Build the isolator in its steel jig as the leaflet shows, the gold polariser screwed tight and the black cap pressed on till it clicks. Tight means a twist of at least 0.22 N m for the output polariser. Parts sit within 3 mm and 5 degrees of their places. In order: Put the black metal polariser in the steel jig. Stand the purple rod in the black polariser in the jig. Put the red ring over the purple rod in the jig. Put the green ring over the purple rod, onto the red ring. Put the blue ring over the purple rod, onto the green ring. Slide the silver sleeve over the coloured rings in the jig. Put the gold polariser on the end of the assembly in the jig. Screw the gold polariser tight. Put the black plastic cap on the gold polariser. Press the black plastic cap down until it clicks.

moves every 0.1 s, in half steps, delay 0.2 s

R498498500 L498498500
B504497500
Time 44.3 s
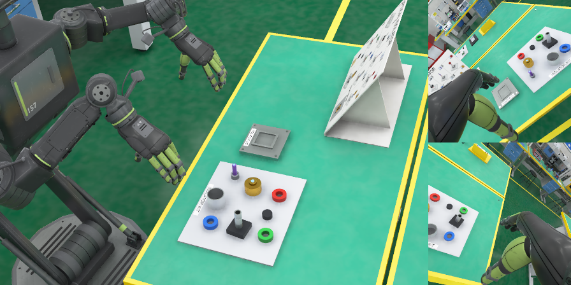C541 R446742508500600500587500450096t515488623i521606624m504606625r487607622l472604602e366732490 L466755602500600501413499549096t515512623i521394624m504394625r487393622l472396602e442740684

B513490500
B524481500
B535473500
B542468500
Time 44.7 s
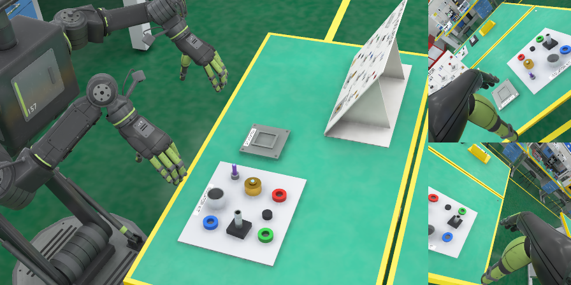C541 R448741504500600499587500450096t515488623i521606624m504606625r487607622l472604602e368732484 L468755598500600500413500549096t515512623i521394624m504394625r487393622l472396602e445740677

B545465500
B544466500
R495494507 B538471500
B529478500
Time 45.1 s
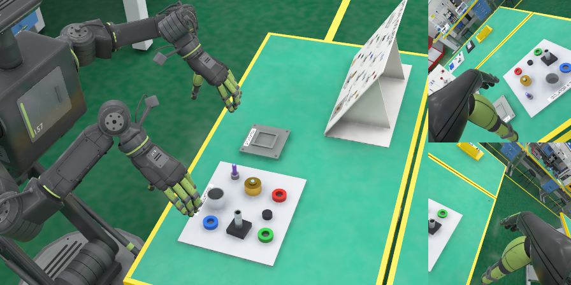C541 R458743479499600500587501450096t515488623i521606624m504606625r487607622l472604602e377732462 L478756573499600501413499549096t515512623i521394624m504394625r487393622l472396602e454740655

B518486500
hold
hold
hold
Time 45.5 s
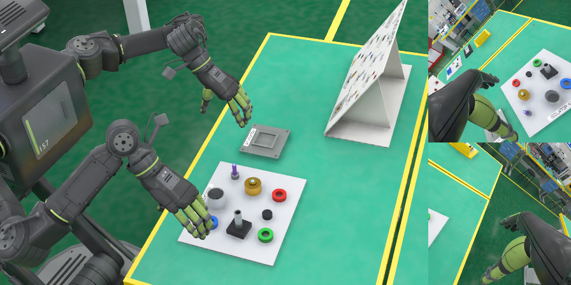C541 R461742469499600500587501450096t515488623i521606624m504606625r487607622l472604602e381732451 L482755563499600501413499549096t515512623i521394624m504394625r487393622l472396602e458740646

hold
hold
hold
hold
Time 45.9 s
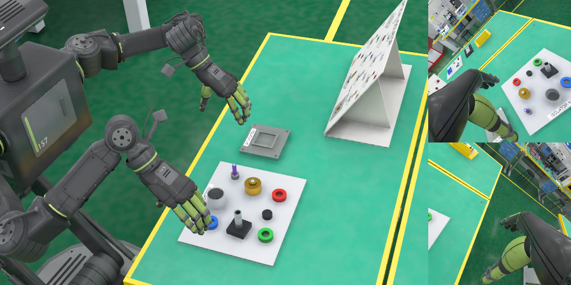C541 R461742471499600500587501450096t515488623i521606624m504606625r487607622l472604602e381732452 L482755565499600501413499549096t515512623i521394624m504394625r487393622l472396602e458740646

hold
hold
L496496500
L498498498
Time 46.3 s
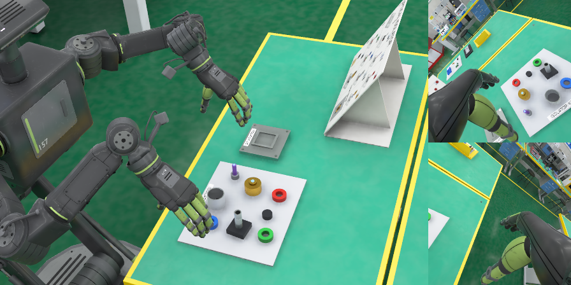C541 R461742470499600500587501450096t515488623i521606624m504606625r487607622l472604602e381732452 L482755565499600501413499549096t515512623i521394624m504394625r487393622l472396602e458740646

Lr500504501
Li501500500m501500500r500524499l501512505
Li502500500m502500500r501557481l504543504
Li502500500r502559455l507562480
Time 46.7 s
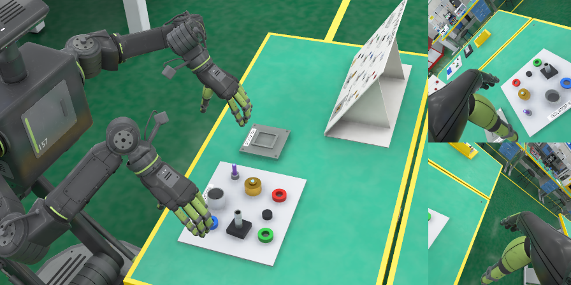C541 R461742470499600500587501450096t515488623i521606624m504606625r487607622l472604602e381732452 L482755564499600501413499549096t515512623i521394624m504394625r487402623l472399604e458740646

Lr503537450l505549456
Lr501510468l502521458
L498498500r501501489l500501476
Ll500499493
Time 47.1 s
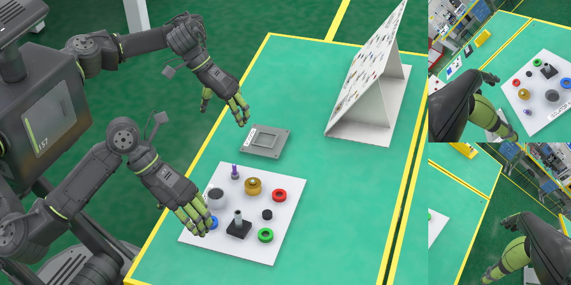C541 R461742470499600500587501450096t515488623i521606624m504606625r487607622l472604602e381732452 L482755565499600501413499549096t515512623i523394624m506394625r490460572l478462568e458740646

L498500496t500492501i500511501m500508500r500500496l501499497
L500510482t500488501i500515501m500512500
L502522462500504500500t500487501i501513500m500512500
L506536437500510500500t500488500i501511500m500512500
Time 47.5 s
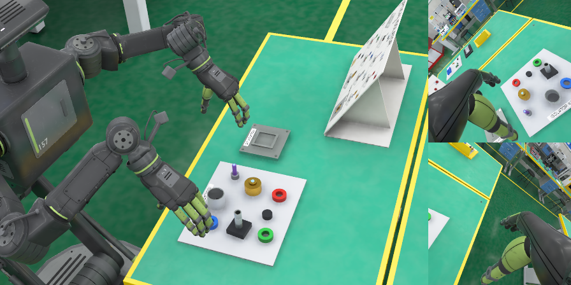C541 R461742470499600500587501450096t515488623i521606624m504606625r487607622l472604602e381732452 L482756563499600501413499549087t515505624i523405626m506401625r490460567l479461560e458741645

L508548419500514500500t500487500i500512500m500512500
L509554411498516498500t500488500i500512500m500512500
L509554409498516498500t500488500i500511500m501512500
L509556407498516498500t500490500i500505500m501510500
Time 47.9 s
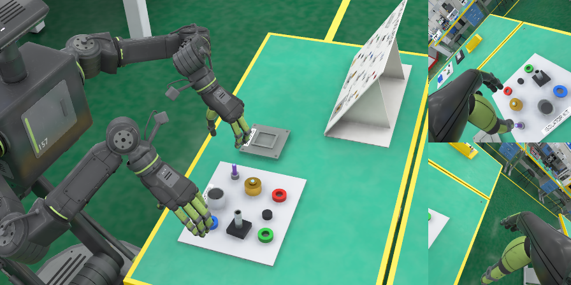C541 R461742470499600500587501450096t515488623i521606624m504606625r487607622l472604602e382732452 L484767547499600501418499557056t515489624i524420625m506416625r490460566l479461560e462746633

L509556407498518498500t500497500i500503500m500505500
L509554411498518498500t500498500m500503500
L508552419498514498500t500499500i500503500
L506550437498508498500t500499500i500501500e497518452
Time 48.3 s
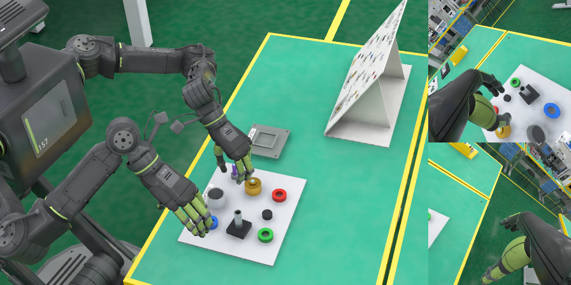C541 R461742470499600500587501450096t515488623i521606624m504606625r487607622l472604602e381732452 L486779527499600501426499568041t515482624i524426625m506425625r490460566l479461560e464753618

L504546459t500496500i500502500m500502500
L502534482t500499500i500499500m499500500
L499520494
L500506500m500499500
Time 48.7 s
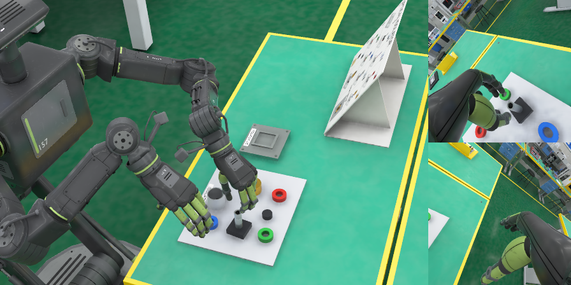C541 R461742470499600500587501450096t515488623i521606624m504606625r487607622l472604602e381732452 L488790517500600500429500570036t515479624i524428625m506427625r490460566l479461560e463756610

hold
hold
hold
hold
hold
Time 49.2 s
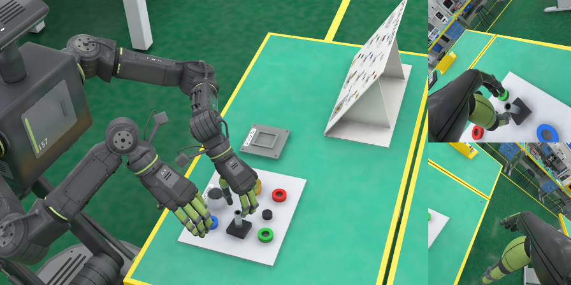C541 R461742470499600500587501450096t515488623i521606624m504606625r487607622l472604602e381732452 L488791517500600500429500570038t515480624i524427625m506426625r490460566l479461560e463757610

L496496502
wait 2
L498508502t500497500i500503500m500503500
L500520504t500496500i500502500m500502500
L501530506t501489498i499505499m500505499r500499498l500500498
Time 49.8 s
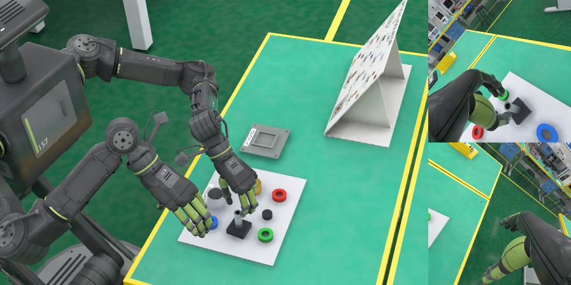C541 R461742470499600500587501450096t515488623i521606624m504606625r487607622l472604602e381732452 L487791517500600500429500570037t515479624i524427625m506427625r490460566l479461560e462757610

L500532504t500496499i500502499m500502499r500499500l500500499
L500526502t500502500i500501500m500501500l500501500
L498514502i500499501m500499501r500500501l500500501
L498504500
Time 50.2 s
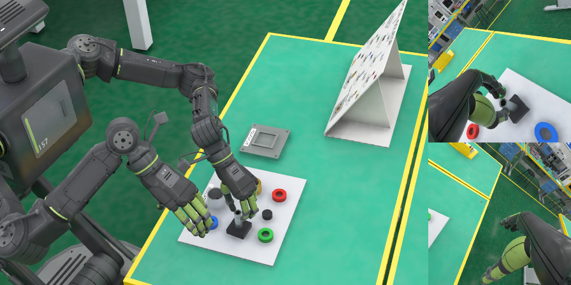C541 R461742470499600500587501450096t515488623i521606624m504606625r487607622l472604602e381732452 L488798518500600500429500570028t515473624i524431625m506431625r490460566l479461559e461761612

L498500500
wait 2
Lt500494501i500507500m500507500
Lt500495500i500505500m500504500
Lt500494499i500504499m500503499r500500499l501500499
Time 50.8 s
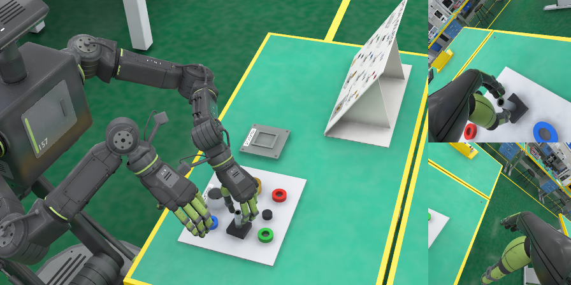C541 R461742470499600500587501450096t515488623i521606624m504606625r487607622l472604602e381732452 L488799518500600500429500570031t515476624i523430626m506430626r490460566l478461560e461761612

Lt500495500i500505500m500505500r500501500l501500500
Lm500505500r500501500
Lt500502500i500505500m500505500r500500501
Lt500498499i500501499m500501499r500499500
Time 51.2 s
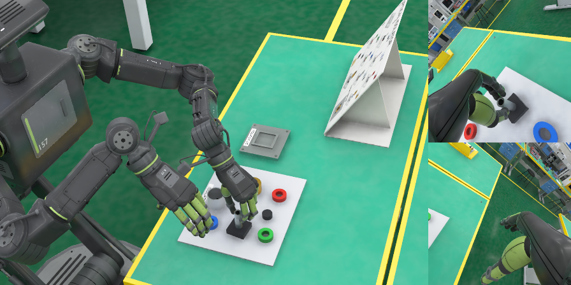C541 R461742470499600500587501450096t515488623i521606624m504606625r487607622l472604602e381732452 L488799518500600500429500570018t515470624i523437626m506437625r490460566l479461559e461761612

Lt500494498i500503499m500502499r500499498l500500499
Lt500492498r500500497l500500497
Lt500495499m500501499r500500497
L498494500i499504499r500500497l500500497
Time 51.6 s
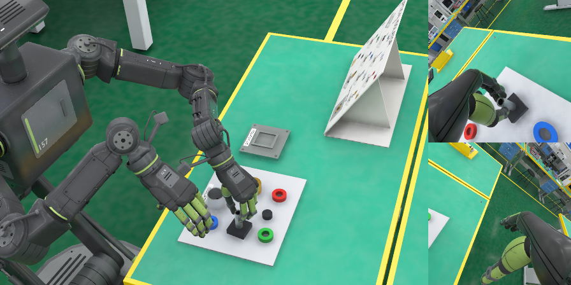C541 R461742470499600500587501450096t515488623i521606624m504606625r487607622l472604602e381732452 L488799518500600500429500570014t515468624i524439625m506440625r490460565l479461559e461761612

L498478500t501496499m500501499r500500497
L499458506m500501500r500500497l500499498
L505440528l500499498
L511434555t501494499m500502500r500499498
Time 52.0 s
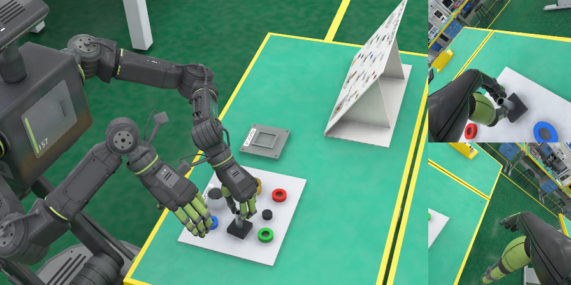C541 R461742470499600500587501450096t515488623i521606624m504606625r487607622l472604602e381732452 L488796518500600500429500570013t515468624i524440625m506440624r490460561l479460555e462759612

L518452583500496500500t501493498i499505498r500499498l500499498
L524476600500494500500t501491498i499506498m500503499r500499498l500499498e492482587
L525492608500494500500t502490498r500499498e485482594
L527496608500494500500t502489497i499507498m500504498l500499498
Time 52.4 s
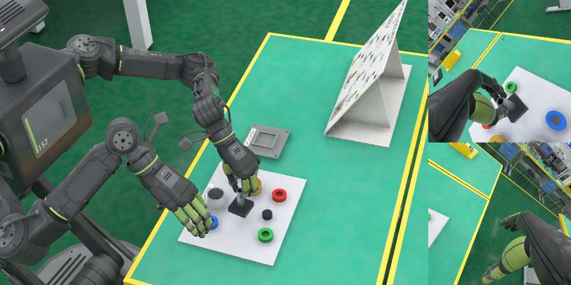C541 R461742470499600500587501450096t515488623i521606624m504606625r487607622l472604602e381732452 L491786531500600500427501569012t515467624i523440625m506441625r490459559l478459553e462755626

L527498608500494502500r499499498
L525498606500494502500t501489496i499509497m500505498
L525498606500494500500t501489497r500499499
L527498608502494500500
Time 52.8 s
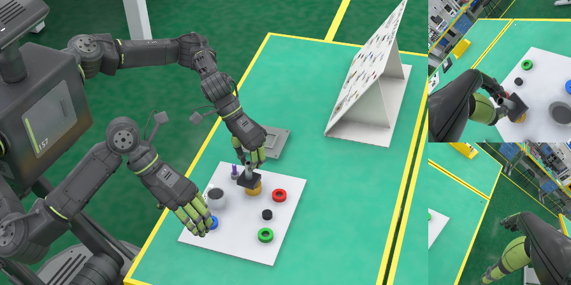C541 R461742470499600500587501450096t515488623i521606624m504606625r487607622l472604602e381732452 L498785555500600499424500565011t515466624i524440625m506441624r490458556l478458551e455751646

L527498608502494500500
L526498606500494500500
L524498602500496500500
L524498598500496500500
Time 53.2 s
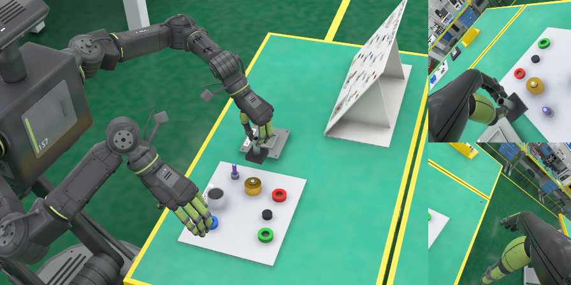C541 R461742470499600500587501450096t515488623i521606624m504606625r487607622l472604602e381732452 L504786579500600500421500562011t515467624i524441625m507442624r490457556l478458551e446745662

L520506580t502488496m499504499
L514516561
L507520533
L501518512
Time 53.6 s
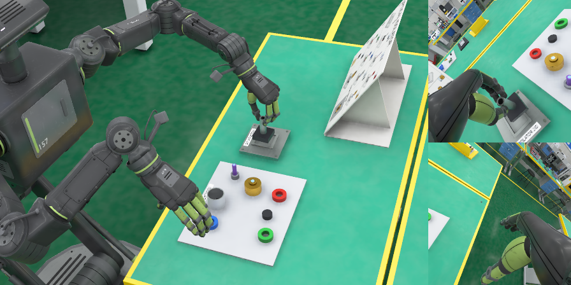C541 R461742470499600500587501450096t515488623i521606624m504606625r487607622l472604602e381732452 L509788598499600499420500560010t515467624i524440625m506442624r490457556l478458551e438739671

hold
hold
L496496498500500498500
hold
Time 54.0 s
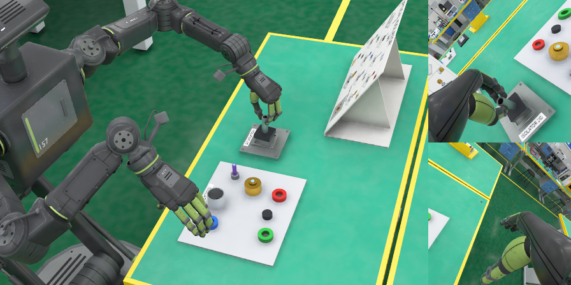C541 R461742470499600500587501450096t515488623i521606624m504606625r487607622l472604602e381732452 L510791601499600500420500560010t515466624i524440625m506442624r490457556l478458551e437739671

hold
hold
hold
L498496498
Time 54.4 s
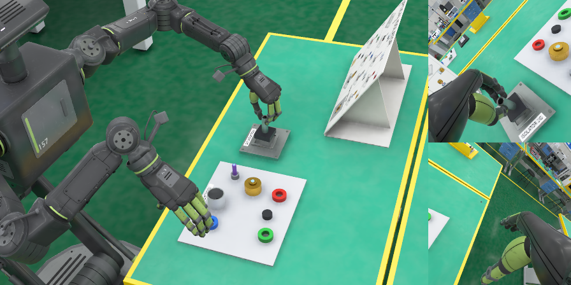C541 R461742470499600500587501450096t515488623i521606624m504606625r487607622l472604602e381732452 L509791601500600499420500560010t515466624i524440625m506442624r490457556l478458551e437739672

Lt503488497m500503499
L498496498
hold
hold
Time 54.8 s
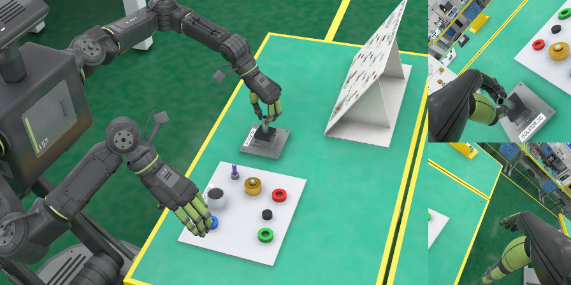C541 R461742470499600500587501450096t515488623i521606624m504606625r487607622l472604602e381732452 L509791601500600499420500560010t515467624i524440625m506442625r490457556l478458551e437739671

hold
L496502502502492500500
L495510507504486500500
L494514505504488500500t502489497m500502499
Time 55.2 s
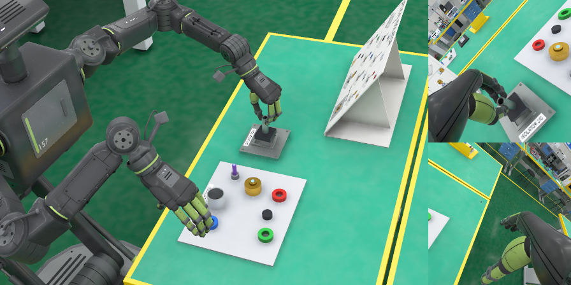C541 R461742470499600500587501450096t515488623i521606624m504606625r487607622l472604602e381732452 L510791601500600500420500560010t516466624i524440625m506442625r490457556l478458551e437739671

L496514502
L496512500
L498510500
L498508500
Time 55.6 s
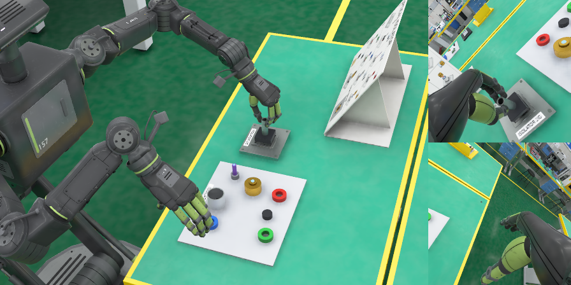C541 R461742470499600500587501450096t515488623i521606624m504606625r487607622l472604602e381732452 L509795602500600502416499554010t515467624i524440625m506442625r490457556l478458551e437740671

L498506498
hold
hold
Lt502492497i498506498m500501499
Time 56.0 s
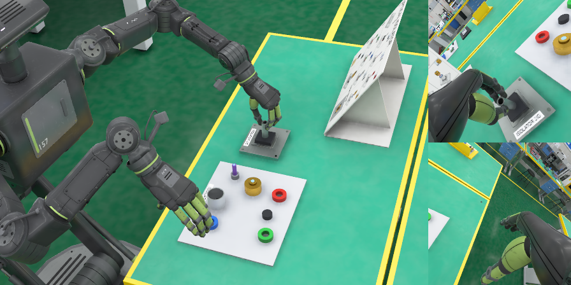C541 R461742470499600500587501450096t515488623i521606624m504606625r487607622l472604602e381732452 L509797602500600502416499554010t515467624i524440625m506442624r490457556l478458551e437740671

L498496500t501497500i499502500m500501500
L498490500t500501500i500499500m500499500
L496480498t500503500i501497500m500497500
L491460493t500505500i500495500m500495500
L484446481t500510499i500490499m500488500r500500503l500502503
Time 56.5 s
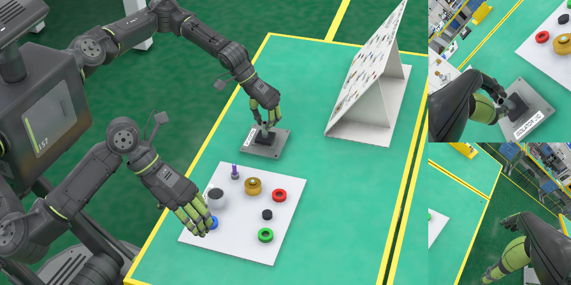C541 R461742470499600500587501450096t515488623i521606624m504606625r487607622l472604602e381732452 L509796602500600502416499554013t515468625i524439626m506441625r490457556l478458551e437740671

L467454453t500508500i499492500r500501504l501503505
L448474425500502500500t500504500r500502507l501502506e522512480
L441494409498504500500r500501504e529518471
L441508407m501500501r499499503l500500504
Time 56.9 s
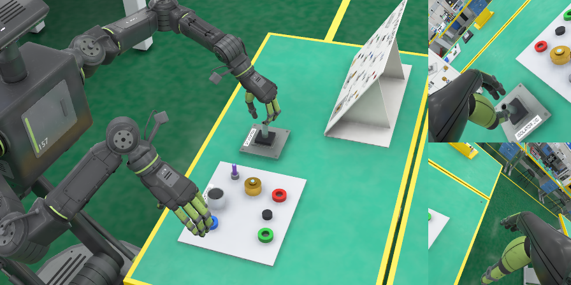C541 R461742470499600500587501450096t515488623i521606624m504606625r487607622l472604602e381732452 L504787595500600501416500554032t515477624i524430625m506430625r490458559l478460554e439740669

L441514411498504502500r500500502l500500502
L444514417r500500502l500500502
L453522430
L465528449r500501501
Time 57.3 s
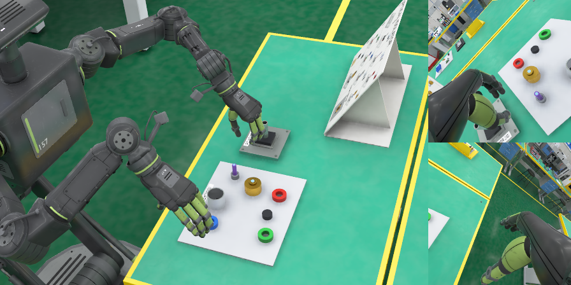C541 R461742470499600500587501450096t515488623i521606624m504606625r487607622l472604602e382732452 L492789575500600500417500556033t515477625i524429625m507429625r490459564l478461559e447747661

L479526472r500501501
L491518489
L496510498
hold
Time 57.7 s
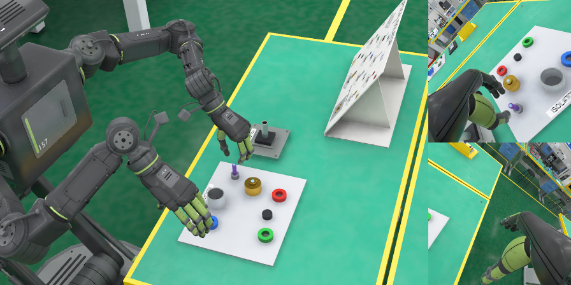C541 R461742470499600500587501450096t515488623i521606624m504606625r487607622l472604602e382732452 L486795566500600500417500556033t515477625i524429625m507429626r490460566l478461559e449752656

hold
hold
L498514502t500497500i500502500m500502500
L498530502t500492499i500504500m500504499r500500499l501500499
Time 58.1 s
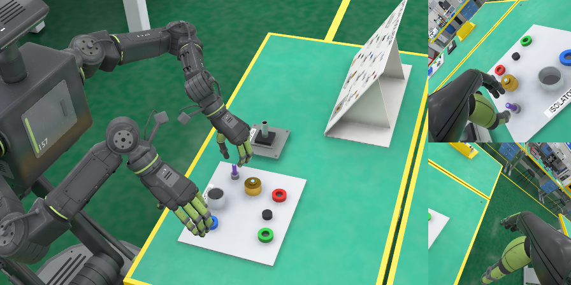C541 R461742470499600500587501450096t515488623i521606624m504606625r487607622l472604602e382732452 L486796566500600500418500557033t515477625i524429625m507429626r490460566l478461559e449752656

L498530502t500497500i500502500m500502500r500500501l501500500
L500520500t500493499i500504499m500504499r500500499l500500499
L498510500t500502500i500501500m499500500r500500501l500500501
hold
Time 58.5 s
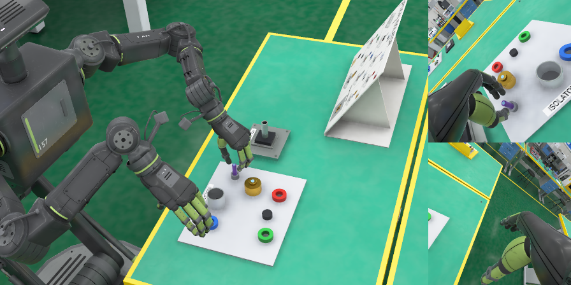C541 R461742470499600500587501450096t515488623i521606624m504606625r487607622l472604602e382732452 L486802567500600500418500557024t515472624i524432625m507433625r490460566l479461559e448754656

Li500499500m500499500
L498498498
Lt500496500i500505500m500504500
Li500504500
Lt500496500i500504500m500504500
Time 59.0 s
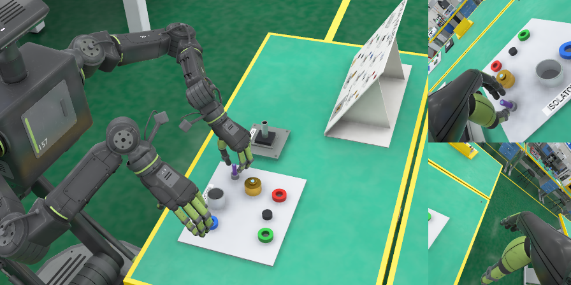C541 R461742470499600500587501450096t515488623i521606624m504606625r487607622l472604602e382732452 L486803566500600500418500557026t515474624i524433625m506433625r490460566l479461560e448754656

Lt500496500i500505500m500504500
Lm500504500
Lt500497500i500505500m500504500
Lt500496500i500505500m500504500
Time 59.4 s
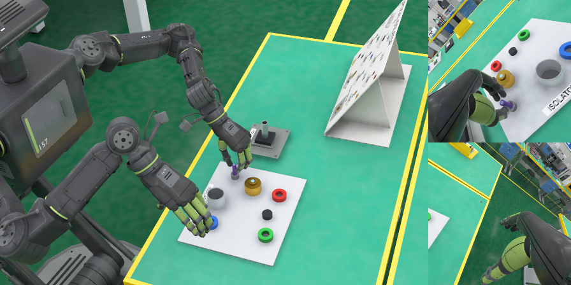C541 R461742470499600500587501450096t515488623i521606624m504606625r487607622l472604602e382732452 L486803566500600500418500557014t515468624i524439625m506438625r490460566l479461560e448754656

Li500505500m500504500
Lt500496500i500505500m500504500
Lt500502500i500504500m500505500
Lt500499500i499502500m501500500
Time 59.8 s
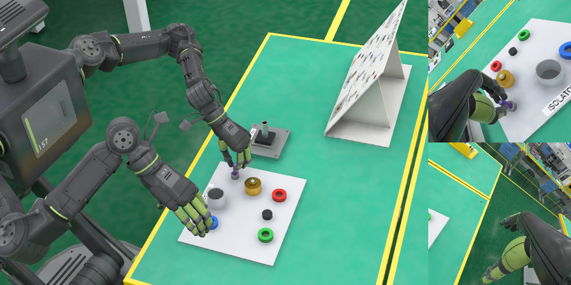C541 R461742470499600500587501450096t515488623i521606624m504606625r487607622l472604602e382732452 L486803566500600500418500557006t515465624i524444626m506443625r490460566l479461560e448754656

Lt500493498i499503499m500501499r500500499l500500499
Lt501486496i499504498m500502498r500500497l500500497
Lt501485495i499506497m499505497l501500497
Lt502488496r500500497
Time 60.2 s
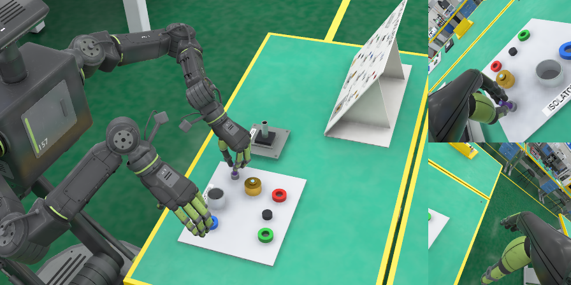C541 R461742470499600500587501450096t515488623i521606624m504606625r487607622l472604602e382732452 L486803566500600500418500557005t515465624i524446626m506444625r490460566l479461559e448754656

Li498507498m499508497r500500497l501499498
L498494500i498506498l500500498
L498482500m500507497r500500497l500500498
L498466502t501488496r500500497l500500498
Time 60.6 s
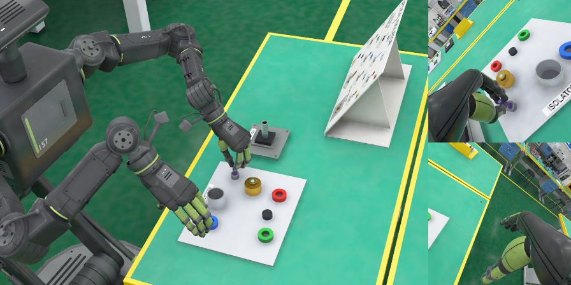C541 R461742470499600500587501450096t515488623i521606624m504606625r487607622l472604602e382732452 L486803566500600500418500557002t515462624i524447626m505444625r490460562l479460556e448754656

L505450512
L515442527r500499497l500499498
L529444551
L543452572
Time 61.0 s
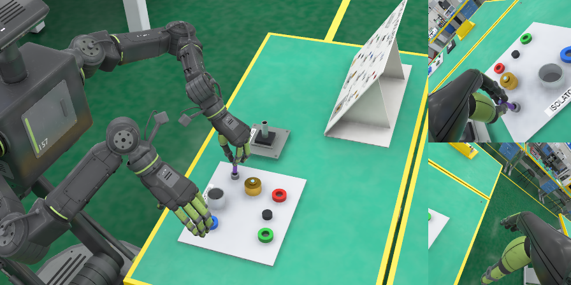C541 R461742470499600500587501450096t515488623i521606624m504606625r487607622l472604602e382732452 L488795568500600500418500557002t516463624i524447625m506445625r490460559l479460554e448750658

L552456583r499499499l500499498
L552456583
L550456581500500498500
L548462576r500498499
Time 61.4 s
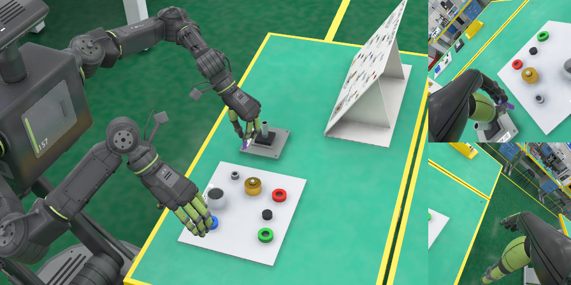C541 R461742470499600500587501450096t515488623i521606624m504606625r487607622l472604602e382732452 L498785584500600500417500556002t516463624i524447625m506445625r490459557l478459551e442742667

L540476564
L531492551
L517506528
L505512510
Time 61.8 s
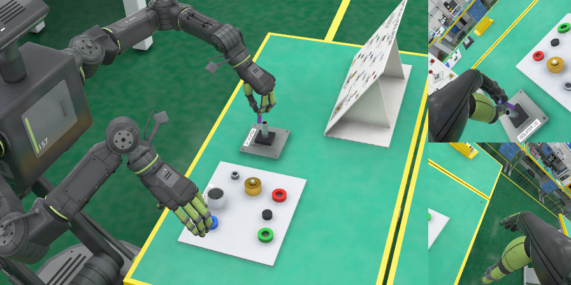C541 R461742470499600500587501450096t515488623i521606624m504606625r487607622l472604602e381732452 L508779600500600500418500557002t516463624i524447625m506445625r490457556l478458551e437737672

L498510500
hold
hold
hold
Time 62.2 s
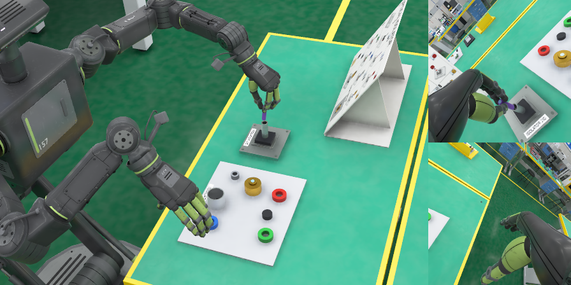C541 R461742470499600500587501450096t515488623i521606624m504606625r487607622l472604602e381732452 L509781602500600500418500557002t516463624i524447625m506445625r490457556l478458551e437737672

L498498500500500496500
L494502499499500490500t500489496
L492504497499500488500
L492504497499500490500
L494506497499500494500
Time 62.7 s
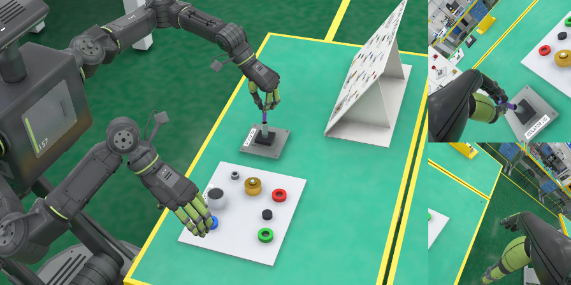C541 R461742470499600500587501450096t515488623i521606624m504606625r487607622l472604602e381732452 L509782602504600500418504557002t515463624i524447625m506445625r490457556l478458551e435736673

L496506500
L498506500
L498508500
L498508498
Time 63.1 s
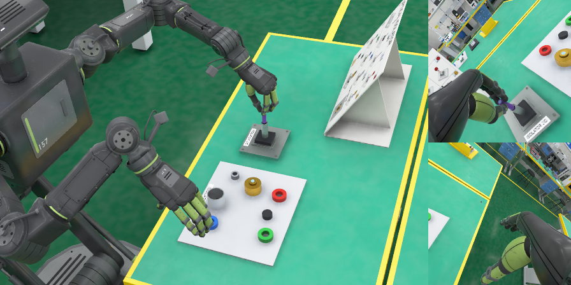C541 R461742470499600500587501450096t515488623i521606624m504606625r487607622l472604602e381732452 L509784602508600499418507557002t515463624i524447625m506445625r490457556l478458551e434736674

L498508498
L498506498
L496506500
L496508500
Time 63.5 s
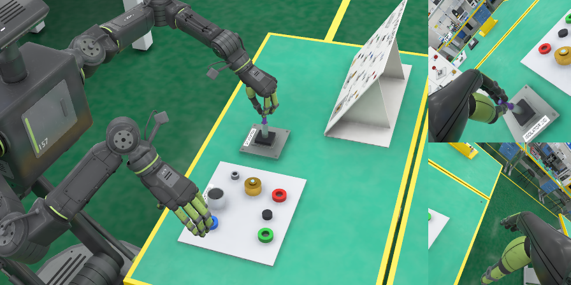C541 R461742470499600500587501450096t515488623i521606624m504606625r487607622l472604602e381732452 L509786602508600499418507557002t515463624i524447625m506445625r490457556l478458551e434736674

L498508500
L498508498
L498508498
L498506498
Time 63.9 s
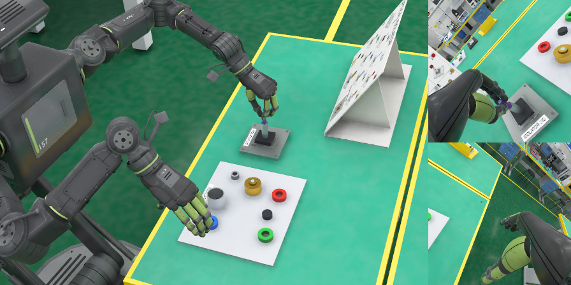C541 R461742470499600500587501450096t515488623i521606624m504606625r487607622l472604602e381732452 L509788602508600499418507557002t515463624i524447625m506445625r490457556l478458551e434737674

L498506500
L498508500
L498508500
L498506498
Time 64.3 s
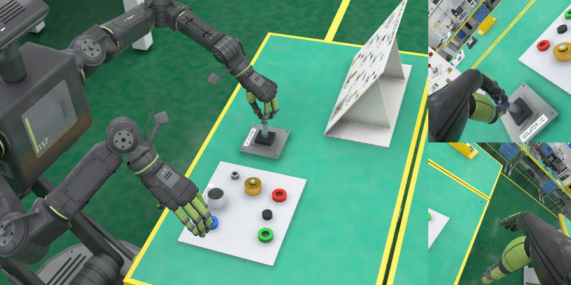C541 R461742470499600500587501450096t515488623i521606624m504606625r487607622l472604602e381732452 L509791602508600499418507557002t515463624i524447625m506445625r490457556l478458551e435737674

L498506498
L496504500
hold
hold
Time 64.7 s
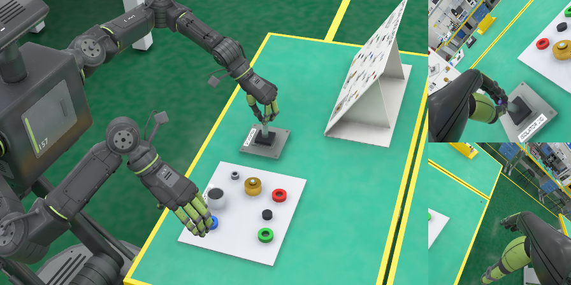C541 R461742470499600500587501450096t515488623i521606624m504606625r487607622l472604602e381732452 L509793602508600499418507557002t515463624i524447625m506445625r490457556l478458551e435737674

hold
L498498498t500494498i499503499m500503498
L498496498t500499500i500501500m500501500
L498492500t500502500i500498500m500498500
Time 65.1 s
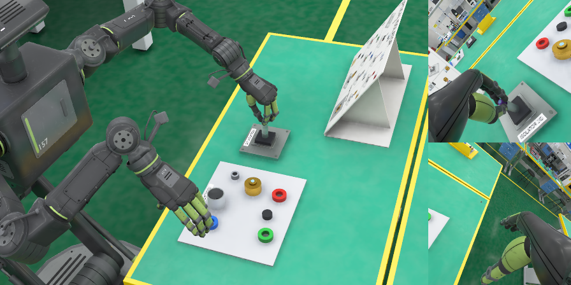C541 R461742470499600500587501450096t515488623i521606624m504606625r487607622l472604602e381732452 L509793602508600499418507557002t515463624i524447625m506445625r490457556l478458551e435737674

L498488498t500504500i500496500m500496500
L499474490t500510500i500486500m500489500r500501502l500501501
L500464476t500523500i499472499m500478500r500504504l501502505
L503472449500504500500t500522500i499478500m500479500r500501505l500501504
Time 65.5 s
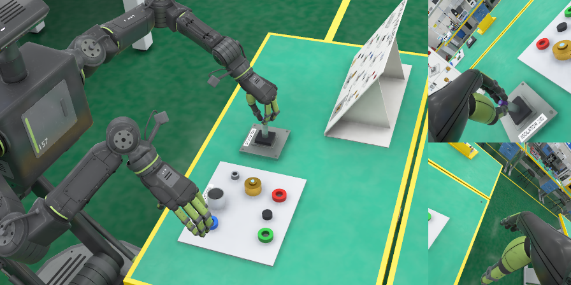C541 R461742470499600500587501450096t515488623i521606624m504606625r487607622l472604602e381732452 L509790601508600499418507557013t515468624i524442626m506439625r490457556l478459551e435737673

L506490423500508500500t500514500i500485500m500485500r500501503l501502504e548536453
L511506406500514502500r500499504l500501504e556538440
L512518402500520504500l501501504
L511522404503522506500r500499503
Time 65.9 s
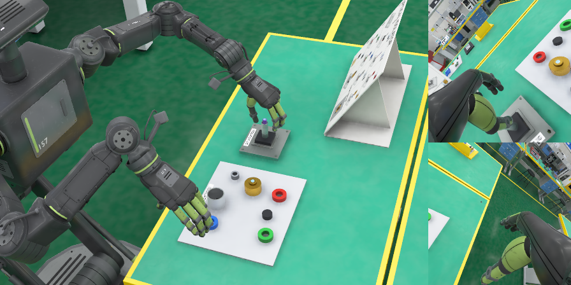C541 R461742470499600500587500450096t515488623i521606624m504606625r487607622l472604602e381732452 L511788586507600499421506561056t515489624i524418626m506418625r490459561l479461556e444744665

L509522405502522504500r500500502
L509522405500524504500
L511522404500524504500r500501501l500500501
L511522408500520504500r500501501
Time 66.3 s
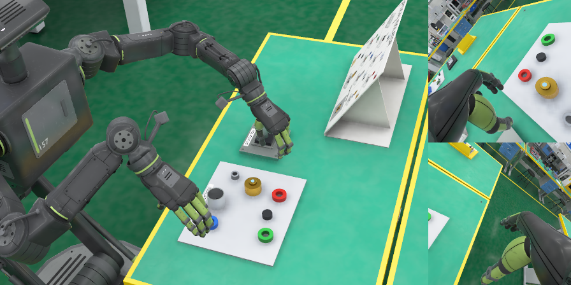C541 R461742470499600500587501450096t515488623i521606624m504606625r487607622l472604602e382732452 L513794565502600499433502574057t515489624i524417626m506417625r490459565l479461559e454752648

L510522417500514502500
L506526435500508500500
L504528455
L500524478
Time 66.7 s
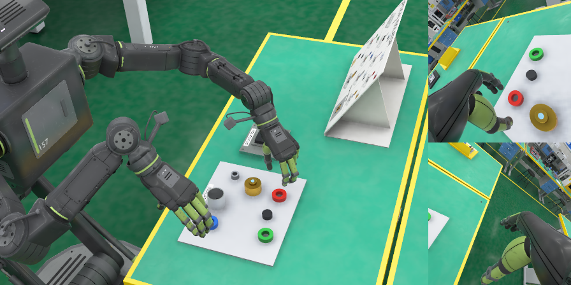C541 R461742470499600500587501450096t515488623i521606624m504606625r487607622l472604602e381732452 L516800547500600500442500582057t515489624i524417626m506417625r490460566l479461560e460756631

L497518494
hold
L498500500
hold
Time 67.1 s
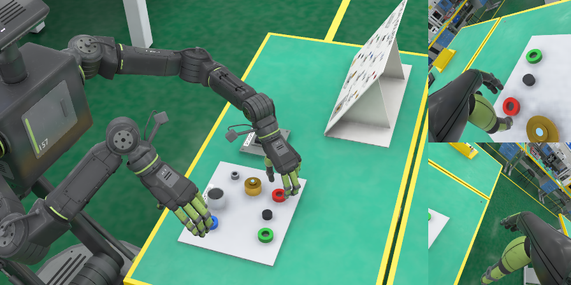C541 R461742470499600500587501450096t515488623i521606624m504606625r487607622l472604602e381732452 L516804545500600500442500582057t515489624i524417626m506417625r490460566l479461560e460758628

L498498500
hold
hold
hold
L496498502
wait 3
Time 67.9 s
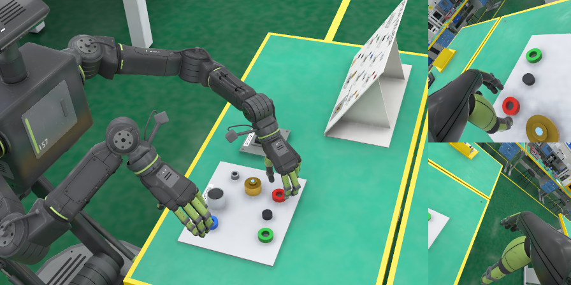C541 R461742470499600500587501450096t515488623i521606624m504606625r487607622l472604602e381732452 L516804545500600500442500582057t515489624i524417626m506417625r490460566l479461560e460758629

L498508500t500497500i500501500m500501500
L496518500t500493500i499503500m500503500r500500499l500499498
L494526499t500498500i500501500m500501500r500500501l500499500
L496526498t500493499i500504499m500504499r500500499l500500499
L496520498t500502500i500501500m500501500r500500501l500500501
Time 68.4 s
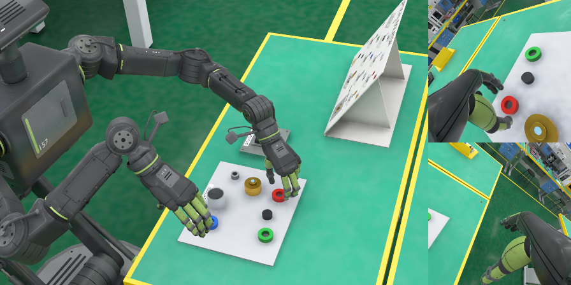C541 R461742470499600500587501450096t515488623i521606624m504606625r487607622l472604602e381732452 L515807545500600500442500582051t515485624i523419626m506419625r490460565l479461559e459760629

L496512500t500502500
L498504500
hold
hold
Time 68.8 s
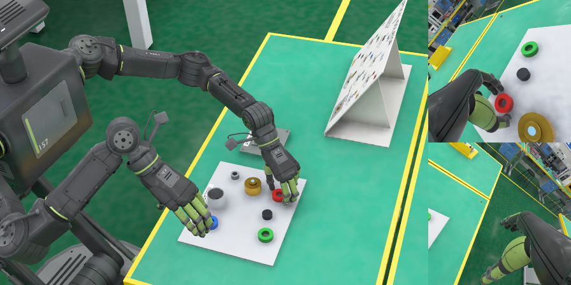C541 R461742470499600500587501450096t515488623i521606624m504606625r487607622l472604602e381732452 L515812545500600500442500582050t515485624i524420626m506420625r490460566l478461560e459762628

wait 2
Lt500489500i500511500m500511500
Lt500496500i500502500m500502500r500500499
Lt500497500i500504500m500503500r499500500
Lt500497500i500505500m501505500r499500500
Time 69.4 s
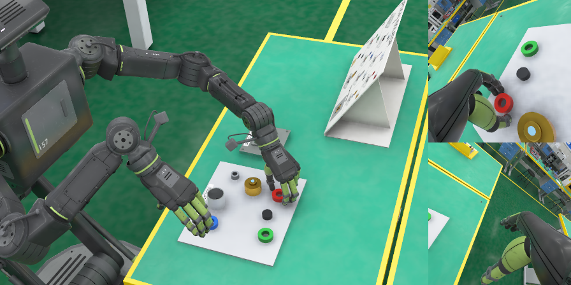C541 R461742470499600500587501450096t515488623i521606624m504606625r487607622l472604602e381732452 L515812545500600500442500582039t515480624i524426626m506426625r490460566l478461560e459762628

Lm500505500r500500501
Lt500496500m500505500r501500500
Lt501495499i500504499m500501499
Lt501489497i499506498m500504498r500500497l501500498
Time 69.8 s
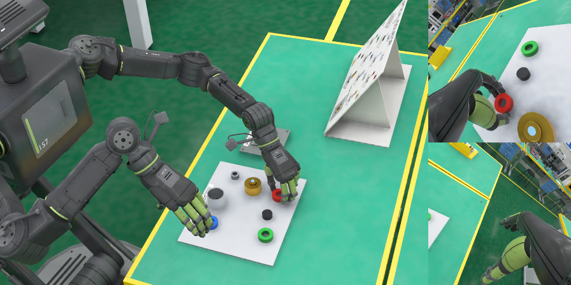C541 R461742470499600500587501450096t515488623i521606624m504606625r487607622l472604602e381732452 L515811545500600500442500582035t515479625i524429626m506429625r490460566l478461560e459761628

Lt502483496i499509497m500506497
Lm500506498r500500497l501500497
Lt501483496i499510498m500507498r500500497
Lr500500497l501500498
L498486500r500500497l500500498
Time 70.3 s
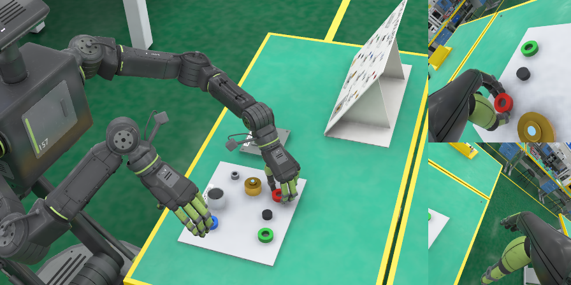C541 R461742470499600500587501450096t515488623i521606624m504606625r487607622l472604602e381732452 L515812545500600500442500582033t515478624i524430625m506430624r490460563l479461557e459762628

L496470502
L494456521500498500500r500500497l500500498
L491450551500494500500e495472549
L490450579500488500500r500499497l500499498
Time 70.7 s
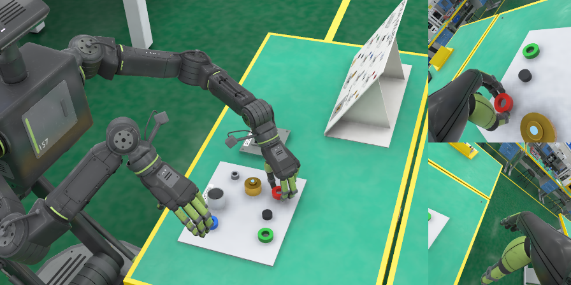C541 R461742470499600500587501450096t515488623i521606624m504606625r487607622l472604602e381732452 L515807546500600500442500581033t515478624i524430625m506430625r490460560l479460554e459760630

L487452594500484500500
L486458598500480502500
L487458596500478502500i498510498r499499499l500499499
L487458596500478500500
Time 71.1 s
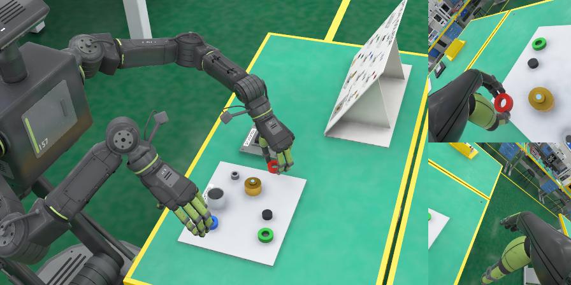C541 R461742470499600500587501450096t515488623i521606624m504606625r487607622l472604602e381732452 L513797566500600499433501574033t515478624i524430625m506430625r490459557l478460552e454753648

L487458596500478500500
L487458596500480502500r500498499l500499499
L487460592502482502500
L488470582502488500500
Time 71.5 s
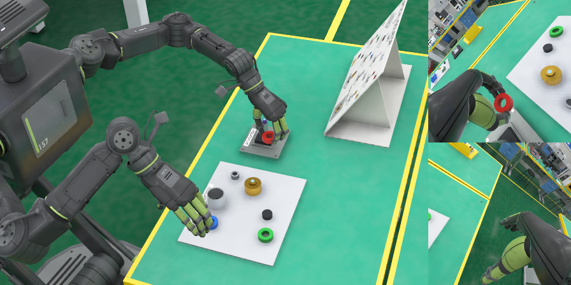C541 R461742470499600500587501450096t515488623i521606624m504606625r487607622l472604602e381732452 L511788587500600499421501562033t515478624i524429626m506430625r490458556l478458551e445745663

L490484565500494500500
L492500543
L496510520
L498512504
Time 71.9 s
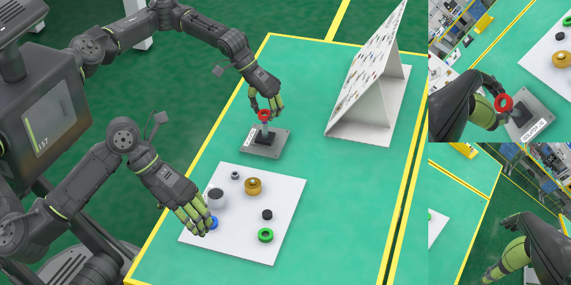C541 R461742470499600500587501450096t515488623i521606624m504606625r487607622l472604602e381732452 L509785601500600499418501557033t515478624i524429626m506430625r490457556l478458551e437738672

hold
hold
hold
hold
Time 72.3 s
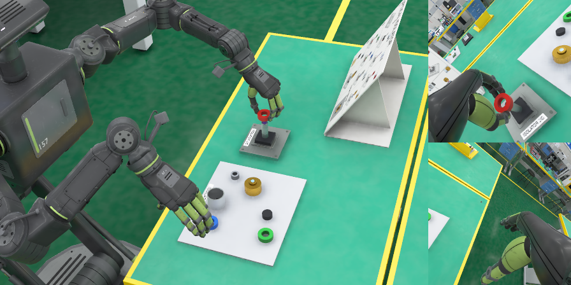C541 R461742470499600500587501450096t515488623i521606624m504606625r487607622l472604602e381732452 L509787602500600499418500557033t515478624i524429626m506430625r490457556l478458551e437738672

hold
hold
L498496498
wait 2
L496504498
L496512500
L498516500498500502500
L498514500
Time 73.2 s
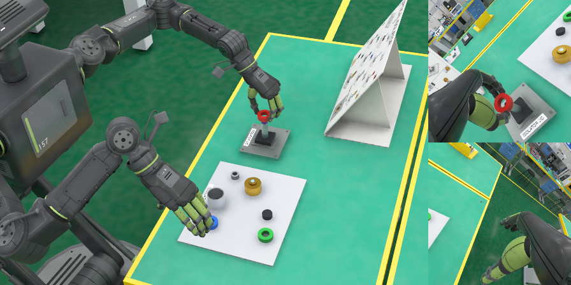C541 R461742470499600500587501450096t515488623i521606624m504606625r487607622l472604602e381732452 L509789602500600499418500557033t515478624i524429626m506430625r490457556l478458551e437738672

L498514498
L498516498
L498522498
L498528498
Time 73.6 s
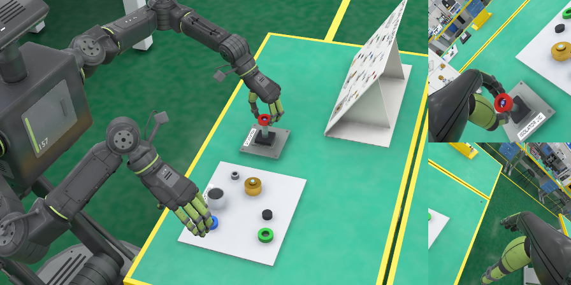C541 R461742470499600500587501450096t515488623i521606624m504606625r487607622l472604602e381732452 L509793602499600499418500557033t515478624i524429626m506430625r490457556l478458551e437739672

L498532500
L498534500t502483496m500506499
L498532500
L498528498
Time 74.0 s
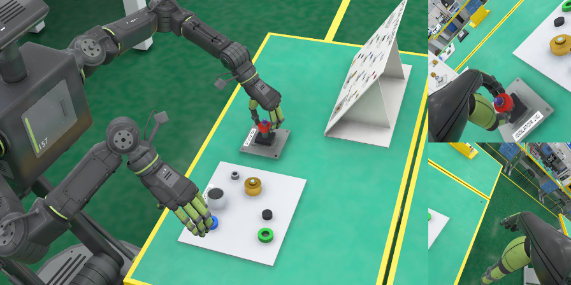C541 R461742470499600500587501450096t515488623i521606624m504606625r487607622l472604602e381732452 L509800602499600499418500557033t515478624i524430626m506430625r490457556l478458551e437740671

L498518498
L498510500
hold
L498498498
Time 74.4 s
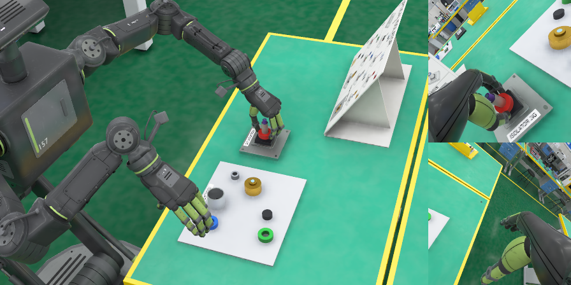C541 R461742470499600500587501450096t515488623i521606624m504606625r487607622l472604602e381732452 L509805602499600499418500557033t515478624i524430626m506430625r490457556l478458551e437742671

hold
hold
Lt501488498i499508498m500504499
L498494500t500496500i500503500m500501500
L498490500t500501500i500499500m500499500
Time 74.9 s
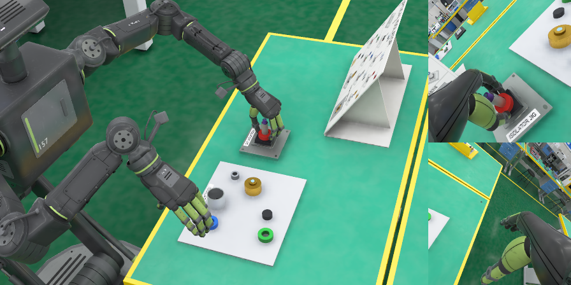C541 R461742470499600500587501450096t515488623i521606624m504606625r487607622l472604602e381732452 L509806602499600499418500557033t515478624i524430626m506430625r490457556l478458551e437742671

L498480500t500503500i500497500m500497500
L496458498t500504500i500495500m500495500
L496438498t500511500i500488500m500488500r500502504l501502503
L495416490t500508500i500490500l501503504
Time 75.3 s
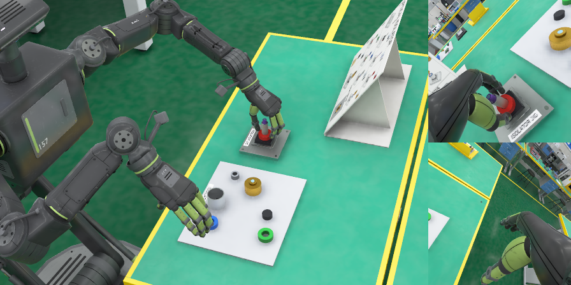C541 R461742470499600500587501450096t515488623i521606624m504606625r487607622l472604602e381732452 L509801602499600499418500557039t515481624i524426626m506427625r490457556l478458551e437741671

L493410475r500502507l500501503
L492436440i500499500r500500504l500501502e531514471
L493474408r500500502l500500502e551530447
L493502390r500500502e558536434
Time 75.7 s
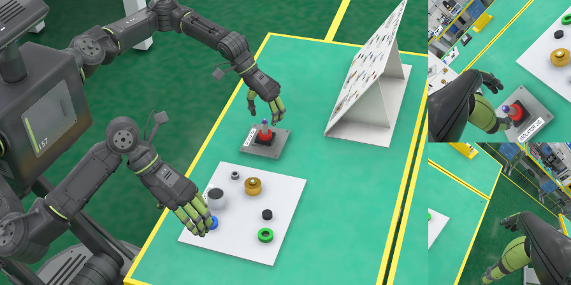C541 R461742470499600500587500450096t515488623i521606624m504606625r487607622l472604602e381732452 L509785596499600498418500557057t515489624i524417626m506417625r490459562l478460555e440740669

L493512388l500500502e555540426
L491516392r500500502e550540421
L489518393r500500502l501500502e546536415
L491520392e542532412
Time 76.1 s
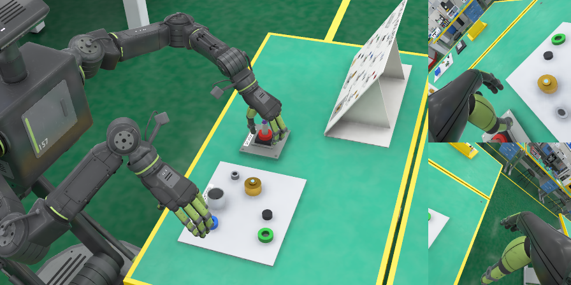C541 R461742470499600500587501450096t515488623i521606624m504606625r487607622l472604602e381732452 L508787572499600499418500557057t515489624i524417626m506417625r490459564l478460557e452749654

L491518392
L491518392l500500501
L491518390
L491518390
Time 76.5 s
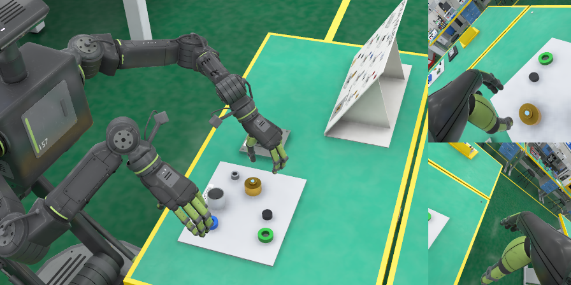C541 R461742470499600500587501450096t515488623i521606624m504606625r487607622l472604602e381732452 L506792548499600499418500557057t515489624i524417626m506417625r490459566l479460559e459755634

L491518392
L494518394
L492520400
L492524418
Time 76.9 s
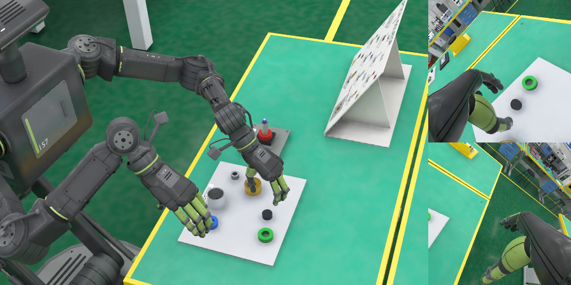C541 R461742470499600500587501450096t515488623i521606624m504606625r487607622l472604602e381732452 L505796524499600499418500557057t515489624i524417626m506417625r490459566l478460559e462759612

L494528442e494502440
L499526470500498498500
L499518492
L498512500500500500500
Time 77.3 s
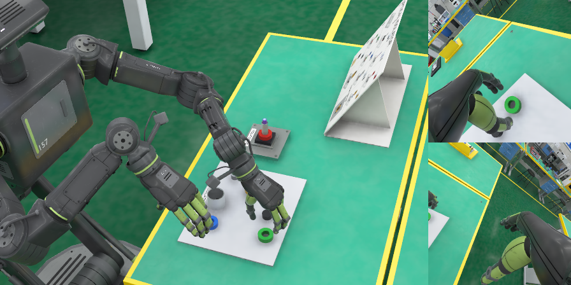C541 R461742470499600500587501450096t515488623i521606624m504606625r487607622l472604602e381732452 L504802511500600500418500557057t515489624i524417626m506417625r490459566l478460559e461759599

R498498502
hold
hold
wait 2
L498498504
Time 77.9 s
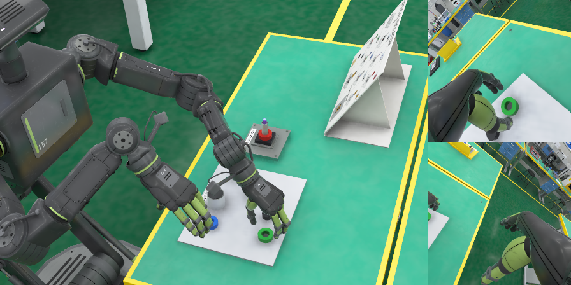C541 R461742470499600500587501450096t515488623i521606624m504606625r487607622l472604602e381732452 L504804511500600500418500557057t515489624i524417626m506417625r490459566l478460559e461760599

hold
hold
hold
L498508502t500497500m500501500
L498518500t501491499i500503499m500504499r500500499l500500499
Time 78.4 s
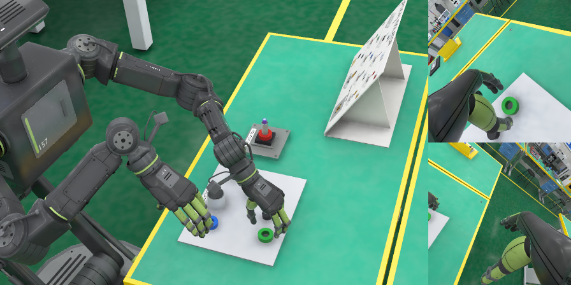C541 R461742470499600500587501450096t515488623i521606624m504606625r487607622l472604602e381732452 L504804511500600500418500557057t515489624i524417626m506417625r490459566l478460559e461760599

L496526500t500497500i500501500m500502500r500501500l500501500
L496526500t500491499i500505499m500505499r500500499l501500499
L498520502t500503500i500501500m500501500r500500501l501500501
L498510502
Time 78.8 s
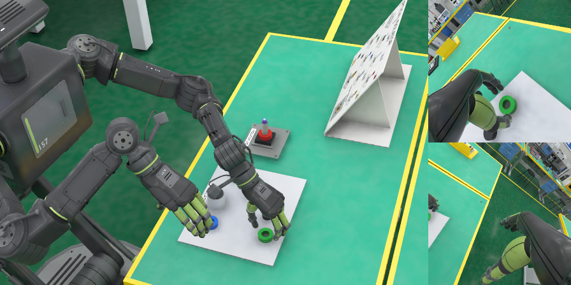C541 R461742470499600500587501450096t515488623i521606624m504606625r487607622l472604602e381732452 L504809511500600500418500557050t515484624i524419626m506420625r490460565l478461559e460763599

L498504500t500505501l500500501
L498500500
hold
hold
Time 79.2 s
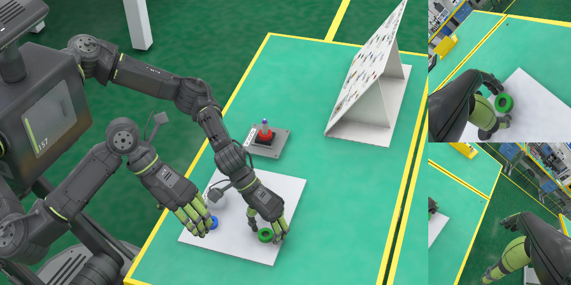C541 R461742470499600500587501450096t515488623i521606624m504606625r487607622l472604602e381732452 L504811511500600500418500557051t515486624i524420625m506421625r490459566l479461560e459764599

Lt500489500i500511500m500510501
Lt500495499i500502500m500501500r500500499
Lt500496500i500503500m500503500r500501500
Lt500496500i500505500m500505500
Lt500497500i500505500m500505500
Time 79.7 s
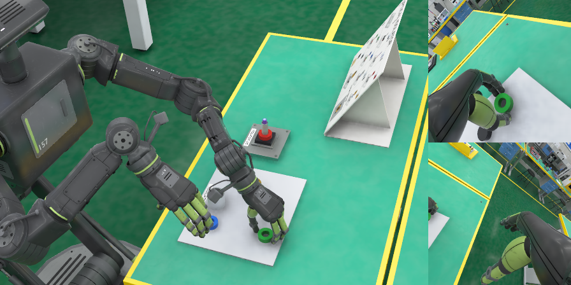C541 R461742470499600500587501450096t515488623i521606624m504606625r487607622l472604602e381732452 L504811511500600500418500557040t515480624i524425625m506425625r490460566l479461560e459764599

Lt500495500i500505500m500505500
Lt500494499i499502499m500501499r500499499l500500499
Lt501487497i499505498m500504498r500500497l500500497
Lt501483496i499507498m500506498
Li499508498m500507498r500500497l501500497
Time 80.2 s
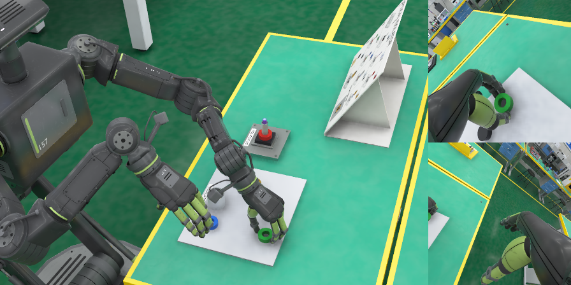C541 R461742470499600500587501450096t515488623i521606624m504606625r487607622l472604602e381732452 L504811511500600500418500557034t515478624i524428625m506429625r490460565l479461558e459764599

Lt501484496i499510498m500509497r500500497l501499498
Lr500500497l501499498
L498488502r500500497l500500498
L498472504m499508498r500500497l500500498
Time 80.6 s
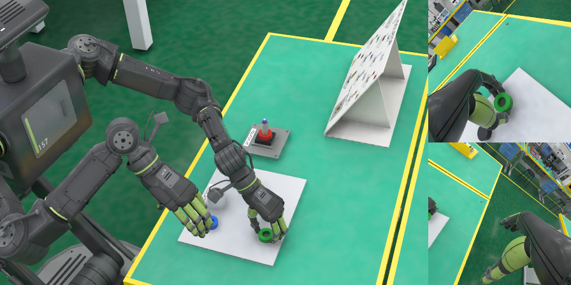C541 R461742470499600500587501450096t515488623i521606624m504606625r487607622l472604602e381732452 L504811511500600500418500557033t515477624i524429625m507429625r490460561l479460555e459764599

L498458522
L501456554r500499498l500499498
L502460580
L503466596
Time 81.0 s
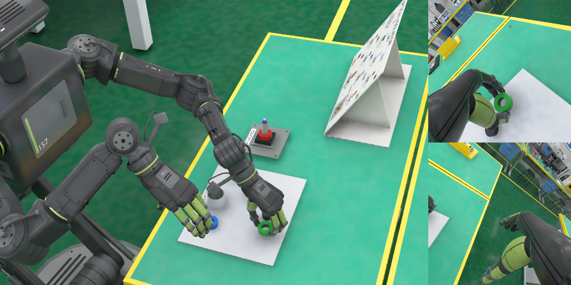C541 R461742470499600500587501450096t515488623i521606624m504606625r487607622l472604602e381732452 L504804516500600500418500557033t515477624i524429625m506430625r491460558l479460553e461762605

L504470602r499499499l500499499e499484597
L502474602e495480595
L502472602e489478592
L502472600r500499499
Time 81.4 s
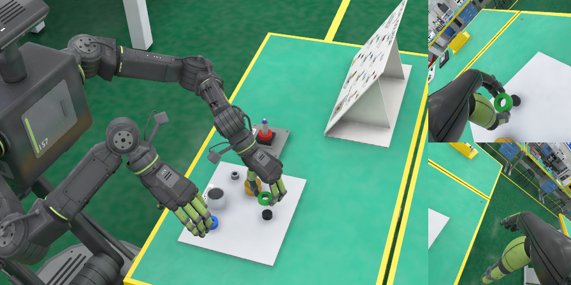C541 R461742470499600500587501450096t515488623i521606624m504606625r487607622l472604602e381732452 L505798538500600499418501557033t515477624i524429625m506430625r490459557l478458551e461758625

L504472600
L504474600
L502472600
L502472600
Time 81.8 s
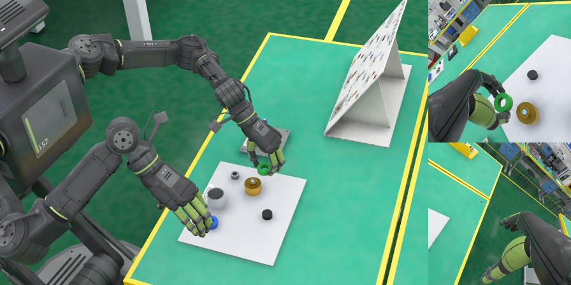C541 R461742470499600500587501450096t515488623i521606624m504606625r487607622l472604602e381732452 L507793560500600499418500557033t515477624i524429625m506430625r490458556l478458551e456753644

L502472600
L504472598502500498500
L503472596
L503472594
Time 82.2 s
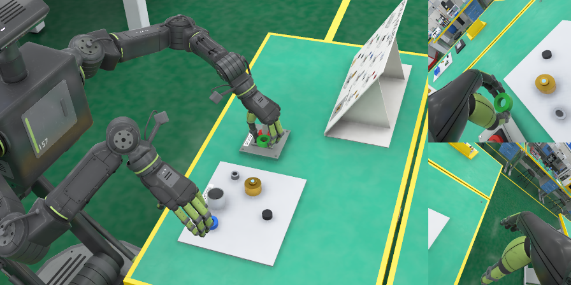C541 R461742470499600500587501450096t515488623i521606624m504606625r487607622l472604602e381732452 L508788582500600500417500556033t515477624i524429625m506430625r490458556l478458551e447746661

L502482582
L500496564
L500508542
L500514518
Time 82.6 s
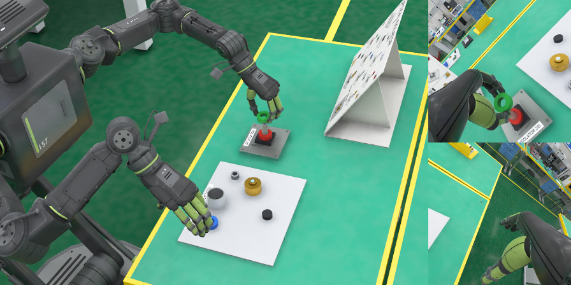C541 R461742470499600500587501450096t515488623i521606624m504606625r487607622l472604602e381732452 L509785600500600500418500557033t515477624i524429625m506430625r490458556l478458551e438738671

L498512504
hold
L498498498500500500500
L496496498
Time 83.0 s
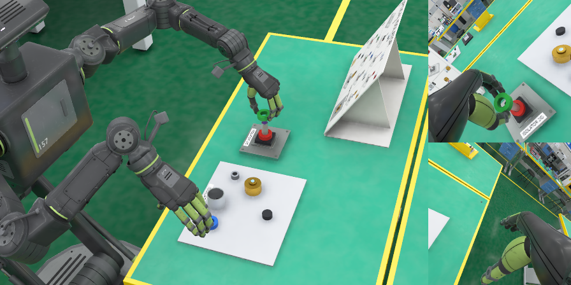C541 R461742470499600500587501450096t515488623i521606624m504606625r487607622l472604602e381732452 L509787602500600500418500557033t515477624i524429625m506430625r490458556l478458551e436738672

hold
L498500500
L500508498
L500514498500500502500
L498516498
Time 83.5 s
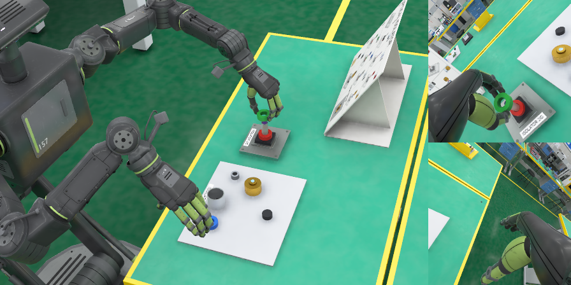C541 R461742470499600500587501450096t515488623i521606624m504606625r487607622l472604602e381732452 L509788602500600500418500557033t515477624i524429625m506430625r490458556l478458551e436738672

L498516498
L496516498
L498518498
L498526498
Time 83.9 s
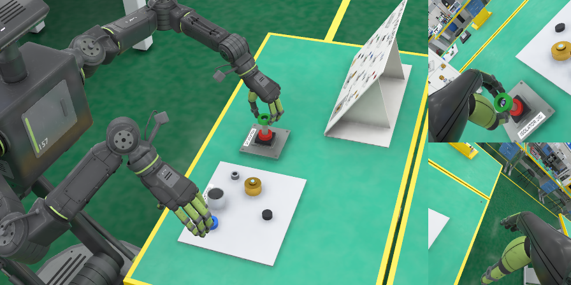C541 R461742470499600500587501450096t515488623i521606624m504606625r487607622l472604602e381732452 L509792602499600500418499557033t515477624i524429625m506430625r490458556l478458551e437739672

L498530500
L498530500
L498524500
L498516500
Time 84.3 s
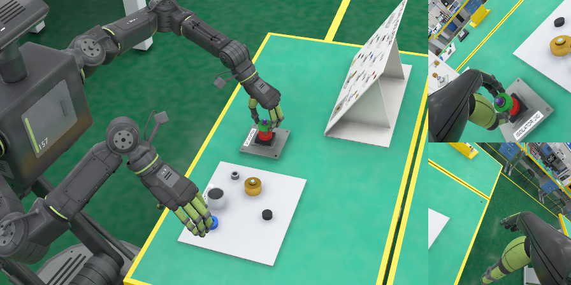C541 R461742470499600500587501450096t515488623i521606624m504606625r487607622l472604602e381732452 L509799602499600500418499557033t515477624i524429625m506430625r490458556l478458551e437740671

L498506498
hold
hold
hold
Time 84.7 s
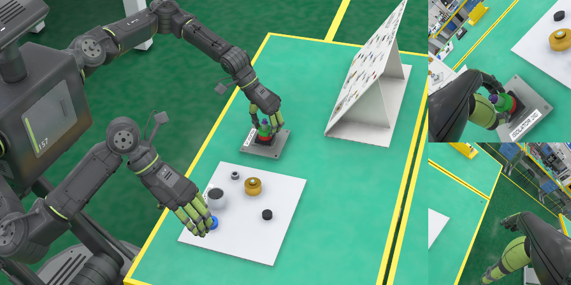C541 R461742470499600500587501450096t515488623i521606624m504606625r487607622l472604602e381732452 L509802602499600500418499557033t515477624i524429625m506430625r490458556l478458551e437741671

hold
hold
L496496496
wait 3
Lt501491498i499505499m500504499
L498494498t501500500i500500501m500501500
L498488498t500502500i500498500m500498500
L498480498t500504500i500496500m500496500
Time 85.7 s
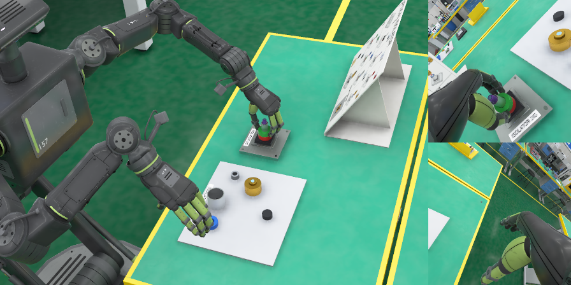C541 R461742470499600500587501450096t515488623i521606624m504606625r487607622l472604602e381732452 L509802602499600500418499557033t515478624i524429625m506430625r490458556l478458551e437741671

L493460493t500510500i500489500m500489500r500501502l500501501
L486444481t500510500m500489500l500500503
L471450453t500507500i500494500r500501506l500501503
L456466424500502500500r500501504l501503504e526512475
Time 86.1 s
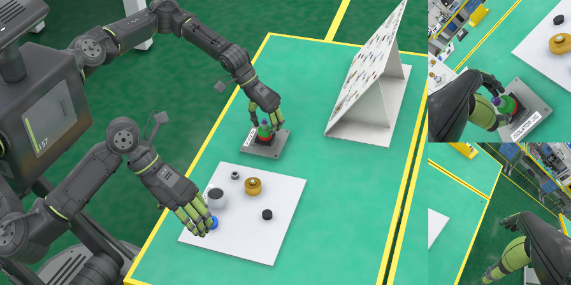C541 R461742470499600500587501450096t515488623i521606624m504606625r487607622l472604602e381732452 L508796600499600500418500557049t515485624i524421626m506422625r490459557l478459552e437740671

L449486407500506500500l501502505e535518464
L448498403500510500500r500500502e538530456
L448506403500512500500r500500502e539536450
L448506405500514500500r500500502l500500502
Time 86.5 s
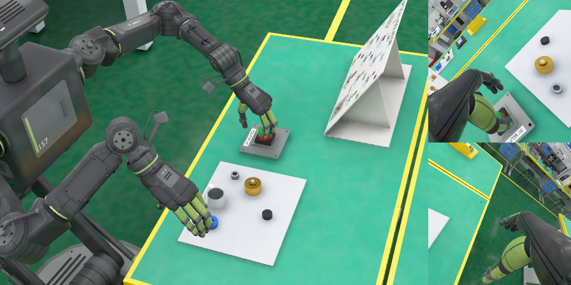C541 R461742470499600500587501450096t515488623i521606624m504606625r487607622l472604602e381732452 L500791584499600500419500559057t515490624i524418625m506417625r490460562l479461557e444744664

L446504405500514500500r500500502
L446504405500512500500r500500502
L446506403500512500500r500500502
L448506403500514500500
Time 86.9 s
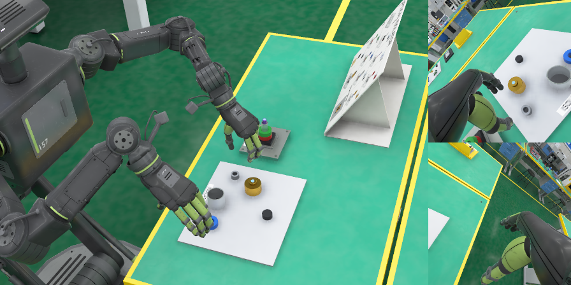C541 R461742470499600500587501450096t515488623i521606624m504606625r487607622l472604602e382732452 L489792563499600500425500567058t515490624i524418625m506417625r490460565l478461560e452752652

L448504403500514498500
L448506405500512498500
L451512408500508500500e520520414
L453520414500506500500e512520418
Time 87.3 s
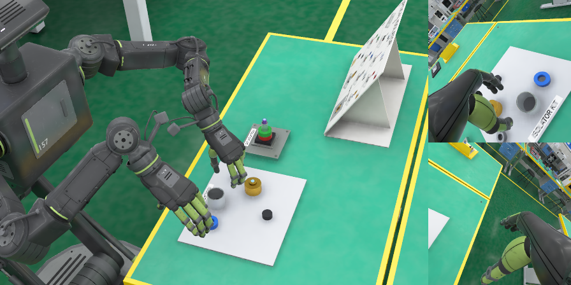C541 R461742470499600500587501450096t515488623i521606624m504606625r487607622l472604602e382732452 L478794541500600500432500574058t515490624i524418625m506417625r490460566l479461560e458759633

L463528435
L476538458
L488534481498500500500
L495524494
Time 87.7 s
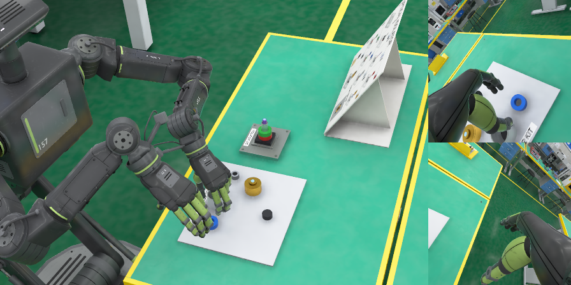C541 R461742470499600500587501450096t515488623i521606624m504606625r487607622l472604602e381732452 L469799525500600500435500576058t515490624i524418625m506417625r490460566l479461560e459764619

L498510500
hold
hold
hold
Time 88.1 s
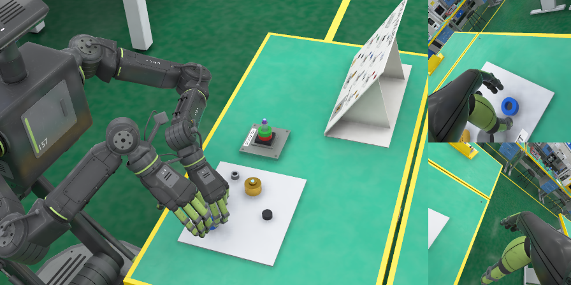C541 R461742470499600500587501450096t515488623i521606624m504606625r487607622l472604602e381732452 L469804523500600500435500576058t515490624i524418625m506417625r490460566l479461560e459766619

hold
hold
L500498504
hold
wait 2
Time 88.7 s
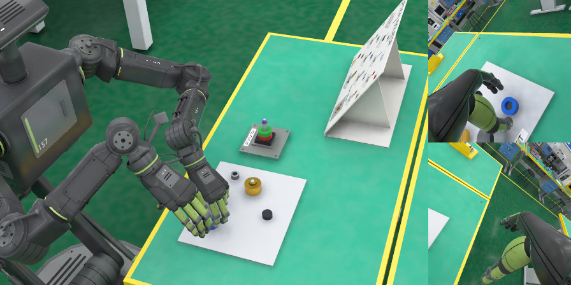C541 R461742470499600500587501450096t515488623i521606624m504606625r487607622l472604602e381732452 L469804524500600499435500576058t515490624i524418625m506417625r490460566l479461560e459766619

L498510500t500497500i500501500m501501500
L498520500t501491500i500504500m500504500r500500498l500500498
L498526500t500497500i500502500m500502500r500500499l501500500
L498526500t500491499i499505499m500505499r500500498l500500499
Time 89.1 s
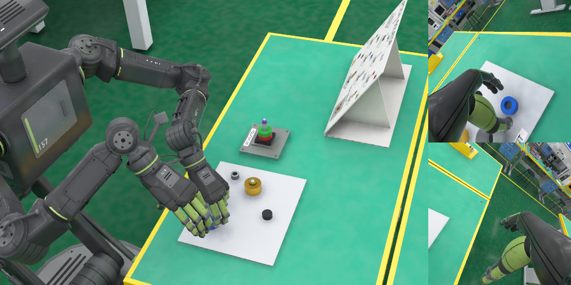C541 R461742470499600500587501450096t515488623i521606624m504606625r487607622l472604602e381732452 L469806524500600500435500576053t515487624i524419625m506418625r490460566l478461559e458767620

L496520500t500502500i499500500m500501500r500500501l500500501
L498512500i500499500
hold
Lt500502500
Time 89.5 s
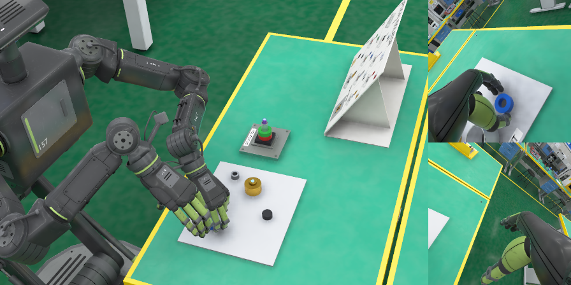C541 R461742470499600500587501450096t515488623i521606624m504606625r487607622l472604602e381732452 L469811524500600499435500576048t515484624i523421625m506421625r490460565l478461559e457769620

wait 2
Lt500489500i500511500m500511500
Lt500495500i500502500m500502500
Li500503500m500503500
Lt500499500i500501500m500501500
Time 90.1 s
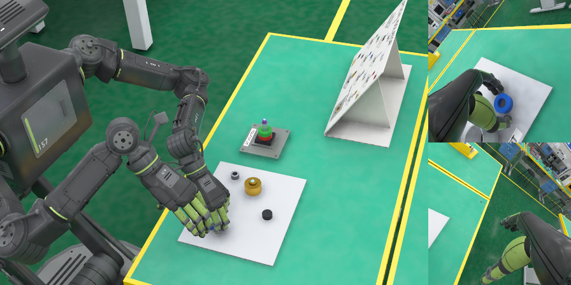C541 R461742470499600500587501450096t515488623i521606624m504606625r487607622l472604602e381732452 L469811524500600499435500576040t515481624i524426625m506426625r490460566l478461560e457769620

Lt500492499i500506499m500506499r500500499l501500499
Lt501486497i499508499m500508498r500500497l501500497
Lt500499500i500501500m500501500r500500501l501500500
Lt500494499i500503500m500503499r500499500l500499500
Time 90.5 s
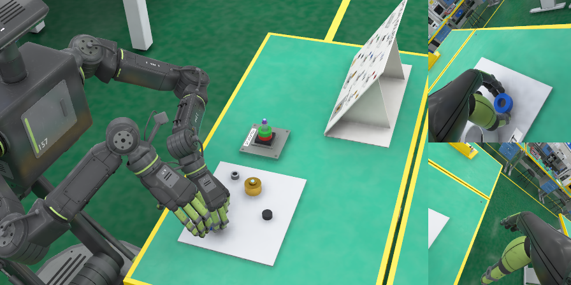C541 R461742470499600500587501450096t515488623i521606624m504606625r487607622l472604602e381732452 L469811524500600500435500576035t515478624i524428625m506428625r490460565l479461559e457769620

Lt501488498i499506499m500506499r500499498l500499498
Lt501484496i499508498m500507497r500500497
Lm500507498r500500497
Lt501483496i499509498m500509497r500500497l500500498
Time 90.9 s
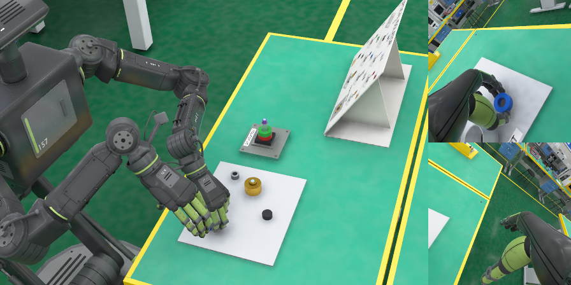C541 R461742470499600500587501450096t515488623i521606624m504606625r487607622l472604602e381732452 L469811524500600499435500576033t515477624i524429625m506429625r490459563l479460557e457769620

L498488500l500500498
L498470500r500500497l500499498
L501446506
L505424514m500508498r500499497l500499498
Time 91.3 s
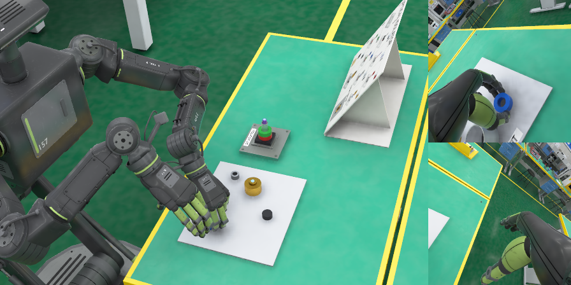C541 R461742470499600500587501450096t515488623i521606624m504606625r487607622l472604602e381732452 L469809524500600500435500576033t515477624i524429625m506429625r490460560l479460554e457768620

L513422535500496500500
L528436564500494500500
L540456584500492500500r499499499l500499498e497462577
L545472594500490500500e488464584
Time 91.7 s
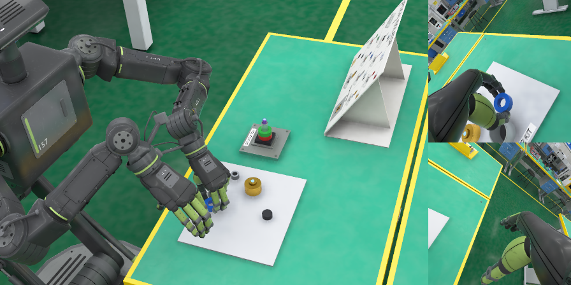C541 R461742470499600500587501450096t515488623i521606624m504606625r487607622l472604602e381732452 L472794531500600499433501574033t515477624i524429625m506429625r490459557l478459552e459761626

L547480594500488500500e480470584
L545484594500490500500e474470581
L545484594502490500500
L545484594502490500500
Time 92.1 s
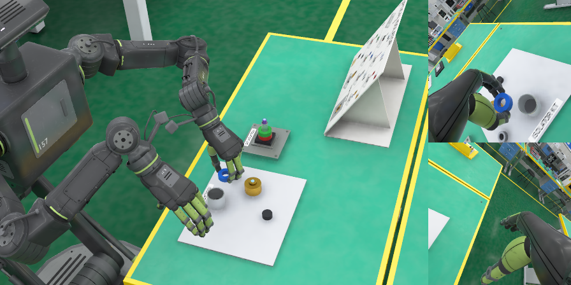C541 R461742470499600500587501450096t515488623i521606624m504606625r487607622l472604602e381732452 L483790552500600499428501569033t515477624i524429625m506429625r490458556l478458551e455754645

L545484592500488500500
L547482592500488500500
L547482594500490500500
L545482594500490500500
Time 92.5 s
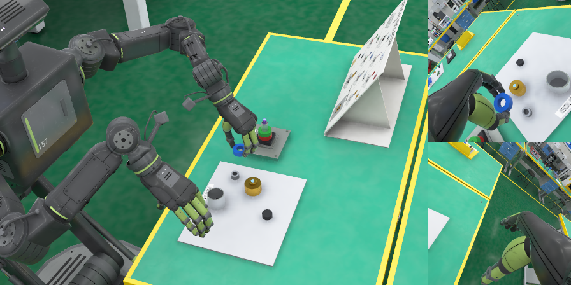C541 R461742470499600500587501450096t515488623i521606624m504606625r487607622l472604602e381732452 L493787572500600499422500563033t515477624i524429625m506429625r490458556l478458551e447747660

L543484592500490500500
L545484588500492498500
L540490576
L530502561
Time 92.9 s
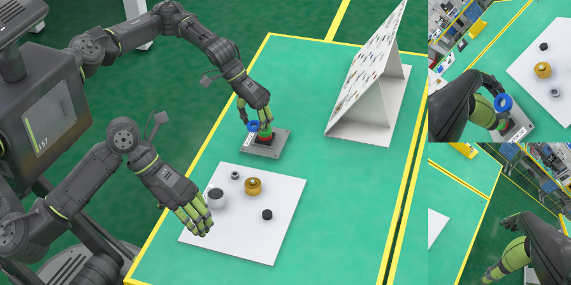C541 R461742470499600500587501450096t515488623i521606624m504606625r487607622l472604602e381732452 L504784593500600499418501557033t515477624i524429625m506429625r490458556l478458551e439740670

L518512540
L508516517
L500512502
hold
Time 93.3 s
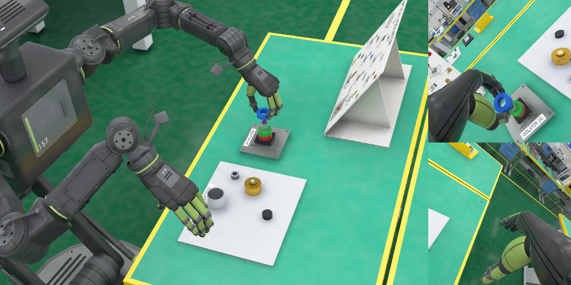C541 R461742470499600500587501450096t515488623i521606624m504606625r487607622l472604602e381732452 L509786602500600499418500557033t515477624i524429625m506429625r490458556l478458551e436737672

L496498498
hold
hold
hold
hold
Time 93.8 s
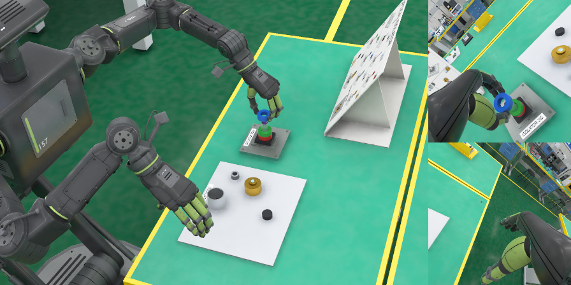C541 R461742470499600500587501450096t515488623i521606624m504606625r487607622l472604602e381732452 L509787602500600499418501557033t515477624i524429625m506429625r490458556l478458551e436738672

hold
L496496498
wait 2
L498504498
L500512498502500502500
L500516500
L500516500
L498516498
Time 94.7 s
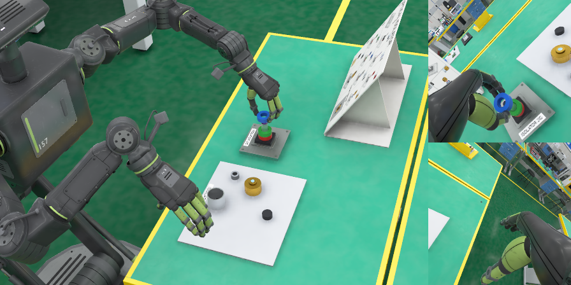C541 R461742470499600500587501450096t515488623i521606624m504606625r487607622l472604602e381732452 L509789602499600500418499557033t515477624i524429625m506429625r490458556l478458551e437738672

L496518498
L498522498
L498526500
L498520500
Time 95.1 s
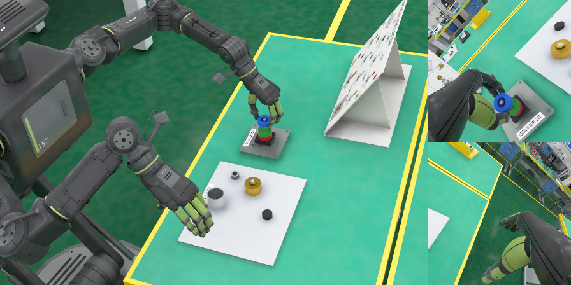C541 R461742470499600500587501450096t515488623i521606624m504606625r487607622l472604602e381732452 L509794602499600500418499557033t515477624i524429625m506429625r490458556l478458551e437739671

L498510500
L498504498
hold
hold
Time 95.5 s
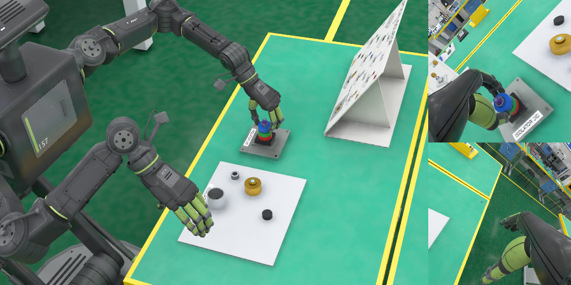C541 R461742470499600500587501450096t515488623i521606624m504606625r487607622l472604602e381732452 L509798602499600500418499557033t515477624i524429625m506429625r490458556l478458551e437740671

hold
Lt501491499i500504500m500504499
L498492500t500499500i500501500m500501500
L496486500t500502500i500498500m500498500
L494478497t500504500i500496500m500496500
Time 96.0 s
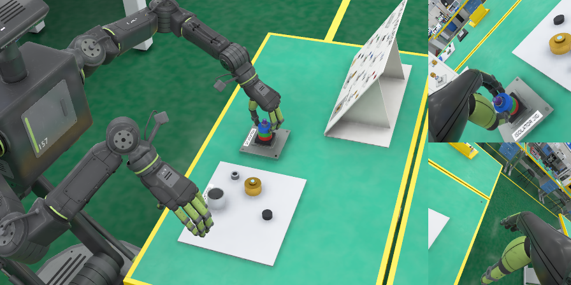C541 R461742470499600500587501450096t515488623i521606624m504606625r487607622l472604602e381732452 L509799602499600500418499557034t515477624i524429625m506429625r490458556l478458551e437740671

L484464479t500510500i500489500m500489500r500500502l500501501
L472454461t500514500i500487500m500486500r500501504l501503503
L460464436t500511500l501502506
L447480415t500505500m500495500r500501506l501502505e528520473
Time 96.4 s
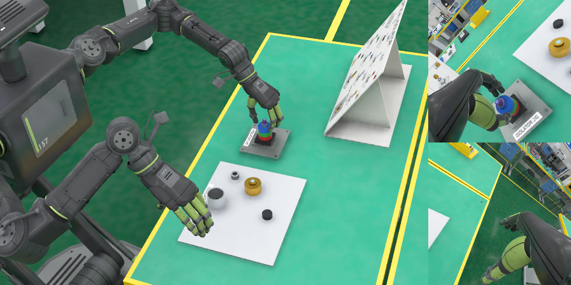C541 R461742470499600500587501450096t515488623i521606624m504606625r487607622l472604602e381732452 L507793599499600500418499557049t515485625i524421625m506421625r490458557l478458551e438740671

L440490405l500500502e535522464
L438496406r500501504l500500502
L440498405r500500502
L440498405r500500502
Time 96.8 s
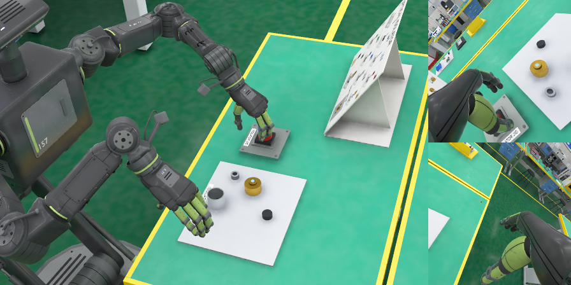C541 R461742470499600500587501450096t515488623i521606624m504606625r487607622l472604602e381732452 L496789581500600500418500557064t515493625i524414625m506414625r490460564l478461557e445745663

L440498405l500500502
L440498405
L443502407l501500501
L445510415
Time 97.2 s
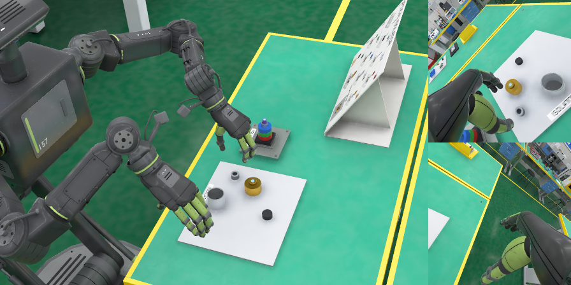C541 R461742470499600500587501450096t515488623i521606624m504606625r487607622l472604602e382732452 L484789560500600500418500557064t515492625i524414625m506414625r490460566l478461559e454753648

L457524434
L469534455
L484532477
L493524495e498508498
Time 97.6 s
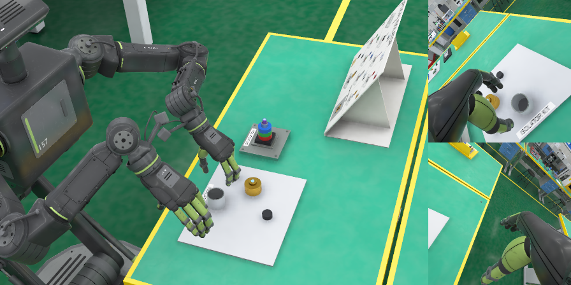C541 R461742470499600500587501450096t515488623i521606624m504606625r487607622l472604602e381732452 L474793543500600500418500557064t515492625i524414625m506414625r490460566l479461559e458761633

L498512502e498500504
Le500498502
hold
hold
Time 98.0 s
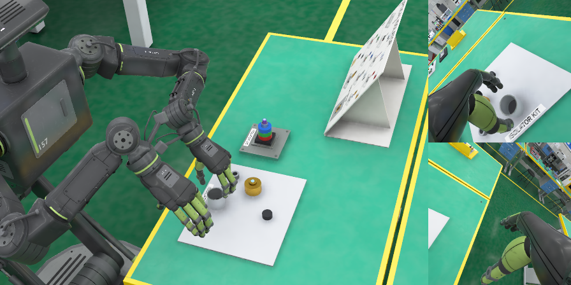C541 R461742470499600500587501450096t515488623i521606624m504606625r487607622l472604602e381732452 L473797542500600500418500557064t515492625i524414625m506414625r490460566l479461559e458761632

L500510498i500501500
L500522498t500495500i500503500m500503500r500500499
L498532500t500497500r501500500
L498534500t500494500i500503500m500504500r500500499
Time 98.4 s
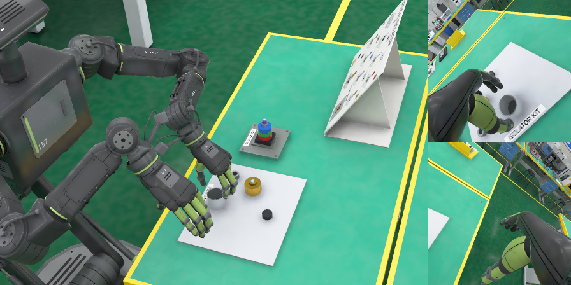C541 R461742470499600500587501450096t515488623i521606624m504606625r487607622l472604602e381732452 L473800541500600500418500557062t515492625i524415625m506414625r490460566l479461559e457763632

L500526500t500500499i500501500m500501500r500500501
L498516500t500501500r499500500
Li500499500
hold
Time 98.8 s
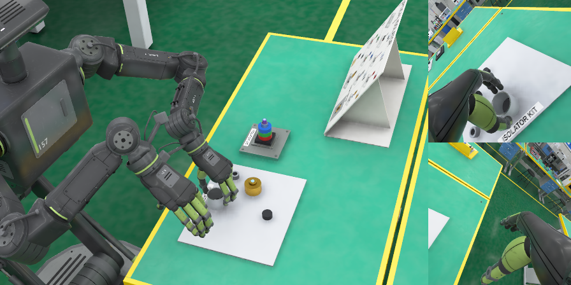C541 R461742470499600500587501450096t515488623i521606624m504606625r487607622l472604602e381732452 L473806541500600500418500557056t515489624i524417625m506417625r490460566l479461559e456765633

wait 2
Lt500489500i500511500m500511500
Lt501496500i500502500m500502500
Lt500497500i500503500m500503500
Li500501500m500501500
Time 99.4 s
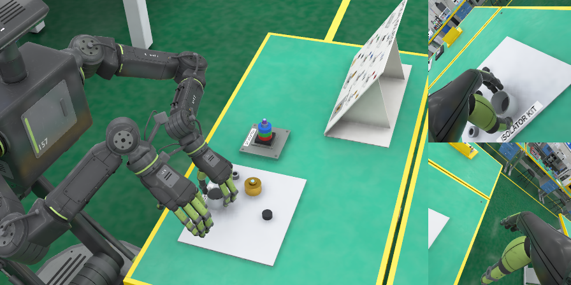C541 R461742470499600500587501450096t515488623i521606624m504606625r487607622l472604602e381732452 L473806541500600500418500557048t515485625i524422625m506422626r490460566l479461559e456765633

Lt500493499i499506500m500506499r500500499l500500499
Lt501486498i499508499m500508498r500500497l500500497
Lt500499500i500501500m500501500r501500500l500500501
Lt500494499i500503499m500503499r501500500l500500501
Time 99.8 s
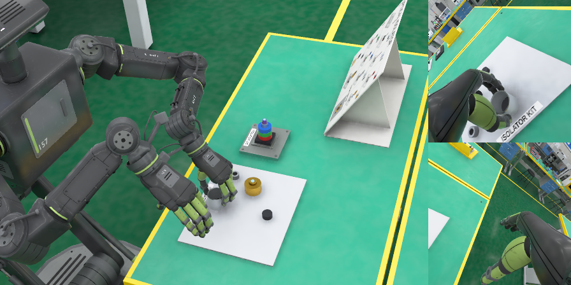C541 R461742470499600500587501450096t515488623i521606624m504606625r487607622l472604602e381732452 L473806541500600500418500557043t515482624i524425625m506425625r490460565l479461559e456765633

Lt501488498i500506499m500506499r500499498l500500498
Lt501483497i499508499m500508498r500500497l501500497
Lr500500497
Lt501483497i499509499m500509498r500500497l501499498
L500488502l501499498
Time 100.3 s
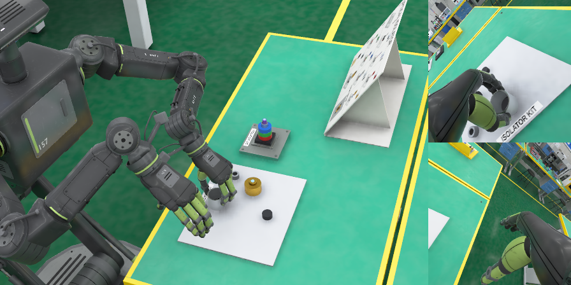C541 R461742470499600500587501450096t515488623i521606624m504606625r487607622l472604602e381732452 L473806542500600500418500557040t515481624i524426625m506426625r490460562l479461556e456765633

L500472502r500500497l500500498
L510458519l500500498
L525452546m500508498r500499497l500500498
L537454571t501484497m500507498l500499498
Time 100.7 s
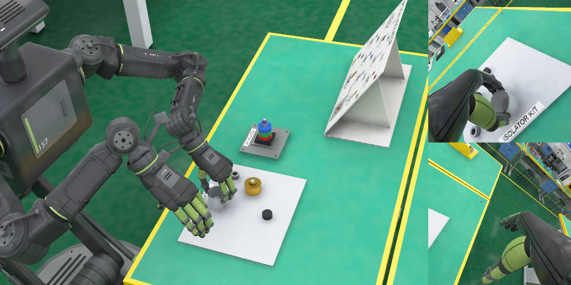C541 R461742470499600500587501450096t515488623i521606624m504606625r487607622l472604602e381732452 L473803542500600500418500557040t515481624i524426626m506426625r491460559l479460554e456763634

L544460582t501485497i499508498
L549464586r499499499l500499499
L551464585l500499499e471448575
L551464585
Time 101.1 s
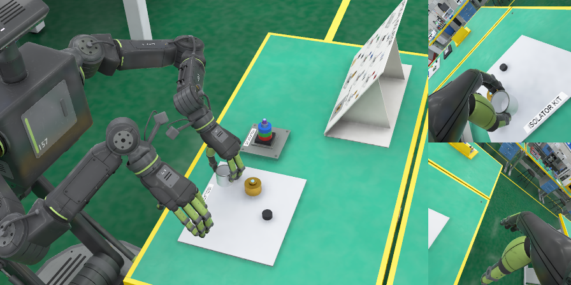C541 R461742470499600500587501450096t515488623i521606624m504606625r487607622l472604602e381732452 L482794557500600500418500557040t515481624i524426625m506426625r491459557l479459552e452754650

L551464585
L551462585t502483497m500508498r500499499
L549462586498500498500
L548464584
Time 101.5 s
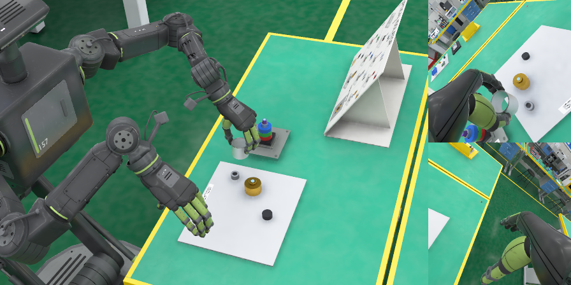C541 R461742470499600500587501450096t515488623i521606624m504606625r487607622l472604602e381732452 L494787576500600500418500557040t515481624i524426625m506426625r490458556l478458551e445744664

L546466582
L541474572
L534488559
L522504540
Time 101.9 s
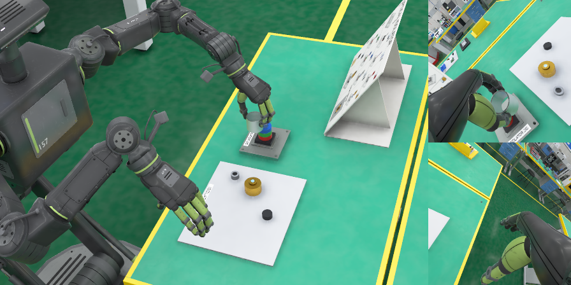C541 R461742470499600500587501450096t515488623i521606624m504606625r487607622l472604602e381732452 L505780595500600499418501557040t515481624i524426625m506426625r490457556l478458551e438738671

L508512517
L498512502
L498504498
Lt501484497m500507498
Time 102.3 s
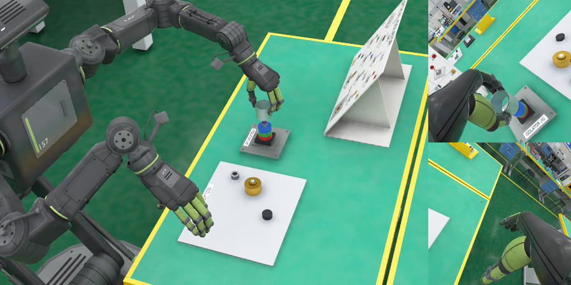C541 R461742470499600500587501450096t515488623i521606624m504606625r487607622l472604602e381732452 L509782602500600499418500557040t515481624i524426625m506426625r490457556l478458551e437737672

hold
hold
L498506500502500500500
L498514500
L498520498502500500500
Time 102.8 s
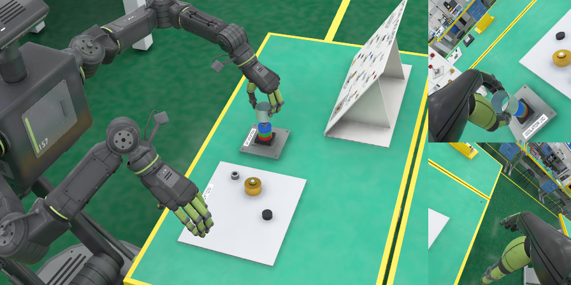C541 R461742470499600500587501450096t515488623i521606624m504606625r487607622l472604602e381732452 L509783602500600500418500557040t515481624i524426625m507426625r490457556l478458551e437737672

L498520498
L498520498502500500500
L498520498
L498520498
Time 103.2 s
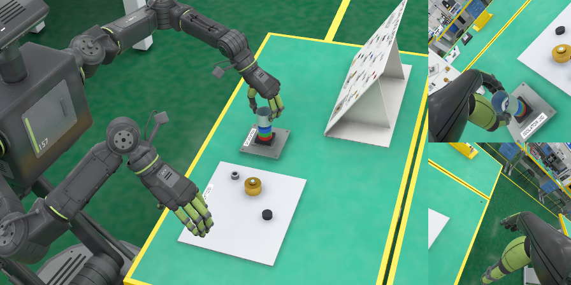C541 R461742470499600500587501450096t515488623i521606624m504606625r487607622l472604602e381732452 L509789602500600501418499557040t515481624i524426625m507426625r490457556l478458551e437738672

L498522500
L498526500
L498526498
L498526498
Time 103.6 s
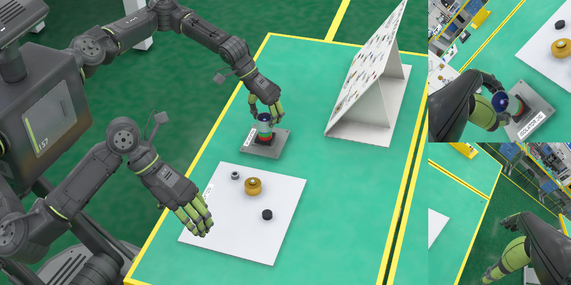C541 R461742470499600500587501450096t515488623i521606624m504606625r487607622l472604602e381732452 L509794602500600501418499557040t515481624i524426625m507426625r490457556l478458551e437739671

L498524500
L496518500
L498510500
L498502500
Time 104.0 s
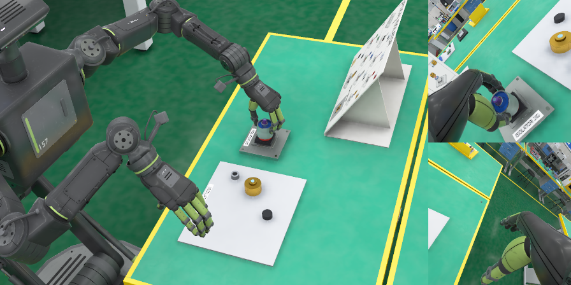C541 R461742470499600500587501450096t515488623i521606624m504606625r487607622l472604602e381732452 L509800602500600501418499557040t515481624i524426625m507426625r490457556l478458551e437741671

hold
hold
Lt501488498i499506499m500506498
Lt500496500i500502500m500502500
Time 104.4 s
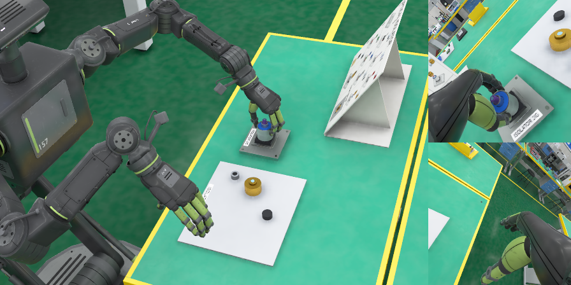C541 R461742470499600500587501450096t515488623i521606624m504606625r487607622l472604602e381732452 L509801602500600501418499557040t515481624i524426625m507426625r490457556l478458551e438741671

L498490498t500501500i500499500m500499500
L498482498t500503500i500497500m500497500
L495464494t500505500i500495500m500495500
L493450487500498500500t500511500i500489500m500488500r500502504l500502504
L486454455500494500500t500509500m500490500r500501504l500501503
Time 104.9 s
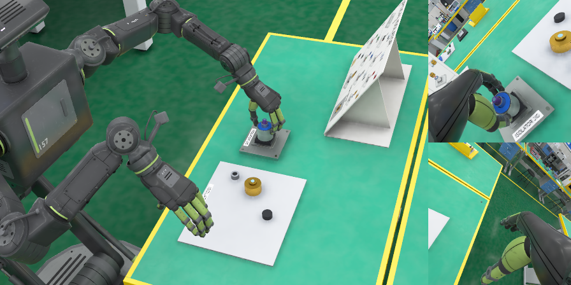C541 R461742470499600500587501450096t515488623i521606624m504606625r487607622l472604602e381732452 L509797602500600501418499557047t515485625i524423625m507423625r490457556l478458551e437740671

L478466422500488500500t500505500r500502507l501502506
L474486402500480500500l501501504e547530449
L474500398498474500500r500501505l500500503
L474508398498474500500i499500500r500500502l500500502
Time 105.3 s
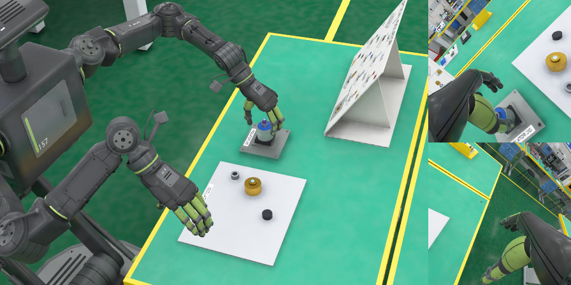C541 R461742470499600500587501450096t515488623i521606624m504606625r487607622l472604602e381732452 L506790587500600501413499549064t515493625i524414625m507413625r490460563l479461557e444744665

L474510398500474500500r500500502l500500502
L474510402500474500500
L475512408498478500500
L481518426498488500500
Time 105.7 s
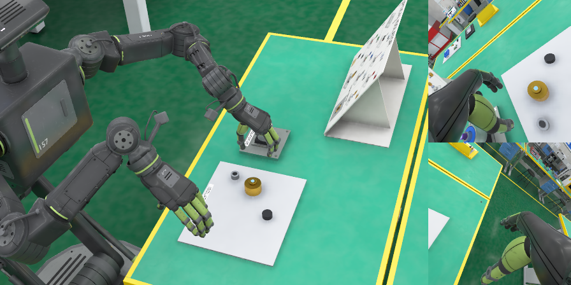C541 R461742470499600500587501450096t515488623i521606624m504606625r487607622l472604602e382732452 L501793565500600500405500531065t515493625i523414625m507413625r490460566l478461559e455753647

L485526447500496500500
L491526473
L495518490
L498508498
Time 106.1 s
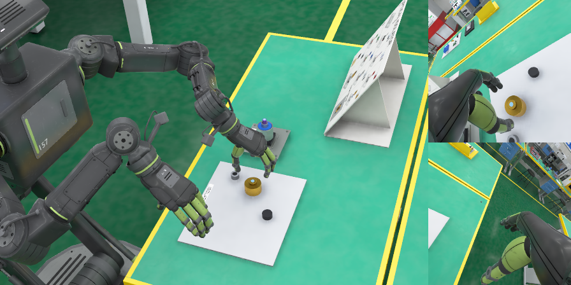C541 R461742470499600500587501450096t515488623i521606624m504606625r487607622l472604602e382732452 L498798553500600500403500525064t515493625i523414625m507413625r490460566l478461559e458759635

L498502500
hold
hold
L498510500t500497500i500503500m500503500
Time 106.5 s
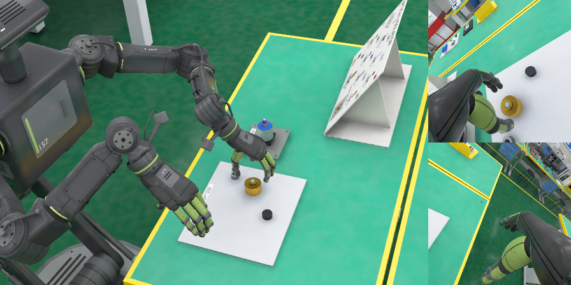C541 R461742470499600500587501450096t515488623i521606624m504606625r487607622l472604602e381732452 L498799553500600500403500526064t515493625i523414625m507413625r490460566l478461559e458759635

L498524500t500496500
L498534500t500497500
L500534500t500495500i500503500m500503500
L500526500t500501500i500501500m500501500
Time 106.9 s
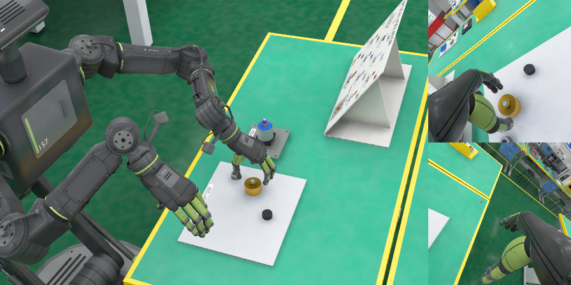C541 R461742470499600500587501450096t515488623i521606624m504606625r487607622l472604602e381732452 L498804553500600500403500526059t515490625i523416625m507416625r490460566l478461559e457761635

L498516500t500501500
L498506500i500499500
hold
hold
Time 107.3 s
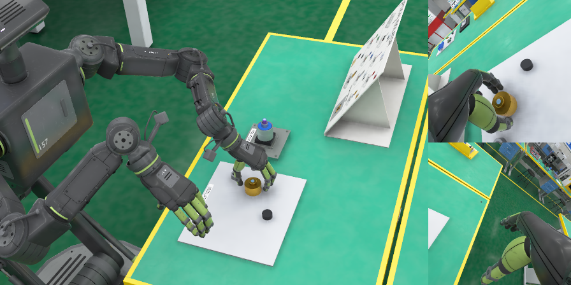C541 R461742470499600500587501450096t515488623i521606624m504606625r487607622l472604602e381732452 L498809553500600500403500526057t515490625i523417625m507417625r490460566l478461559e456763635

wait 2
Lt500489500i500511500m500511500
hold
Lt500498500i500501500m500501500
Lt500494499i500501500m500501499r500500499l501500499
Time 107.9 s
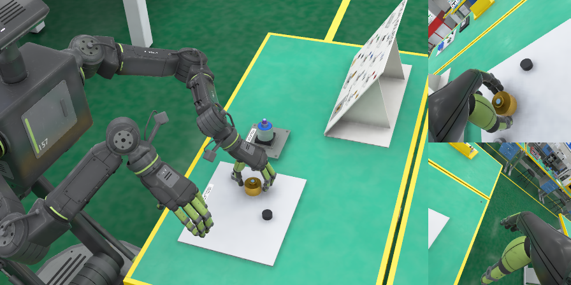C541 R461742470499600500587501450096t515488623i521606624m504606625r487607622l472604602e382732452 L498809553500600500403500526043t515483625i523425625m507425626r490460566l478461559e456763635

Lt501487497i500505499m499505498r500500497l501500497
Lt501482497i499510499m499509498
Lt501485497r500500497l501500497
Lt501484497i499510498m500509498r500500497l500500498
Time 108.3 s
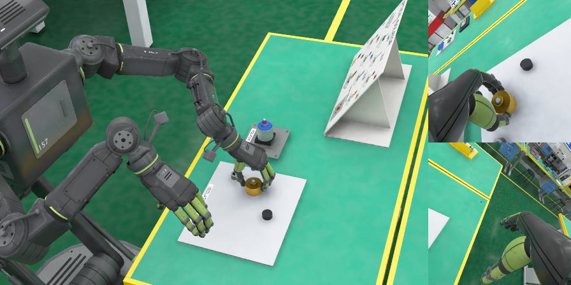C541 R461742470499600500587501450096t515488623i521606624m504606625r487607622l472604602e381732452 L498809553500600500403500526040t515480624i524425625m506426625r490460563l479461557e456763635

Ll500500498
Lr500500497l500500498
L496488500t501483496l500499498
L496470502r500499497l500499498e506484499
L501452514500494500500e507476507
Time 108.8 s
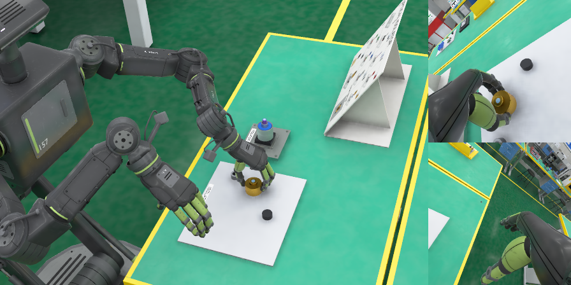C541 R461742470499600500587501450096t515488623i521606624m504606625r487607622l472604602e381732452 L498808553500600500403500526039t515480624i524426625m506426625r490460559l479460554e456763635

L505440534500486500500l500499498e506472516
L509442549500476500500r500499499
L512452561500468500500
L510464565500464500500
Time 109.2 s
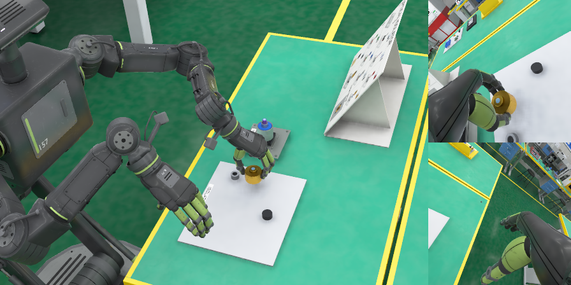C541 R461742470499600500587501450096t515488623i521606624m504606625r487607622l472604602e381732452 L499797559500600500401500516039t515480624i524426625m506426625r490459557l478459551e457758639

L512468565500464500500r499499499
L512470565502464500500
L513472567502464500500
L512472565500464500500
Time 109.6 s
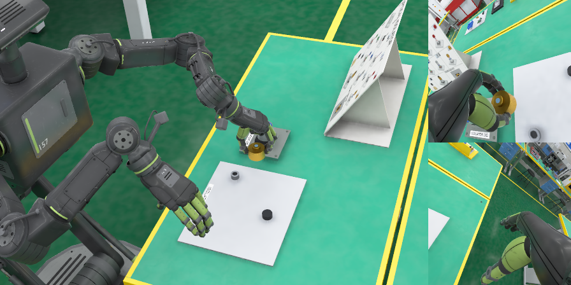C541 R461742470499600500587501450096t515488623i521606624m504606625r487607622l472604602e381732452 L503791574501600500401500488039t515480624i524426625m506426625r490458556l478459551e455754645

L513472567500464500500
L513470567500464500500
L513470567500464502500
L513476567502472502500e492478521
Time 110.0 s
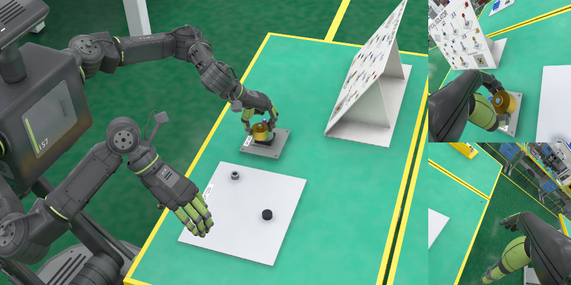C541 R461742470499600500587501450096t515488623i521606624m504606625r487607622l472604602e382732452 L506785588501600499407500462039t515480624i524426625m506426625r490458556l478459551e453751650

L512488561502484500500
L506500546
L500510522
L498510504
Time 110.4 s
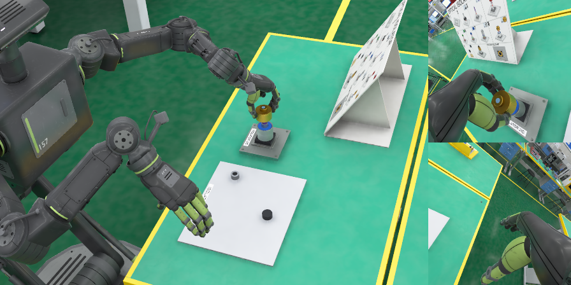C541 R461742470499600500587501450096t515488623i521606624m504606625r487607622l472604602e381732452 L509783601500600500414500449039t515480624i524426625m506426625r490458556l478459551e450748656

hold
L498500498
hold
hold
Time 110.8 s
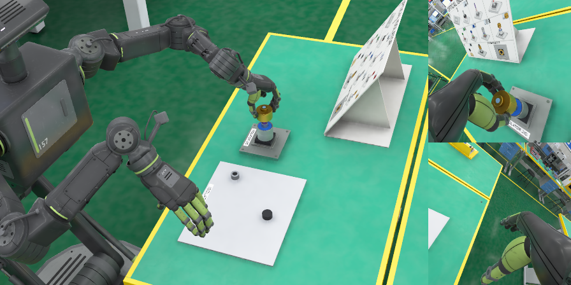C541 R461742470499600500587501450096t515488623i521606624m504606625r487607622l472604602e381732452 L509785602500600500414500450039t515480624i524426625m506426625r490458556l478459551e450748657

hold
L496502496
L495506494
L498510496
L498510498
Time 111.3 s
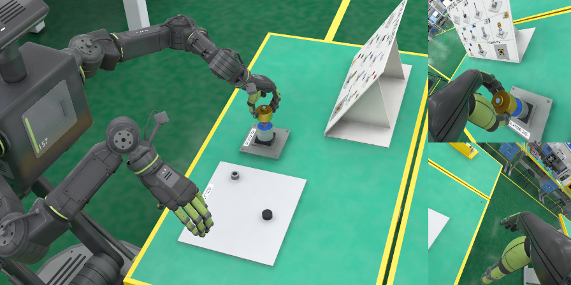C541 R461742470499600500587501450096t515488623i521606624m504606625r487607622l472604602e381732452 L509786602500600500414500450039t515480624i524426625m506426625r490458556l478459551e450748656

L498510498
L498508498
L498510498
L496510500
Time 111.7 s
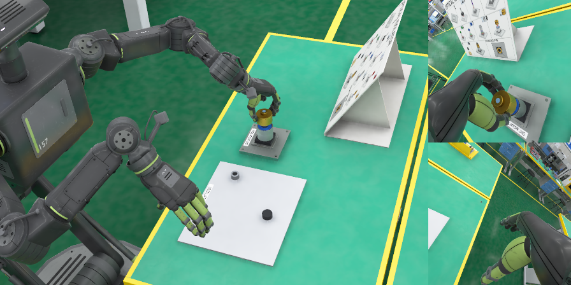C541 R461742470499600500587501450096t515488623i521606624m504606625r487607622l472604602e381732452 L509789602500600500414500450039t515480624i524426625m506426625r490458556l478459551e449749656

L496510500
L498506500
L498502498
hold
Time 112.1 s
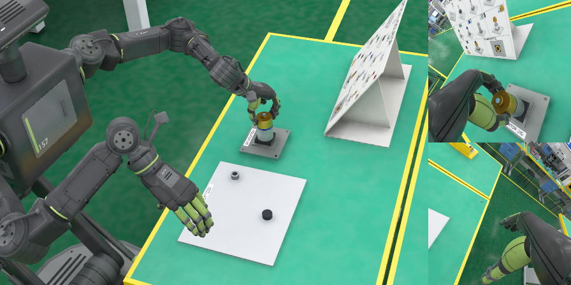C541 R461742470499600500587501450096t515488623i521606624m504606625r487607622l472604602e381732452 L509792602500600500414500450039t515480624i524426625m506426625r490458556l478459551e449750657

hold
L498498500500522500500t501485497m501507498r500499499
L498498500500548500500t501486498i499508499
L496498500500576498500t501486498i499507499m501506499
L496500500500594498500t501487498m500506499
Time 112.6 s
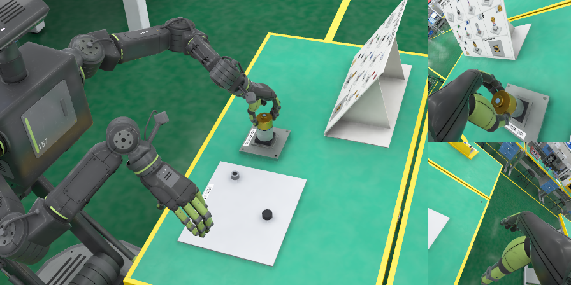C541 R461742470499600500587501450096t515488623i521606624m504606625r487607622l472604602e381732452 L509792602500600500408500460040t515481624i524426625m506426625r490457556l478459551e447748660

L496500498500598498500
L496500498500594500500t501488498
L498500500500588500500t501489498i499507499
L498500500498582498500m500506498
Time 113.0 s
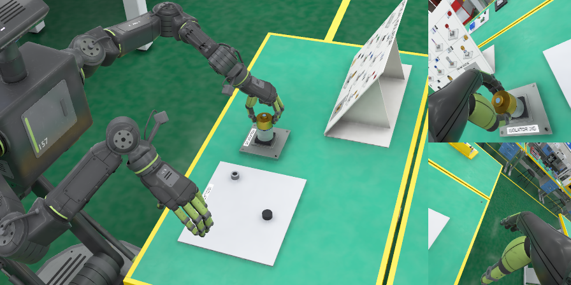C541 R461742471499600500587501450096t515488623i521606624m504606625r487607622l472604602e381732452 L509792602500600500403500526040t515481624i524426625m507426625r490457556l478459551e438740671

L498498500498578498500i499506499
L498498500500578498500m500505499
L500498500500578498500t500487498i499507499m500506499
L500500502500582498500i499508499e535526464
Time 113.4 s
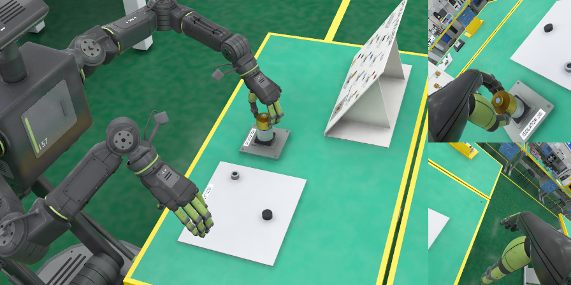C541 R461742470499600500587501450096t515488623i521606624m504606625r487607622l472604602e381732452 L509792602500600500435500576040t515481624i523425625m507426625r490457556l478459551e438740671

L500500502500594498500
L500500502502604498500
L500502500502608498500
L500502500502608498500t499489498
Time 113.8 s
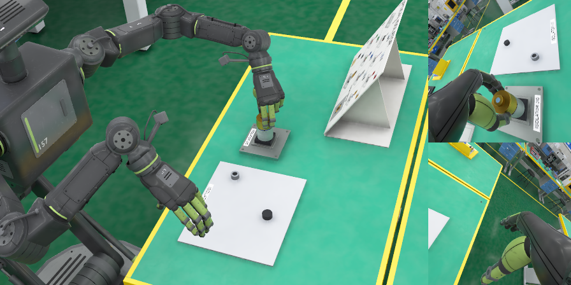C541 R461742470499600500587500450096t515488623i521606624m504606625r487607622l472604602e381732452 L509793602500600499496501600040t516480624i523425625m507426625r490457556l478459551e447747660

L500502502502608498500t499490498i499508499e565492387
L500504502504604498500
L498504500504582498500e540472414
L498504500504562500500t498490498m500507498e524462437
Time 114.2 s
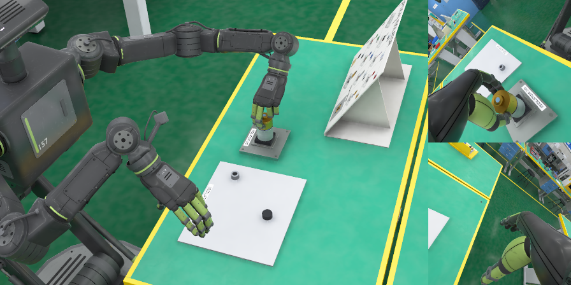C541 R461742470499600500587500450096t515488623i521606624m504606625r487607622l472604602e382732452 L509792602500600498569502573040t516480624i524424626m507425625r490457556l478459551e460747638

L498504500504552500500e521454448
L498506500504550498500e514456456
L498506500504550498500t499487498i499508498e510460457
L498504500502550498500
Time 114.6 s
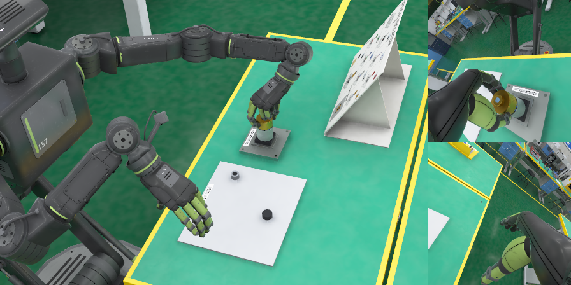C541 R461742470499600500587500450096t515488623i521606624m504606625r487607622l472604602e382732452 L509792601499600498594502534040t516480624i524425626m506426625r490457556l478459551e465738627

L498504502502538500500t499486498i499508499e507478467
Lt499485497i499509498m500507498
Li499509499
hold
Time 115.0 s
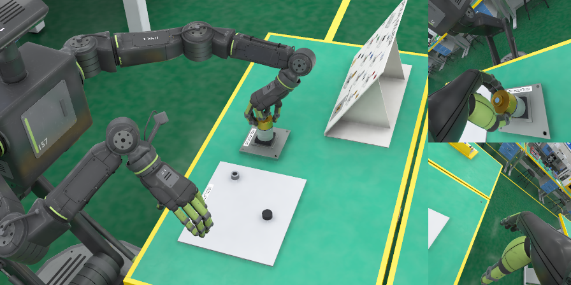C541 R461742470499600500587501450096t515488623i521606624m504606625r487607622l472604602e382732452 L509792602499600499600501504040t515480624i524425625m506426625r490457556l478459551e466733622

L498498500500500500500
hold
hold
L496498500
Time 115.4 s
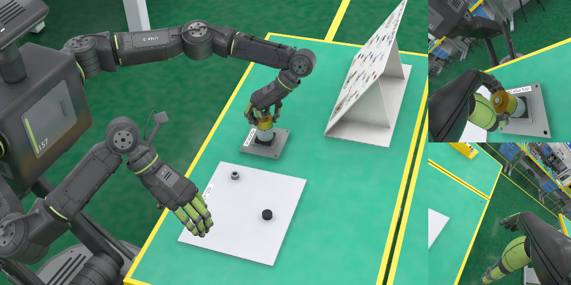C541 R461742470499600500587501450096t515488623i521606624m504606625r487607622l472604602e382732452 L509792602498600498600502504040t515480624i524425625m506426625r490457556l478459551e466733621

hold
L496496498500500500500
hold
hold
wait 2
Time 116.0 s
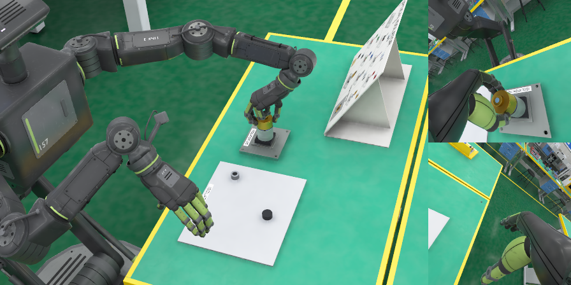C541 R461742470499600500587501450096t515488623i521606624m504606625r487607622l472604602e382732452 L509792602498600498600502504040t515480624i524425625m506426625r490457556l478459551e466732622

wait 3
L498502500502498498500t500490499i499507499m500505499
L498506500504494498500t500497500i500502500m500502500
L498504500504474500500t500501500i500499500m500499500
L500504500502452500500t500503500i500496500m500497500
L500502502500424500500t500505500i500495500m500495500r500500501
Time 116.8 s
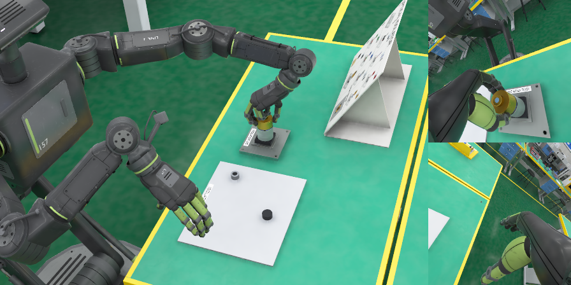C541 R461742470499600500587500450096t515488623i521606624m504606625r487607622l472604602e381732452 L509792602499600500600501508041t514481624i524425626m506426625r490457556l478459551e466733623

L496498504500402502500t501506500i500495500m500494500r500501502l501502503e475496593
L494494505498392502500t501504500i500497500m500496500r500502506l501502505
L494492501498388502500i500499500m500499500r500501504l500501504
L496492498498388502500i500501500l500500502
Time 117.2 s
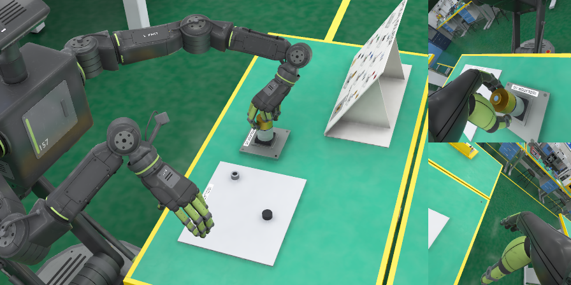C541 R462742470499600500587501450096t515488623i521606624m504606625r487607622l472604602e381732452 L510793602499600501577500563052t515486624i524419626m507419625r490458557l479460553e461733640

Re502500500 L496492498498390500500r500502503l500500502e436490601
L496494500498398500500r500502504
L494496501498404500500
L494498499500412502500r500500502l500500502
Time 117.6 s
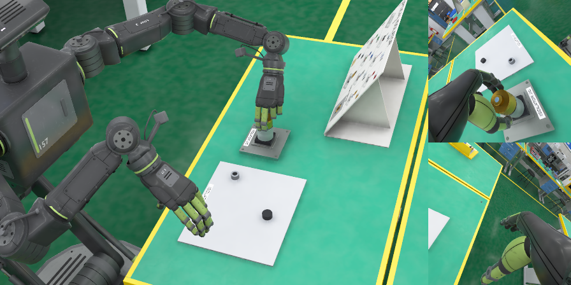C541 R461742470499600500587501450096t515488623i521606624m504606625r487607622l472604602e381732452 L509793602500600500507500600053t515487624i524419626m507419625r490460562l478461556e447731662

L496496498500422500500r500499501
L496496498498428500500r500499501
L494498499498430500500l501500501
L496498496500432502500
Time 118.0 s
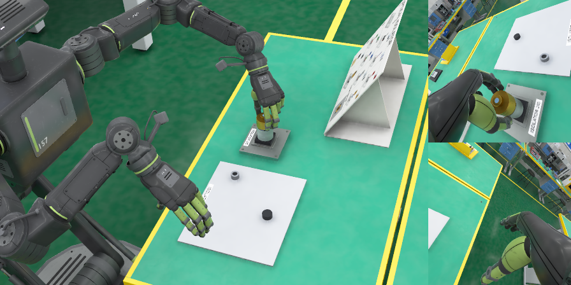C541 R461742470499600500587501450096t515488623i521606624m504606625r487607622l472604602e381732452 L509793602500600500447500585053t515487624i524419626m507419625r490460565l478461559e439731670

L496496496500432502500
L498496498500428502500
L498496500500422500500
L498496500500416500500
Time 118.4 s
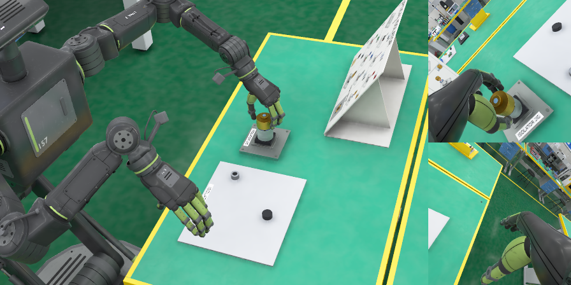C541 R461742470499600500587501450096t515488623i521606624m504606625r487607622l472604602e381732452 L509793602499600500412500547053t515487624i524419626m507419625r490460566l479461559e438731671

L498496498500406502500
L498496498502398502500
Re504500500 L498498498502408502500e556488434
L496498498502428502500
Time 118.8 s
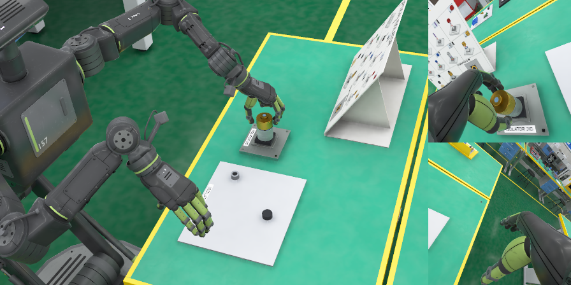C541 R461742470499600500587501450096t515488623i521606624m504606625r487607622l472604602e381732452 L509792602500600499401500484053t515487624i524419626m507419625r490460566l479461559e447731663

L496496500502456502500
hold
hold
hold
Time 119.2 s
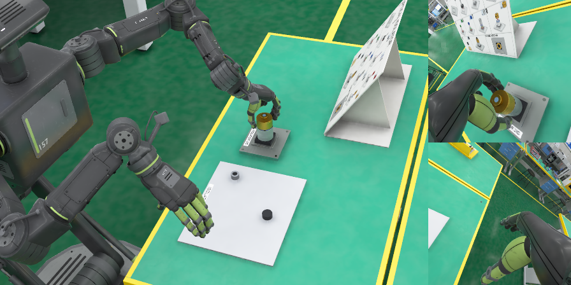C541 R461742470499600500587501450096t515488623i521606624m504606625r487607622l472604602e382732452 L509792601501600500418501443053t515487624i524419626m507419625r490460566l479461559e452730655

Lt500497500i500502500m500502500
L498496498500504500500t500495500i500505500m500505500
L498496498500506500500t500495500i500505500
L498496500500512500500t500496500i500505500m500505500
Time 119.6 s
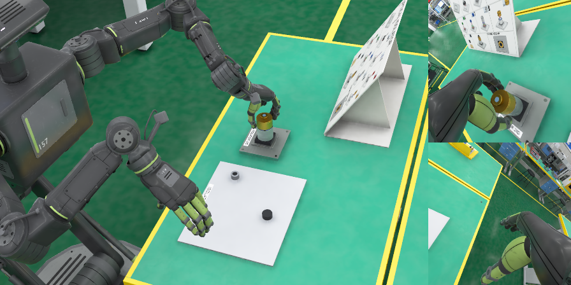C541 R461742470499600500587501450096t515488623i521606624m504606625r487607622l472604602e382732452 L509792601500600500418500443051t515486624i524420626m506420625r490460566l479461559e452730655

L498498500500528500500t500496500i499500500m500499500
L496498498500548498500t500498500i499502500m500501500
L496498498500576498500t500493499i499505499m500504499r500500498l500500499
L496498500498596498500t501487497i500508498m500508498r500500497l500500497
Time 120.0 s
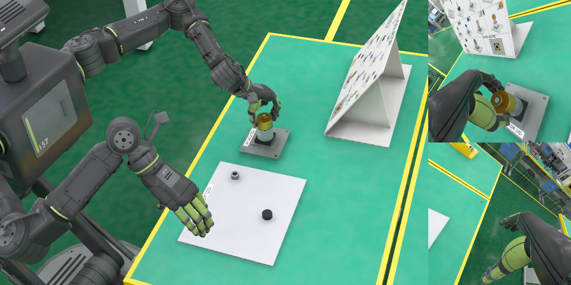C541 R461742470499600500587501450096t515488623i521606624m504606625r487607622l472604602e381732452 L509792602500600500410500457043t515481624i524423626m506423625r490460566l479461559e449730660

L496498500498596498500t501485497i500509498m500508498
L496498500498590498500t500484497i499510499m500509498r500500497l501499497
L498498498500584498500i499510499r500500497
L498498498498576496500l501499498
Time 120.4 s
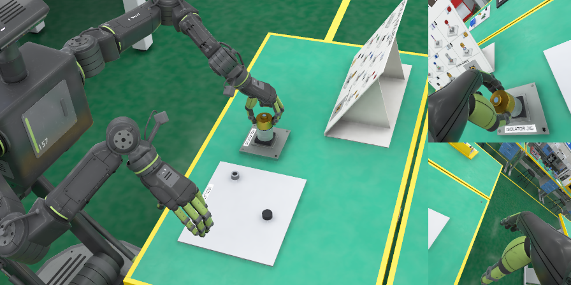C541 R461742471499600500587501450096t515488623i521606624m504606625r487607622l472604602e381732452 L509792602499600500402499522040t516479624i524424625m506424625r490460563l479461556e439732670

L498500500498570498500r500500497l500500498
L500500500500570498500t501486497i499507498m500508498l500500498
L500498500500570496500t502487498i499507499r500499497l500500498
L500498500500570498500t501487498i499506499m500506499l500499498
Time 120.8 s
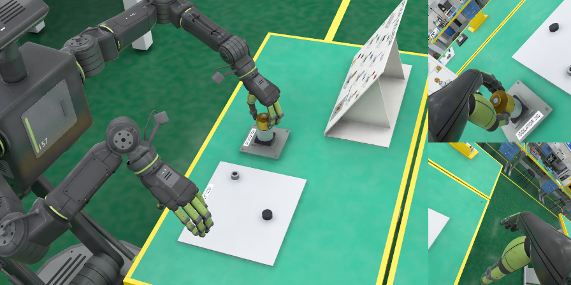C541 R461742470499600500587501450096t515488623i521606624m504606625r487607622l472604602e381732452 L509793602499600500429499570040t515480624i524426625m506425625r490460560l479460554e438732671

Re502500500 L500498500500576498500e535496468
L500498500500588498500r500499499l500499499
L500500500500600496500
L500500498500606498500
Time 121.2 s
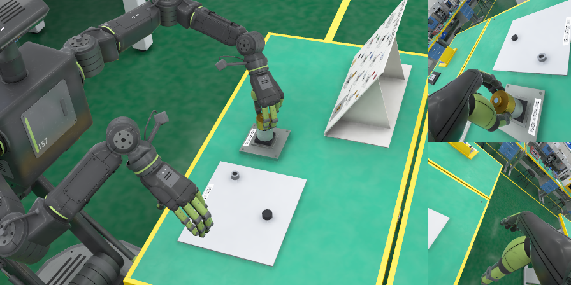C541 R461742470499600500587501450096t515488623i521606624m504606625r487607622l472604602e382732452 L509793602499600500477499597040t517480624i524425625m506425625r490459557l478459552e445732665

L500500500500610498500t498488498r499499499
L500500500500610498500
L498500500502610498500e559500380
L498500500502610498500r500499499
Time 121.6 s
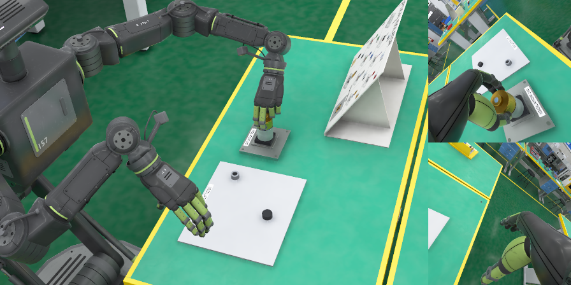C541 R461742470499600500587500450096t515488623i521606624m504606625r487607622l472604602e381732452 L509793602500600499552501585040t517480624i524425625m506425625r490458556l478458551e458735645

L498500500504606498500t498489498
L498500500504586500500
L498500502504560500500e511488447
L498500502504532500500
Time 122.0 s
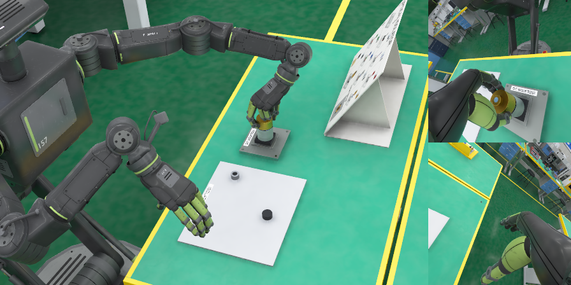C541 R461742470499600500587501450096t515488623i521606624m504606625r487607622l472604602e381732452 L509792602500600499597501524040t517480624i524424625m506425625r490457556l478458551e465734625

hold
hold
hold
L498498500500500500500
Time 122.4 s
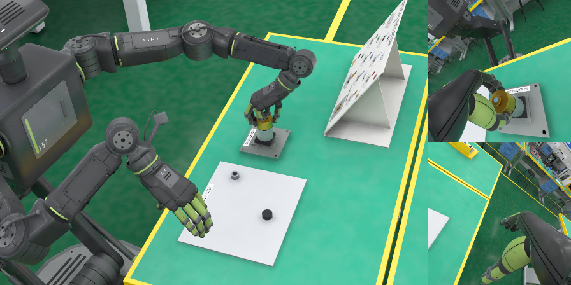C541 R461742470499600500587501450096t515488623i521606624m504606625r487607622l472604602e382733452 L509792602499600499600501504040t516479624i524425625m506425625r490457556l478458551e466733621

hold
hold
hold
L498498500502498498500t499492499i499506500m500505499
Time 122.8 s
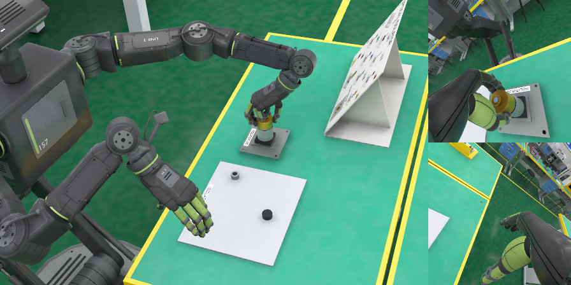C541 R461742470499600500587501450096t515488623i521606624m504606625r487607622l472604602e382733452 L509792602498600499600502504040t516479624i524424625m506425625r490457556l478458551e466733621

L498500500504492498500t500497500i500502500m500502500
L498500502504474500500t500501500i500499500m500499500
L498500502502452500500t500503500i500497500m500497500
L498498502500424500500t500505500i500495500m500496500
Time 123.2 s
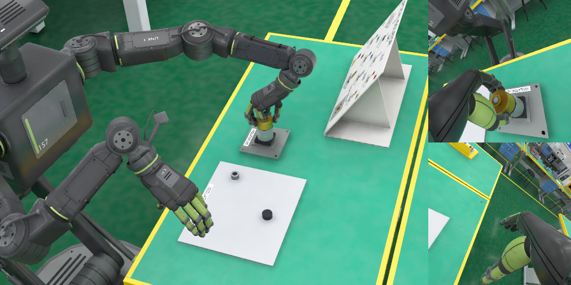C541 R461742470499600500587501450096t515488623i521606624m504606625r487607622l472604602e382733452 L509792602499600500599501512042t515480624i525423626m506423626r490457556l478458551e466733622

L496496502500402500500t500506500i499495500m500495500r500501502l500500502
L494494503500392502500i499497500m500498500r500502506l500501504e465492610
L494494501500388502500i499500500r500501505l501503504
L494494499498388502500r500501503l501502505
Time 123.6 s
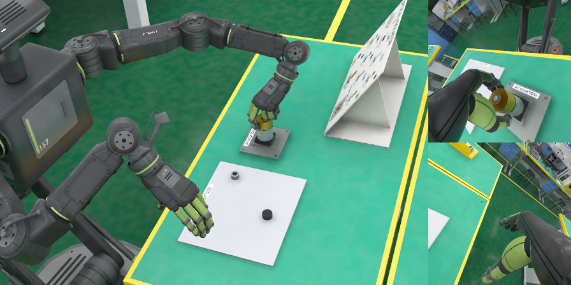C541 R461742471499600500587501450096t515488623i521606624m504606625r487607622l472604602e382732452 L510793602500600500571500571053t515486624i524418626m506418626r490458558l478459553e460733641

L494496499498390502500r500502503l500500503
L496496498498396502500r500502503l500500503
L496494498498404500500r500501503
L496496498500412500500
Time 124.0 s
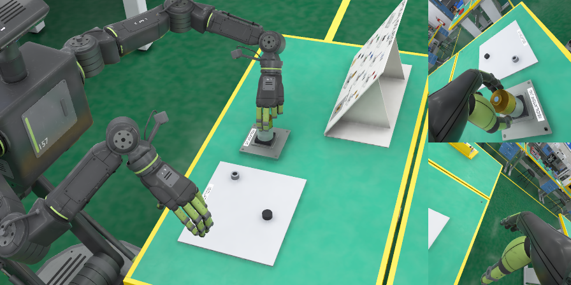C541 R461742470499600500587501450096t515488623i521606624m504606625r487607622l472604602e381732452 L509793602499600500498500600053t515487624i523419626m506419626r490461563l478460558e447732662

L494496499500422500500l501500501
L496496498498428500500r500499501
L496496498498430502500r500499501
L496498498500432502500r500499501
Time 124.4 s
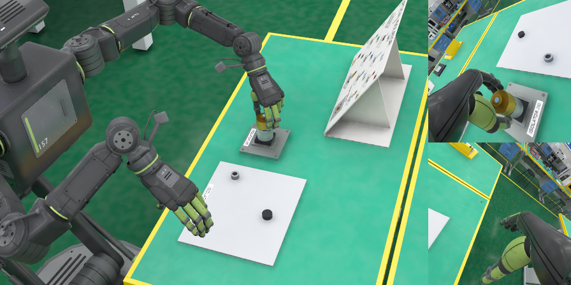C541 R461742470499600500587501450096t515488623i521606624m504606625r487607622l472604602e382732452 L509793602500600500441500581053t515487624i523419626m506419626r490461565l479461559e439732670

L496496498500432502500
L496496498500428502500
L498496500500422500500
L500496500500416500500
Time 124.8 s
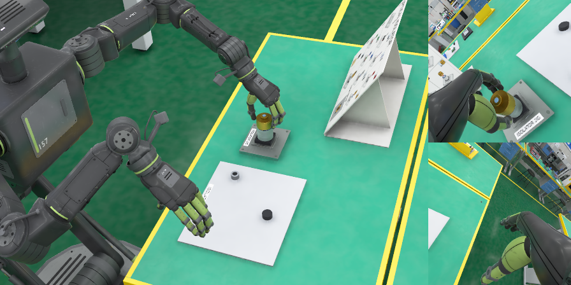C541 R461742470499600500587501450096t515488623i521606624m504606625r487607622l472604602e382732452 L509793602499600500409499541053t515487624i523419626m506419626r490460566l479461559e438732671

L500494500500408502500
L500494498502398502500
Re502500498 L498496498502406502500e558480434
L498496498502428502500
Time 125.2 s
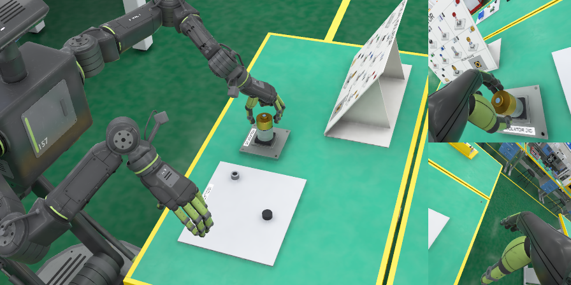C541 R461742470499600500587501450096t515488623i521606624m504606625r487607622l472604602e382732452 L509792602500600499403500474053t515487624i523419626m506419626r490460566l479461559e446732663

L498494500502456502500
hold
hold
hold
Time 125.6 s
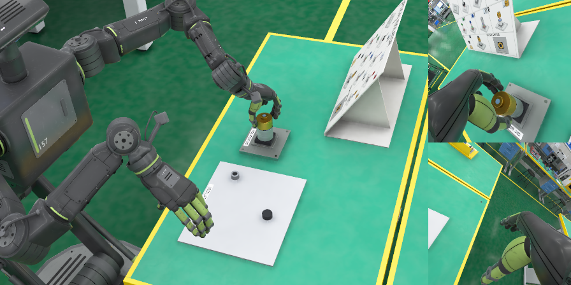C541 R461742470499600500587501450096t515488623i521606624m504606625r487607622l472604602e382732452 L509791602500600500418500442053t515487624i523419626m506419626r490460566l479461559e452729655

L498498500500502500500t500498500i500502500m500503500
L498498500500504500500t500495500i500505500m500506500
L498498500500506500500
L498496498500512498500t500496500i500505500m500505500
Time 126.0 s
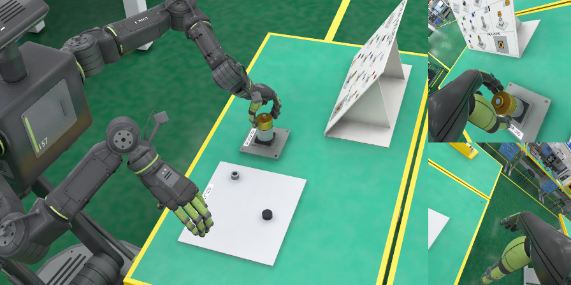C541 R461742470499600500587501450096t515488623i521606624m504606625r487607622l472604602e382732452 L509792602500600500418500443049t515485624i523421626m506422626r490460566l479461559e452729656

L498496498500528498500t500498500i500501500m500501500
L496498500500548498500t500493499i500503499m500503499r500500499l500500499
L496500500500576498500t501487498i500505499m500505498r500500497l500500497
L496498500500596498500t501484497i499507499m500507498
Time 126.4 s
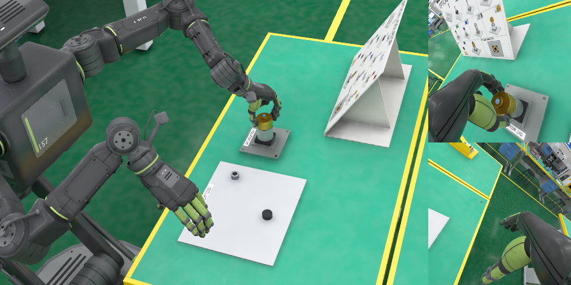C541 R461742470499600500587501450096t515488623i521606624m504606625r487607622l472604602e382732452 L509792602500600500408500462043t516483624i523425626m506425626r490460566l479461559e449730660

L498498500500596498500t500485497r500500497l501500497
L498498498498590498500t500484497i499510499m500510498r500500497l501499498
L498498498498582498500t499485497l501499498
L498498498498576498500i500509498r500500497l500500498
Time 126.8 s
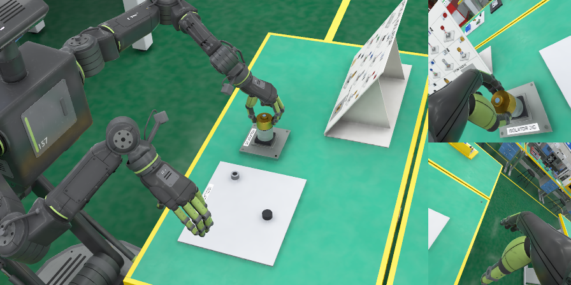C541 R461742471499600500587500450096t515488623i521606624m504606625r487607622l472604602e382732452 L509792602499600500404499529040t516480624i523425625m506426625r490460562l479460556e439732670

L498498498500572498500t499487498i499507499m500507498l500500498
L498498500500570498500t500489499i499505499m500506499r500499497l500500498
L498498500500572496500t500490498l500499498
L498498500500574496500t500491498m500505498
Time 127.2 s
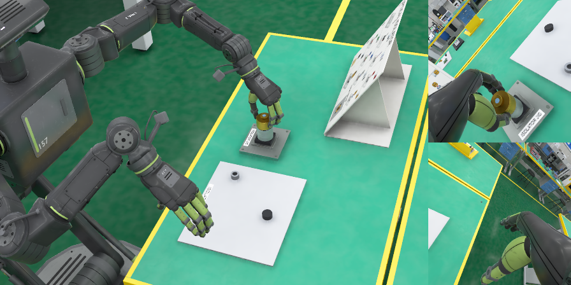C541 R461742470499600500587501450096t515488623i521606624m504606625r487607622l472604602e382732452 L509793602499600500434499575040t515481624i524426626m506426625r490460559l479460553e438732671

L500498500500578498500t500492498i500505499m500505498r499499498l500499499
L500496500500588498500t499492499l500499499
L498496500500596498500t499489499i499506499m500506499r500499499
L498496500500604498500t499486498i499507499m500507498r500498499e566504419
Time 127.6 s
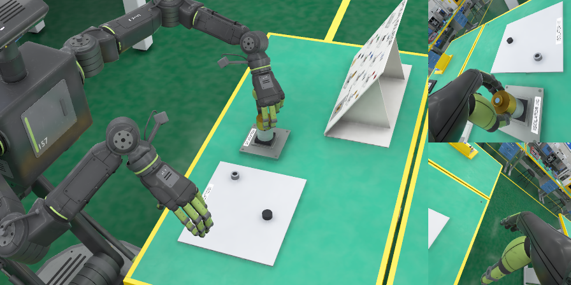C541 R461742470499600500587501450096t515488623i521606624m504606625r487607622l472604602e382732452 L509793602500600500487500599040t516481624i524426625m506426625r490459556l478459551e445733664

L498496500500608498500i499508499
L498496500502610498500t499488498i499508499
L498498500502610498500t499489498i499507499e557498380
L498498500502610498500t498490498
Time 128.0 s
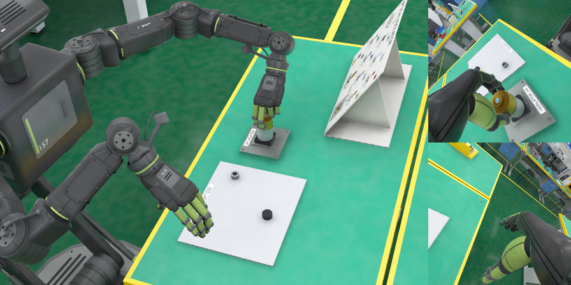C541 R461742470499600500587501450096t515488623i521606624m504606625r487607622l472604602e382733452 L509792602500600499561501579040t516480624i524425626m506426625r490457556l478458551e458735645

L498496500502606498500t498491499m501507499
L496498500502586498500i499506499
L496498502504560498500m500506498
L498498502504532500500t499492499i499505499e507486469
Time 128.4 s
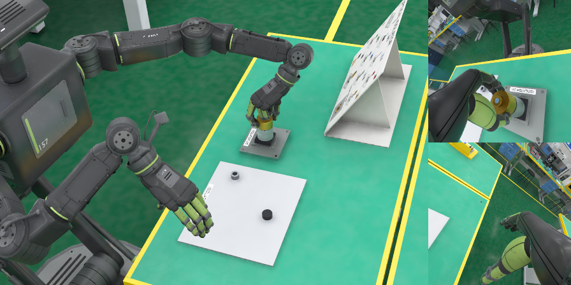C541 R461742470499600500587501450096t515488623i521606624m504606625r487607622l472604602e382733452 L509792602499600498598501518040t515481624i524425626m506426626r490457556l478458551e465734626

L498496502t500493499m500505498
Lt500494499r500500501
Lt501493499
Lt500495499i500504499m500504499
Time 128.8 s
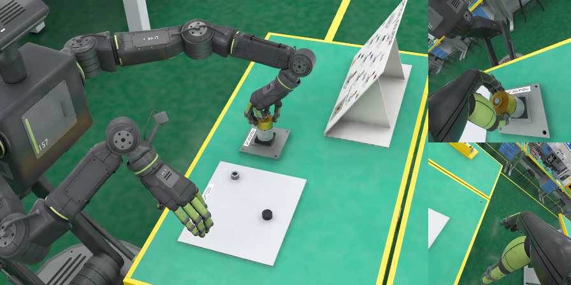C541 R461742470499600500587501450096t515488623i521606624m504606625r487607622l472604602e382733452 L509792602499600500600501504040t515481624i523425625m506425625r490457556l478458551e466732622

L498498500502498498500t500498500i500501500m500501500r500500499
L498498500502492498500t500501500i500499500m500499500
L498496502500472500500t500504500i500497500m500497500
L498498502500448502500t500506500i500495500m500495500r500500501
L496498500500422502500t500506500i500494500m500495500r500503503l500501501
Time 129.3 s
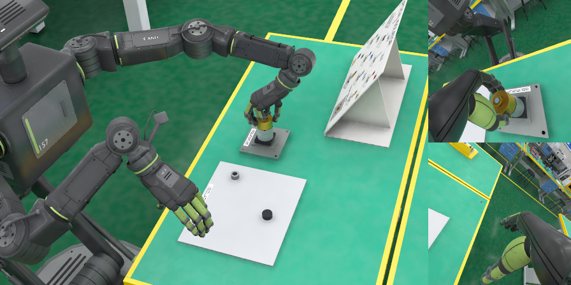C541 R461742470499600500587501450096t515488623i521606624m504606625r487607622l472604602e382733452 L509792602500600500599500513044t515482624i524423625m506423626r490457556l478458551e465733624

L496496500500402502500r500502506l501502505e475496593
L496496500500392502500t501501500i500499500m500499500r500501504l500501504
L494496501500390502500i500501500r500500503l500501503
Re502500500 L494494499498388500500r500500502l501502503e439492611
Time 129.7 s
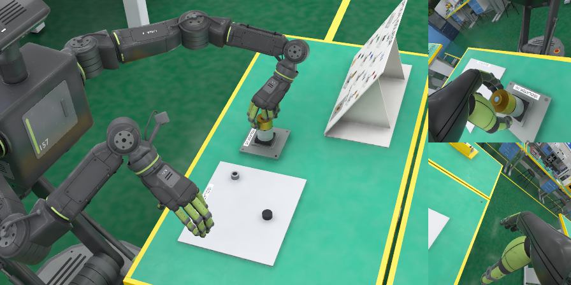C541 R461742471499600500587501450096t515488623i521606624m504606625r487607622l472604602e382733452 L510793602499600501569500572055t515488624i524418625m506418626r490459561l479460555e460732641

L496494498498390500500i500501500l501502503
L496496496498398500500r500500502
L496498496498406500500r500500502
L496498498498414500500r500500502l500499501
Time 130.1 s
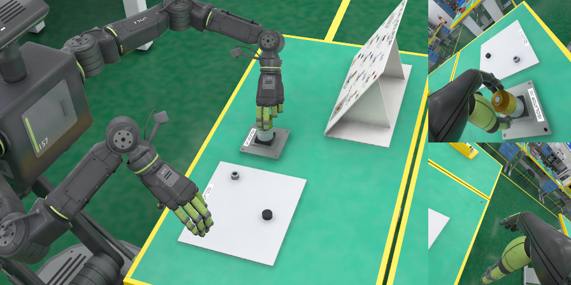C541 R461742470499600500587501450096t515488623i521606624m504606625r487607622l472604602e382733452 L509793602499600501496499600054t515487624i524419625m506418626r490459563l479462558e447731662

L494498499500422500500r500500502
L494498499500428502500l500499501
L496496496498430500500
L496496498498432500500
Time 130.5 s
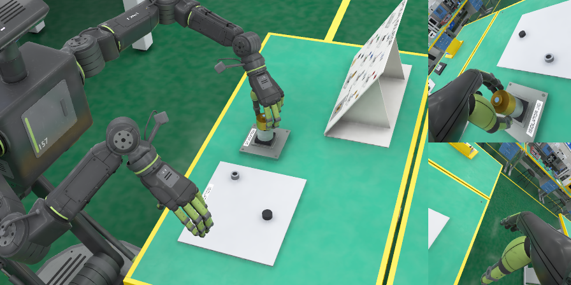C541 R461742470499600500587501450096t515488623i521606624m504606625r487607622l472604602e382733452 L509793602499600500440499580054t515487624i524419625m506418626r490459566l479461559e439732671

L496496498500432502500
L498498498500428502500
L500498498500420502500
L500496500500416500500
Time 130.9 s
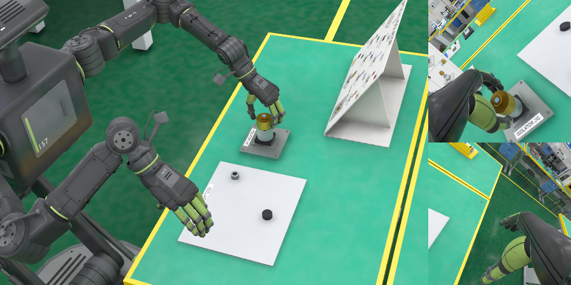C541 R461742470499600500587501450096t515488623i521606624m504606625r487607622l472604602e382733452 L509793602499600500408500540054t515487624i524419625m506418626r490459566l479461559e438732671

L498494500502406500500e544490455
L498496500502398502500
L500494498502410502500
L498496500502430502500e543488444
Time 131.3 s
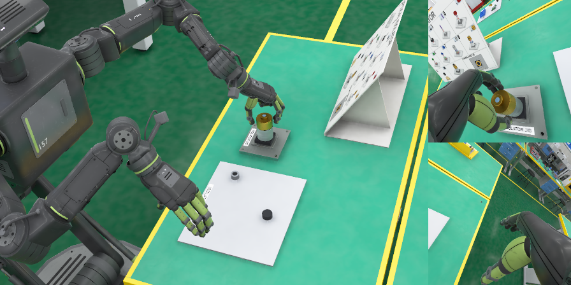C541 R461742470499600500587501450096t515488623i521606624m504606625r487607622l472604602e382733452 L509792602501600499404501472054t515487624i524419625m506418626r490459566l479461559e447730663

L496496500500458502500
hold
hold
hold
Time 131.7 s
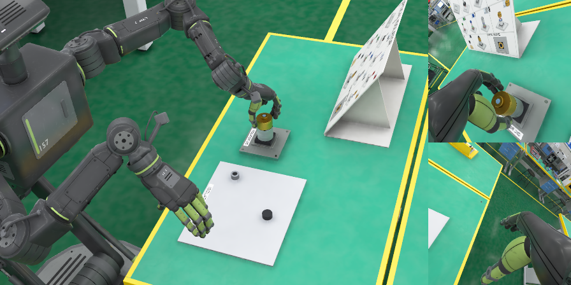C541 R461742470499600500587501450096t515488623i521606624m504606625r487607622l472604602e382733452 L509791602501600499419500442054t515487624i524419625m506418626r490459566l479461559e452729656

hold
hold
L498498500502502500500t500495500i500505500m500506500
L498498500500504500500
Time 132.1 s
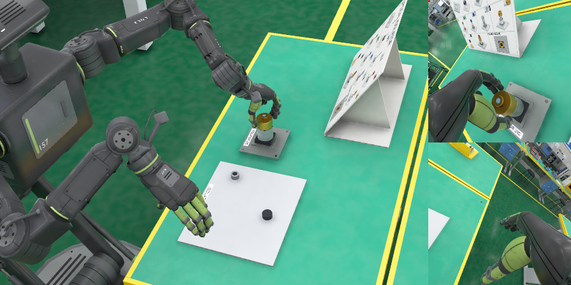C541 R461742470499600500587501450096t515488623i521606624m504606625r487607622l472604602e382733452 L509791602500600500418500442054t515487624i524419625m506418626r490459566l479461559e452729655

L498498500500506500500t500495500i500505500m500506500
L498496500500512500500t500496500i500505500m500504500
L498496498500528498500t500499500i500501500m500501500
L496498498500548498500t500493499i499503500m500503499r500500499l500500499
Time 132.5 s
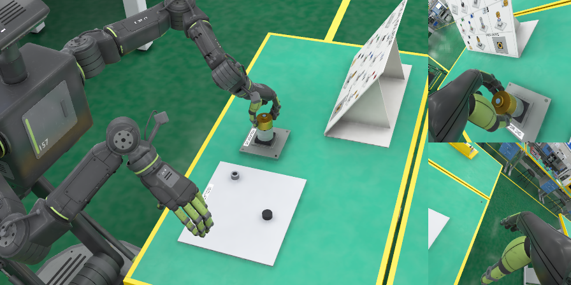C541 R461742470499600500587501450096t515488623i521606624m504606625r487607622l472604602e382733452 L509792602500600500415500447043t515483625i524425626m506425626r490459566l479461559e452729656

L496498500500576498500t500487498i499505499m500506498r500500497l500500497
L496498500500596498500t500483496i499508498m500508497l501500497
L496498500498596498500t500486497r500500497
L496498498498588498500t500485497i499509498m500509497r500500497l501499498
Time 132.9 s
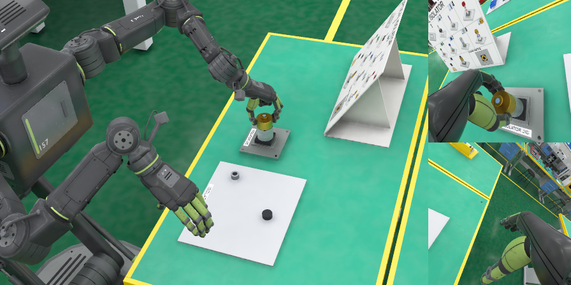C541 R461742470499600500587501450096t515488623i521606624m504606625r487607622l472604602e382733452 L509792602500600500400500496040t516480624i524425625m506426625r490459563l479461557e443731666

L498498498498582498500t499487498m500510498l500500498
L498496498498576498500t500486498r500500497l500500498
L498496500500572498500l500500498
L498496500500570498500t500486497i500508499m500508498r500499497l500499498
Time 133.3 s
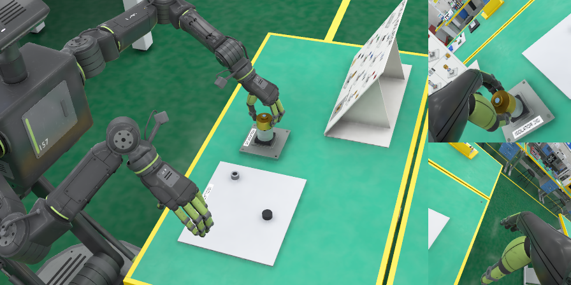C541 R461742470499600500587501450096t515488623i521606624m504606625r487607622l472604602e382733452 L509792602499600500417499555040t515481624i524426625m506426625r490459560l479460554e437732672

L498498500498572496500t500487498l500499498e517496486
L498496500498574498500t500489498i499507499m500507498r499499498
L498496500500578498500t500490498r499499498l500499499
L498496500500588496500t499491498i499506499l500499499
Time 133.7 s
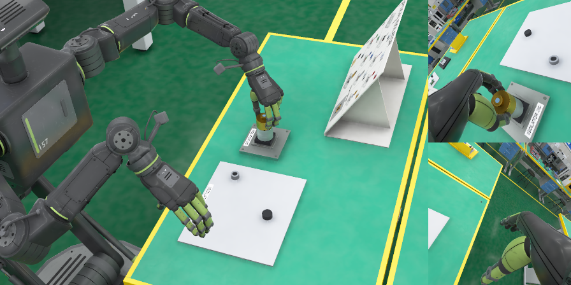C541 R461742470499600500587500450096t515488623i521606624m504606625r487607622l472604602e382732452 L509793602499600500456500590040t516480624i524426625m506426625r490459557l479459552e441732669

L498496500500596496500m501506498r500499499
L498496500500604498500t499490498r500499499
L498496500500608498500t500489498m500507498
L498496498500610496500t500488498i499507499m500508498e564502391
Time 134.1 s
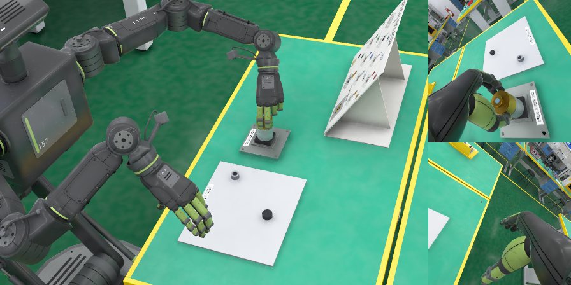C541 R461742470499600500587501450096t515488623i521606624m504606625r487607622l472604602e382733452 L509792602499600500525500597040t515481624i524426625m506426625r490458556l478458551e452733656

L498496500502610496500
L498496500502610498500e546494377
L498498500502604498500
L498496502504584498500
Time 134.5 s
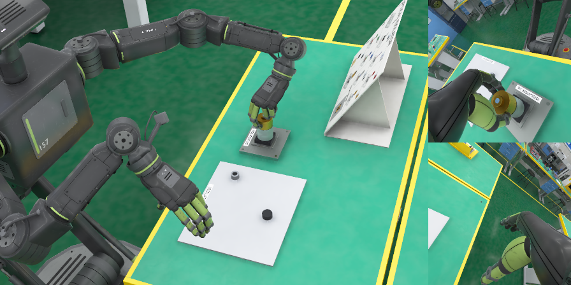C541 R461742470499600500587500450096t515488623i521606624m504606625r487607622l472604602e382733452 L509792602499600499588501548040t515481624i524426625m506426625r490457556l478458551e463734633

L498496502504560498500e511494451
L498496502502532498500
hold
hold
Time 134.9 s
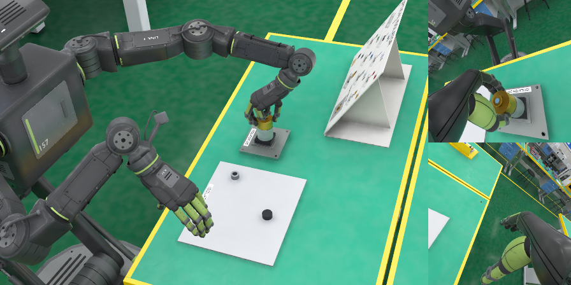C541 R461742470499600500587500450096t515488623i521606624m504606625r487607622l472604602e382733452 L509792602499600499600501504040t515481624i524426625m506426625r490457556l478458551e466733623

Lt500490499i499506499m500507498
L498496500502498500500t500495499i500503499m500503499
L498496500502492500500t500501500i500499500m500499500
L498498500500474500500t500502500i500498500m500498500
L496498500500452500500t500504500i500496500m500496500
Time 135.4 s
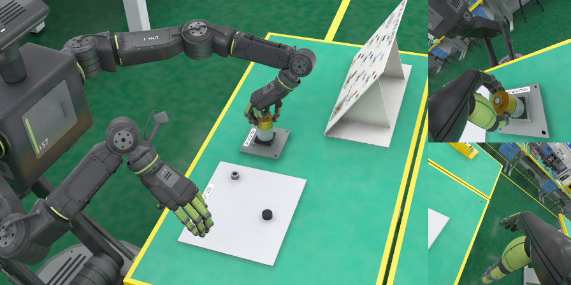C541 R461742470499600500587501450096t515488623i521606624m504606625r487607622l472604602e382733452 L509792602499600500600501505041t515481624i524425625m506425626r490457556l478458551e466733622

Re502500500 L496496502500424500500t500506500i500495500m500495500r500501502l500501502e488496559
L496496500500402500500r500501504l500501503
L496496500500392502500r500503505l501503504
Re502500500 L496496500498390502500m500500499r500501506l501501505e451496611
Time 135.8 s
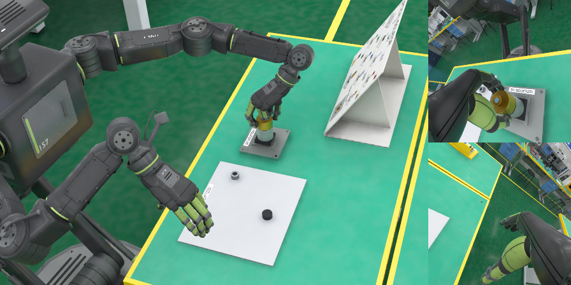C541 R461742470499600500587501450096t515488623i521606624m504606625r487607622l472604602e382733452 L509792602500600500588500547051t515486624i524420625m506420626r490458557l478459552e463732635

L496496498498390500500r500500504
L494496497498390500500i499500500r500499503l500500503
L494498499498396502500r500500502
L496498498498404502500r500500502l500500502
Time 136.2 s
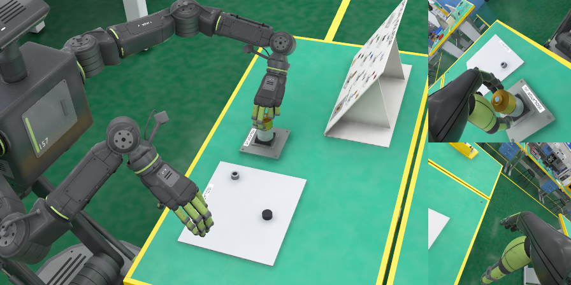C541 R461742471499600500587501450096t515488623i521606624m504606625r487607622l472604602e382733452 L509793602500600501526499596054t515487624i524419625m506419625r490459563l479460557e450732658

L498498498498414500500
L496498498500422500500r500500501
L496498498500428500500
L496496496498430500500
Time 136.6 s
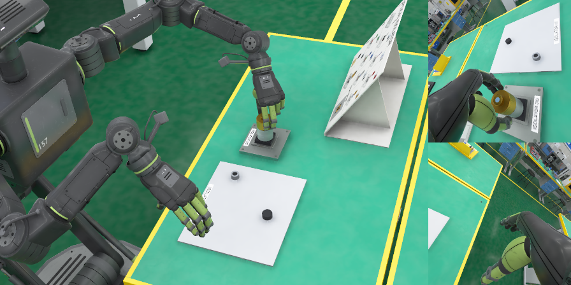C541 R461742470499600500587501450096t515488623i521606624m504606625r487607622l472604602e382733452 L509793602499600500459500591054t515487624i523419625m506419625r490459565l478461559e440732669

L496498496498430502500
L496498498500430502500
L498498500500428502500
L500496498500422500500
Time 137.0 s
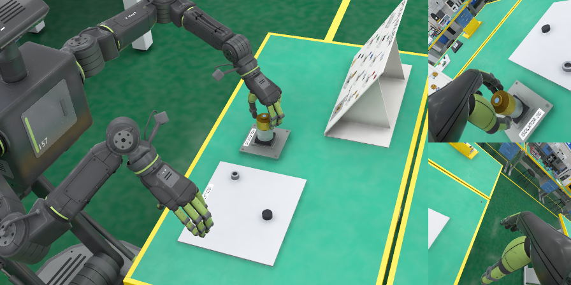C541 R461742470499600500587501450096t515488623i521606624m504606625r487607622l472604602e382733452 L509793602499600500419500558054t515487624i523419625m506419625r490459566l478461560e438732672

L500496498502418500500
L498496500502408502500
L498496500500398502500
Re502500498 L498496498500408502500e556482434
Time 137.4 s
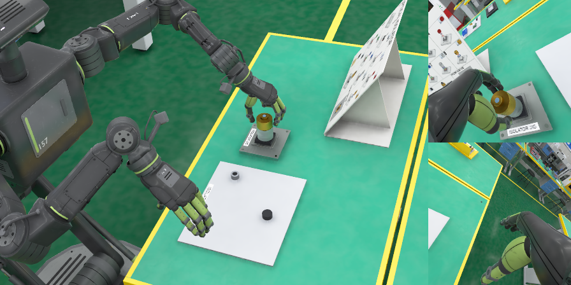C541 R461742470499600500587501450096t515488623i521606624m504606625r487607622l472604602e382733452 L509792602500600500400500503054t515487624i523419625m506419625r490459566l478461560e443732666

L500496498502428502500
L500494500502456502500
L496498500502482502500
hold
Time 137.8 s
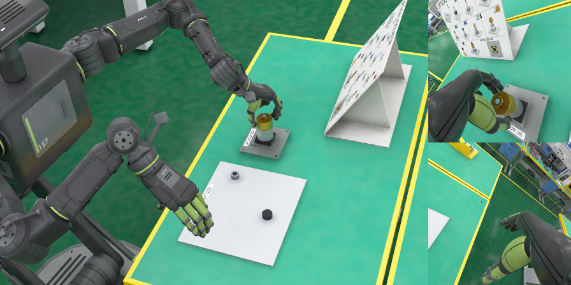C541 R461742470499600500587501450096t515488623i521606624m504606625r487607622l472604602e382733452 L510792602501600500416500445054t515487624i523419625m506419625r490459566l478461560e452729656

hold
L498498500500502500500t500497500i500502500m500502500
L498498498500504500500t500495500i500505500m500504500
L498498498500508500500t500495500m500504500
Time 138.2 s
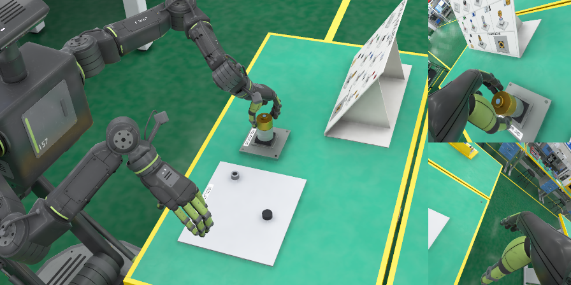C541 R461742471499600500587500450096t515488623i521606624m504606625r487607622l472604602e382732452 L509792602500600500418500442053t515487624i523419625m506419625r490459566l478461560e453729655

L496498500500512500500t500496500i500505500m500504500
L496498500500528498500t500501500i500504500m500504500
L498498500500548498500t500499500i501500500m500500501
L498498500500576498500t501492499i500503499m500502499r500500499l501500499
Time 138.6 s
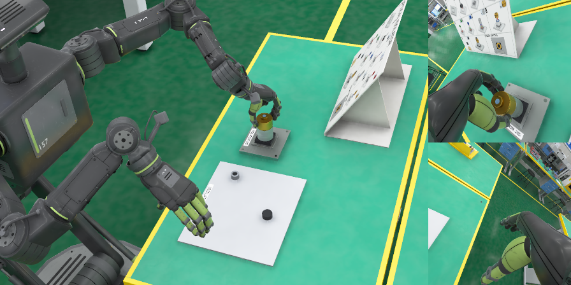C541 R461742470499600500587501450096t515488623i521606624m504606625r487607622l472604602e382733452 L509792602500600500414500449044t515483624i523424625m506424625r490459566l478461560e451730658

L496496498500596498500t501485498i500505499m500504499r500500497l501500497
L496496500498596498500t501484497i499507499m500506498
L498496498498590498500t500484497i499510499m500508498r500500497l501500497
L498496498498582496500r500500497l500500498
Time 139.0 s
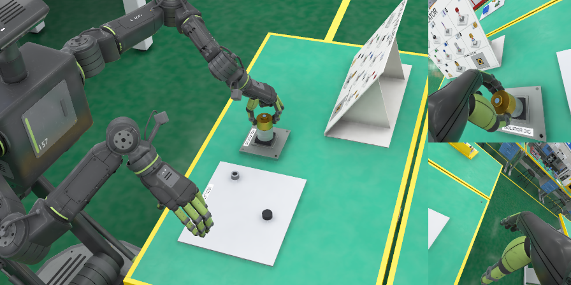C541 R461742471499600500587501450096t515488623i521606624m504606625r487607622l472604602e382733452 L509793602500600501400499505040t516480624i524425625m506425625r490459564l479461558e441732669

L498496498498576496500l500500498
L498496498500572498500t500485497r500500497l500500498
L500496500500570498500t500486497l500499498
L500494500500572498500m500507499r500499497l500499498
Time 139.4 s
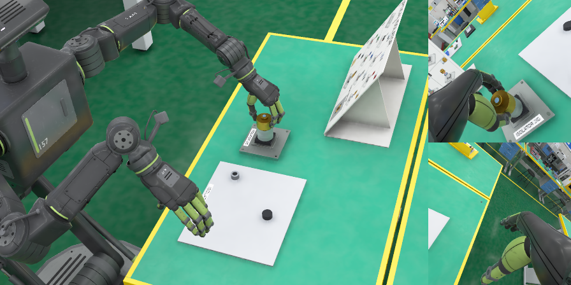C541 R461742470499600500587501450096t515488623i521606624m504606625r487607622l472604602e382733452 L509793602499600500421500561039t515480624i524425625m506426625r490460561l479460555e438732671

L498494500500572498500t500487498i499508499m500506499l500499498
L500494500500576496500r500499498l500499498
L500494500500588496500t499488498
L500494500500598498500t499489498i499507498m500505498r499499499l500499499e560502436
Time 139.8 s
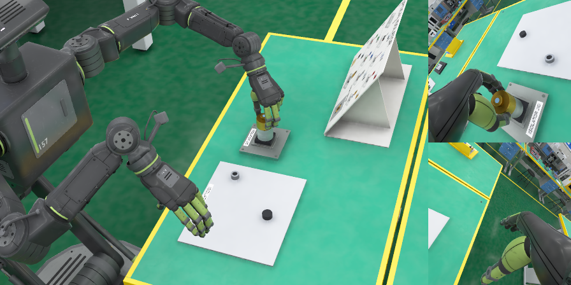C541 R461742470499600500587501450096t515488623i521606624m504606625r487607622l472604602e382733452 L509793602499600500462499593040t516480624i524426626m506426625r490459558l478459552e442733667

L498494498500606498500t498490499m500504499
L498494498500608498500t498491499i499506499r500499499
L498496498500610498500t498490498r500499499e565506387
L496496500502610498500t499489498
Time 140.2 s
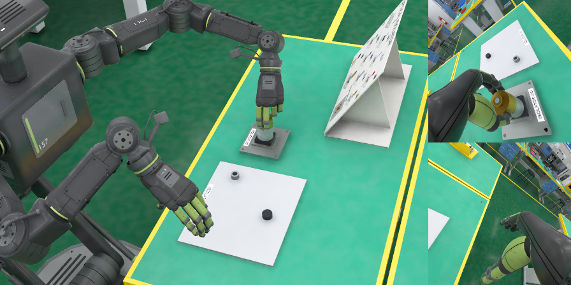C541 R461742470499600500587501450096t515488623i521606624m504606625r487607622l472604602e382733452 L509793602500600500534500594040t516481624i524426625m506426625r490458556l478458551e455734651

L496496500504610498500t498490498i499507499e546494379
L496496500504606500500t499491498m500506498
L498494500502586498500
L496496502502560500500e509494451
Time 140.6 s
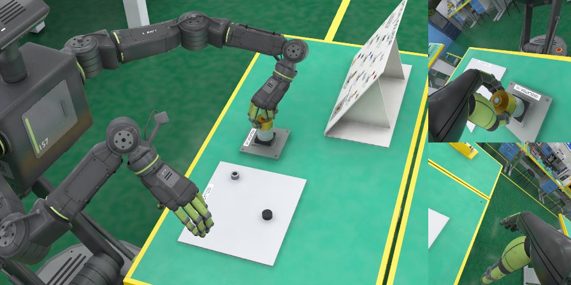C541 R461742470499600500587501450096t515488623i521606624m504606625r487607622l472604602e382732452 L509792602500600499592500540040t515480624i524425626m506425625r490457556l478458551e465734628

L496494502504532500500t499490498i499508498
L496494502t499488498i499509498m500507498
hold
Lt500487498
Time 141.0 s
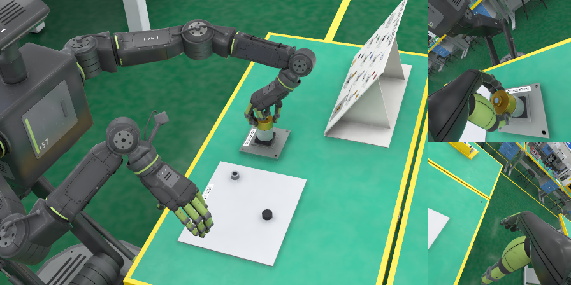C541 R461742470499600500587501450096t515488623i521606624m504606625r487607622l472604602e382733452 L509792602499600499600501504040t515480624i524425625m506425625r490457556l478458551e466733622

Lt500490499i500506500m500505499
Lt500497500i500502500m500502500
L496496498500492500500t500501500i500499500m500499500
L498496500500472500500t500504500i500497500m500497500
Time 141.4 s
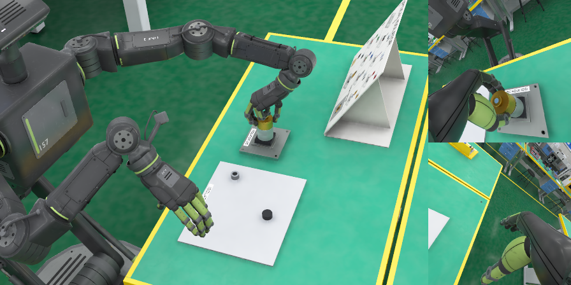C541 R461742470499600500587501450096t515488623i521606624m504606625r487607622l472604602e382733452 L509792602499600500600501504040t514480624i524425626m506425625r490457556l478458551e466733622

L498494500500450500500t500506500i499495500m500495500r500500501
L496494500500422500500t501506500i499495500m500495500r500501502l500500503
L496496500500400502500i500497500r500502506l501502505e477494591
L496496502500390502500i500499500m501499500r500501504l501503504
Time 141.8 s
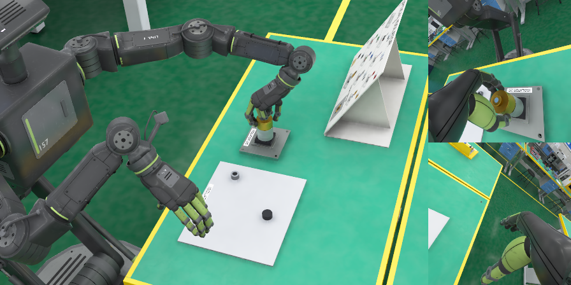C541 R461742470499600500587501450096t515488623i521606624m504606625r487607622l472604602e382733452 L510792602500600500595500531049t514485624i524420626m506420626r490457556l478458551e464733630

L496494500498390502500i500501500r500503504l501502504
Re502500500 L494494501498390502500r500502503l500500503e440494608
L494494499498392502500m500501500r500501503
L496496498498398500500l500500502
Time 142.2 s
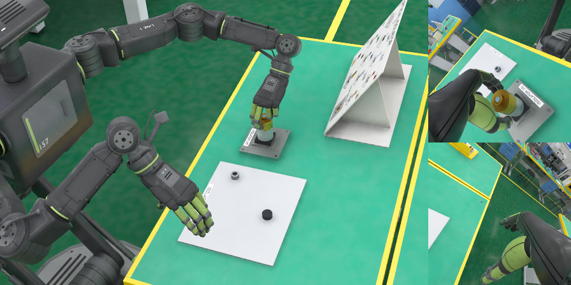C541 R461742471499600500587501450096t515488623i521606624m504606625r487607622l472604602e382732452 L510792603499600501543500590054t515487624i523419626m507418626r490460562l479461557e454732653

L496498498498404500500r500500502
L496498498498414500500r500499502
L496498498500424500500
L496498498500428500500
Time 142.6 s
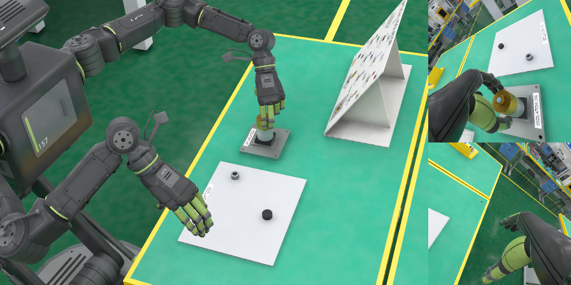C541 R461742470499600500587501450096t515488623i521606624m504606625r487607622l472604602e382732452 L509792603499600500471500596053t515488624i523419626m506419626r490461565l478461559e442731668

L494498499498428502500
L496498498498430502500
L498498498500430502500
L498498498502426502500
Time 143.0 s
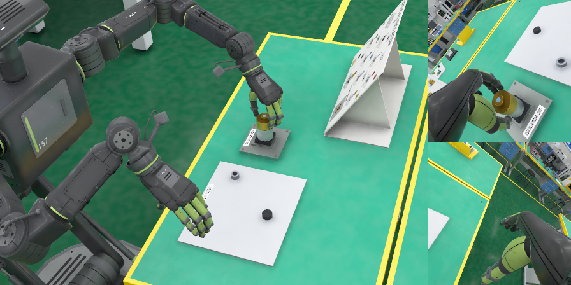C541 R461742470499600500587501450096t515488623i521606624m504606625r487607622l472604602e382732452 L509792602499600499426500567053t515488624i523419626m506419626r490460566l478461559e437731672

L498498498500420500500
L498498498500414500500
L498498498502404502500e547492451
L498498498502398502500
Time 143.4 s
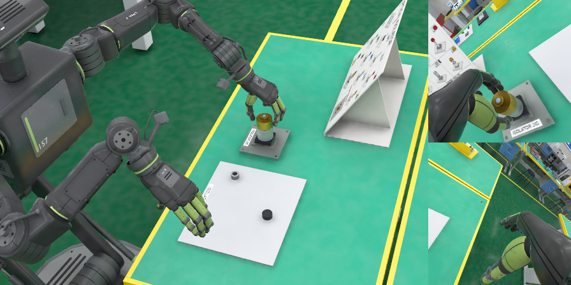C541 R461742470499600500587501450096t515488623i521606624m504606625r487607622l472604602e382732452 L509792602500600499401500516053t515488624i523419626m506419626r490460566l478461559e441731668

L498498500502412502500e554488434
L498500500502434502500
L498498500502462502500
hold
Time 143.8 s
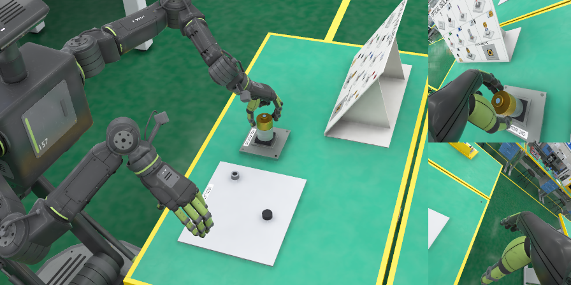C541 R461742470499600500587501450096t515488623i521606624m504606625r487607622l472604602e382733452 L509792602501600500412500452053t515488624i523419626m506419626r490460566l478461559e451729657

L496496500500498500500
hold
Lt500495500i500505500m500505500
L498498498
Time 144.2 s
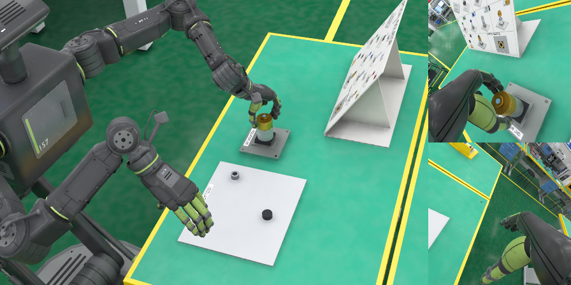C541 R461742470499600500587500450096t515488623i521606624m504606625r487607622l472604602e382733452 L509792602501600500418501442053t515488624i523419626m506419626r490460566l478461559e452729655

L498498498500504500500t500495500i500505500m500506500
L498498498500506500500t500496500i500504500m500504500
L498496500500510500500t500499500i500501500m500501500
L496496500500526500500t500493499i500503499m500503499r500500499
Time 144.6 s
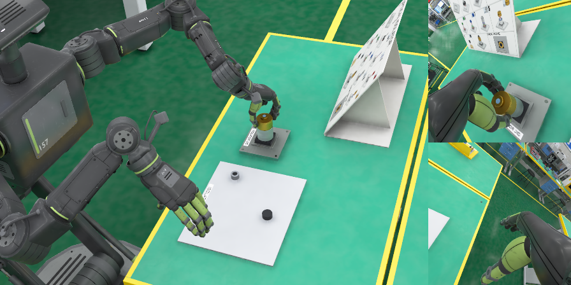C541 R461742470499600500587501450096t515488623i521606624m504606625r487607622l472604602e382733452 L509792602501600500417500444044t515483624i523425626m506425626r490460566l478461559e452729656

L496496500500544498500t501487498i500506499m500506498r500500497l501500497
L498496500500568498500t501483497i499509499m500508498
L498496498500588498500i499509499m500507498r500500497
L496494498498594498500t501483497i499510498m500508498r500500497l501500498
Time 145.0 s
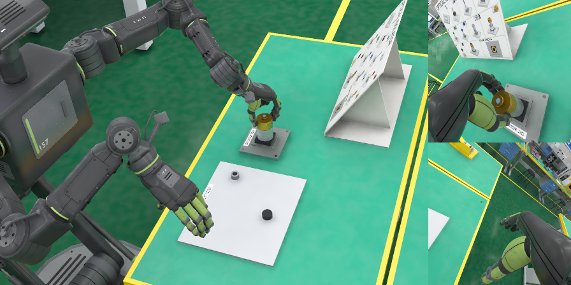C541 R461742470499600500587501450096t515488623i521606624m504606625r487607622l472604602e382733452 L509792602500600500406500466040t515481624i524425625m506426625r490460564l479461558e447730663

L496494498498590498500t500485497l501500498
L498494498498584496500t500487497i500508498m500507498r500500497l500500498
L498494498498576496500t500489498i500507499m500506498r500500497l500500498
L498494500500572498500t500490499m500505499l500500498
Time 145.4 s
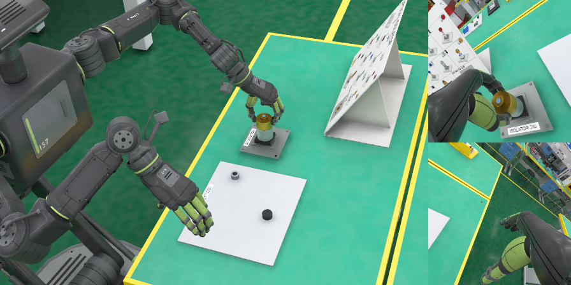C541 R461742471499600500587501450096t515488623i521606624m504606625r487607622l472604602e382733452 L509792602499600500405499532040t515481624i524426625m506427625r490460561l479461555e438732671

L498492500500570498500r500499498l500499498
L498492500500570498500e513494489
L498494500498570498500t500491499i499506499m500505499r500499498l500499499e522492482
L498494498500576498500t500493499i499505499m500504499r499499499l500499499
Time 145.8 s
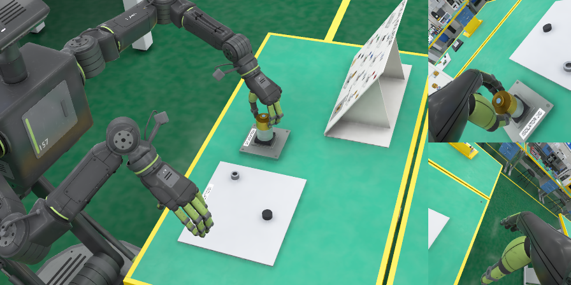C541 R461742470499600500587501450096t515488623i521606624m504606625r487607622l472604602e382733452 L509792602499600500435499576040t515481625i524426626m507427626r490460558l479460552e439732671

L498494498500584496500t500494499i499504499m500503499r499498500l500499500
L498494498498580496500t500495499l500500501
L498494498498566498500r500500502
L496494500500544500500t500494499l501501501
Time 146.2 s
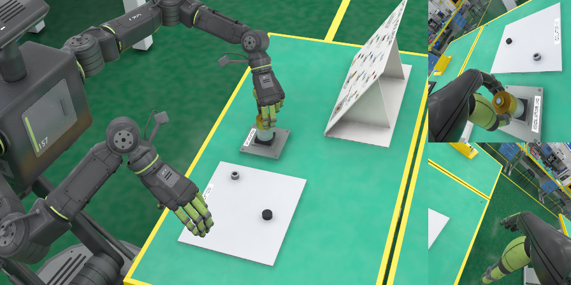C541 R461742470499600500587501450096t515488623i521606624m504606625r487607622l472604602e381732452 L509792602500600500487500599041t515482625i524425625m507426626r490458557l478459552e446732663

L496494500502520500500t499490498i500506499m500504498r500500501l501500500
Lt499489498i499507499m500505498r500499499
Lt499488498i499508499r500499498l500499499
Lm500506499r500499498
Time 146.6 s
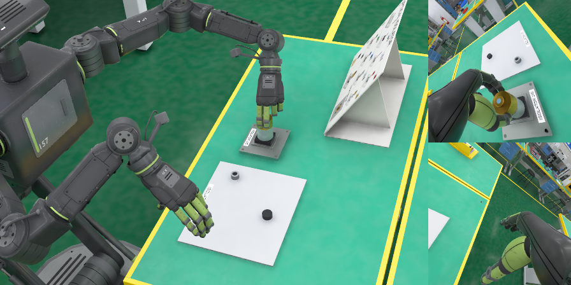C541 R461742470499600500587501450096t515488623i521606624m504606625r487607622l472604602e381732452 L509792602499600500514500599040t516481624i524425625m507427625r490458559l479459553e450733659

L496494500500510498500t501480496i499512498m499510498
L496496500500526498500t502470491i499517496m499515495
L498496500500538500500t502468490i498519495m499516494
L498496498500542500500t502467490i498520495m500517494l500500499e532492457
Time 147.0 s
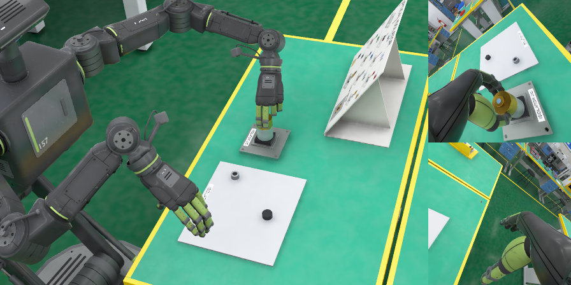C541 R461742470499600500587501450096t515488623i521606624m504606625r487607622l472604602e381732452 L509792602500600499523501597039t515480624i524426625m506427625r490457557l478458552e451733657

L498494498500540498500r500500499
L496494500502538498500
L496496500502538500500t502469491i498518496m500515495
L496496500500536500500t502470491i498517496m500514495
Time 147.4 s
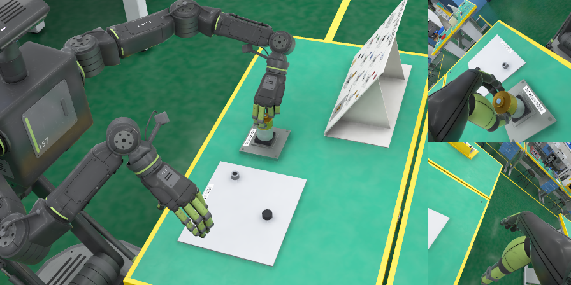C541 R461742470499600500587501450096t515488623i521606624m504606625r487607622l472604602e382732452 L509792602500600499550501586038t515480624i524426625m506428625r490457556l478458551e456732649

L496496500500534498500t501472492i498516496
L496496500502532498500t501473493m500513496
L496496500502530500500t501474493
L496496500502530500500i498515497
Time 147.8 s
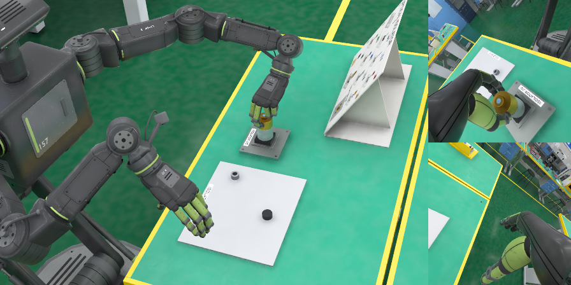C541 R461742470499600500587501450096t515488623i521606624m504606625r487607622l472604602e382732452 L509792602500600499571501571038t516480624i524426625m506428625r490457556l478458551e460733642

L496496500502528498500t500474493m500512496
L496496500500526498500
L498496500500524500500
L496496500502524500500
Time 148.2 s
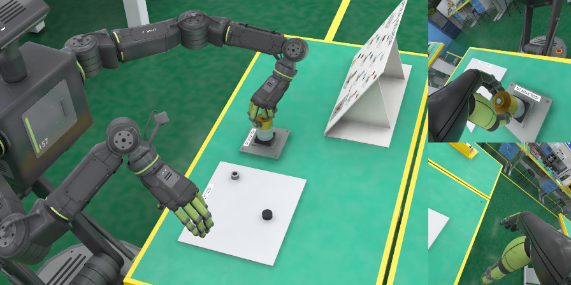C541 R461742470499600500587501450096t515488623i521606624m504606625r487607622l472604602e382732452 L509792602500600499584501555038t516480624i523426626m505428625r490457556l478458551e462734636

L496496500502518500500e506492477
hold
hold
Lt498473492i499516496
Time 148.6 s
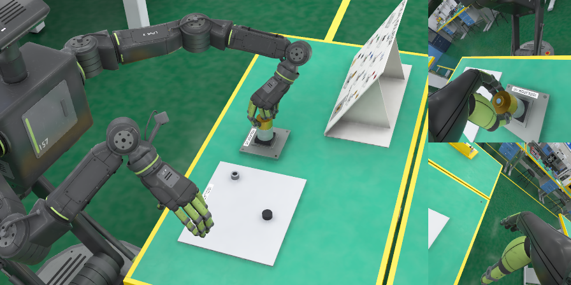C541 R461742470499600500587501450096t515488623i521606624m504606625r487607622l472604602e382733452 L509791602499600500590501545038t516480624i523426626m505428625r490457556l478458551e464733632

hold
L496496500500510498500
L496496498500522498500
L496496498500530498500
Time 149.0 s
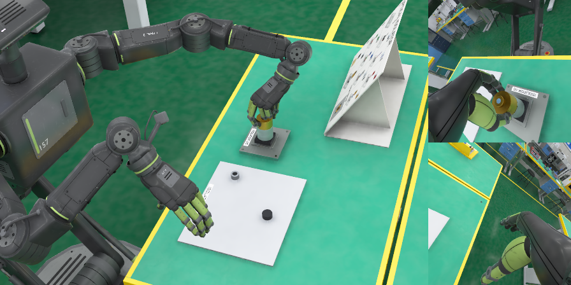C541 R461742470499600500587501450096t515488623i521606624m504606625r487607622l472604602e382733452 L509791602499600500591501542038t516480624i524426625m505428625r490457556l478458551e464733631

L498496500502532498500
L498496500502530500500
L496496500500526500500
L496496500500522498500
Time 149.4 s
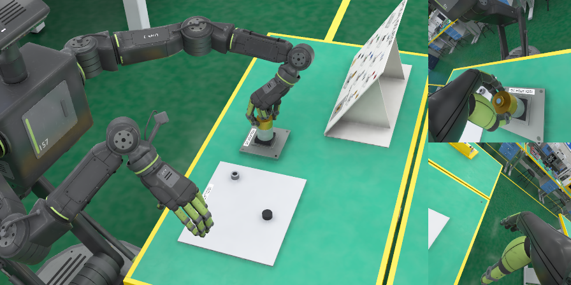C541 R461742470499600500587501450096t515488623i521606624m504606625r487607622l472604602e382733452 L509791602499600500598501522038t516480624i524426625m505428625r490457556l478458551e465733626

L496496500502520498500
L496496500502516498500t497473492m501513496
hold
hold
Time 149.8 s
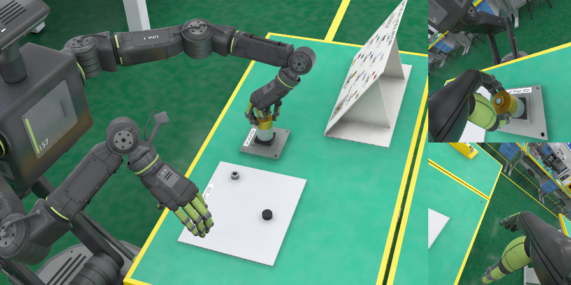C541 R461742470499600500587501450096t515488623i521606624m504606625r487607622l472604602e382733452 L509791602499600500600501508038t517480624i524426625m505428625r490457556l478458551e465733624

L498496500500502500500t496479495i499512498m501510497
Lt499493499i500504499m500503499
Lt500501500i500499500m500499500
L496496500t500503500i500497500m500497500
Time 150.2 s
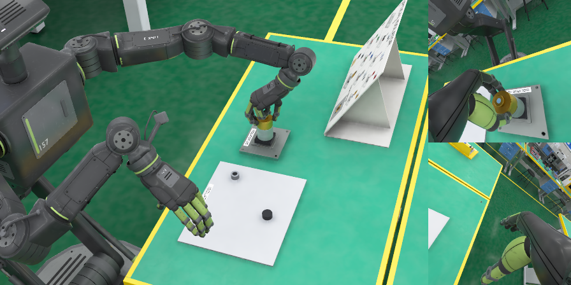C541 R461742470499600500587501450096t515488623i521606624m504606625r487607622l472604602e382733452 L509791602499600500600501508039t517481624i524426626m505428625r490457556l478458551e466733623

Lt499505500i500496500m500495500
Lt499510500i500490500m501490500r500500503l500501504
Lt499507500i500494500m501491500r500501504l500501503
Lt499503500m501495500r500502507l501502506
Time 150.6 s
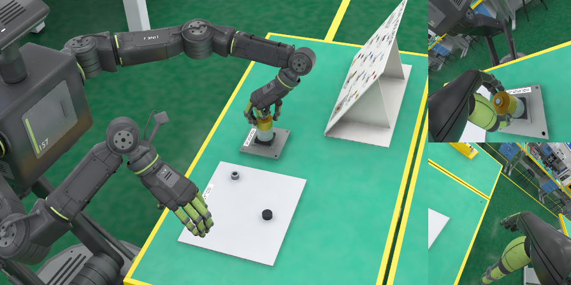C541 R461742470499600500587501450096t515488623i521606624m504606625r487607622l472604602e382733452 L509791602499600500600501507051t516486625i524420626m505421626r490457557l478459552e466733623

L496496498m501500500l501501503
Re502500500 L496490498r500499503l500500503e501490494
L496480496r500500502l500500502e499482492
L495460486r500500502e503468486
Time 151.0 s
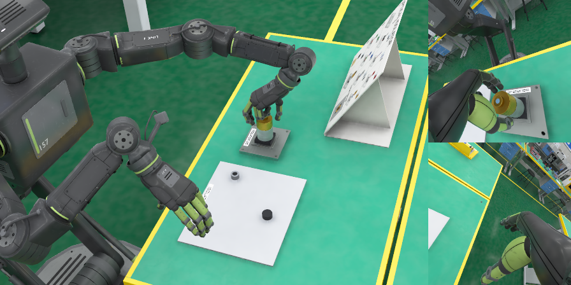C541 R461742470499600500587501450096t515488623i521606624m504606625r487607622l472604602e382733452 L509791602499600500600501507058t516490625i524417626m506416626r490459563l478460557e466732623

L493448473500498500500r500501502e503458474
L493458450500492500500l501500501e504472463
L494482434500484500500e506496459
L494498440500474502500
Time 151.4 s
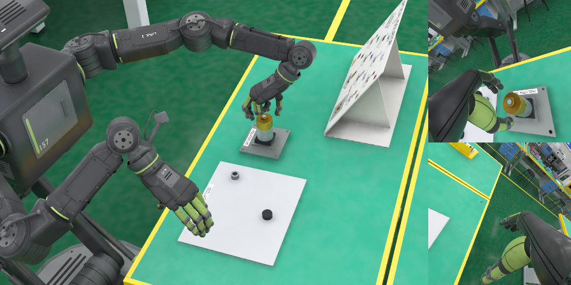C541 R461742470499600500587500450096t515488623i521606624m504606625r487607622l472604602e382733452 L509782596500600500600500510058t516489625i524417626m507417626r490459566l479461559e466724619

L496504456500466500500
L495504466500462500500
L495502472498462500500
L493504473498462500500
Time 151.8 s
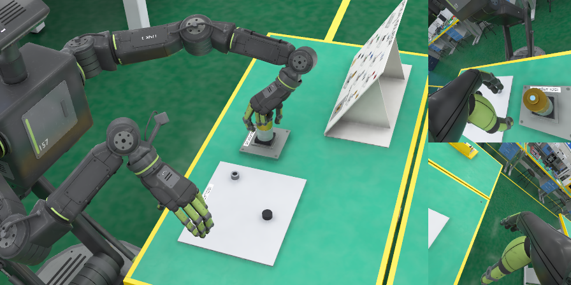C541 R461742470499600500587501450096t515488623i521606624m504606625r487607622l472604602e382733452 L509783586500600501595500532058t516489625i524417626m507417626r490459566l479461559e466725618

L495504472500462500500
L495502470500464500500
L495502472500464500500
L495504472498462500500
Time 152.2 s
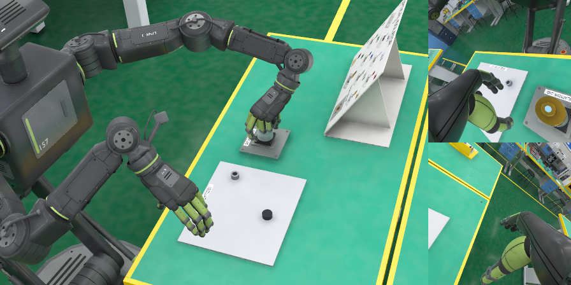C541 R461742470499600500587501450096t515488623i521606624m504606625r487607622l472604602e382733452 L508785580499600501582500557058t516489625i524417626m507417626r490459566l479461559e465726623

L495504472498462500500e495510529
L495502472500462500500e493512529
L495502470500462500500e496506522
L497504472498462500500
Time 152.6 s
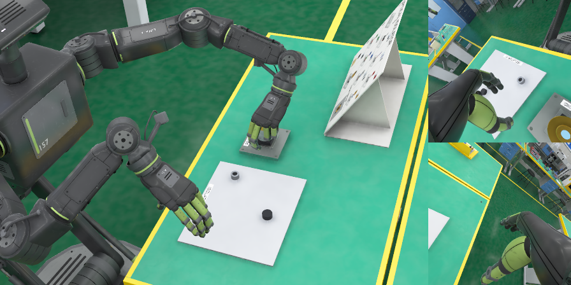C541 R461742470499600500587501450096t515488623i521606624m504606625r487607622l472604602e382733452 L508786573500600500562500578058t516489625i524417626m507417626r490459566l479461559e464727629

L497504472498464500500
L495504472500464500500
L495504472500462500500
L495504470500462500500
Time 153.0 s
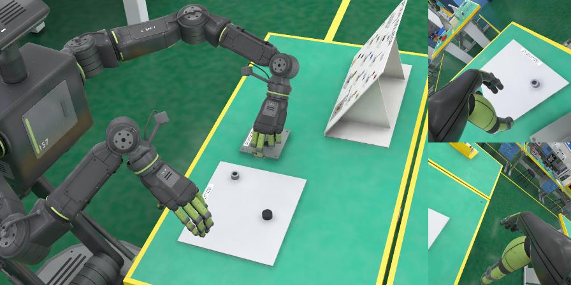C541 R461742470499600500587501450096t515488623i521606624m504606625r487607622l472604602e382733452 L508788567500600500538500592058t516489625i524417626m507417626r490459566l479461559e463727634

L495504472500462500500e497488508
L495504472498462500500
L495504470498464500500
L495506470500464500500
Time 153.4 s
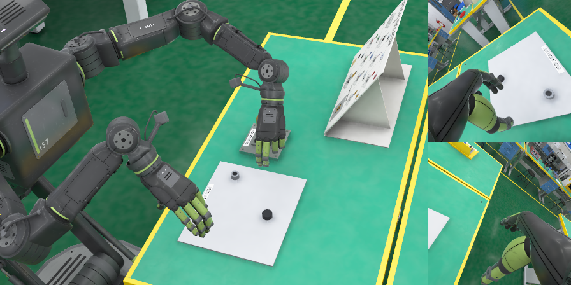C541 R461742470499600500587501450096t515488623i521606624m504606625r487607622l472604602e382733452 L508790561500600500510500599058t516489625i524417626m507417626r490459566l479461559e461725637

L495506472500462500500
L495504470500462502500
L495504470500462502500
L495504470500462500500e502480484
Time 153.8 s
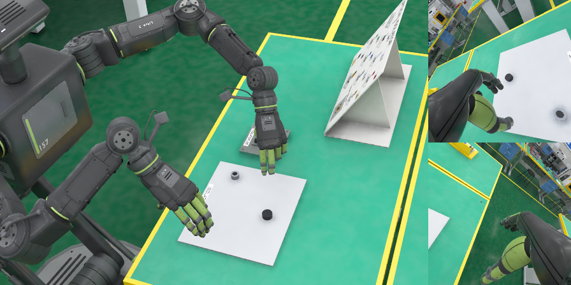C541 R461742470499600500587501450096t515488623i521606624m504606625r487607622l472604602e382733452 L507791555499600499482500598058t516489625i524417626m507417626r490459566l479461559e461722637

L495504472500462500500e503488486
L495506472500464500500e504492481
L495506472500462500500e507494473
L495506472500462502500e507498473
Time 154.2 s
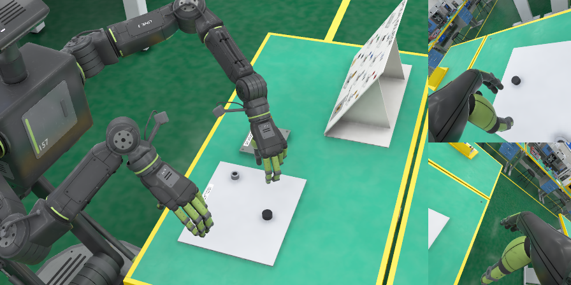C541 R461742470499600500587501450096t515488623i521606624m504606625r487607622l472604602e382733452 L507793549500600499456501590058t516489625i524417626m507417626r490459566l479461559e462718634

L495506470500462502500e509508471
L497506470502462500500e509506467
L497506468502462500500
L496508458500464500500
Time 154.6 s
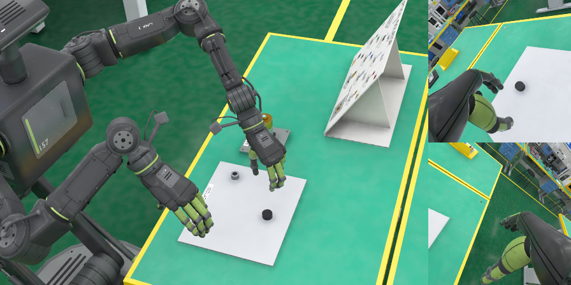C541 R461742470499600500587501450096t515488623i521606624m504606625r487607622l472604602e382733452 L507795543500600500433500574058t516489625i524417626m507417626r490459566l479461559e463718628

L495514448500468500500
L497524444500480500500
L495532450500492500500
L497528470
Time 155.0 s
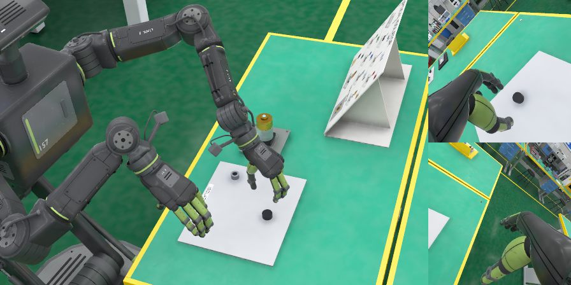C541 R461742470499600500587501450096t515488623i521606624m504606625r487607622l472604602e382733452 L507798532500600500418500557058t516489625i524417626m507417626r490459566l479461559e465720615

L497520490
L498510500
hold
hold
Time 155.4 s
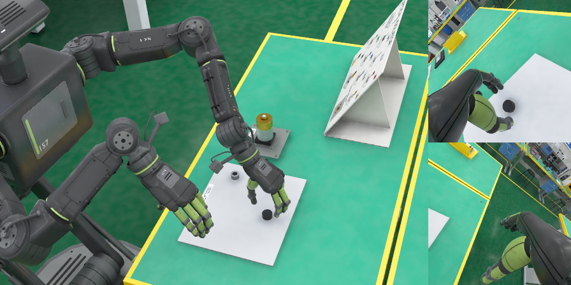C541 R461742470499600500587501450096t515488623i521606624m504606625r487607622l472604602e382733452 L506804528500600500418500557058t516489625i524417626m507417626r490459566l479461559e466723611

hold
L500508502t499495500i500505500m500505500
L502518504e501508492
L502524504i500505500m500505500e501510490
L500526502t500496500i500505500m500505500
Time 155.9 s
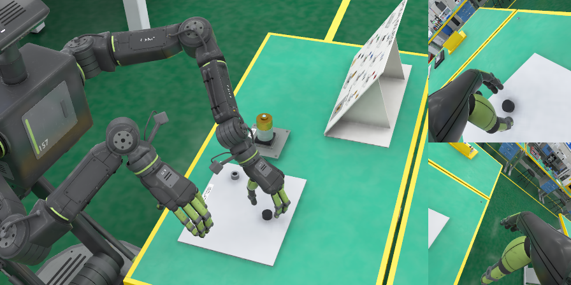C541 R461742470499600500587501450096t515488623i521606624m504606625r487607622l472604602e382733452 L507805528500600500418500557053t515487625i524419626m507419626r490459566l479461559e466724610

L498522502t500496500
L498510500t500498500i499502500
L498502500t501490498i499506499m500506498r500500498l500500499
Lt500499500i500501500m500501500r500500501l500500501
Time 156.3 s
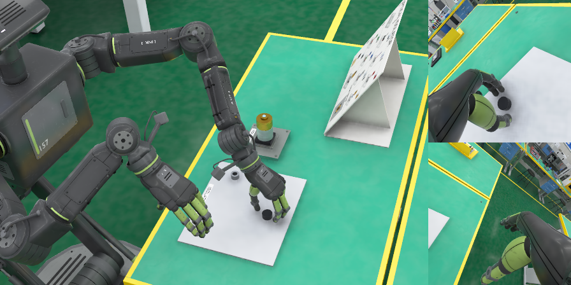C541 R461742470499600500587501450096t515488623i521606624m504606625r487607622l472604602e382733452 L507810529500600500418500557042t515482625i524425626m507425626r490459566l479461559e466727609

Lm500499500r500500501
hold
hold
hold
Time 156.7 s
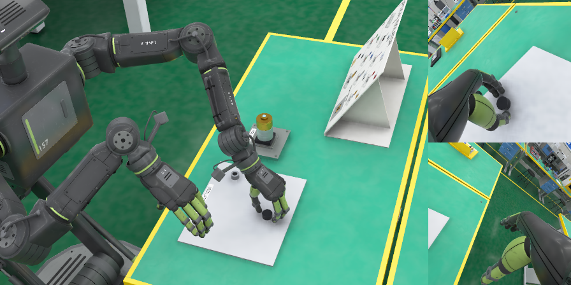C541 R461742470499600500587501450096t515488623i521606624m504606625r487607622l472604602e382733452 L507810528500600500418500557039t515480624i524426626m507426625r490460566l479461560e466727609

L498498502
hold
L498498502
hold
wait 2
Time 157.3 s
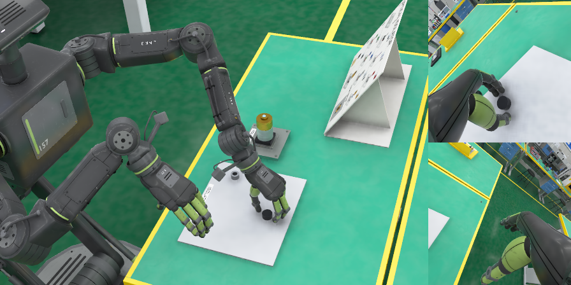C541 R461742470499600500587501450096t515488623i521606624m504606625r487607622l472604602e382733452 L507811529500600500418500557040t515481625i524426626m507426625r490459566l479461560e466727609

Lt500487500i500512500m500512500
hold
Lt500497500i500503500m500502500
Lt501492497i499504498m499502498r500500499l500500499
Lt502482494i498509497m499507497r500500497l500500497
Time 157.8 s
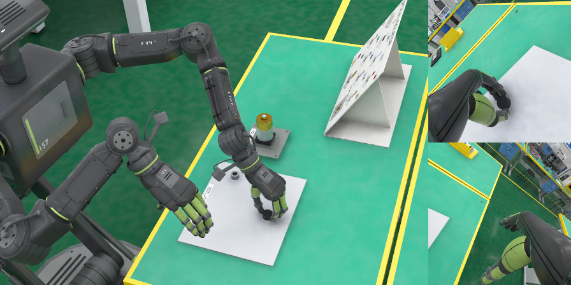C541 R461742470499600500587501450096t515488623i521606624m504606625r487607622l472604602e382733452 L507811529500600500418500557023t515473625i524434626m507435626r490459566l479461560e466727609

Lt503473490i498515495m499513495
Lr500500497l501500497
Li498515495m500510496r500500497l501499498
L498488502r500500497l501499498
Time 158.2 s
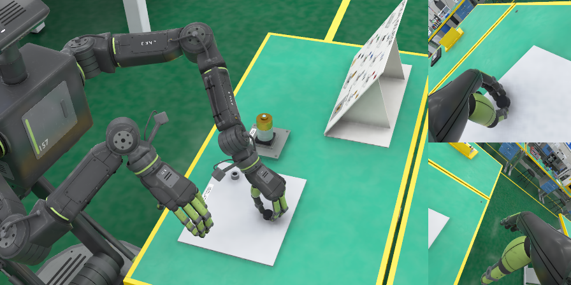C541 R461742470499600500587501450096t515488623i521606624m504606625r487607622l472604602e382733452 L507811529500600500418500557019t515469623i524434625m506436624r490460563l479461557e466727609

L498470504r500500497l500500498
L498456524r500500497l500500498
L498450559
L498452587r500499497l500499498
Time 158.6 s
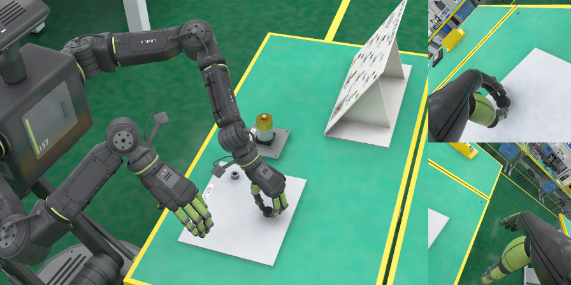C541 R461742470499600500587501450096t515488623i521606624m504606625r487607622l472604602e382733452 L507805531500600500418500557019t514469623i524435625m506436624r490460560l479460554e466724613

L500458600
L500460604
L502460602500500500500r499499499l500499499
L502462602
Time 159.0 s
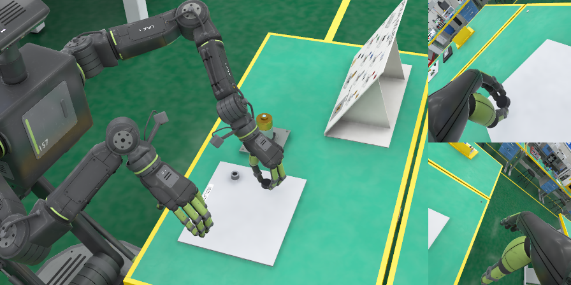C541 R461742470499600500587501450096t515488623i521606624m504606625r487607622l472604602e382733452 L508796551500600500418501557019t514469624i524435625m506436624r490459557l479459552e462720634

L500462602
L500460602t503477492r500499499l500500499
L500460602
L500460602
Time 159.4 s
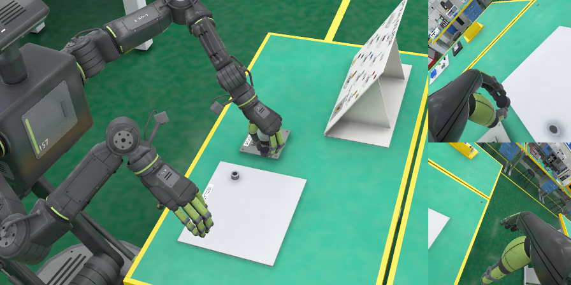C541 R461742470499600500587501450096t515488623i521606624m504606625r487607622l472604602e382733452 L508788574500600499417501556019t514469624i524435625m506436624r490458556l478458551e452721654

L500462599500502500500
L501472588
L501486572
L501500548
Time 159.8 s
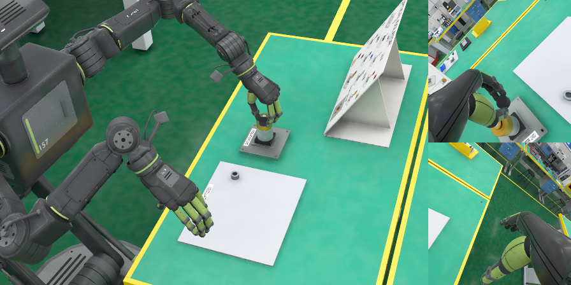C541 R461742471499600500587501450096t515488623i521606624m504606625r487607622l472604602e382733452 L509781595500600499418500557019t514469624i524435625m506436624r490457556l478458551e440727669

L498512522
L499512506
L498506500
hold
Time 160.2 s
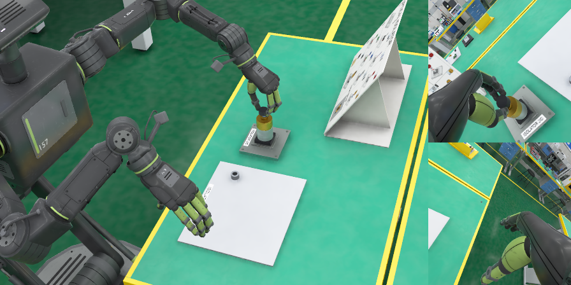C541 R461742470499600500587501450096t515488623i521606624m504606625r487607622l472604602e382733452 L509783602499600499418500557019t514469624i524435625m506436624r490457556l478458551e437729672

hold
hold
L498498500500498498500
L498502502
L498504502
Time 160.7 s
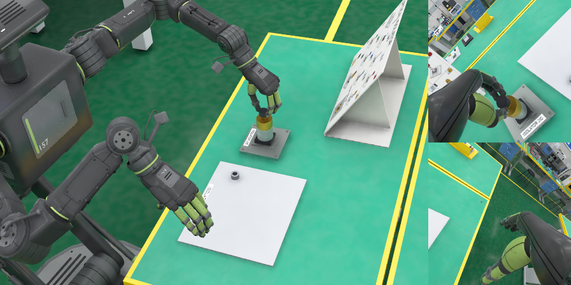C541 R461742470499600500587501450096t515488623i521606624m504606625r487607622l472604602e382733452 L509783602500600499418500557019t514469624i524435625m506436624r490457556l478458551e437729672

L498504502t504478492
L498506502
L498506500
L498506500
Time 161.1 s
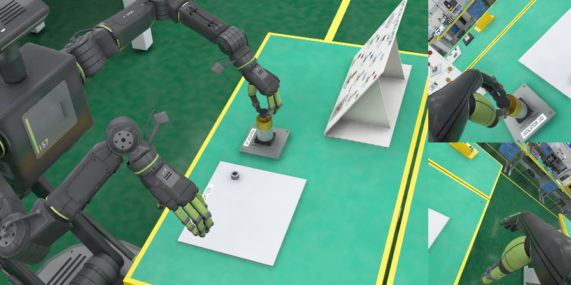C541 R461742470499600500587501450096t515488623i521606624m504606625r487607622l472604602e382733452 L509785603500600499417500556019t515469624i524435625m506436624r490457556l478458551e436730672

L498508500
L498508500
L498508498
L498508498
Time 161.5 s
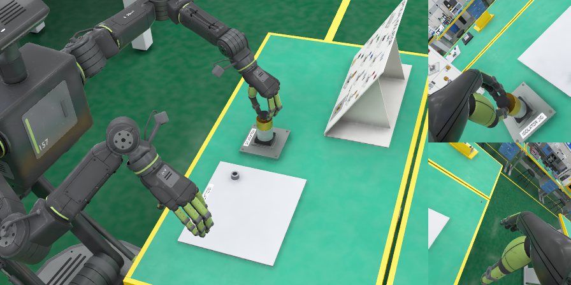C541 R461742470499600500587501450096t515488623i521606624m504606625r487607622l472604602e382733452 L509787603500600499418500557019t515469624i524435625m506436624r490457556l478458551e436730672

L496510500
L496514500502500500500
L496518500
L500498500500500500500t504476492m500510496
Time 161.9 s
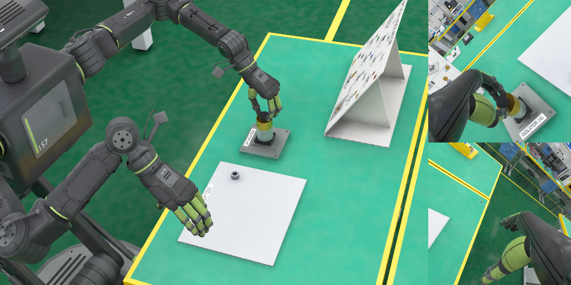C541 R461742470499600500587500450096t515488623i521606624m504606625r487607622l472604602e382733452 L509788603501600499418501557019t515470624i524435625m506437624r490457556l478458551e437730672

L498498500t503475491i498513496
L498500500500500500500
hold
hold
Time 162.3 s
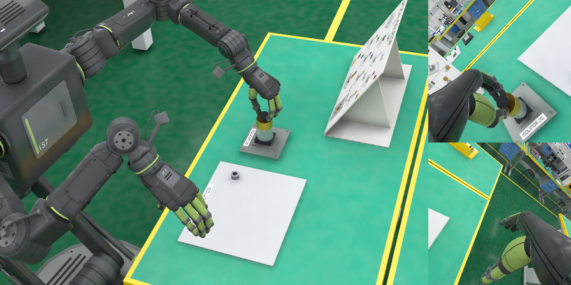C541 R462742470499600500587501450096t515488623i521606624m504606625r487607622l472604602e382733452 L509788603501600499418501557019t515470624i524435625m506437624r490457556l478458551e437730672

hold
hold
L496502500t504471488i497515495m499511495
L496508500t504470487i497516495m499512495
L496514500t505469487
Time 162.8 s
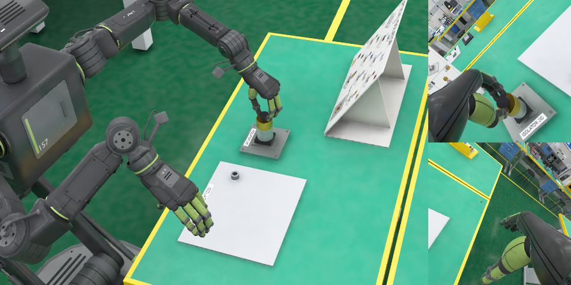C541 R461742470499600500587501450096t515488623i521606624m504606625r487607622l472604602e382733452 L509788603501600499418501557018t514470624i524435625m506437624r490457556l478458551e437730672

L498518500i497517494
L498520500
L498522500t505471488
hold
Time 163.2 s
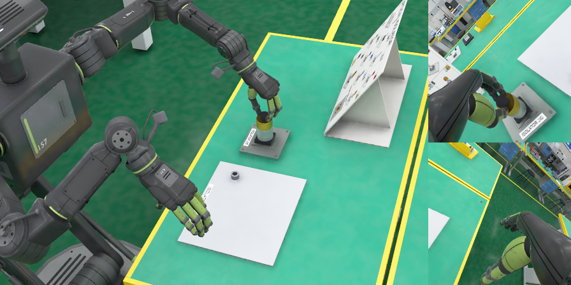C541 R461742470500600500587500450096t515488623i521606624m504606625r487607622l472604602e382733452 L509788603501600499418502557018t514469623i524435625m505437624r490457556l478458551e437730672

L498524500i497516495
hold
hold
hold
Lt505472489
L498526500
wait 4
L500504500t503480493i499512497m501508497
L500508500t501494498i500503499m500502499
L498508500t500501500i500499500m500499500
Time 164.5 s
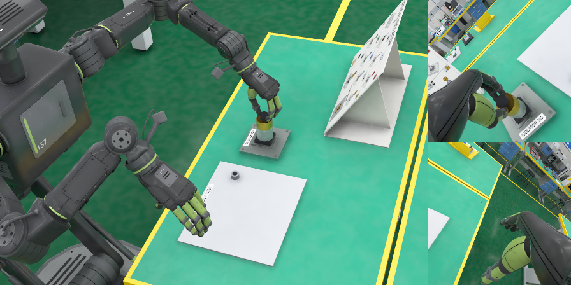C541 R461742470500600500587500450096t515488623i521606624m504606625r487607622l472604602e382733452 L509788603501600499418501557018t513468623i524434625m505437624r490457556l478458551e437730672

Lt500502500i499496500m499496500
L496504500t500504500i499495500m500495500
L498502500
L498494500i500497500m500499500
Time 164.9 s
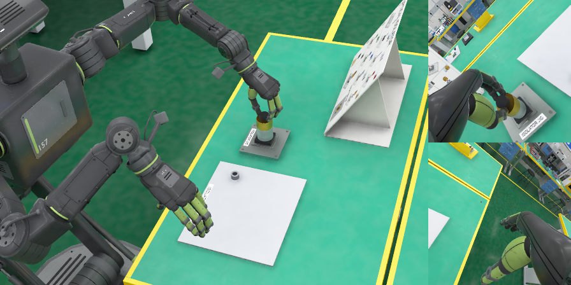C541 R461742470499600500587501450096t515488623i521606624m504606625r487607622l472604602e382733452 L509788603501600499418501557022t513471623i524433625m505435624r490457556l478458551e437730672

L496484500t500504501i500499500
L496478500t500503501r500501502l500501501
L496480500t501502501i500501500m501499501r500503503
L496488498m501498501r500502506l501502505
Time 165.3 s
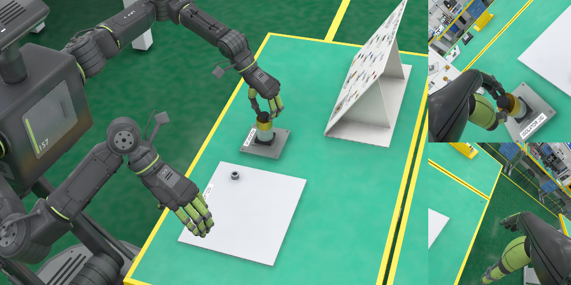C541 R462742470499600500587501450096t515488623i521606624m504606625r487607622l472604602e382733452 L509786603501600499418501557029t513475623i523429625m505433624r490457556l478458551e436730672

Lm501498501r500501504l501501504
Lr500500503l501501506
Lm501499500r500500502
L498494500t501507500i500494500m501493500r500500502l500501503
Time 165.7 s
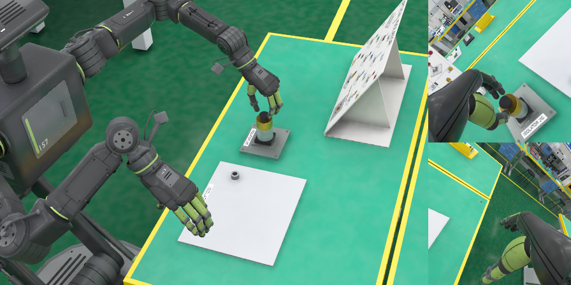C541 R461742470499600500587501450096t515488623i521606624m504606625r487607622l472604602e382733452 L509785603501600499418501557031t514476624i523430625m506431625r490460561l478460555e436730673

L496478500t501519500i500482500m500481500r500500502l500500502
L494460501i500482500m500482500r500500502
L478440500t500512500r500500502
L458426502m500496500
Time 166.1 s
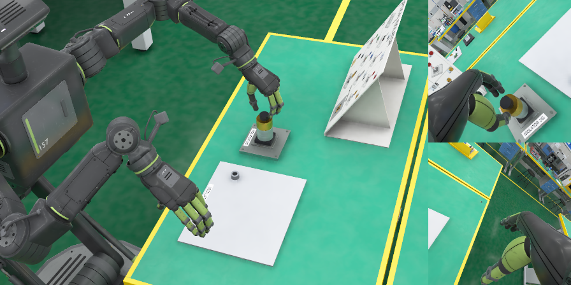C541 R461742470499600500587501450096t515488623i521606624m504606625r487607622l472604602e382733452 L509782603501600499418501557055t515488624i523418626m506418625r490460564l478461559e436730673

L434430504502502500500r500500501
L420444504
L424458503
L436470504
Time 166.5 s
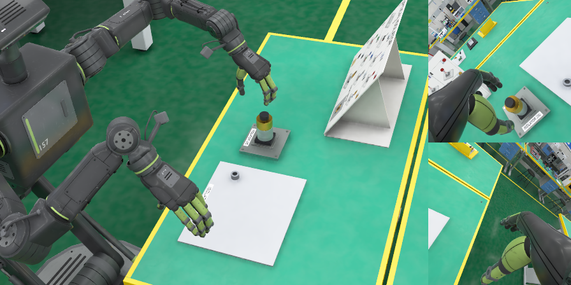C541 R461742470499600500587501450096t515488623i521606624m504606625r487607622l472604602e382733452 L499768603501600500418501557070t515495624i523411625m506411625r490460566l478461560e430732677

L456482502
L474490501
L486494499
hold
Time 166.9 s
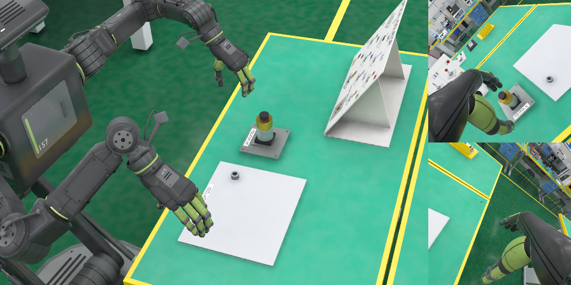C541 R461742470499600500587501450096t515488623i521606624m504606625r487607622l472604602e382733452 L488762604501600500418501557070t515496624i523411625m506411625r490460566l478461560e426735680

hold
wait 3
L496496496
hold
hold
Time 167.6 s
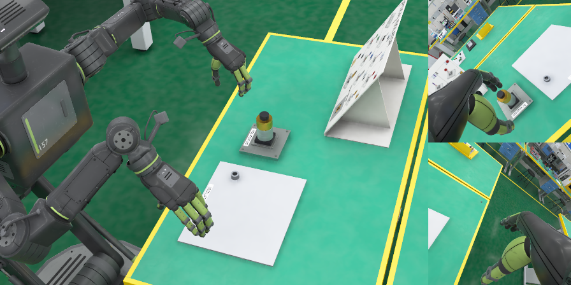C541 R461742470499600500587501450096t515488623i521606624m504606625r487607622l472604602e382733452 L487762604501600500418501557070t515496624i523411625m506411625r490460566l478461560e426735680

L498498500
hold
hold
hold
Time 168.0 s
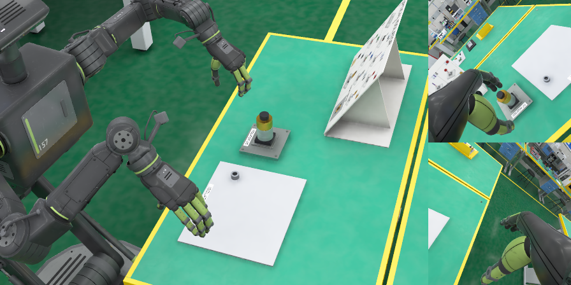C541 R461742470499600500587501450096t515488623i521606624m504606625r487607622l472604602e382733452 L487762604501600500418501557070t515496624i523411625m506411625r490460566l478461560e426735680

hold
hold
hold
hold
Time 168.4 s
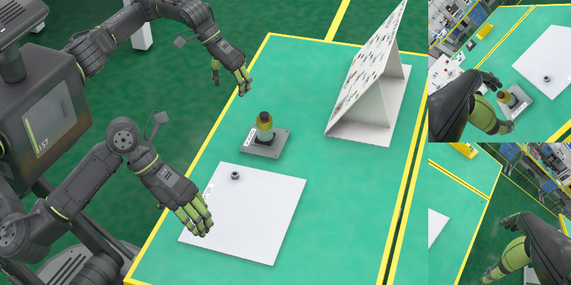C541 R461742470499600500587501450096t515488623i521606624m504606625r487607622l472604602e382733452 L487762604501600500418501557070t515496624i523411625m506411625r490460566l478461560e426735680

hold
hold
hold
hold
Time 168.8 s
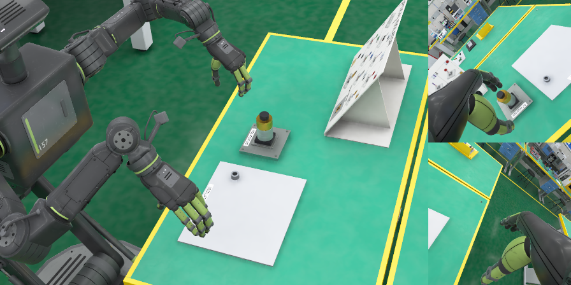C541 R461742470499600500587501450096t515488623i521606624m504606625r487607622l472604602e382733452 L487762604501600500418501557070t515496624i523411625m506411625r490460566l478461560e426735680

done
